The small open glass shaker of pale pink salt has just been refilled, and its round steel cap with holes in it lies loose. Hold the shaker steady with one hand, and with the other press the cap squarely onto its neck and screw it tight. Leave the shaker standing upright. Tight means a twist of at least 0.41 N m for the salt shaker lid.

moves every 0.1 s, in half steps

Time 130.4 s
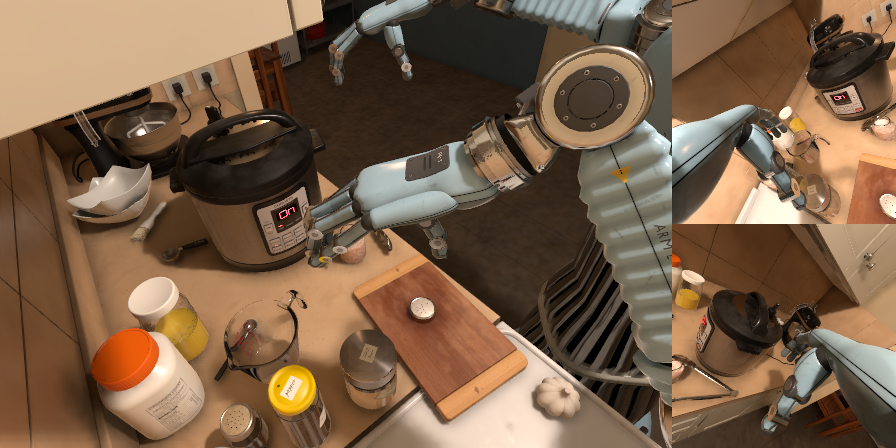C543 R508578434500600500401500516108t516523626i525655627m507655627r489656622l472656603e582563487 L504582326500600500599500484108t516477626i525345627m506345627r489344622l472344603e572589276

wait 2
Lr500512503l500503502
Lr499548501l502530515
Li501500500r500579478l507571508
Lr501575450l509587472
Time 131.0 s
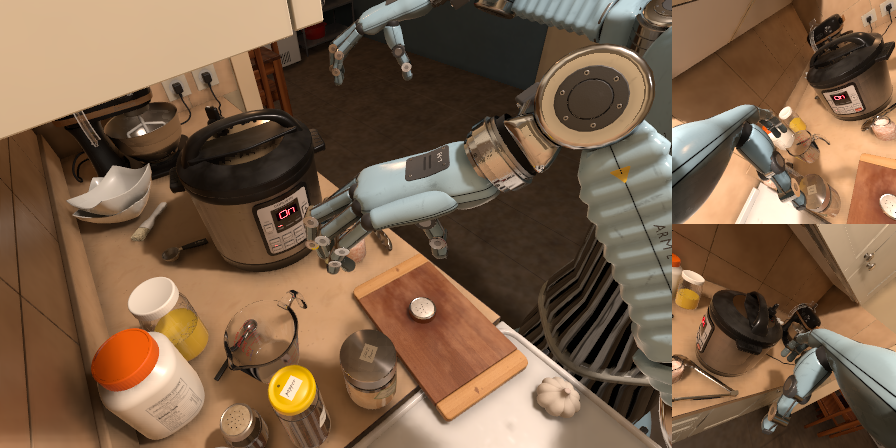C543 R508578434500600500401500516108t516523626i525655627m507655627r489656622l472656603e582563487 L504582326500600500599500484108t516477626i525345627m506345627r488394622l475379618e572589276

Lr502542453l504559448
Lr501513472l502523458
Lr501502492l501503482
Ll502500497
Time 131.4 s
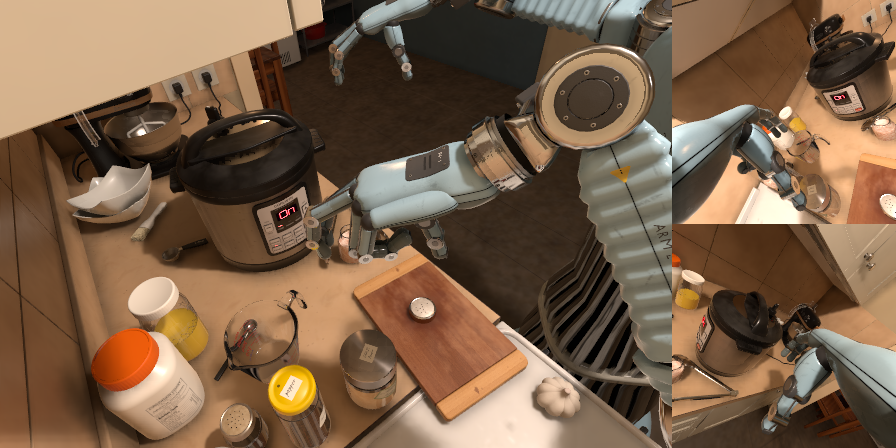C543 R508578434500600500401500516108t516523626i525655627m507655627r489656622l472656603e582563487 L504582326500600500599500484108t516477627i526345627m506345627r490437574l479440569e572589276

Lr501500498l502500497
hold
Rr500498501 Ll501500497
Rr499479504l501490507 Ll501500497
Rr500432491l504453517
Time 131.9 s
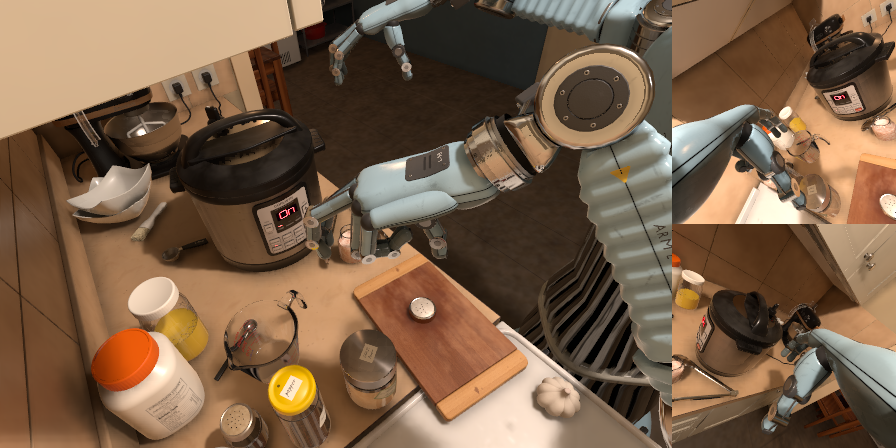C543 R508578434500600500401500516108t516523626i525655627m507655627r488642626l473649608e582563487 L504582326500600500599500484108t516477626i526345627m506345627r491437572l480439565e572589276

Ri501500500r501419466l508417496 Ll500500498
Rr501437449l507421461
Rr502473464l503456448
Rr501492481l500490465
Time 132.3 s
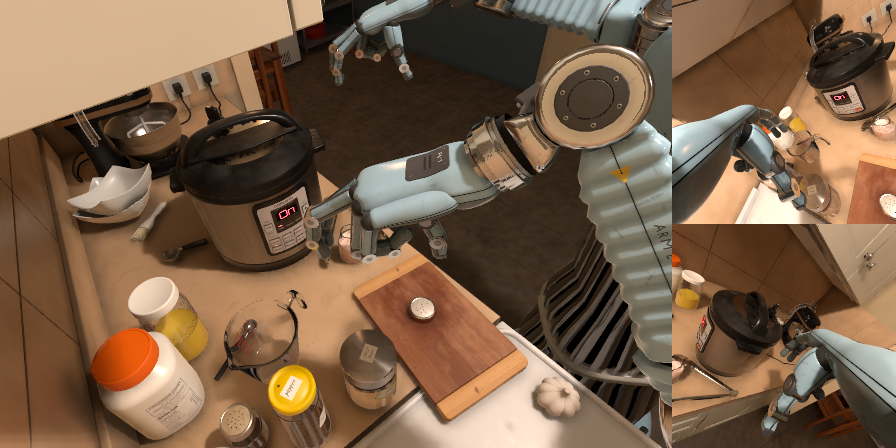C543 R508578434500600500401500516108t516522626i526655627m507655627r490564578l479561572e582563487 L504582326500600500599500484108t516477626i526345627m506345627r491437572l479439563e572589276

Rr501498494l501498488
Rr500500496l501500497
Ri500499500m500499500r500500497l501499496 Lt500499500i500501500m500501500
R506506492496502502500t500508501i500488500m500488500r500500498l501500496 L506508504500502500500t500492502i500512500m500512500
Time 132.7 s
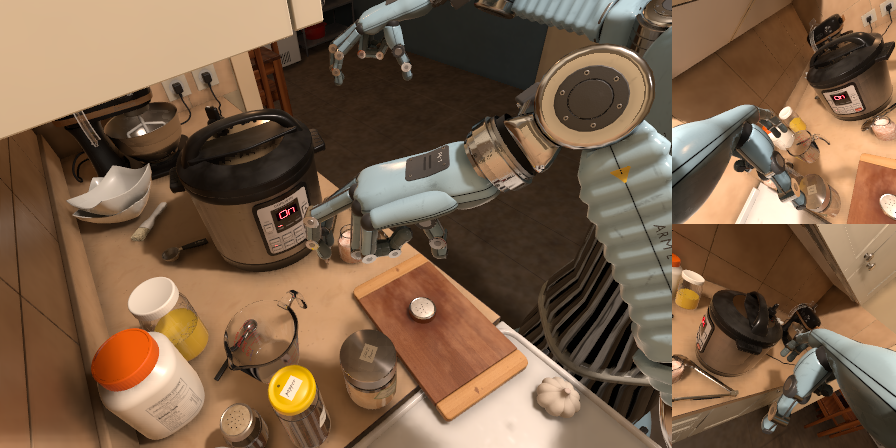C543 R508578433500600500401500517108t516523626i526654627m507654627r490563572l479561565e582563487 L504582326500600500599500483108t516476626i526346627m506346627r491437572l479439563e572589276

R517518479490506508500t500512500 L514522511500506500500t500490502
R523534463484508511500t500511500i500488500m500488500 L521538517500510500500t500490500i500512500m500512500
R528548451479512515500t500511500i500488500m500488500 L527550523500512500500t500489499i500512500m500512500
R524558447475514517500t500509501i500490500m500490500 L529558525500512500500t500489499i500512500m500512500
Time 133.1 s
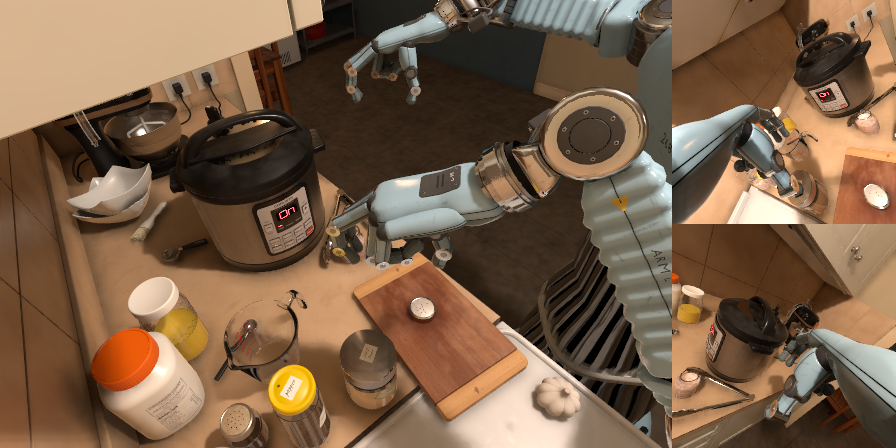C543 R513586424489598487403493525083t516538627i526637627m506637627r491563572l479561563e582569487 L509592330500600500597500476083t516463627i526364627m506363627r491437572l479439563e576595275

R518564445473514517500i500495500m500495500 L529560525500514500500t500493500i500505500m500505500
R508566446473512515500i500498500m500498500 L529562525500514498500i500503500m500503500
R500568448475512515500t500504498 L529562525500514498500
R492570450475514517500t500503500 L527562525502516500500t500496499
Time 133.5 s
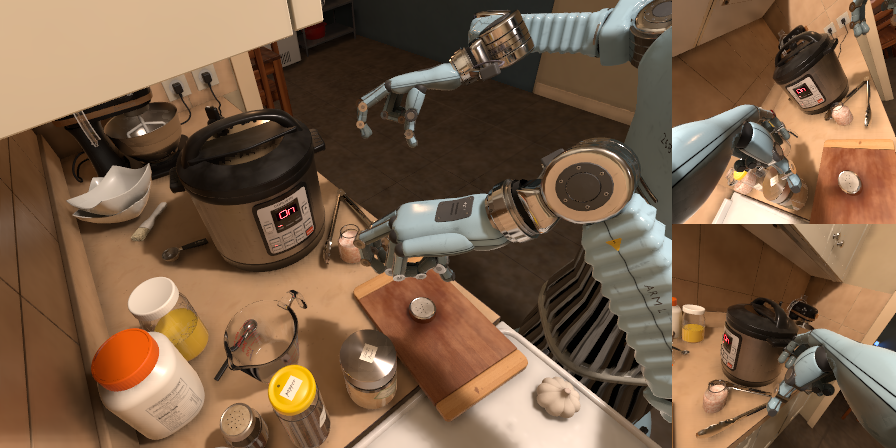C543 R513601411475592469408487537074t516543628i526633627m506633627r491563572l479561563e579583483 L515605336500600500594500465073t516458628i526368627m506368627r491437572l479439563e583606274

R486570451475514517500t500501500i500498500m500498500e489586464 L527564523502514500500t500496500
R484560459477512515500t500504500i500496500m500496500r500500497l501500497e491548474 L523556519500512500500t500499500i500501500m500501500l501500499
R483548467481508513500t500501500i500499500m500499500r500500499l501500499e480458491 L517544515500510500500t500496500i500504500m500504500r499500497l501500497
R485540473486506511500i500501500m500501500r500500501l501500500e464380491 L516536513500508498500t500499500i500502500m500502500r499500500l501500499
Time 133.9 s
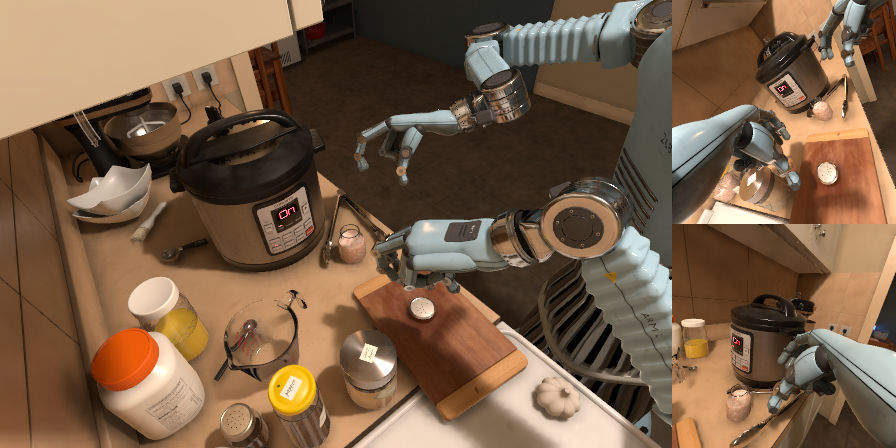C543 R510612403463583459412484545068t516546628i526630627m506631627r491563570l479561561e576590478 L519616340499600500591501458069t516455628i526370627m506369627r491437571l480439562e591614275

R485538479486508507500e455346466 L514534511500508498500t500498500i500499500m500499500
R481538483486510507500e453342432 L514536511500508500500l501500501
R478540487486510507500i500501500e456364404 L514538511500508500500r500500501
R478538489486510507500e464404393 L514538513500508500500e524524507
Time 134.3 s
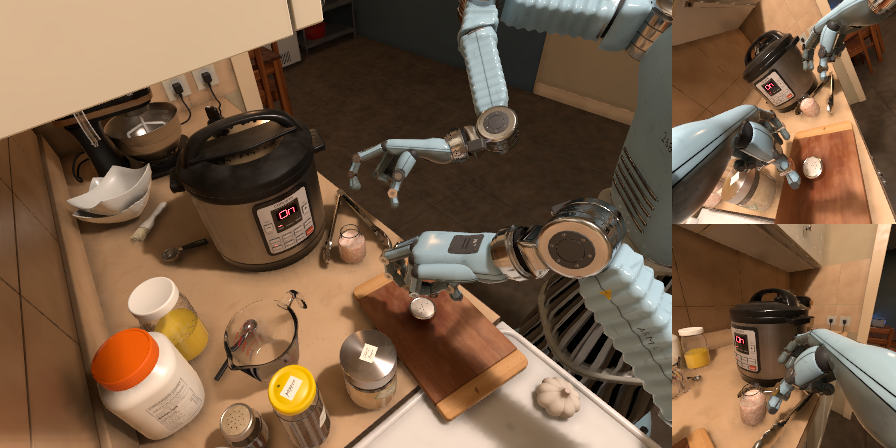C543 R504621397453573451417482553071t516545628i526632627m506632627r491563572l479561562e566558463 L522625342500600499588500452068t516453628i526369627m506369627r490437571l479439563e596618275

R478536489488510508500e470450399 L514536511500508500500
R480534487488508506500e477482417 L514532511502508500500
R486522489492506504500e486494445 L510522508
Re495498478 L504510504500502500500
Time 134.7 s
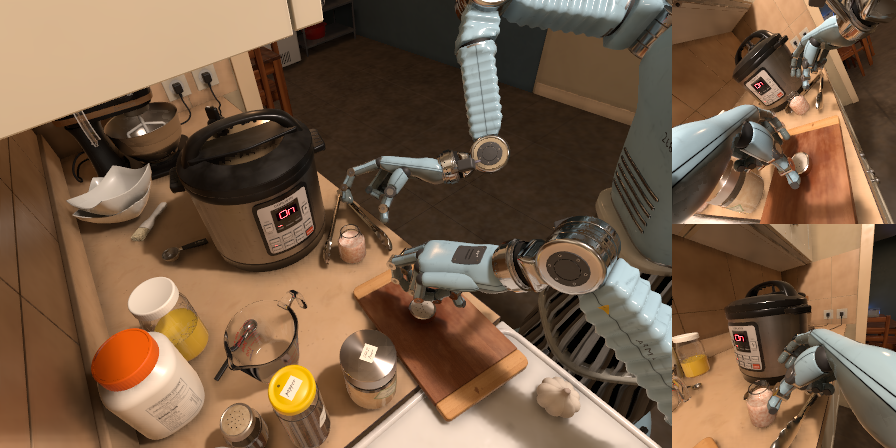C543 R500627394447567448421483558071t516545628i526633627m506632627r491563572l479561562e561552446 L525632344500600500585500448068t516453628i526369627m506369627r491437572l480439563e601623276

R500502500
R500500502500500500500 L500498500
hold
hold
hold
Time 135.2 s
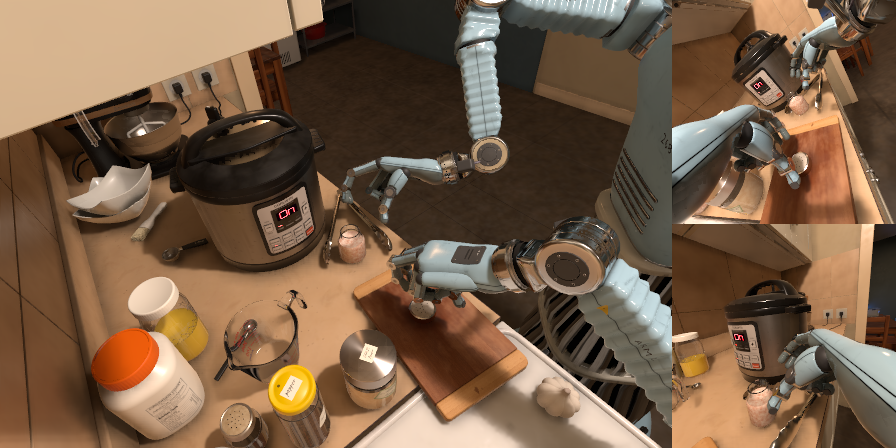C543 R500628395447567448421483558071t516545628i526633627m506632627r491563572l479561562e561552445 L524631344500600500585500448068t516453628i526369627m506369627r491437572l480439563e601623276

R489504486 L498510500
R477512471 L494522502
R475520467 L492528500
R477526469 L494528500
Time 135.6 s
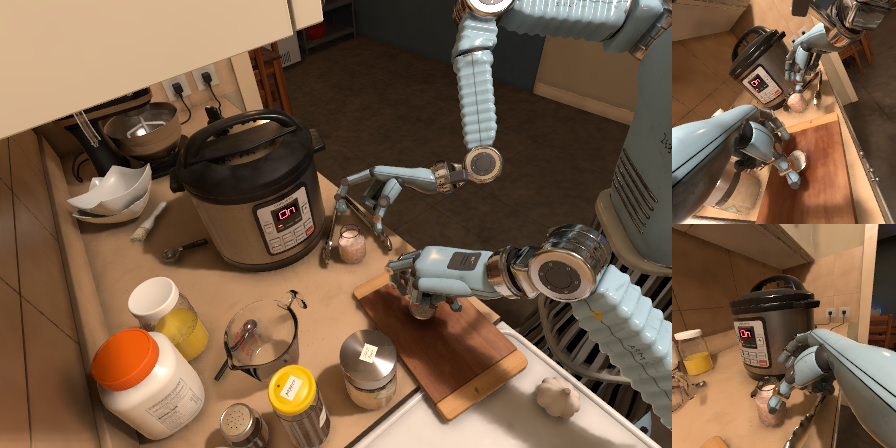C543 R496630389447567448421483558071t516545628i526633627m506632627r491563572l479561562e559556441 L523635344500600500585500448068t516453628i526369627m506369627r491437572l480439563e602625277

R481534475 L496528502
R487540479 L496530502
R491544486e493536474 L496530502
R492544490e495532474 L498528500
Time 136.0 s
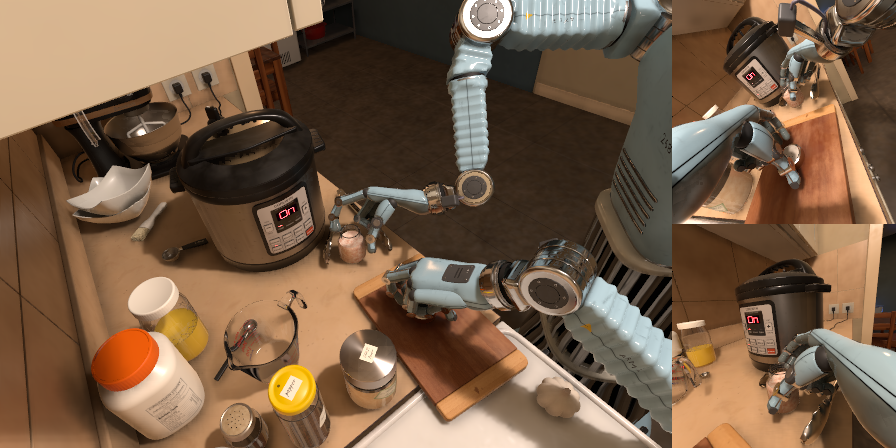C543 R492639385447567448421483558071t516545628i526633627m506632627r491563572l479561562e557564435 L522642344500600500585500448068t516453628i526369627m506369627r491437572l480439563e604627278

R496534494e497522480 L500522500
R498524498e499514486 L500514500
R500514498 L502506502
L502506500
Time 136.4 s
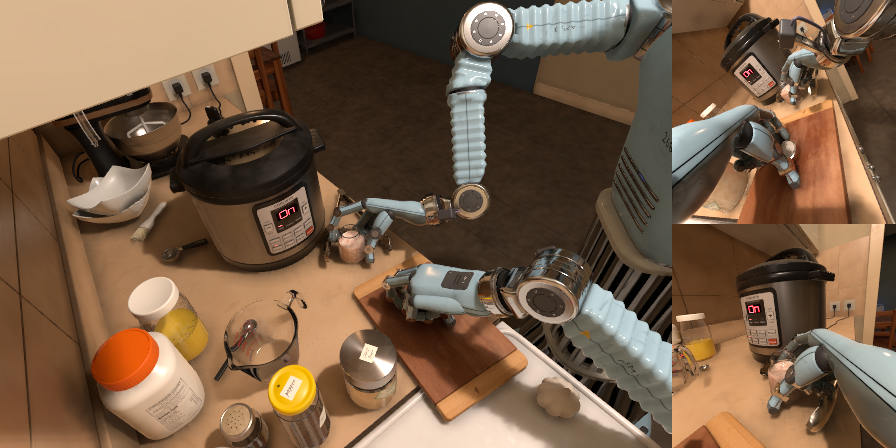C543 R491644384447567448421483558071t516545628i526633627m506632627r491563572l480561562e557567432 L522645345499600500585501448068t516453628i526369627m506368627r491437572l480439563e606628279

Rl500499502 Lm501500500
L500506500
Rt500504500i500495500m500495500 Lt500495500i500505500m500505500
Rl500500501
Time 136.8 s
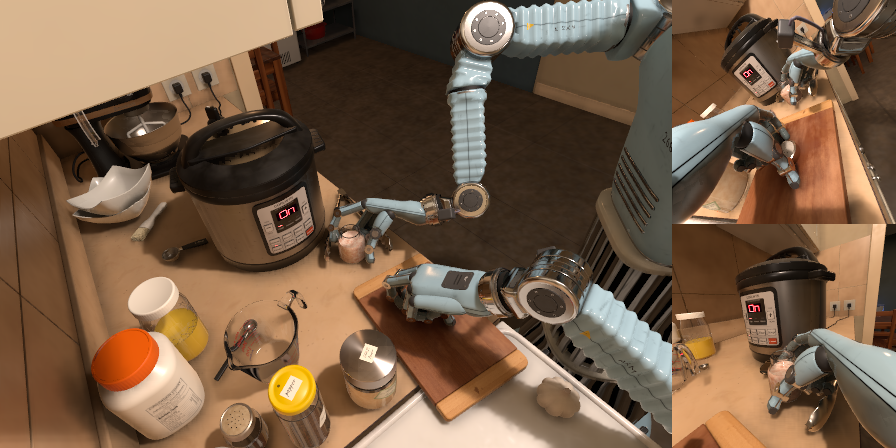C543 R492644384448568448420483558070t516546628i526632627m506631627r491563572l480561562e557566432 L522645345499600500585501448067t516453628i525369627m507369627r491437572l480439563e607628279

Rt500505500i500495500m500495500 Lt500495500i500506500m500505500
Rt500505500i500495500m500495500 Lt500495500i500506501m500505501
Rt500505500i500495500m501500500 Lt500495500i500506501m500505501
Rt499500500i500499500m501500500 Lt500495500i500506501m500505501
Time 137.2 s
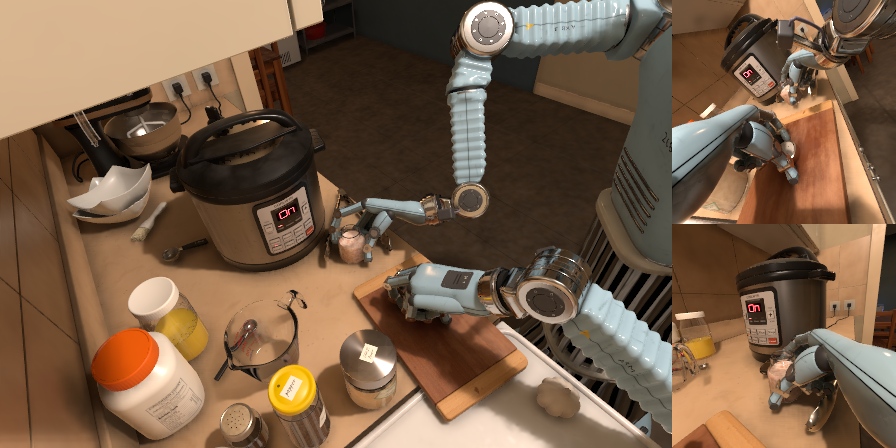C543 R492644384448568448420483558059t516551628i526626627m507627627r491563572l480561562e557566432 L522645345499600500585501448055t516447628i526375627m507375627r491437572l480439563e606628279

Rt500506500i499496500m500496499r500500498l500499499 Lt500495500i500505500m500505500
Rt501513500i499491500m499490499r500499496l500500497 Lt500496500i500505500m500505500
Rt501519499i499488499m499487498l500500497 Lt500496500i500505500m500505500
R502506500r499500496l500500497 Lt500501500i500505500m500501500
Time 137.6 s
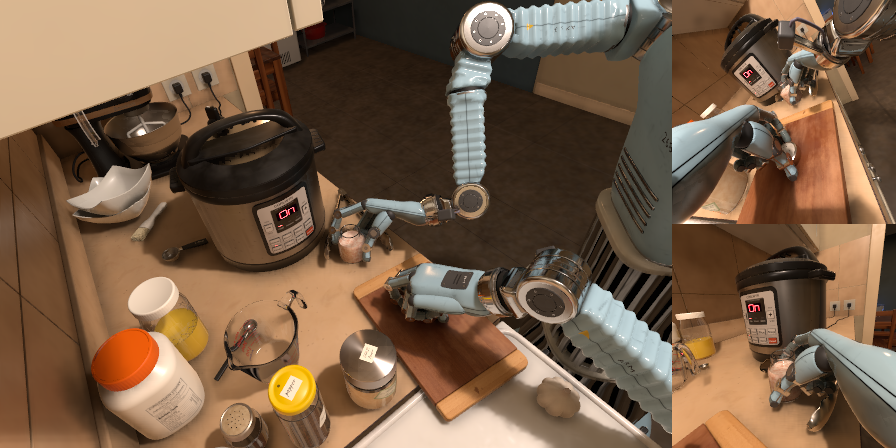C543 R491644384448568448420483558055t516554628i526625627m507626627r491562569l480561559e557567432 L522645345499600500585501448047t516443628i526379627m507380627r491437572l480439563e606628279

Rt501517498i499485499m500485498r499500496l500500497 Li500505500
Rl500500497 Lt500497500i500502501m500502500r500500499
Rr500500496l500500497 Lt500489499i499505500m500507499r500500497l500500497
Rr500500496l500500497 Lt501482498i499510499m500511498r500500496l501500496
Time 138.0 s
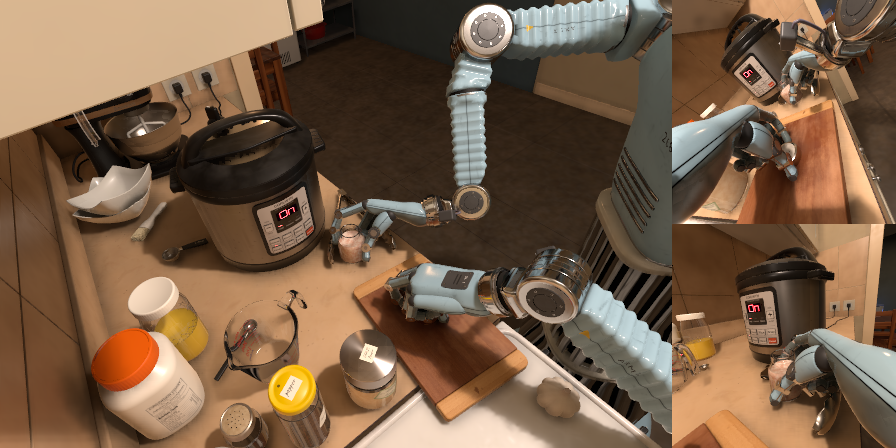C543 R492644384447567448421483558054t516556628i526625627m507626627r491561565l479562556e557567432 L522645345499600500585501448046t516443628i526381627m507381627r491437571l480439562e606628279

Lt501481498i498512499m500512498r500500496
Rt501516499r500500497l500501497 Lt501481498i498514499m500514498r500500496l501500496
Lr500500496
Rr499501498 Lm499514497r499500496l501500497
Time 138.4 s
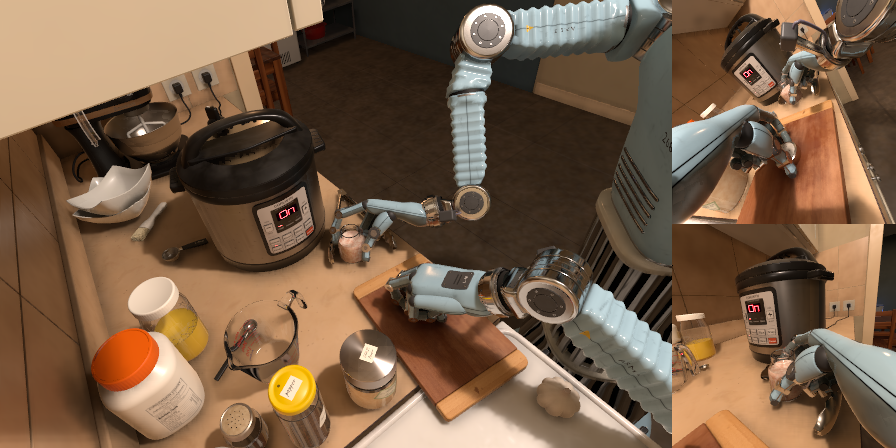C543 R492644384447567448421482558053t516557628i526625627m507626627r491561561l478563552e557567432 L522645345499600500585501448041t516439628i526381627m507381627r491437565l479439557e606628279

Lr499500496l500500497
hold
Rr500502499l501500499 L500504498r500500496l500500497
L500492500
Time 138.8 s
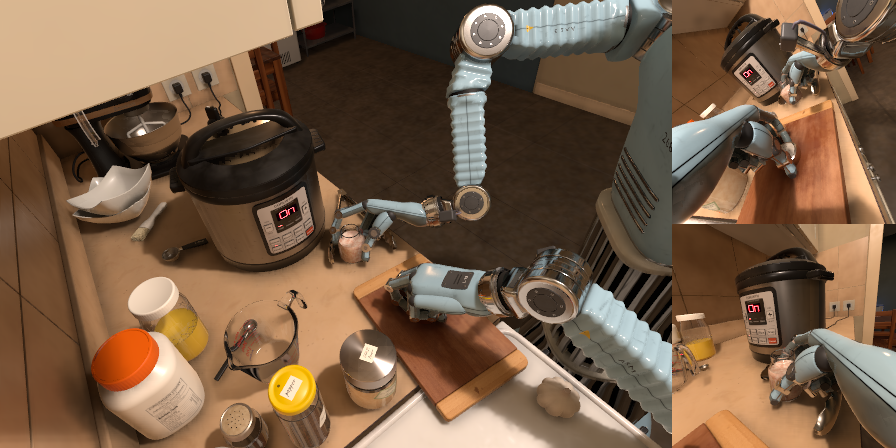C543 R492644384447567448421482558053t517557628i526625627m507626627r490562560l478563551e557567432 L522645345499600500585501448041t516439628i525381627m506381627r491438561l479439554e606628279

L498476502498496498500r500499498l500499497
Rr499502499 L494458506500482500500
L492448512500470500500r499498499
L487448520500466500500
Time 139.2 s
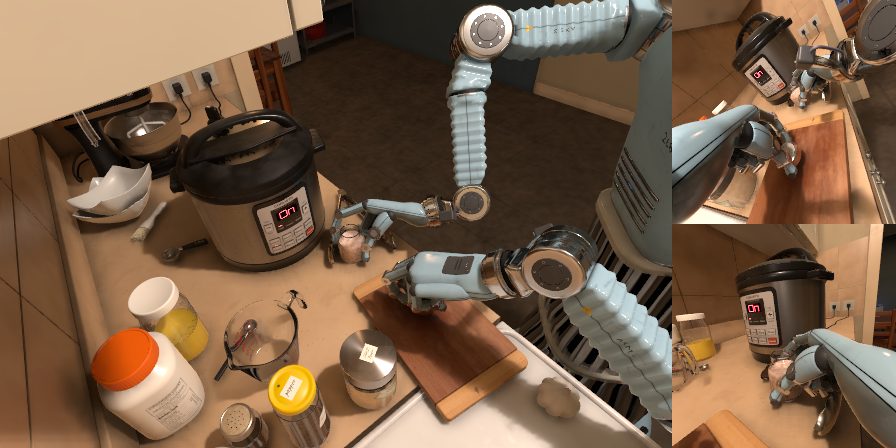C543 R492644384447567448421482558053t517557628i526625627m507626627r490564558l478563551e557567432 L521639345500600500590500456041t516439628i525382627m506381627r491437559l478438551e600628281

L481450525498464500500
L477456531498462498500r500498499
L475460535500464500500
L470466539500464500500
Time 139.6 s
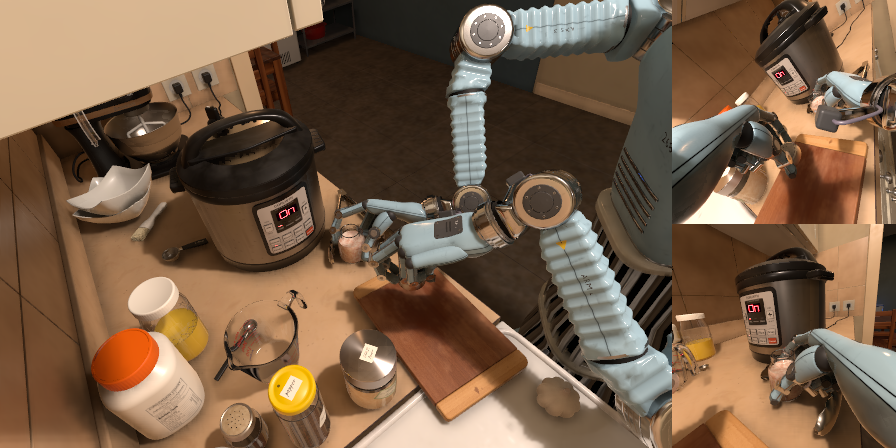C543 R492644384447567448421482559053t517557628i526625627m507626627r490564558l478563551e557567432 L517628351500600500598500483041t516439628i525382627m506381627r490436558l478438551e582627293

L468472541498464500500
L468476545498464500500
L468480551500466500500e409418532
L468486551500466500500e398350494
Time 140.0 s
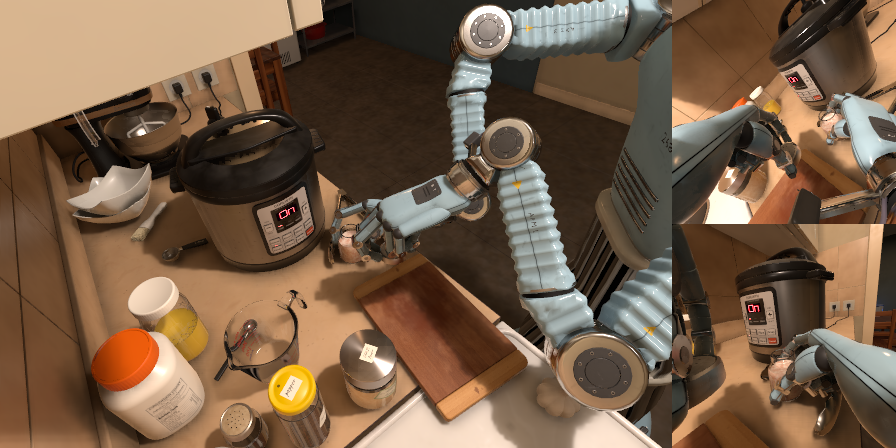C543 R492644384447567448421482558053t517557628i526625627m507626627r490564558l478563551e557567432 L509622363500600500599500513041t516439628i525382627m506382627r490435558l478438551e563618306

L466490541500464498500e412336509
L464494541500464498500e430358539
L464498543500464500500e448388562
L464500543502464500500e461414579
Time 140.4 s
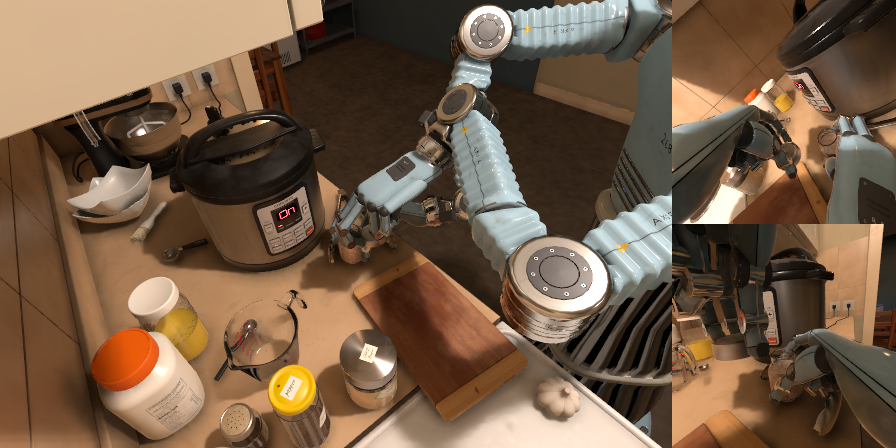C543 R492644384447567448421482558053t517557628i526625627m507626627r490564558l478563551e557567432 L501621372500600499591500541041t516439628i525382627m506382627r490435558l478438551e546587314

L466502545502464500500e473438585
L466508545500464500500e482458589
L468512543500466500500e490474590
L477512535502474502500e497492568
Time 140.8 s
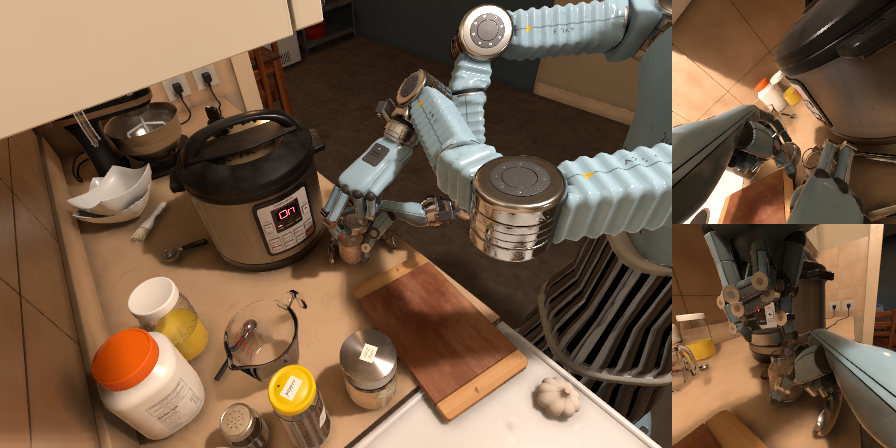C543 R492644384447567448421482558052t517557628i526625627m507626627r490564558l478563551e557567432 L494622380501600499578500563041t516439628i525382627m506382627r490435558l478438551e542577334

L485512523502482502500e500498548
L492506510e499494524
Le500492502
L500500500
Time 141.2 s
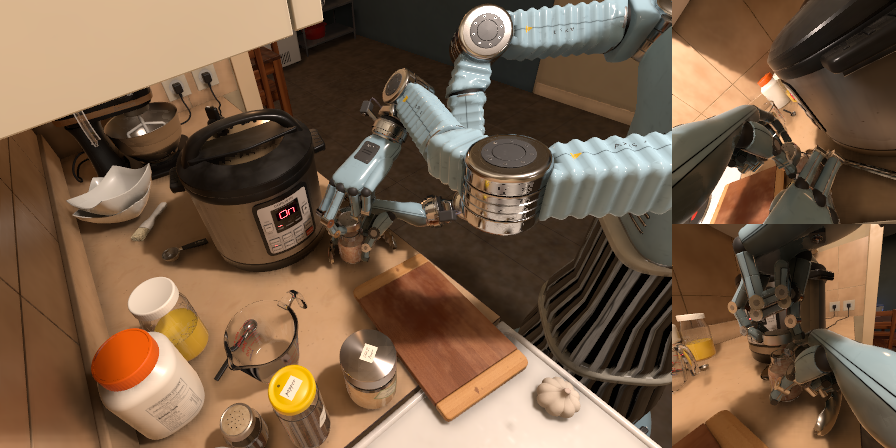C543 R492644384447567448421482558052t517557628i526625627m507626627r490564558l478563551e557567432 L491624384500600500570500571041t516439628i525382627m506382627r490435558l478438551e541576340

Le500488498
hold
hold
hold
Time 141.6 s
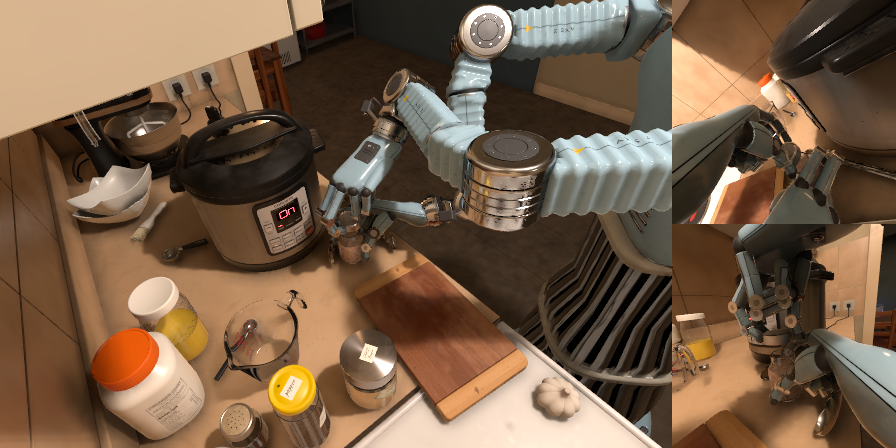C543 R492644384447567448421482558052t517557628i526625627m507626627r490564558l478563551e557567432 L491624384500600500570500571041t516439628i525382627m506382627r490435558l478438551e541574340

L500512506e500494508
L498522512e499490518
L498520508e499492516
L500514502e500494506
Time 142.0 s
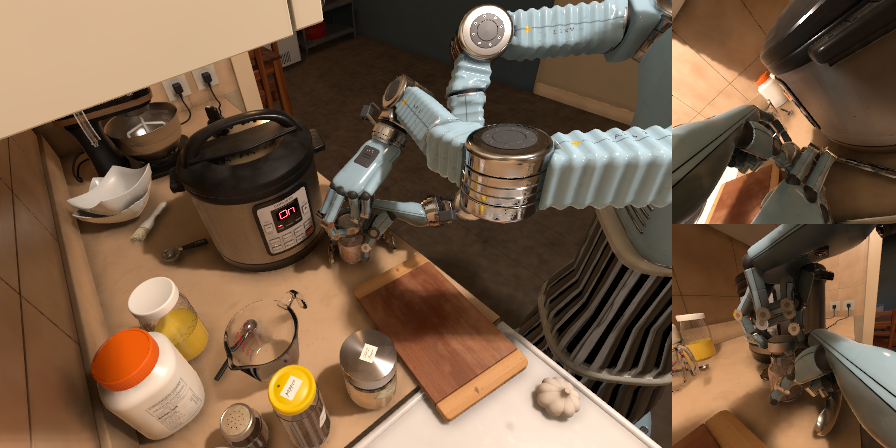C543 R492644384447567448421482558052t517557628i526625627m507626627r490564558l478563551e557567432 L491627386500600500570500571041t515439628i525382627m506381627r490435558l478438551e541573342

hold
L500502500
hold
hold
hold
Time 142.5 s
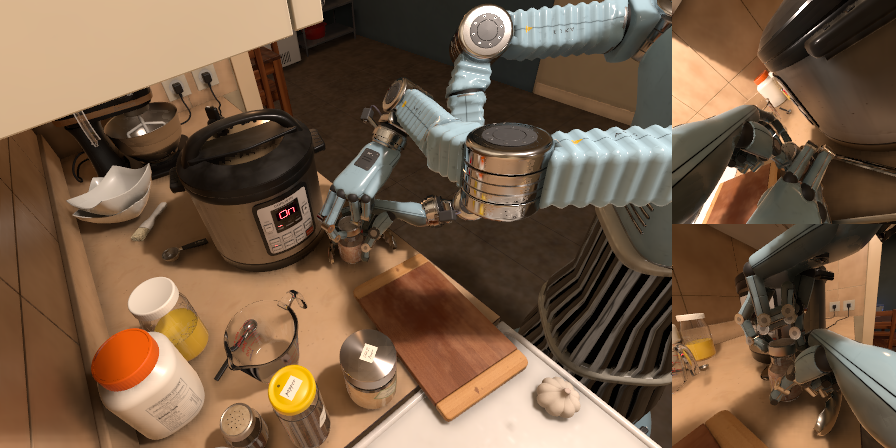C543 R492644384447567448421482558052t517557628i526625627m507626627r490564558l478563551e557567432 L491629386500600500570500571041t515439628i525382627m506381627r490435558l478438551e541572342

L500504502
L500508502e500496508
L500510500e500488508
L500508500e500490506
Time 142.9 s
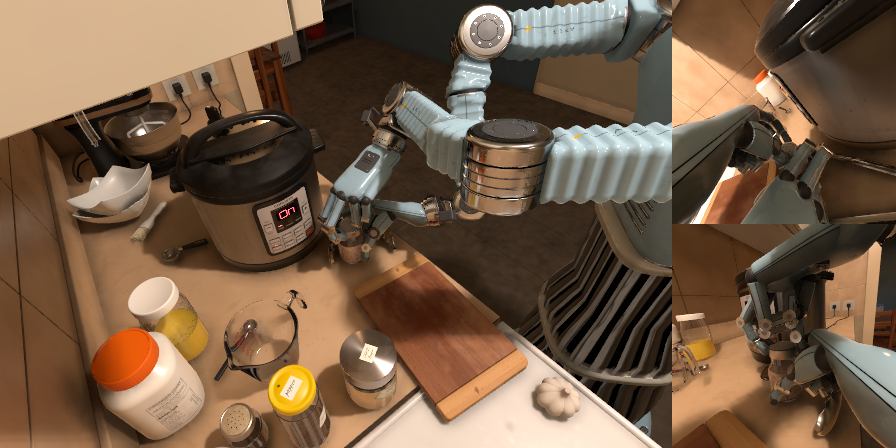C543 R492644384447567448421482558052t517557628i526625627m507626627r490564558l478563551e557567432 L491630386500600500570500571041t515439628i525382627m506381627r490435558l478438551e541571343

L500510500e500494506
L500514500e500496508
R500500500500500500500 L500500500e500500498
Le500506496
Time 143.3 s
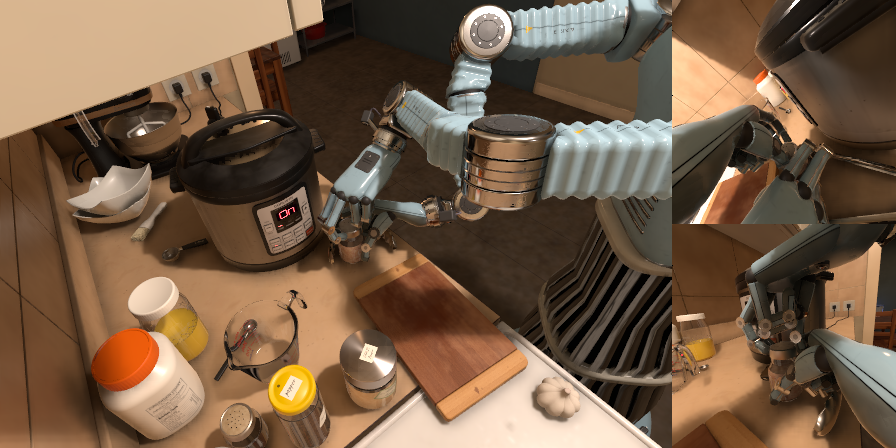C543 R492644384447567448421482558052t517557628i526625627m507626627r490564558l478563551e557568432 L491630386500600500570500571041t515439628i525382627m506382627r490435558l478438551e542570344

hold
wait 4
L500504500
L500506500
hold
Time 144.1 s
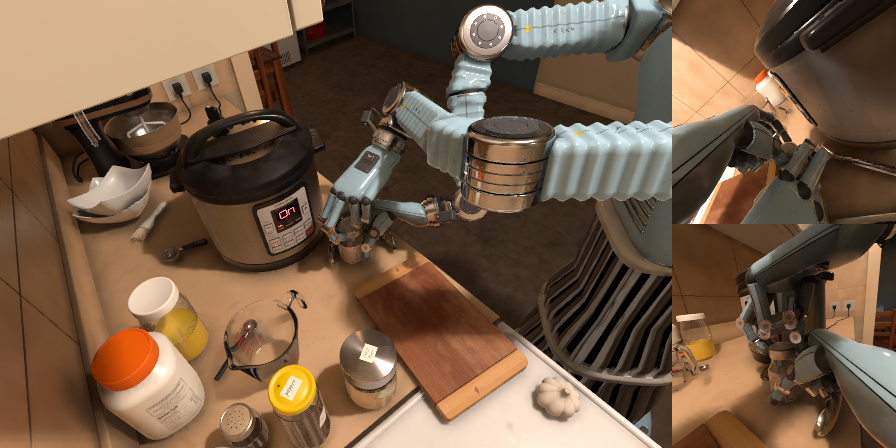C543 R492644384447567448421482558052t516557628i526625627m507626627r490564558l478563551e557567432 L491630386499600500570500571041t515439628i525382627m506382627r490435558l478438551e542570343

hold
L500506500
L500504500
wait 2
L500500502
L502500502
hold
L502500498
hold
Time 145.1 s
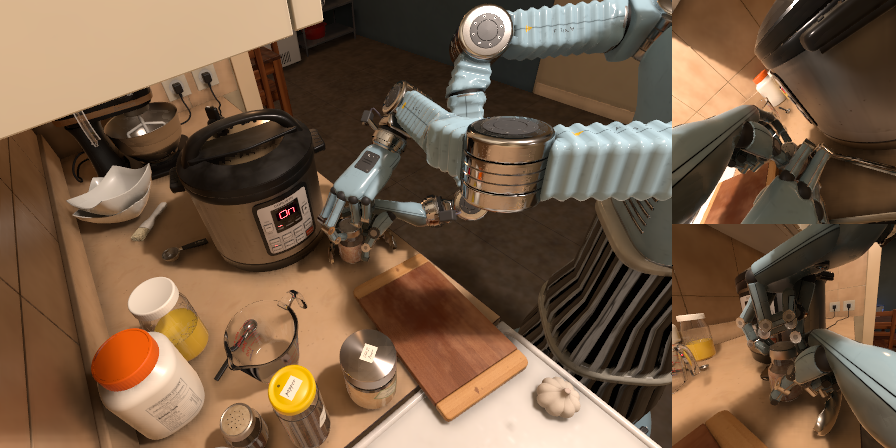C543 R492644384447567448421482558052t516557628i526625627m507626627r490564558l478563551e557567432 L491630386500600500570500571041t515439628i525382627m506382627r490435558l478438551e542570343

L502504498
hold
L502506500t502482497i499514498m501513499
L502508500
L502508498
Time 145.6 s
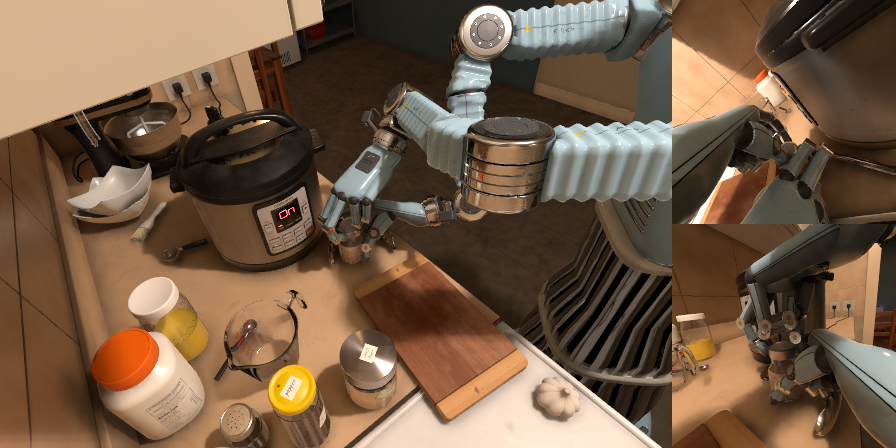C543 R492644384447567448421482558052t516557628i526625627m507626627r490564558l478563551e557567432 L491630386499600500570501571041t516439627i526382627m507382627r490435558l478438551e542570343

L502506500
Rt502515499i498485499m499484499r500501499 L498504500
L498504498500500498500
hold
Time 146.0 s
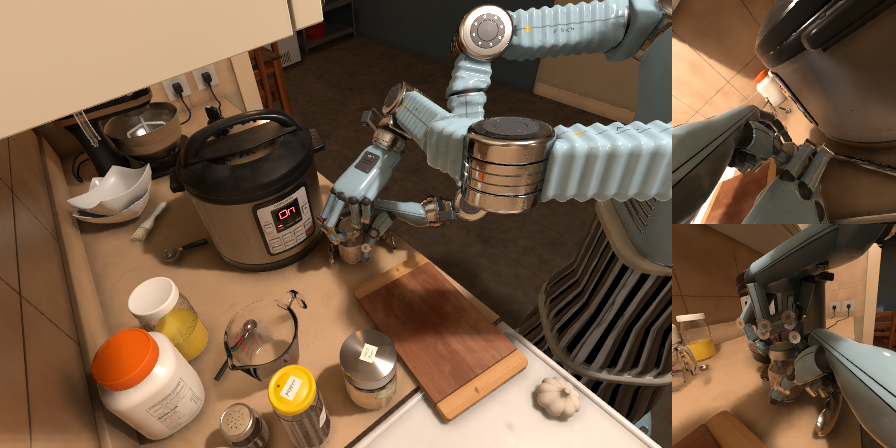C543 R492644384447567448421482558051t517558629i526625628m506626627r490565558l478563551e557567432 L491630386500600500570500571041t516440627i526382627m507382628r490435558l478438551e542570343

L498502502
L496502502
L496502500
L498500502
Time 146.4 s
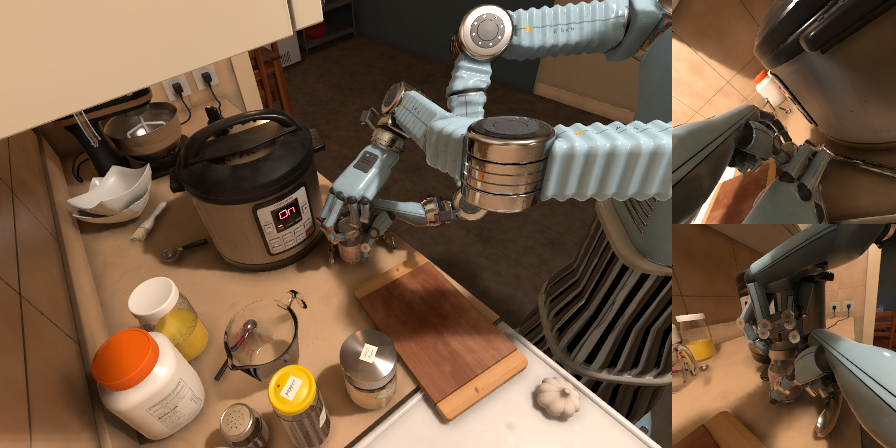C543 R491644384447567448421482558051t517558629i526625628m506626628r490565557l478563551e557567432 L490630386500600500570500571041t515440627i526382627m507382628r490435558l478438551e542570343

hold
L500500504
L502498504
L502502502
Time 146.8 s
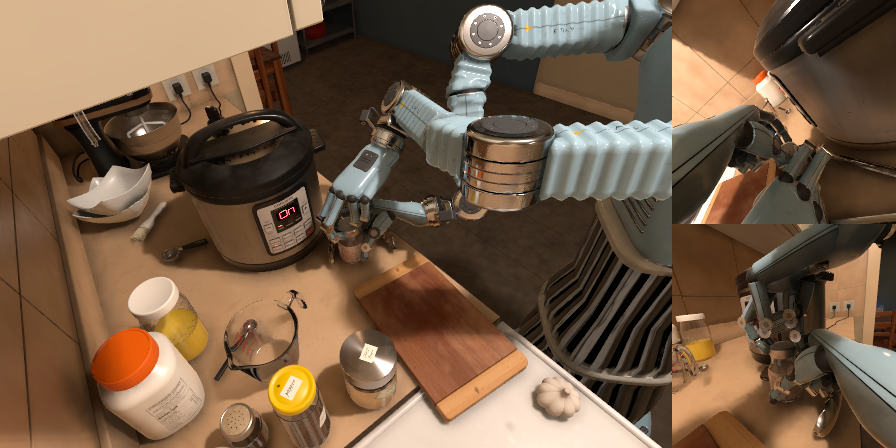C543 R491644384447567448421482558051t517558629i526625628m506626628r490565557l478563551e557567432 L490630386500600500570500571041t515439627i526382627m507382628r490435558l478438551e542570344

L502504500t503482498m499514497
L500506500
L500508500
L502508502
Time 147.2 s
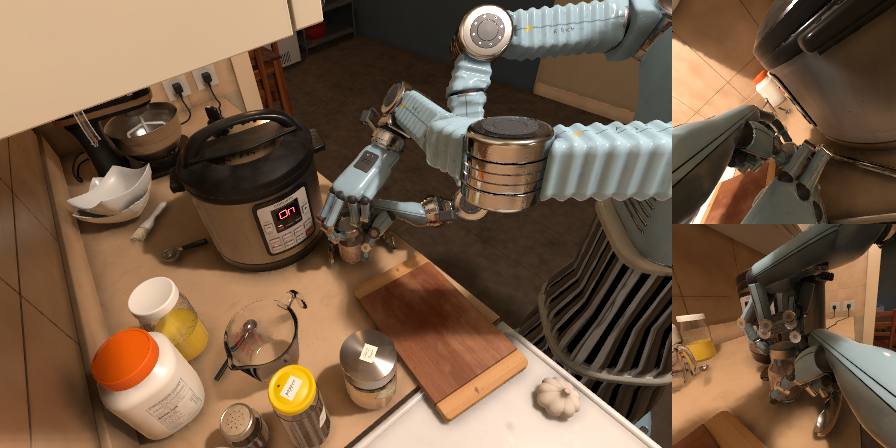C543 R492644384447567448421482558051t517558629i526625628m506626628r490565557l478563551e557567432 L490630386500600500570500571041t516439627i526382627m506382628r490435558l478438551e542571344

L502506500
Rt500514498m500485499 L504504502
L504504502
L504502502
L504500500
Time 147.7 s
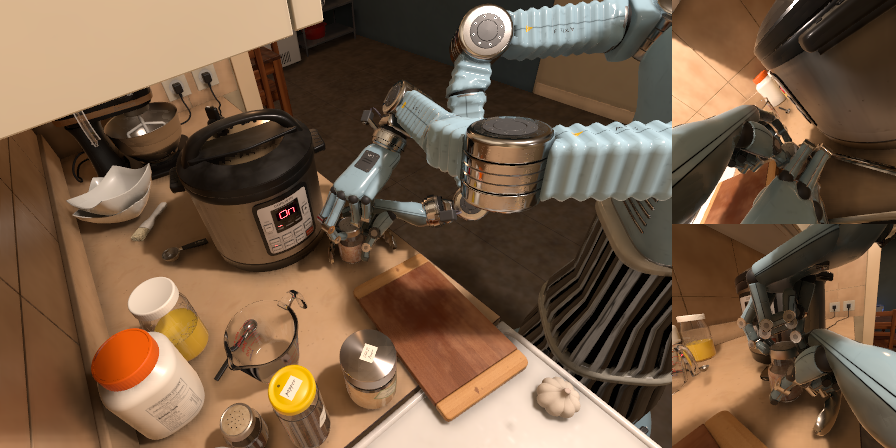C543 R492644384447567448421482558052t516558629i526625628m506626628r490565557l478563551e557567432 L491630386500600500570500571041t516439627i526382627m506382628r490435558l478438551e542571344

L502502500
L502504500
L500506500
L500508500
hold
L502508500
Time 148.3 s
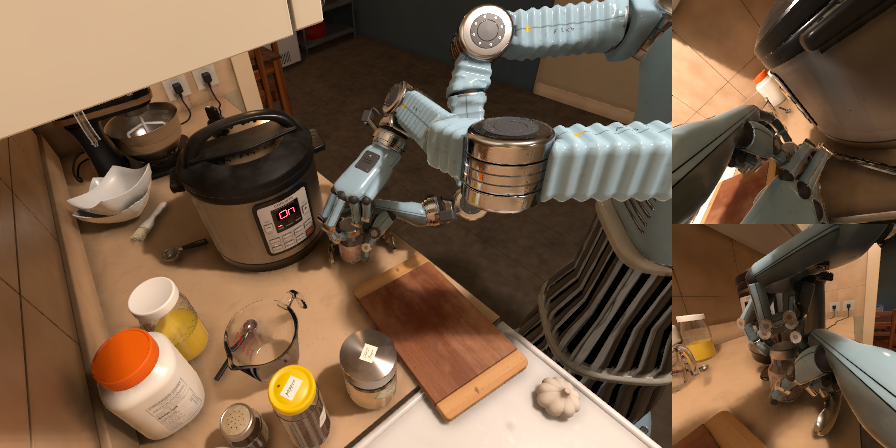C543 R492644384447567448421482558052t516558629i526625628m506626628r490565557l478563551e557567432 L491630386500600500570500571041t516439627i526382627m506382628r490435558l478438551e542571344

L504504498
hold
L502504498
L500502496
L502504494
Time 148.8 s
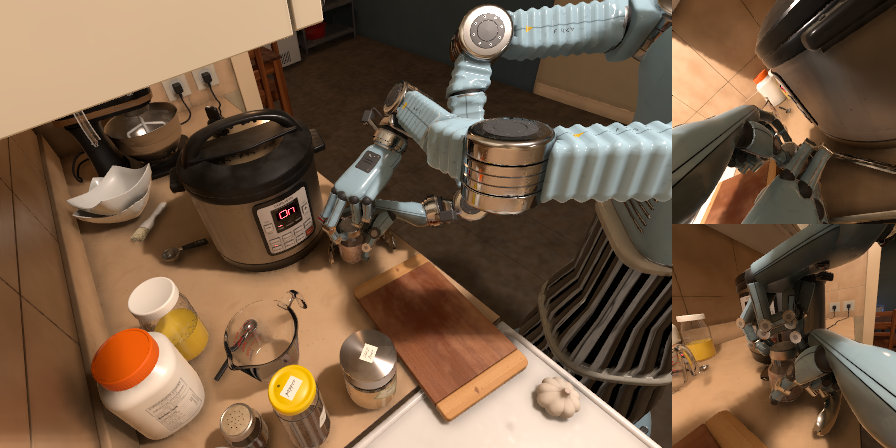C543 R492644384447567448421482558052t516558629i526625628m506626628r490565557l478563551e557567432 L491630386500600500570500571041t517439628i526382627m506382628r490435558l478438551e542571343

L502506498
L500506498
L500508498
hold
L498504496
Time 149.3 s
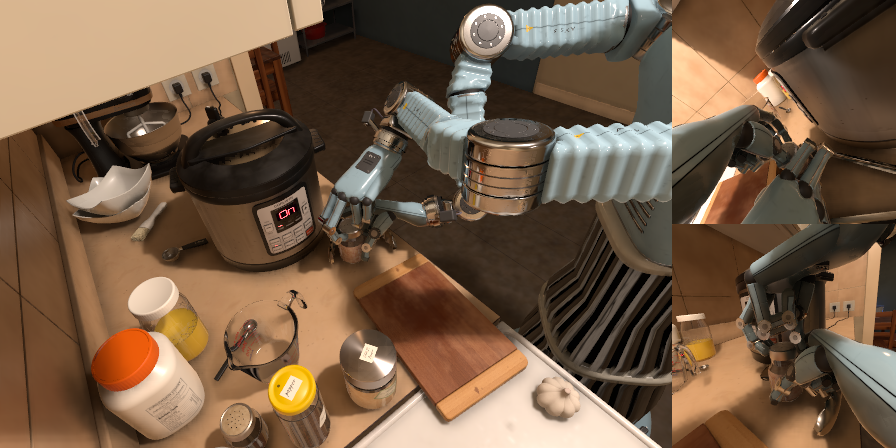C543 R492644384447567448421482558052t516558629i526625628m506626628r490565557l478563551e557567432 L491630386500600500570500571041t517440628i526382627m506382627r490435558l478438551e541571343

L500504498
L500506498
hold
L500508500
hold
L500508498
L496506498
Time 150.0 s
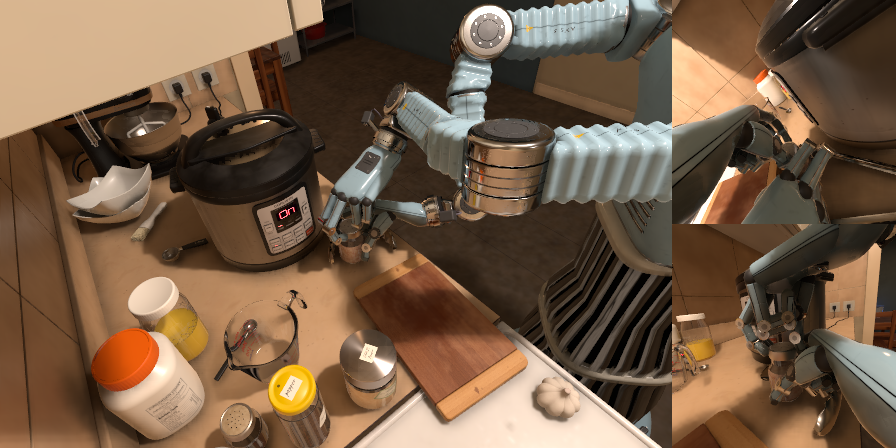C543 R492644384447567448421482558052t516558629i526625628m506626628r490565557l478563551e557567431 L491630385499600500570500571041t517440628i526382627m506382627r490435558l478438551e542571343

L498506500
L500506500
L500502500
L500502500
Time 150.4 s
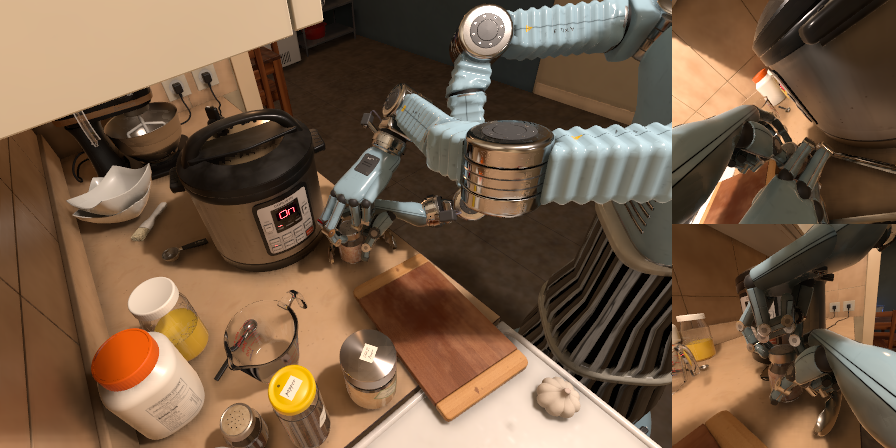C543 R492644384447567448421482558052t516558629i526625628m506626628r490565557l478563551e557567432 L491631385500600500570500571041t517440628i526382627m506382627r490435558l478438551e542571343

L500506500
L500508500500500498500
L500508500
L500508500
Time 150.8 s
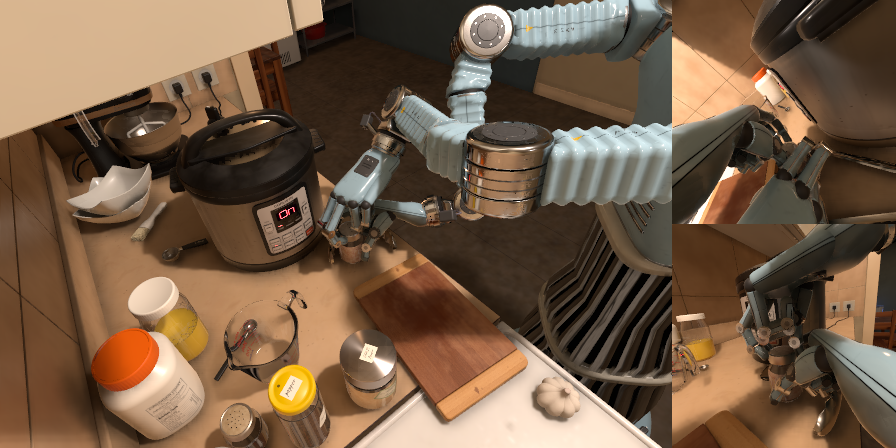C543 R492644384447567448421482558052t516558629i526625628m506626628r490565557l478563551e557567432 L491632385501600500570500571041t517440628i526382627m506382627r490435558l478438551e542572343

L500510500500500498500
hold
hold
L500508500
hold
hold
R500500500500500500500 L500500500500500500500
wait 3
Lt500481498m501512498
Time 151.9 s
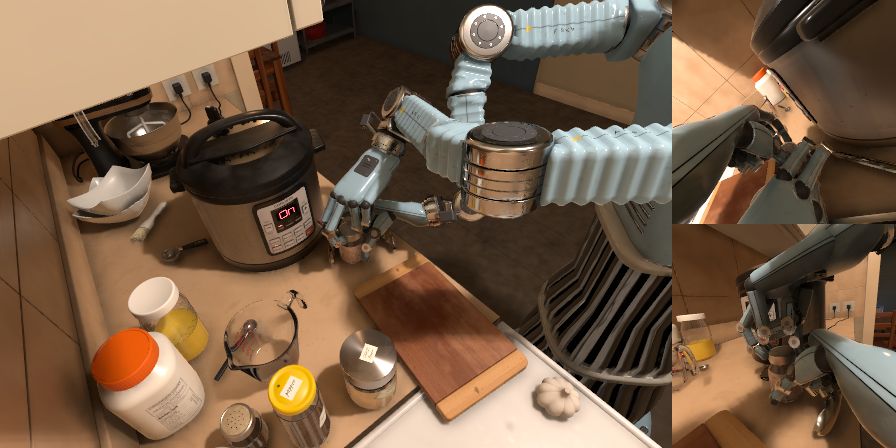C543 R492644384447567449421482558052t516558629i526625628m506626628r490565557l478563551e557567431 L491632385501600500570500571041t517440628i526382627m506382627r490435558l478438551e542572343

L500502500
L500506500
L500508500e500496504
Le500494504
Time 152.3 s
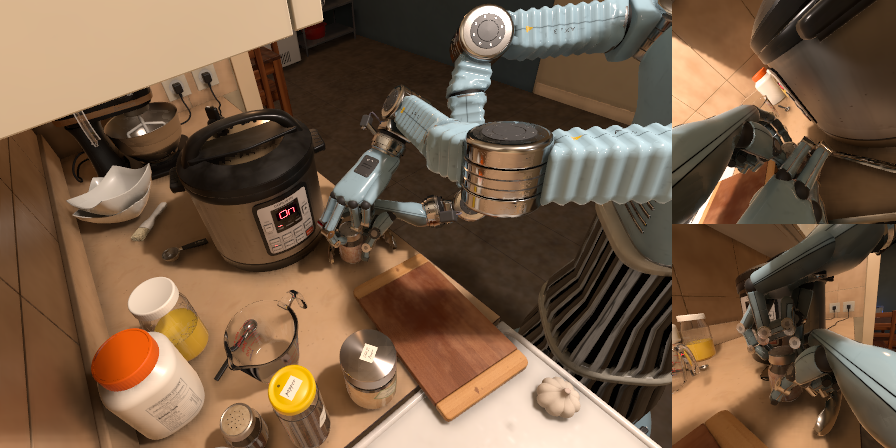C543 R492644384446567449421482558052t516558629i526625628m506626628r490565557l478563551e557567431 L491632385501600500570500571041t515439628i526383627m507382628r490435558l478438551e542571343

L500506500500500500500
hold
hold
L500506500502540500500
L498508500502580500500
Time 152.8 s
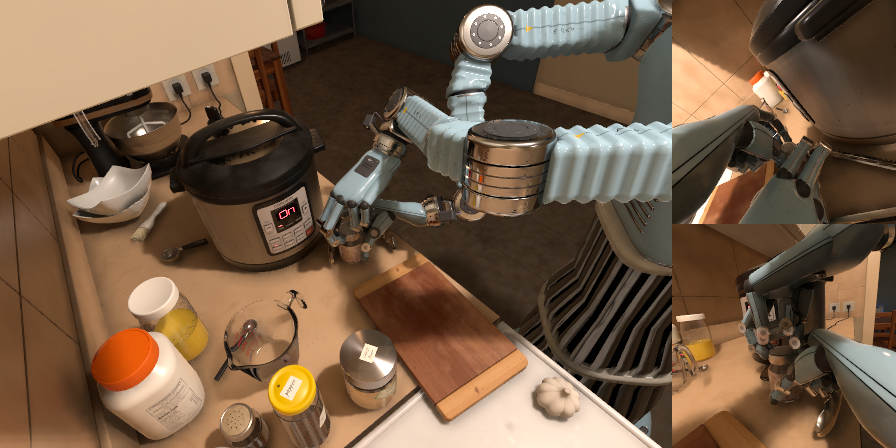C543 R492644384446567449421482558052t516558629i526625628m506626628r490565557l478563551e557567431 L491632386500600500573500568041t515439628i526383627m507382628r490435558l478438551e541570339

L500508496500594500500e509474380
L500508498500594498500t503481497i498513498e521470377
L500508500500594498500e531480377
L500508498502588498500e534490395
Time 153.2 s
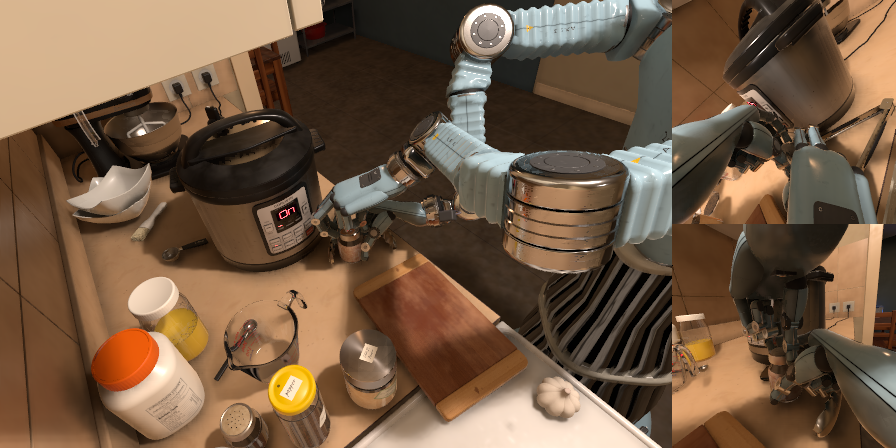C543 R491644384446567449421482558052t516558629i526626628m506626628r490565557l478563551e557567431 L490632385500600499600500496041t516440628i526383627m507382628r490435558l478438551e545564313

L502506498502554500500e525496435
L502506500502520500500
hold
hold
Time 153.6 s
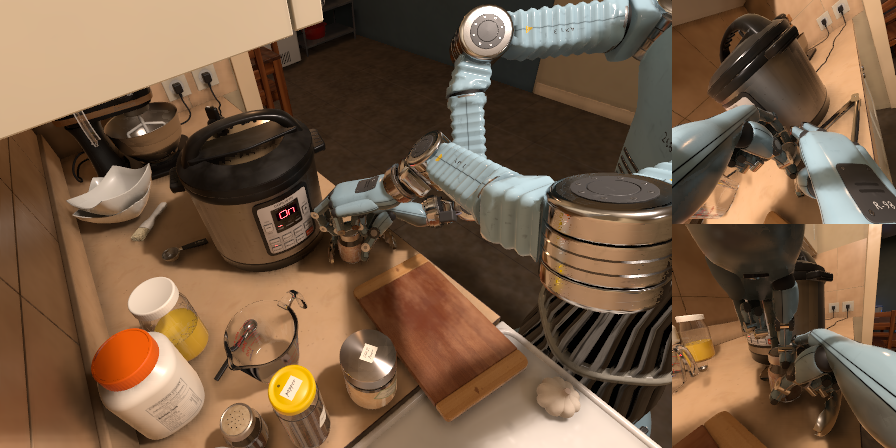C543 R492644384446567449421482559052t516558629i525626628m506626628r490565557l478563551e557568431 L491632385500600500596500472041t517440628i525383627m507382628r490435558l478438551e549563305

Re500492492 L500500500500500500500
hold
hold
hold
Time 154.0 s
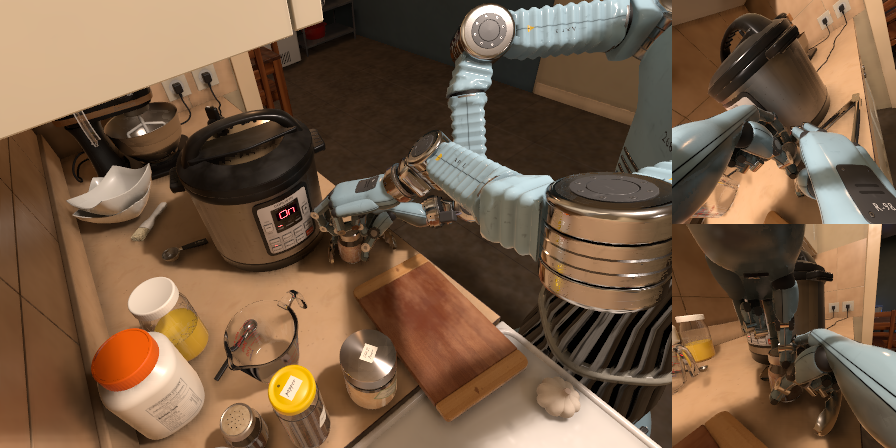C543 R492644384446567449421482559052t516558629i525626628m506626628r490565557l478563551e557567430 L491632385500600500596500473041t517440628i525383627m508382628r490435558l478438551e549563305

L500500500500500500500
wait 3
Lt501482497i499512498m499512498
R500500500 L500502502t500491499i499506499m500506499
L502506502500502500500t500501500i500499500m501500500r501500500l499500500
L502508502500504500500t500502501i500498500m500498500
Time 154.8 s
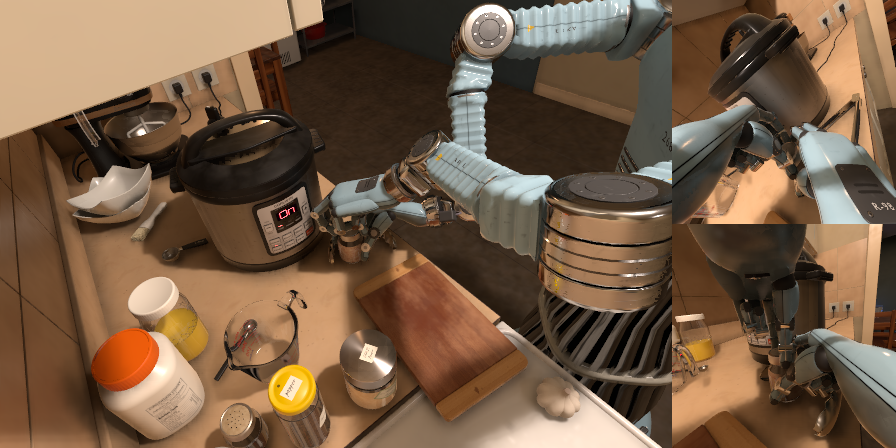C543 R492644384446567449421482559052t516558629i525626628m506626628r490565557l478563551e557567430 L491632385500600500596500473044t517442628i525382627m508381628r491435558l477438551e549563305

Lt500504501i500496500m500496500
Li500496500m500496500
hold
Lt500502500i501495501r499500500l501500500
Lt500503500
Li501494501
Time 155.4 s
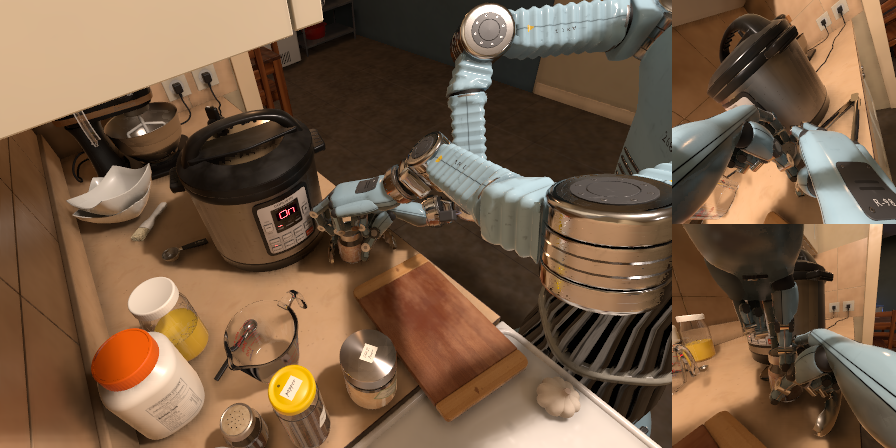C543 R492644384446567448421482559052t516558629i525626628m506626628r490565557l478563551e557567431 L490632385500600500596500472049t517444629i525380627m508377628r491435558l477438551e549563305

Li502494501
L502502502500476498500
L500494502500440498500t501503499i502493500
L500490506500418500500e468506597
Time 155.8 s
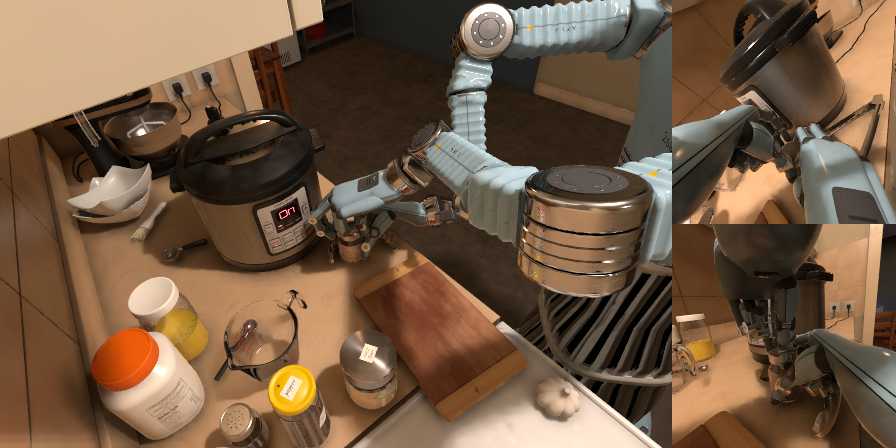C543 R492644384447567448421482558052t516558629i526625628m506626628r490565557l478563551e557566431 L490632384500600500600500501053t515445628i527374627m508377628r491435558l477438551e546564310

L504492510500412500500i499501500e471506615
L502500504498412500500i499503500
L500506500498412500500t500499500i499502500m500498500r500500501l500500501
L502508500498434500500t499498500r500501506l501502504
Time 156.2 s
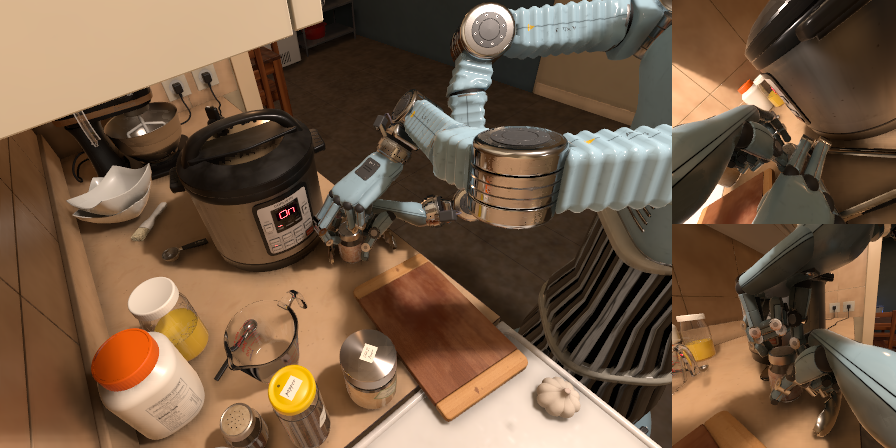C543 R491644384447567449421482558052t516558629i526625628m506626628r490565557l478563551e557566430 L490632385501600501579499561054t517447628i526376627m508376628r491435558l477438552e541569335

L504504502498470500500t499499500m499499500r500501504l502503506
Ll501501506
Lr500500503l501499504
L500500500t500499500i500501500m500501500r500501507l501499504
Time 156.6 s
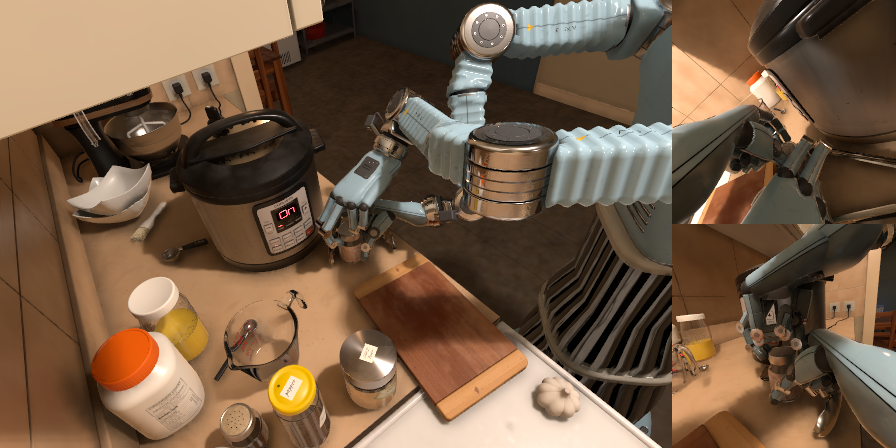C543 R491644384447567448421482558052t516558629i526625628m506626628r490565557l478563551e557566431 L491632385501600501575499566054t516446628i525376627m507376628r491436564l479440558e542570340

Lt500495500i500505500m500505500r500501509l501499505
Ll501500504
Li500505500m500505499
Lt500502500i500505500m500500499
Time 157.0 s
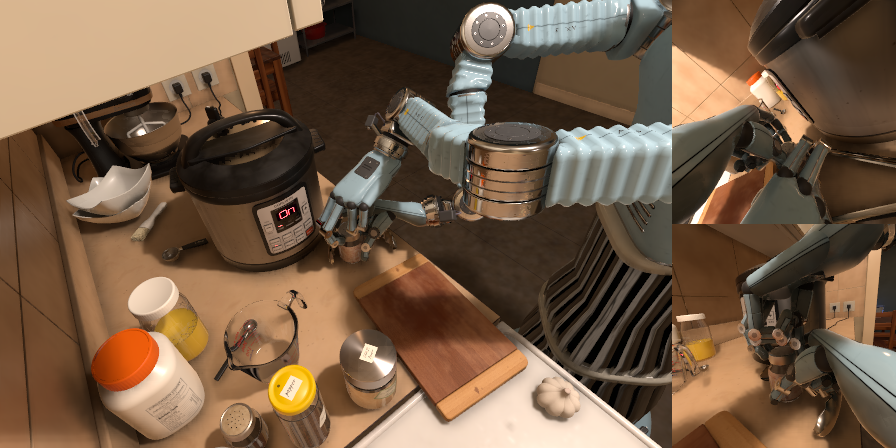C543 R491644384447567448421482558052t516558629i526625628m506626628r490565557l478563551e557566430 L491632385501600501575499566046t516442628i525380627m507380628r491437571l479439563e542570340

Lt500497500i500502500m500503499r499500499l501500499
Lt501489499i499506499m500507499r499500497l501500497
Lt501481498i499510499m500511498r500501496l501500496
Lt501481498i499511499m500511498r500500496l501500496
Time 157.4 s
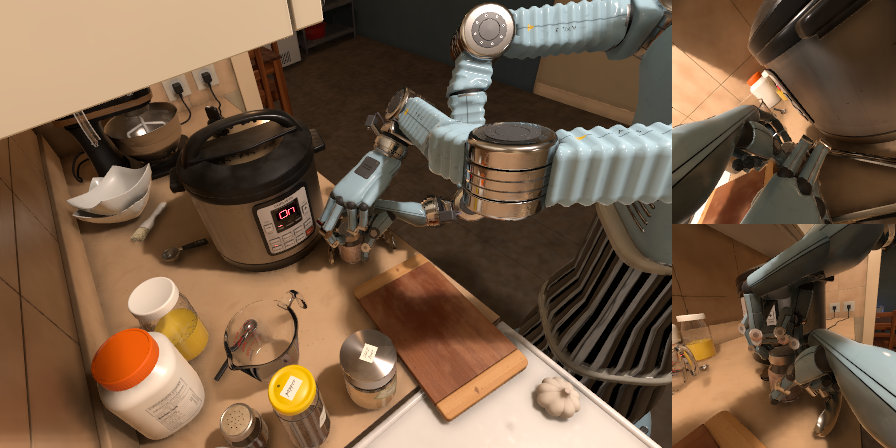C543 R491644384447567448421482558052t516558629i526625628m506626628r490565557l478563551e557566430 L491632385501600501575499566042t516440628i526382627m507381627r491438568l479439560e542570341

Lt501481498i499513499m500513498r500500496l501500496
Lr500500496l501500497
Lt501482497r500500496l501500497
Lr499500496l501500497
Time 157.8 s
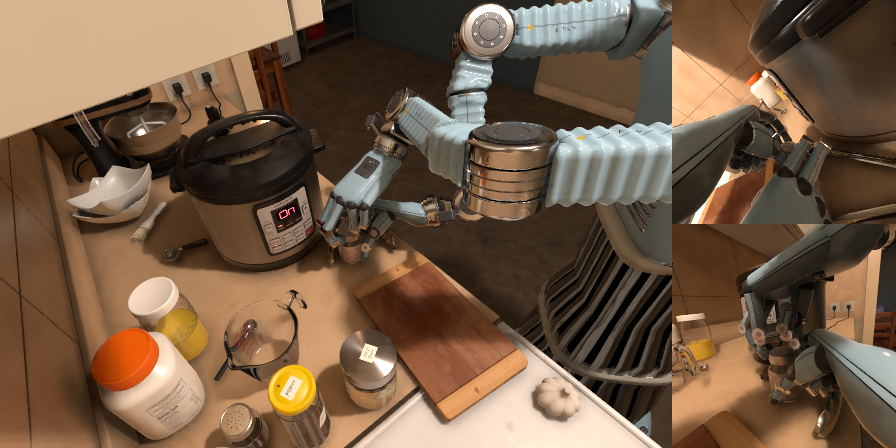C543 R491644384447567449421482558052t516558629i526625628m506626628r490565557l478563551e557566430 L491632385501600500575499566041t516439628i526382627m507381627r491438563l479439556e542570341

L498500500500524500500
L498502500500560500500r499500497l500500497e501474422
L500502498500582500500
L500502498500588500500r500499498l500499497
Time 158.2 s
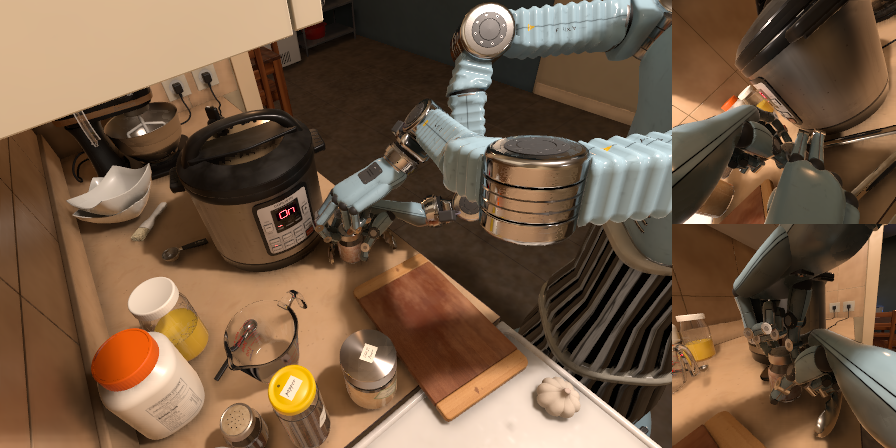C543 R491644384447567449421482558052t517558629i526626628m506626628r490565557l478563551e557566430 L490632385500600500597500526041t515440627i526382628m507382627r490438560l479439553e542566327

L500502498502588500500
L502502498502588500500t502481498r500498499e534480391
L502502498502566500500
L502500500502530500500r499498499
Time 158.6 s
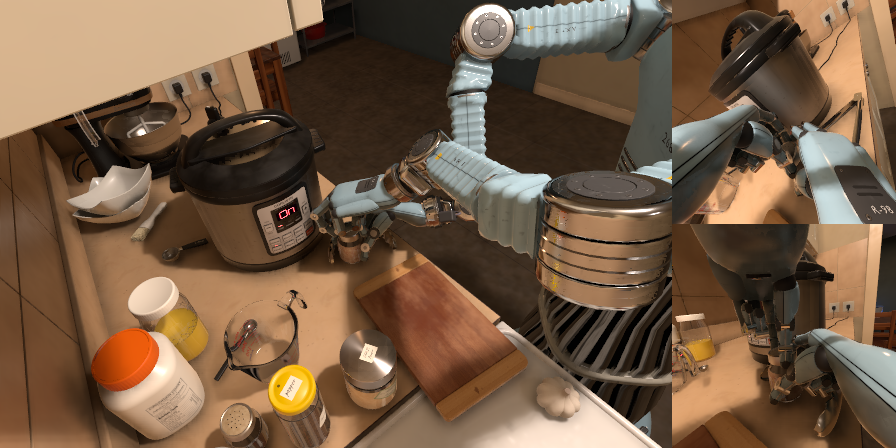C543 R491644384446567449421482559052t517558629i525626628m506626628r490565557l478563551e557567430 L490632385500600500597500475041t517439628i525382628m507382627r491437559l478438551e548563306

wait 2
Lt500483497r500499499
R500500498 Lt500492499i500506499m500506499
L500502504t500501500i500499500m500499500r500501500
Lt500502501i500497500m500498500r500501501
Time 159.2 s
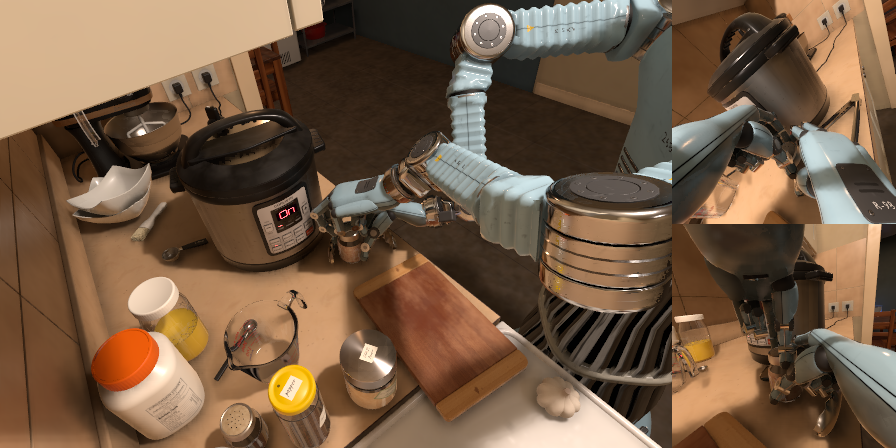C543 R491644384446567449421482559052t517558629i525626628m506626628r490565557l478563551e557567430 L490632385500600500596500472043t517441627i525381628m507381628r491436558l478438551e549563305

Lt500504501i500495500m500496500
Lm500496500
Lt500503500i501495500
Lt500503500i501494501
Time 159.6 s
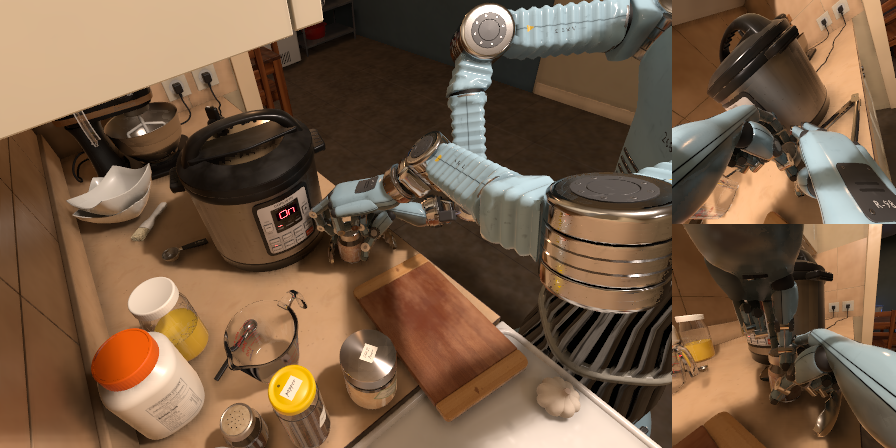C543 R491644384446567448421482559052t516558629i525626628m506626628r490565557l478563551e557567431 L490632385500600500596500472049t517443628i524380627m507377628r491437558l478438551e549563305

hold
Lt500503500i501493501l499500500
R500502498 Li502493500
L502498502500478500500i502492500
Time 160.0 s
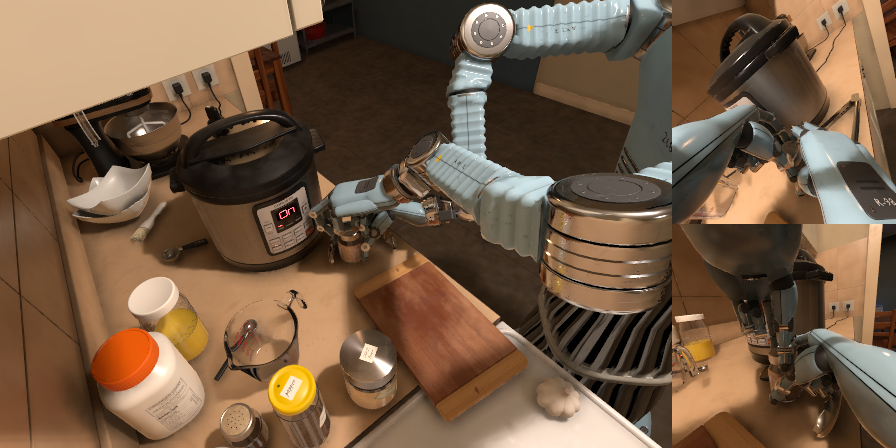C543 R491644384446567448421482559052t516558629i525626628m506626628r490565557l478563551e557567431 L490632385500600500597500474051t516445628i525378628m507377628r491437558l477438551e549563305

L500492504500442500500i502492500
L500492506500418498500t501502500i501494500e468506597
L502496506500412498500t502502500i499501500
L502502502498410500500i499504500
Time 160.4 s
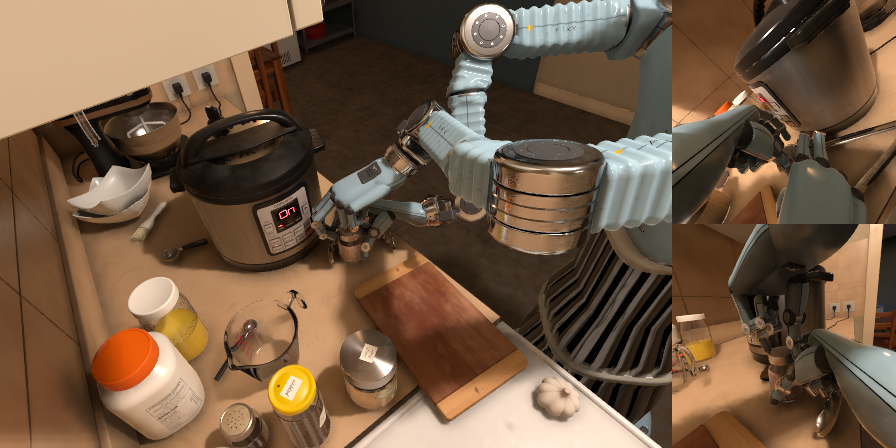C543 R492644384446567448421482558051t516558629i526625628m506626628r490565557l478563551e557567430 L490631385501600501597499525056t517446628i526371628m507377628r491437558l477438551e543565322

L502510500496410500500i499505500m500499500r501500502l500500502
L502510500496434502500t499499500r500500505l502503505
L504504500498472502500r500501505l502503506
Lr500500503l501501506
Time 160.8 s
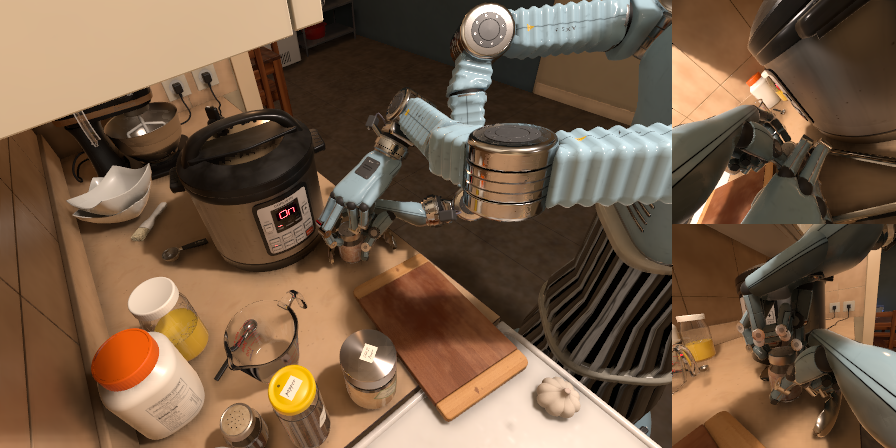C543 R491644384447567448421482558052t516558629i526625628m506626628r490565557l478563551e557567430 L491632385500600501575499566054t516446628i525376628m507376628r491437563l478441557e541571340

L500500500498498500500r500500503l500499504
Ll501499502
Lr499500503l501499501
Lt500501499i500500499m500501499r499500506l502499503
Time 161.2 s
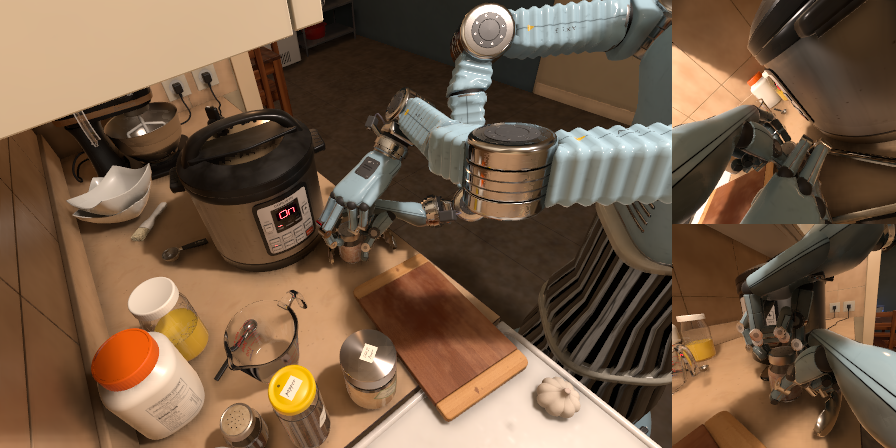C543 R491644384446567448421482558052t516558629i526625628m506626628r490565557l478563551e557567430 L491633385500600500575500566053t516445628i525376628m507376628r491437566l479440560e542571341

L500500500t500497499i500504499m500505499
Lm500505500
Lt500495499i500505500m500505500r500500502l501500501
Lt500501500i500505500m500500501
Lt501500500i501500500
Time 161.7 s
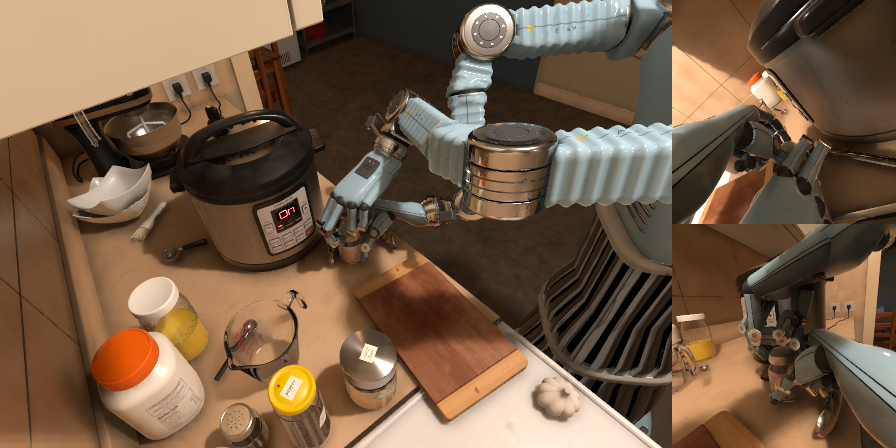C543 R491644384446567448421482558052t516558629i526625628m506626628r490565557l478563551e557567430 L491633385500600500575500566045t516441627i525380627m507380627r490437571l479439563e541571341

Lt501493500i500504500m500505499r500500498l501500498
Lt501484499i499508499m499510498r500500496l501500496
Lt501479498i499512499m499513498
Lr500500496l501500496
Li499512499r500500496l501500497
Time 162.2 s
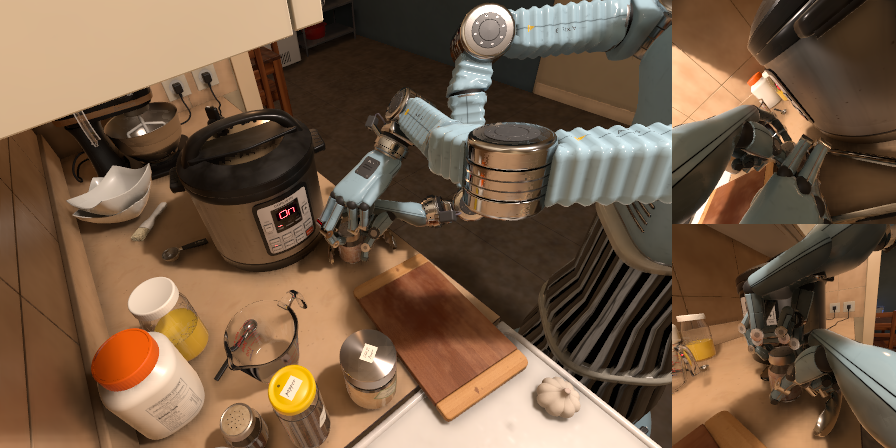C543 R491644384446567449421481558052t516558629i526625628m506626628r490565557l478563551e557567430 L491632385500600500575500566041t516438628i526381627m506381627r491437567l480439559e542571341

Lt501482497m500513498l501500497
Lr499500496l500500497
L498500498500524500500r499500496l500500497e499484468
L498500498502560500500
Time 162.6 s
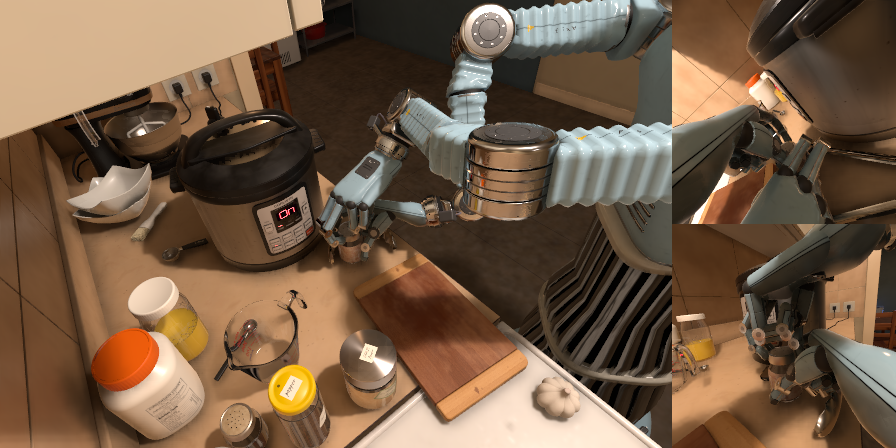C543 R491644384446567448421482558052t517558629i526625628m506626628r490565557l478563551e557567430 L490632385500600500579500561041t516439628i526381627m506381627r491438563l479439555e541569338

L498502498502582500500r500500497l501499497
L500502498500588500500e516478387
L500502500500588500500r500499498l500499497
L500502500502588500500e534484391
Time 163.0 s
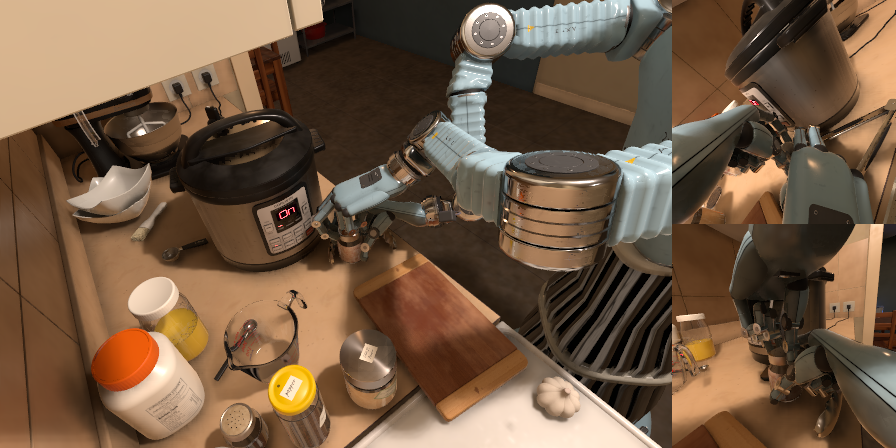C543 R491644384446567449421482558051t517558629i526626628m506626628r490565557l478563551e557567430 L490633385500600499600500501041t516439628i526382627m506382627r491438560l479438552e545565315

L500500498502566500500r499498499
L502500500502530500500
hold
R502500500 Li499513498m500512497r500499499
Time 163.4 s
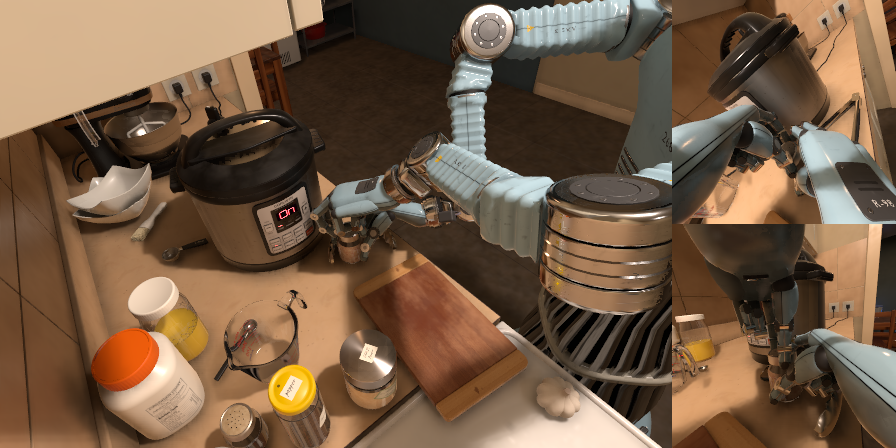C543 R491644384446567449421482559052t517558629i525626628m506626628r490565557l478563551e557567430 L490632385500600500596500473041t516439628i525381627m506382628r490436558l478438551e549563305

Lt500483497i499512498m500511497
Lt500492499i500506499m500506499
Lt500500501i500499500m500500501r500500501
L500502502t500502501i500497500m500498500
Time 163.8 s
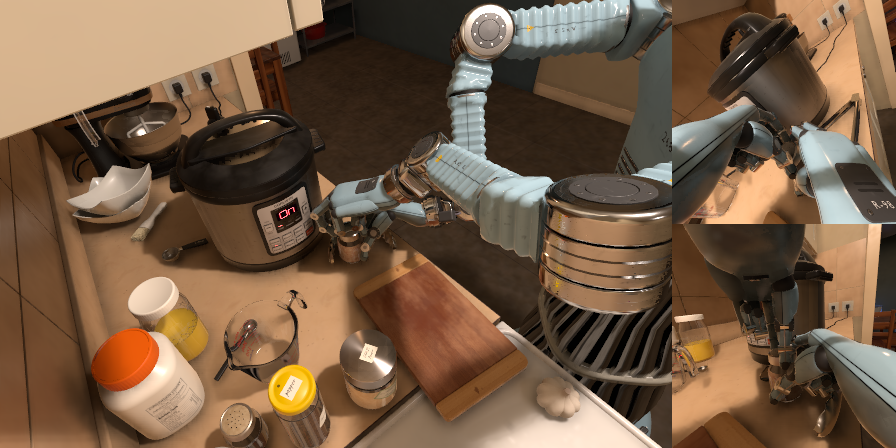C543 R491644384446567449421482559052t517558629i525626628m506626628r490565557l478563551e557567430 L490632385500600500596500473044t517441628i524381627m506381628r491436558l478438551e549563305

Lt500504501i500495501m500496500
Lt500503500i501495500m500496499
Lm500497500
Lt500502500i501495500
L502502504t500502500i501494500
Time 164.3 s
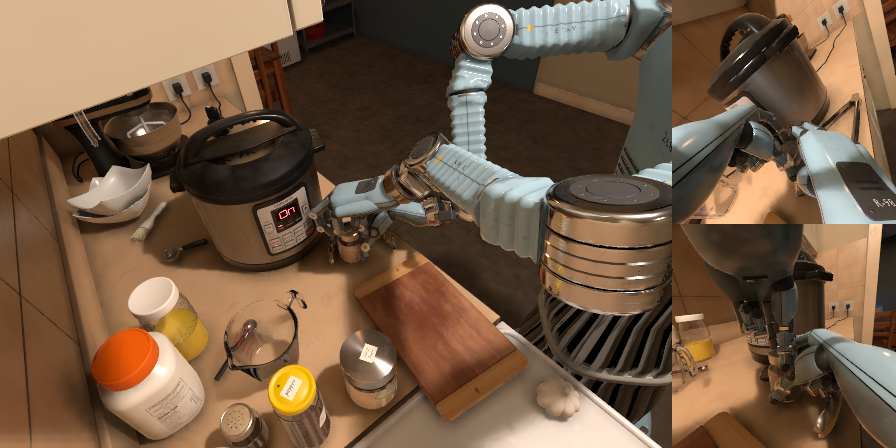C543 R491644384446567448421482559052t516558629i525626628m506626628r490565557l478563551e557567431 L490632385500600500596500472050t516444628i524379627m506377628r491436559l478438551e549563305

hold
Lt500502500i501493501l499500500
L500498504500478498500i502493501
L500492504500442498500i502492501e475500565
Ri499484499m500484497 L502490508500420500500i501494500e468504599
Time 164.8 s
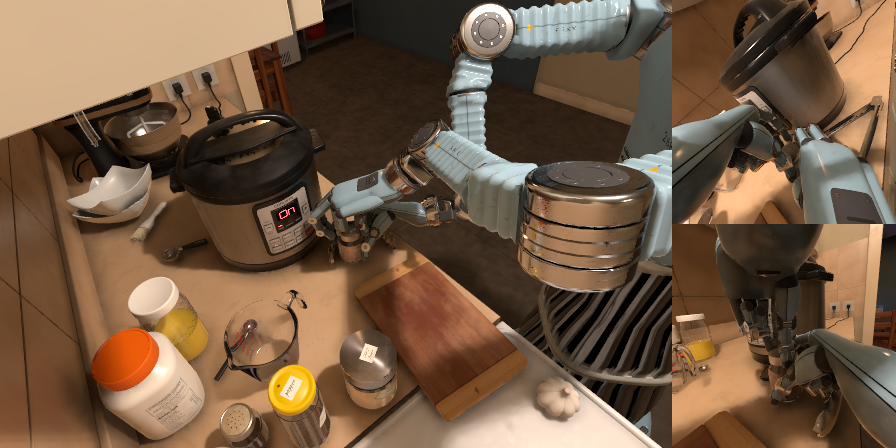C543 R492644384447567448421482558051t516558629i526626628m506626628r490565557l478563551e557566431 L490632384501600501600499493053t515444628i526373628m506377628r491436559l477438551e546563311

L504494510498412500500t502502500i500501500e471514615
L502502504498410500500i499504500e479522621
L502510502498412500500m500499500r500500502l501501503
L504510502496434500500i500503499r501503505l501500504
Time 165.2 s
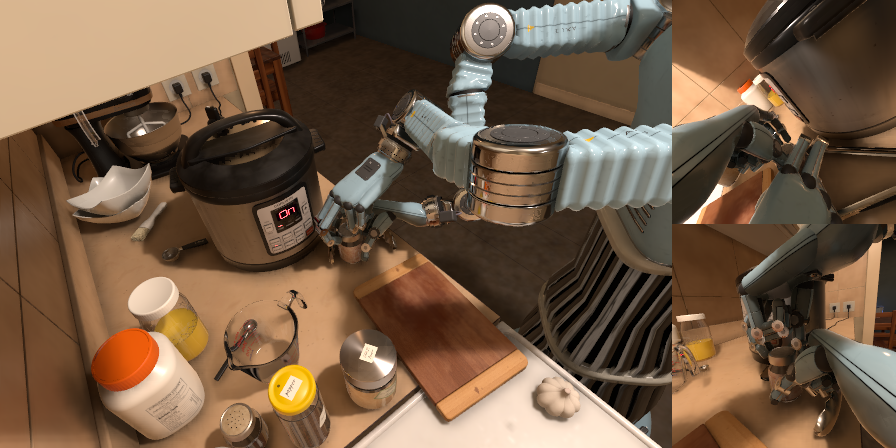C543 R491644384446567448421482558051t516558629i526625628m507626628r490565557l478563551e557567430 L490633386501600501579499561054t516446628i525375628m506376628r491436560l477438553e541568336

R500500500 Lr501503505l501499504
L502502500498494502500r500502504l501500502
L500502500r499500503l501500502
Lt501501499i500501500m501501499r499498507l502502507
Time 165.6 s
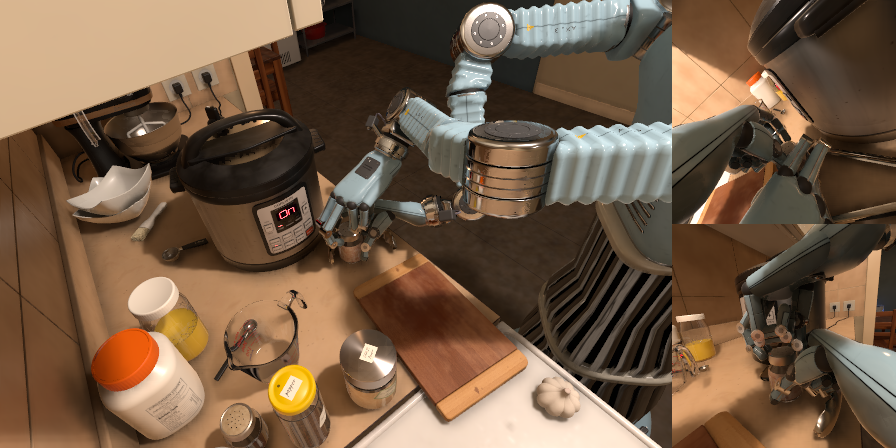C543 R491644384447567448421482558051t516558629i526625628m507626628r490565557l478563551e557566431 L491633385500600500575500566053t516446628i526376627m506376628r491439565l478438556e541570341

Lt500497499i500505500m501505499r499498507
Lt500496499
Lt500495500i500505500m500505500
Lt501500500i500501500m499500500
Lt501493500i499505500m499505500r500500498l501500499
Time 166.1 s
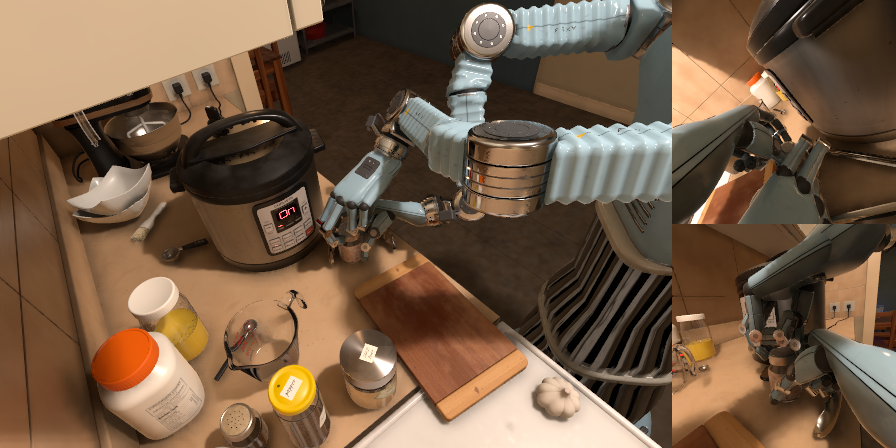C543 R491644384447567448421482558051t516558629i526625628m507626628r490565557l478563551e557566431 L491633386500600500575500566046t516442627i526380627m507379627r490437572l479439562e542570341

Lt501486499i499509499m500509498r500500496l501500496
Lt501480498i499512499m500512498
Lt501482498i499512499r500500496l501500496
Lt501482498i499513499m500513498r500500496l501500497
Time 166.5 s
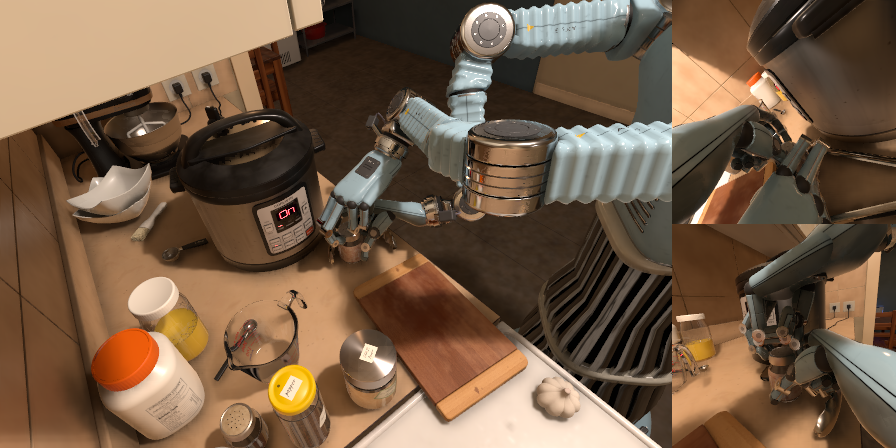C543 R491644384447567448421482558051t516558629i526625628m507626628r490565557l478563551e557566430 L491633386500600500575500566041t516438628i526381627m507380627r491438568l480439558e542570341

Lt501482497r500500496l501500497
Li498514498r500500496l500500497
Lr500500496l500500497
L500502500
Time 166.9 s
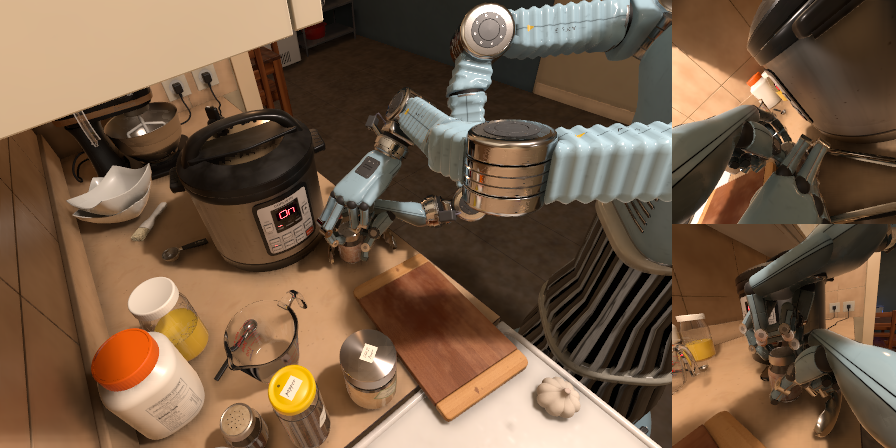C543 R491644384447567449421482558051t516558629i526625628m507626628r490565557l478563551e557566430 L491633386500600500575500566041t515438627i526381627m507380627r491438563l479439555e541570341

L500504500r499500497l500500497
L500504500500520500500
L500504500500548500500t502482498r499499498l500499498
L500506498502566498500
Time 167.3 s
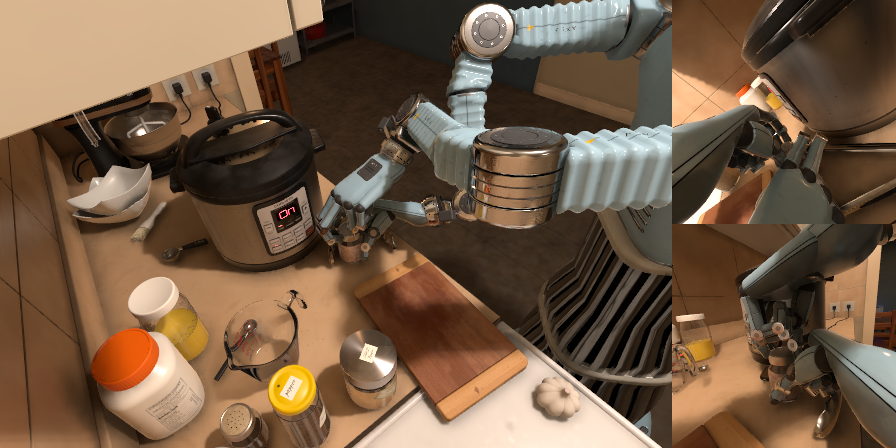C543 R491644384447567448421482558051t516558629i526625628m507626628r490565557l478563551e557567430 L491633386500600500585501552041t515439627i525381627m507381627r490438560l478439552e541569335

L500506498502572498500e510478406
L500504500500554500500r500498499l500499499
hold
hold
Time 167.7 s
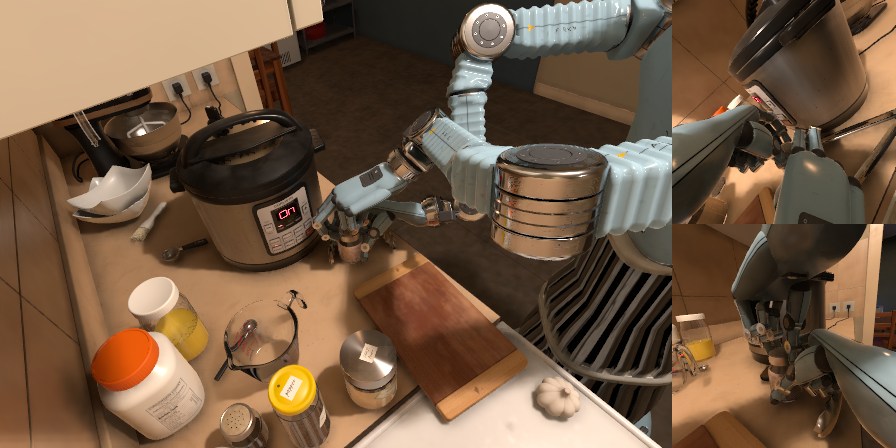C543 R491644384446567449421482558051t516558629i526625628m507626628r490565557l478563551e557567430 L491633386500600500598500518041t515439628i525382627m507381627r491436558l478437551e543565321

Li499513499r499498499
L500506500500502500500
L500506500500518500500
L500504502500542500500
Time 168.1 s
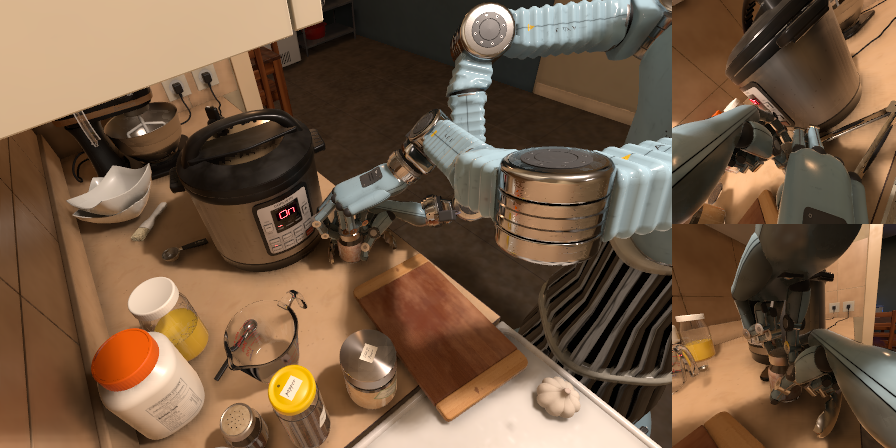C543 R491644384446567449421482558051t516558629i526625628m507626628r490565557l478563551e557566430 L491633386500600500599500513041t515439628i526382627m507381627r490435558l478437551e544565319

L500506500502556500500
L500506500502560500500e525486429
L500506502500546500500
L502504504500522500500
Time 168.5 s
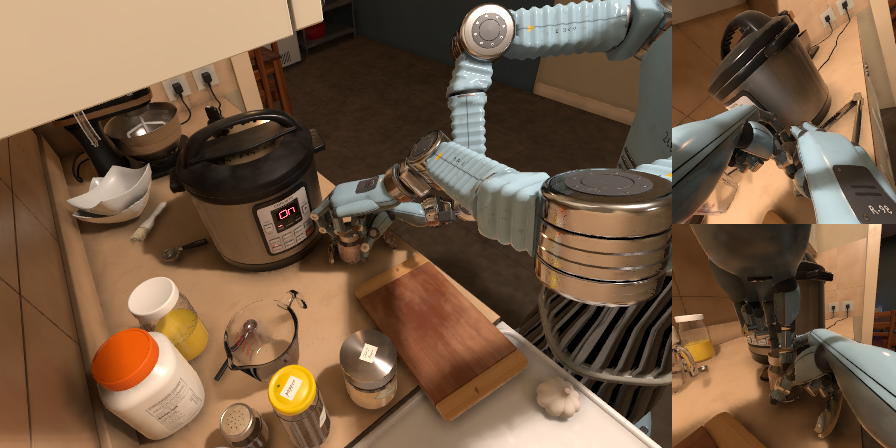C543 R491644384446567449421482559052t517558629i525626628m507626628r490565557l478563551e557567430 L490633385500600500597500475041t516439628i525382627m507382627r490435558l478437551e548562307

Rt501514498i499485499
hold
L500500500500500500500
hold
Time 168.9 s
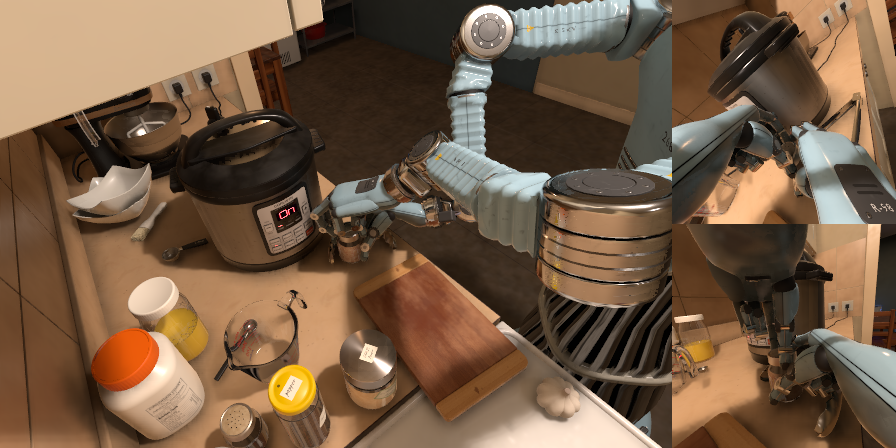C543 R491644384446566449421482559053t517557628i525626628m507626628r490565557l478563551e557567430 L490633385500600499597500474041t516439628i525382627m507382628r490435558l478437551e548562306

hold
hold
L500500502
L500500500500500500500
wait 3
L502500502t500488498i500508499m500508498r501500500
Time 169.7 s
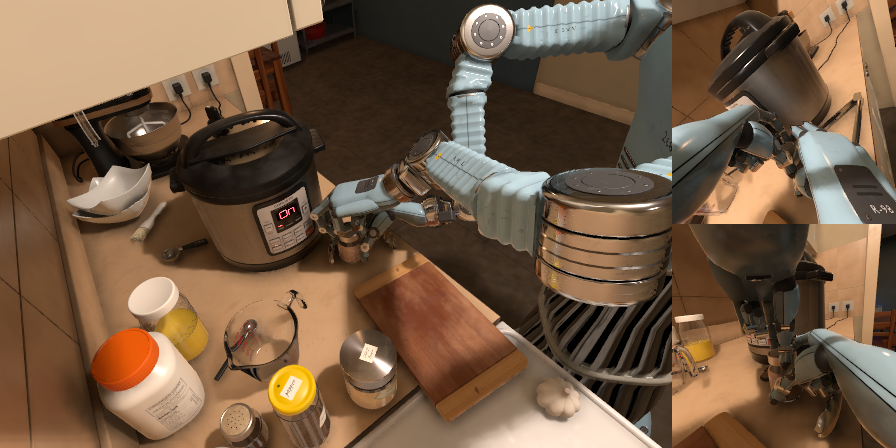C543 R491644384446567449421482559053t517557628i525626628m507626628r490565557l478563551e557567430 L490633385500600499597500475041t516439628i525382627m507382628r490435558l478437551e548562306

L502504504500504500500t500497500i500502500m500502500l499500500
L502506506502506500500t500502500i500498500m500499500
L502506506t500503501i500496500m500496500
L502506504500504498500t500503500i500495500m500496499
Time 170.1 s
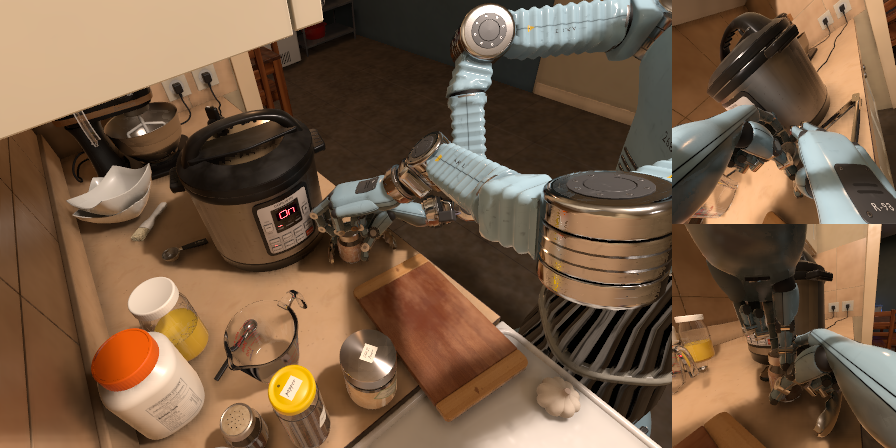C543 R491644384446567448421482559053t517557628i525626628m507626628r490565557l478563551e557567431 L490633385500600500596500473046t516442628i524381627m507379628r491435558l477437551e548563306

Lm500497500
Li501495500
Rt499515498i500484499 Lt500502500i502494500
Lt500503500
Li502493501
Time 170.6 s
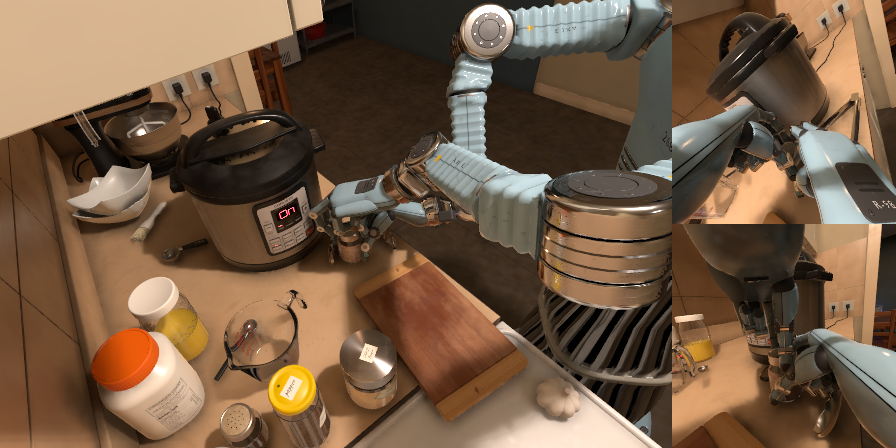C543 R491644384446567448421482559053t516557628i525626628m507626628r490565557l478563551e557567431 L490633385500600500596500472048t516443628i524380627m507377628r491435558l477437551e549562306

Lt500503501i502492501r499500500
hold
L502504506500490500500i503492501
L502498506500456500500i503491501
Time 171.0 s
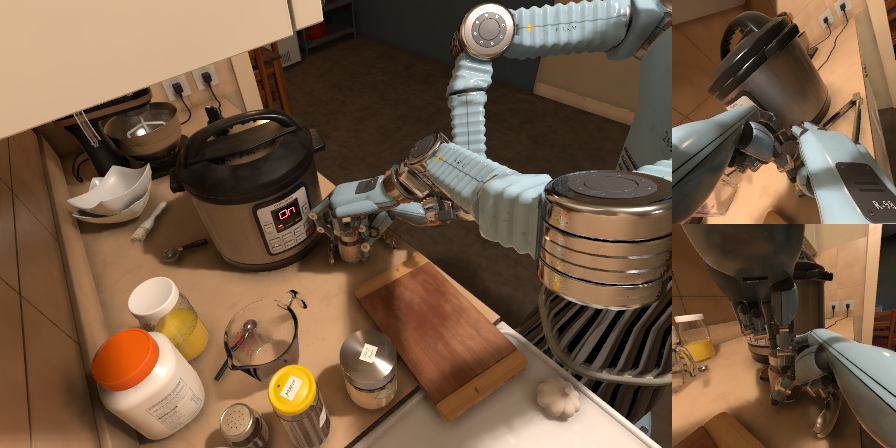C543 R491644384446567448421482559053t515557628i525626628m507626628r490565557l478563551e557567431 L490633385500600500597500476051t516445629i525379628m507377628r490435558l476437551e548563306

L502492508500426498500e471506585
L502492510500414498500i501495500e470508613
Rt503515499 L504496510500412500500t504502499i499503499e477516619
L502506502498412500500i498505499e485530624
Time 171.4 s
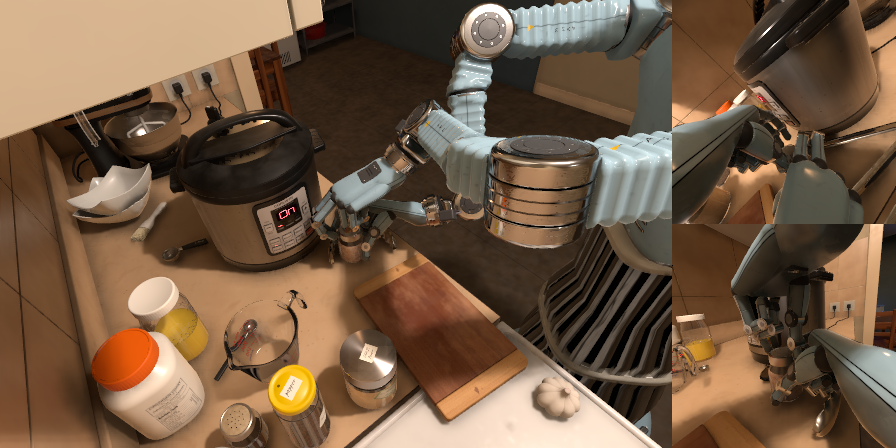C543 R492644384447567448421482558052t514557628i526625628m507626628r490565557l478563551e557566431 L490631386501600501596499527055t516445629i527371628m507377628r490435558l476437551e542565327

L502510498498422500500t500499499m500499500r500500503l501500502
R500500500 L504508500498456500500r500500505l502502506
hold
hold
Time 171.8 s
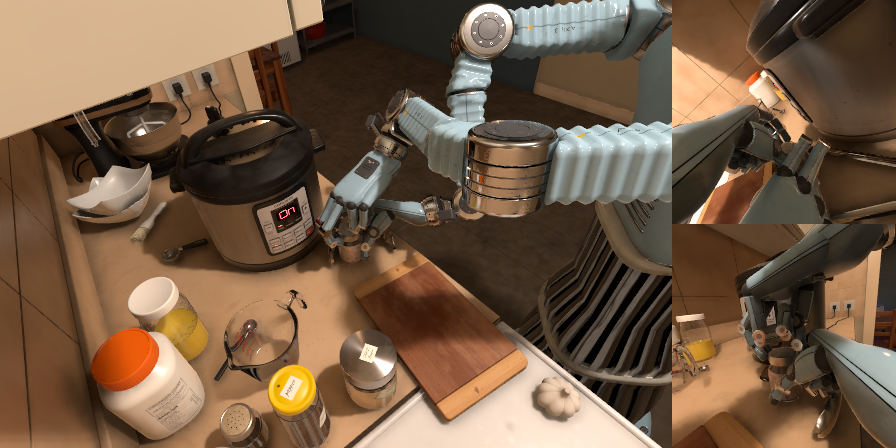C543 R491644384447567448421482558052t516558628i526625628m507626628r490565557l478563551e557567431 L491633386501600501575499566053t515445628i525376627m507376628r490435562l478439556e541570341

Lr501500502
Lt501496500i500505500m500505500r501502509l501500506
hold
Lt501496499i500505500m500505499r499501506l502500505
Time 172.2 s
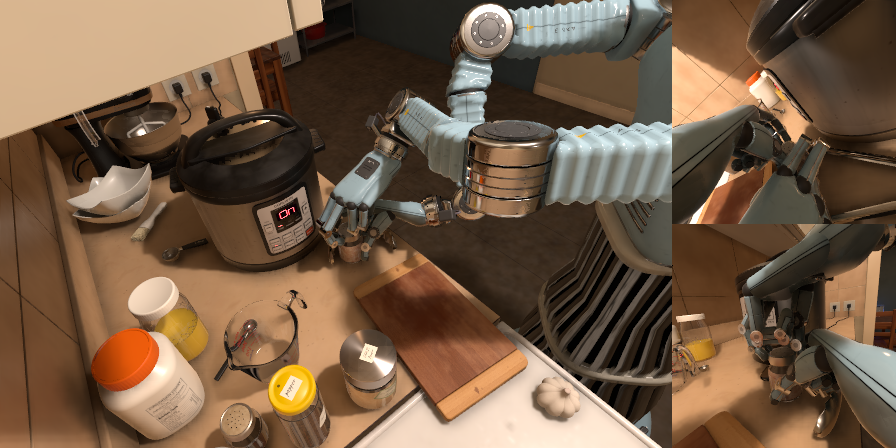C543 R491644384447567448421482558052t516558628i526625628m507626628r490565557l478563551e557567431 L491633386500600501575499566047t516442628i525379627m507379628r491437570l479439561e541570341

Lt500501500i500501500m500501500
Lt500494500i500504500m500505499r499500498l501500498
Lt501487499i499509499m500509498r500500496l501500496
Lt501481498i499512499m500512498
Lr500500496l501500496
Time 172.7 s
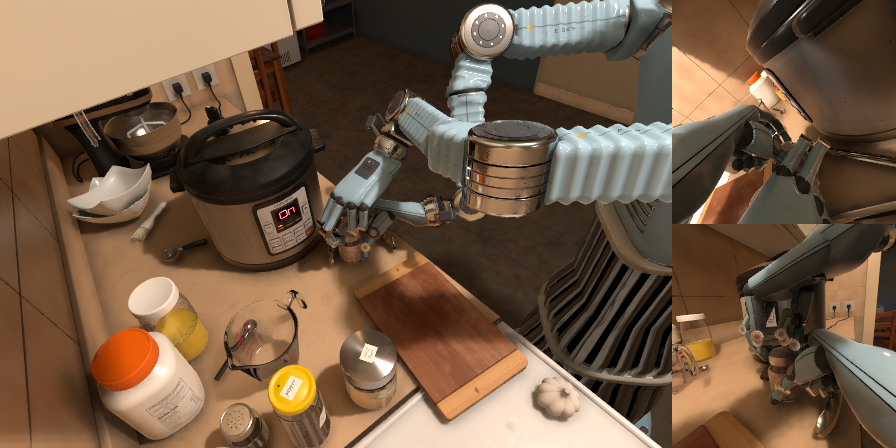C543 R491644384447567448421482558052t516558628i526625628m507626628r490565557l478563551e557567431 L491633386501600500575499566042t516439627i525381627m507380627r491437568l480439559e541570341

L500500500t501482498i499513499m499514498r500500496l501500497
Lr500500496l501500497
Lr500500496l500500497
L500502500r499500496l500500497
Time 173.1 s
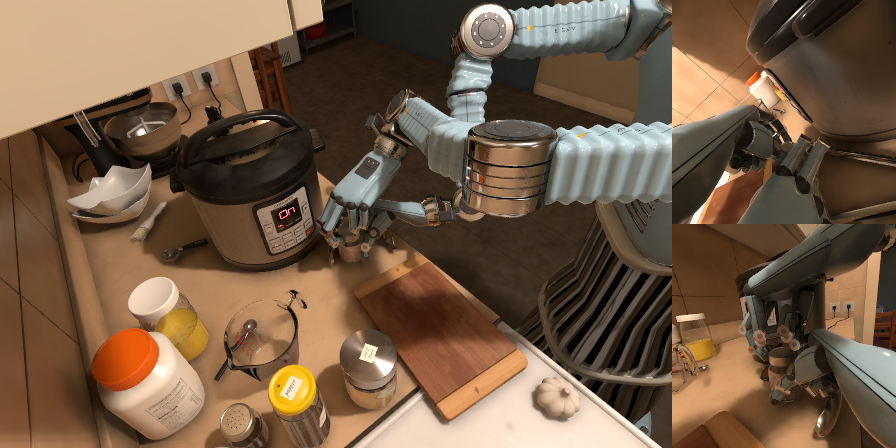C543 R491644384447567448421482558052t516558628i526625628m507626628r490565557l478563551e557567431 L491633386501600500575499566041t515438628i526381627m506381627r491438564l480439556e541570341

L500504500500508500500
L500504500500536500500r499499497l500499497
L500504500500560500500e501480426
L500506498500570500500
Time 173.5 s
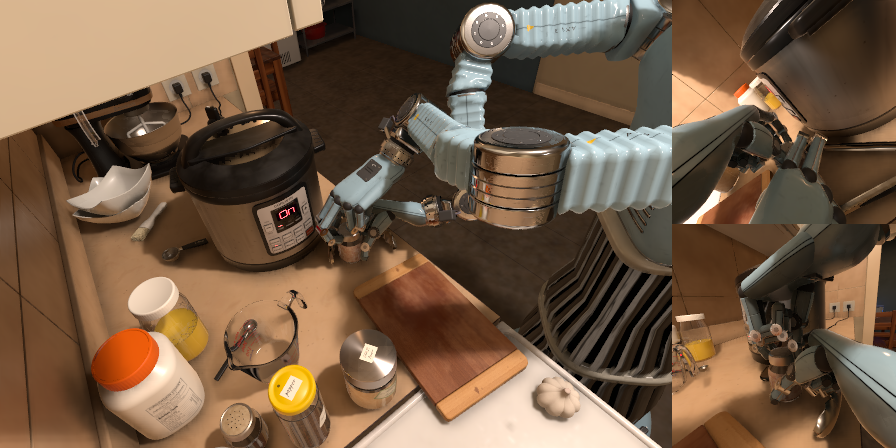C543 R491644384447567448421482558052t516558628i526625628m507626628r490565557l478563551e557567431 L490633386500600500589500546041t515439628i526382627m506381627r490438560l478438552e542567332

L500504500500564500500t502482497r500498498l500500498
L500504500500536500500
hold
hold
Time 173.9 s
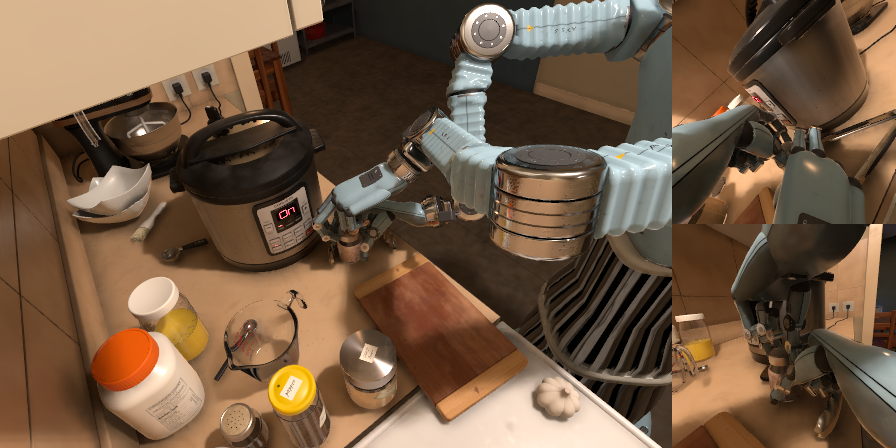C543 R491644384446567449421482559052t517558628i526625628m506626628r490565557l478563551e557567431 L490633386500600500598500518041t517439628i525382627m506382627r491436558l478438551e543566321

R502502498 L500506500502526500500e507494470
L500506500502548500500
L502506498500556498500
L502506500500554500500
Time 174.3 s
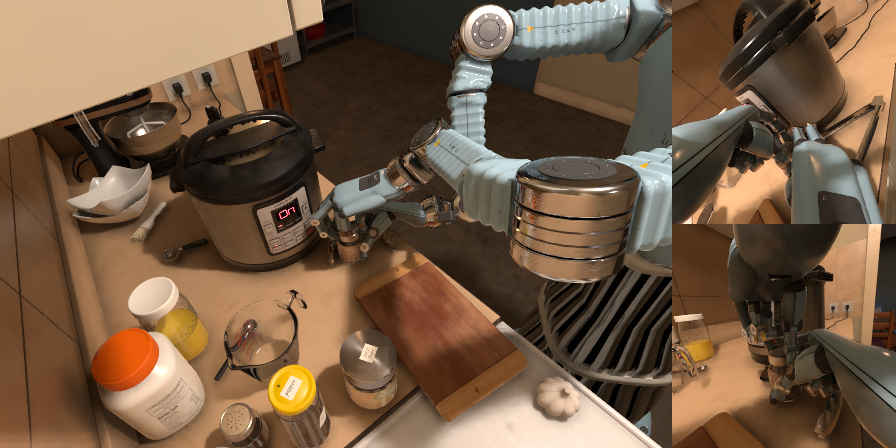C543 R491644384446567449422482559052t517558629i526626628m506626628r490565557l478563551e557567430 L490633385500600500600500491041t519439628i525381627m505382627r491436558l478438551e546564312

L502506504502536500500t497482497i499513498m502512497
hold
L502506504t494482497
hold
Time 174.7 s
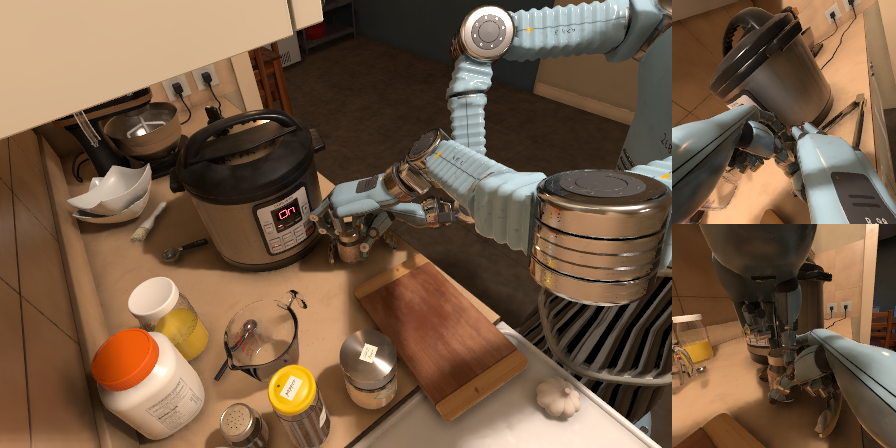C543 R491644384445567450422481560052t518558629i525626628m506626628r490565557l478563551e557567430 L490633385500600500598500478041t520439628i525382627m506382627r491436558l478438551e548563307

R500500500500500500500 L500500500500500500500
hold
hold
hold
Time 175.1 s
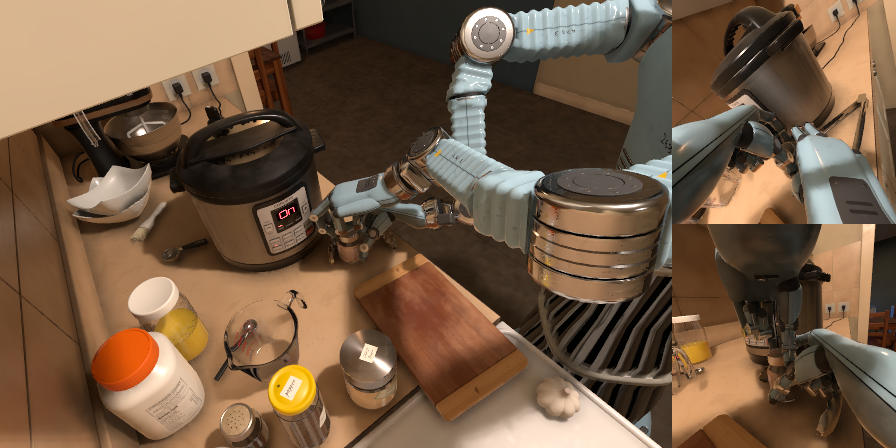C543 R491644384444566450423481561052t518557629i525626628m506626628r490565557l478563551e557568429 L490633385500600500598500480041t519438628i525382627m507381627r491436558l478438551e547563308

R500500500500500500500 L500500500500500500500t495483497
hold
hold
hold
Rt498514498i499485499m500486498 Li499511499m500513498
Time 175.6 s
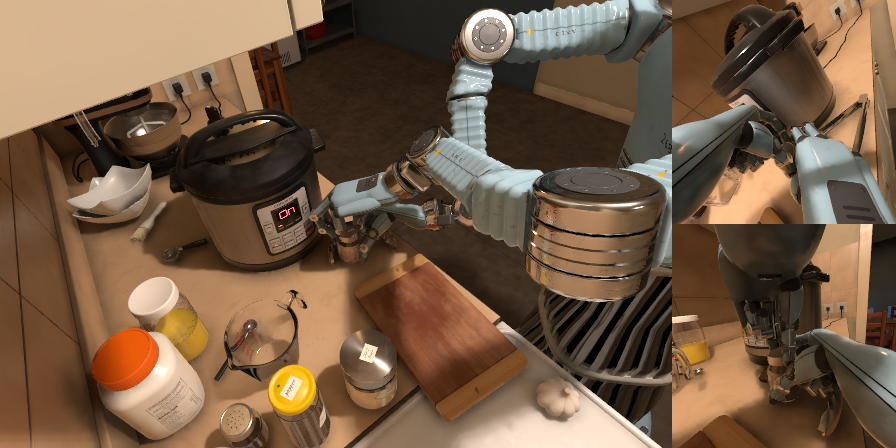C543 R491644384443566451424481563052t518557629i526626628m506626627r490565557l478563551e557568429 L490633385500600500598500482041t517439628i525382627m507381627r491436558l478438551e547563308

R502500500500494500500t499507500i500493500m500493500l499500500 L502502500500506500500t498492499i500505499m500506499
R504500500500490498500t500499500i500501500m500500501r501500500 L502506502500512500500t500501500i500499500m501500500r501500500l499500500
R504500498500490498500t500498500i500502500m500502500 L502506502500512500500t500502500i500498500m500498500
Rt500495500i500504500m500504500 Lt500504500i500496500m500496500
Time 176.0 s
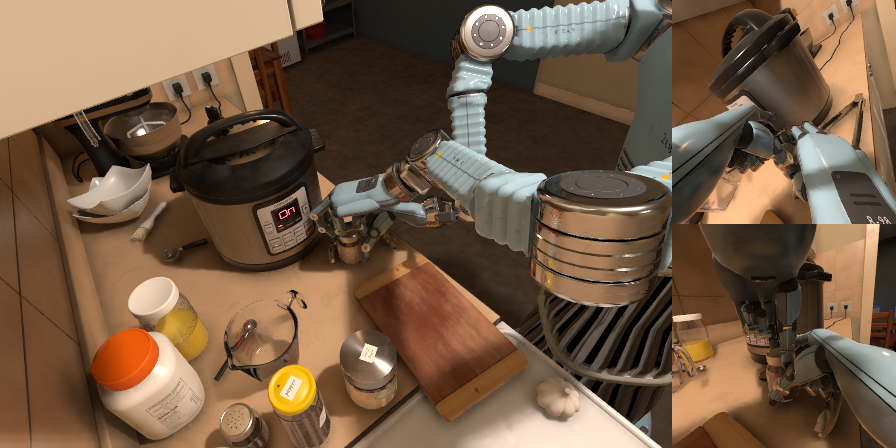C543 R492644384446567450422482560056t518556629i525629628m506628628r491565557l477563551e557567430 L490633386500600500597500477044t518441628i525381627m507379628r491436558l477438551e548564307

Rt499491500i500505500m500506500r500498503l500500502 L502506502t499509501i501491501m500491500r500501502l501500502
Rt498490499i501506499m500506499r500499505l501498507 Lt499510500i501489500r499501505l502501507
Rt498490498m500503499r500497507l503496509 Lt498510500i501489500m500496500r499501505l502501504
Ri502504499r500500508l502498510 Lt499509500i502489500r499500509l502501507
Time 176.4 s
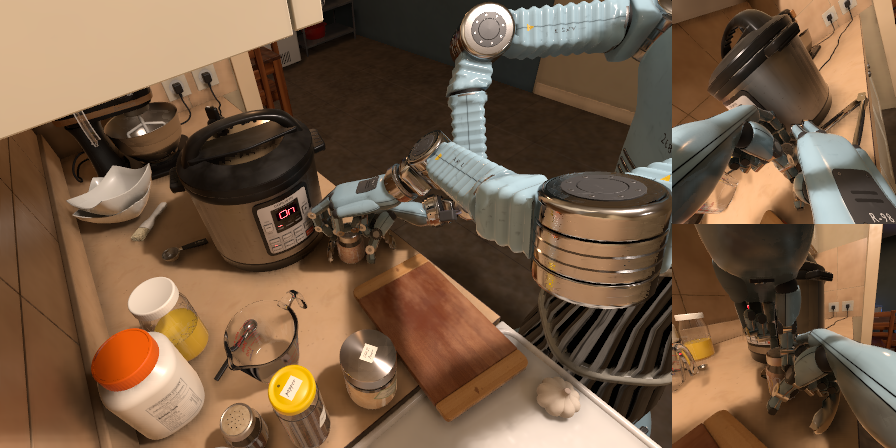C543 R492644384447568449421482559075t516543628i525635627m506634627r492562564l480560558e557566431 L490633386499600500597501476058t516447628i525375627m507371628r491437563l478439556e548564307

Rt499497499i502502500l500501508 Lt499509499i502491500l501499504
Rm501499500r500501505l500501508 Li502492500r500500506
Ri502498501l500501508 Lt499508499l501500502
R494504498t500500499i502496501r499500503l501500507 Lt499507499r500500503l501500502
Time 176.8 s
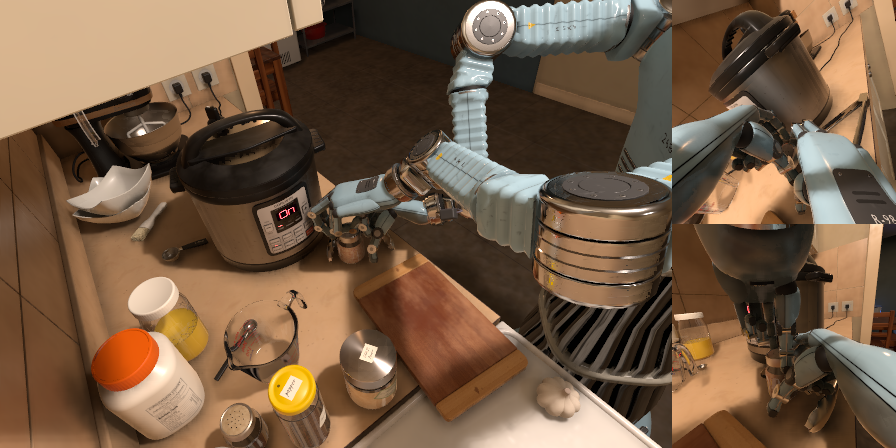C543 R492644384447568449421483559078t516542627i525639627m507633627r492563570l480561563e557566431 L490633385499600500597501476062t516450628i525371627m507372628r491437570l479438560e548564307

Rt500501499i502495501l501500506 L504494502
R492506496t500502500i502495501 L506474498l501500501
Ri501495501 L512448490l501501501
R496508496498498504500 L517426481500498498500t501503499i500501500
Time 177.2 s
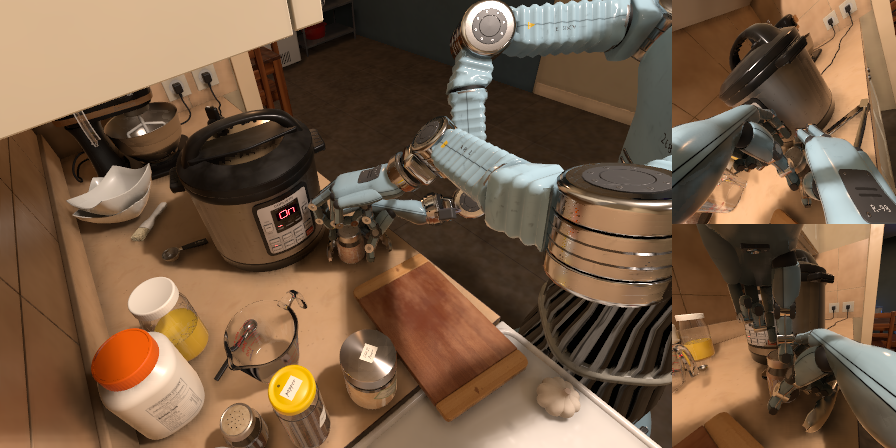C543 R492643384447568449421482559073t516545628i527634628m507633627r491563572l481560565e557565431 L492627384500600500597500476070t515455628i527366627m507372628r491437572l479439562e549560304

R500496500t501500500i499498500 L521420469t501497500i499505500e527446469
R502478506l500500503 L530426459500496498500t501495500i499506500e536446459
R505454514t500501500i499500499l500500499 L538438447500496500500
R513434523l500501496 L544448440500496500500
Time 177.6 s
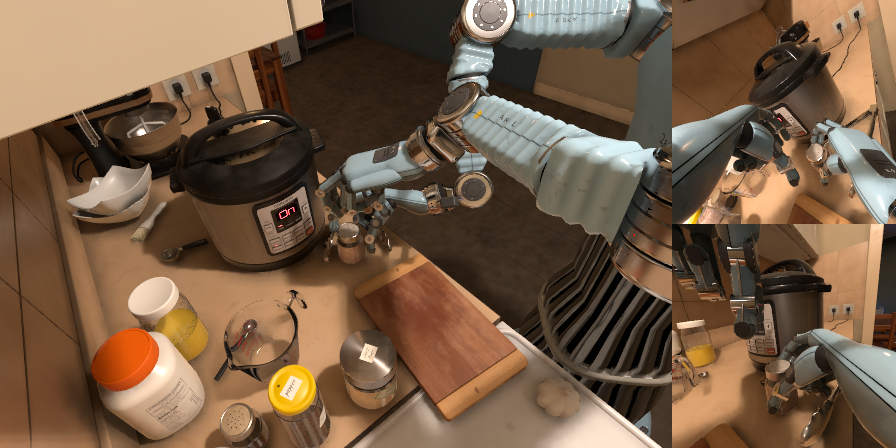C543 R493636386447567448421482558071t516545628i526632627m507633627r491563572l480560567e557561433 L499610374500600501598501479062t516450628i526372627m507372628r491437572l479439562e557550295

R521432533 L549458436500496498500
R528440541l501500498 L553472432498496498500
R536450549l501500498 L548482438498496498500
R542460556e524450545 L540488450500496498500
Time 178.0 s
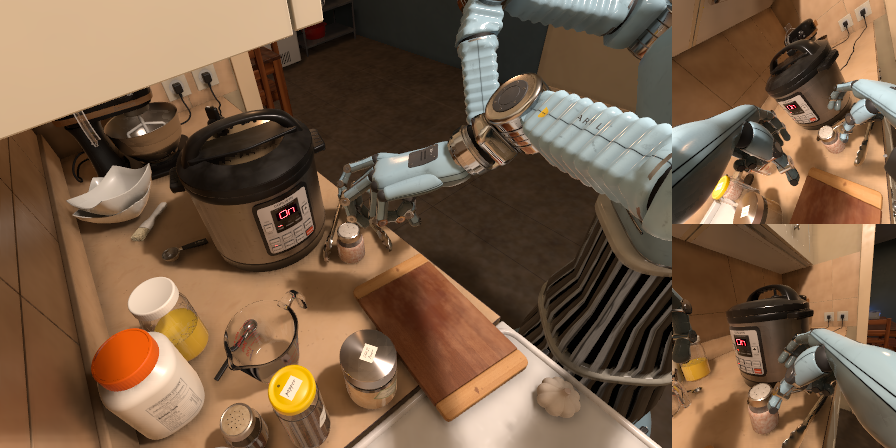C543 R500624396447567448421482558071t516545628i526633627m507633627r491563571l479561563e561548443 L510604360500600501598500482061t516449628i526372627m507372628r491437572l479439562e570547282

R542472556e523446517 L525494467
R536482549e521438479 L511498486
R523490533e515448467
R509496514e507476480
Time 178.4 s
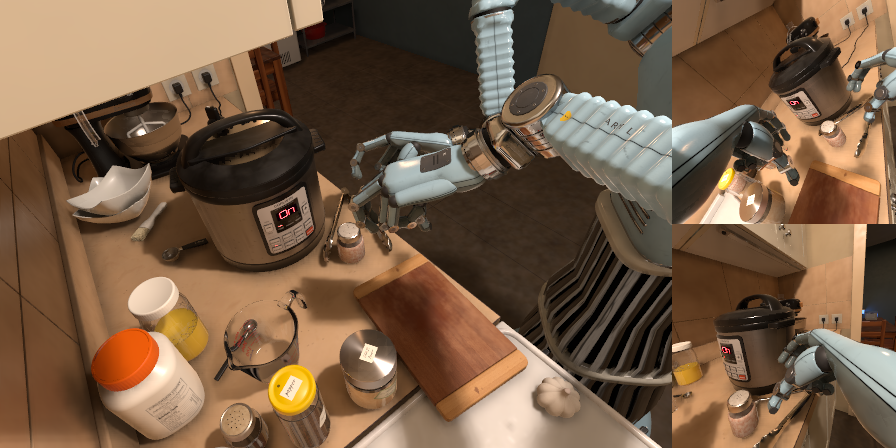C543 R506620405447566448421482558071t516545628i526633627m507633627r491563571l479561563e566536442 L512604357501600501598500482061t516449628i526372627m507372628r491437572l479439562e574546278

hold
hold
hold
hold
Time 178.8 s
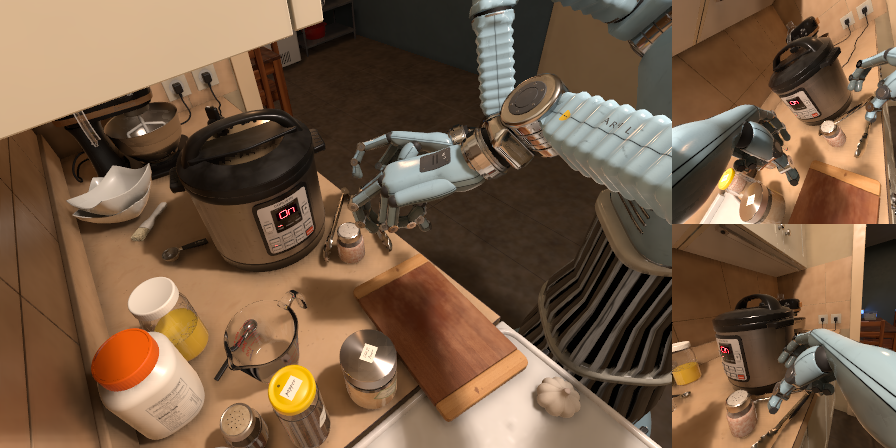C543 R506620405447567448421482558071t516545628i526633627m507633627r491563571l479561563e566535442 L512604357501600501598499483061t516449628i526372627m507372628r491437572l479439562e574546279

hold
hold
hold
hold
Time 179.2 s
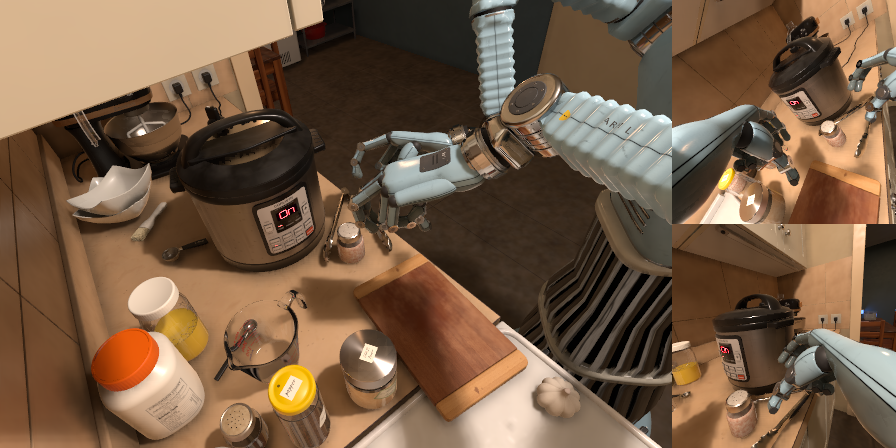C543 R506620405447567448421482558071t516545628i526633627m507633627r491563571l479561563e566535442 L512604357501600501598500483061t516449628i526372627m507372628r491437572l479439562e574546279

done
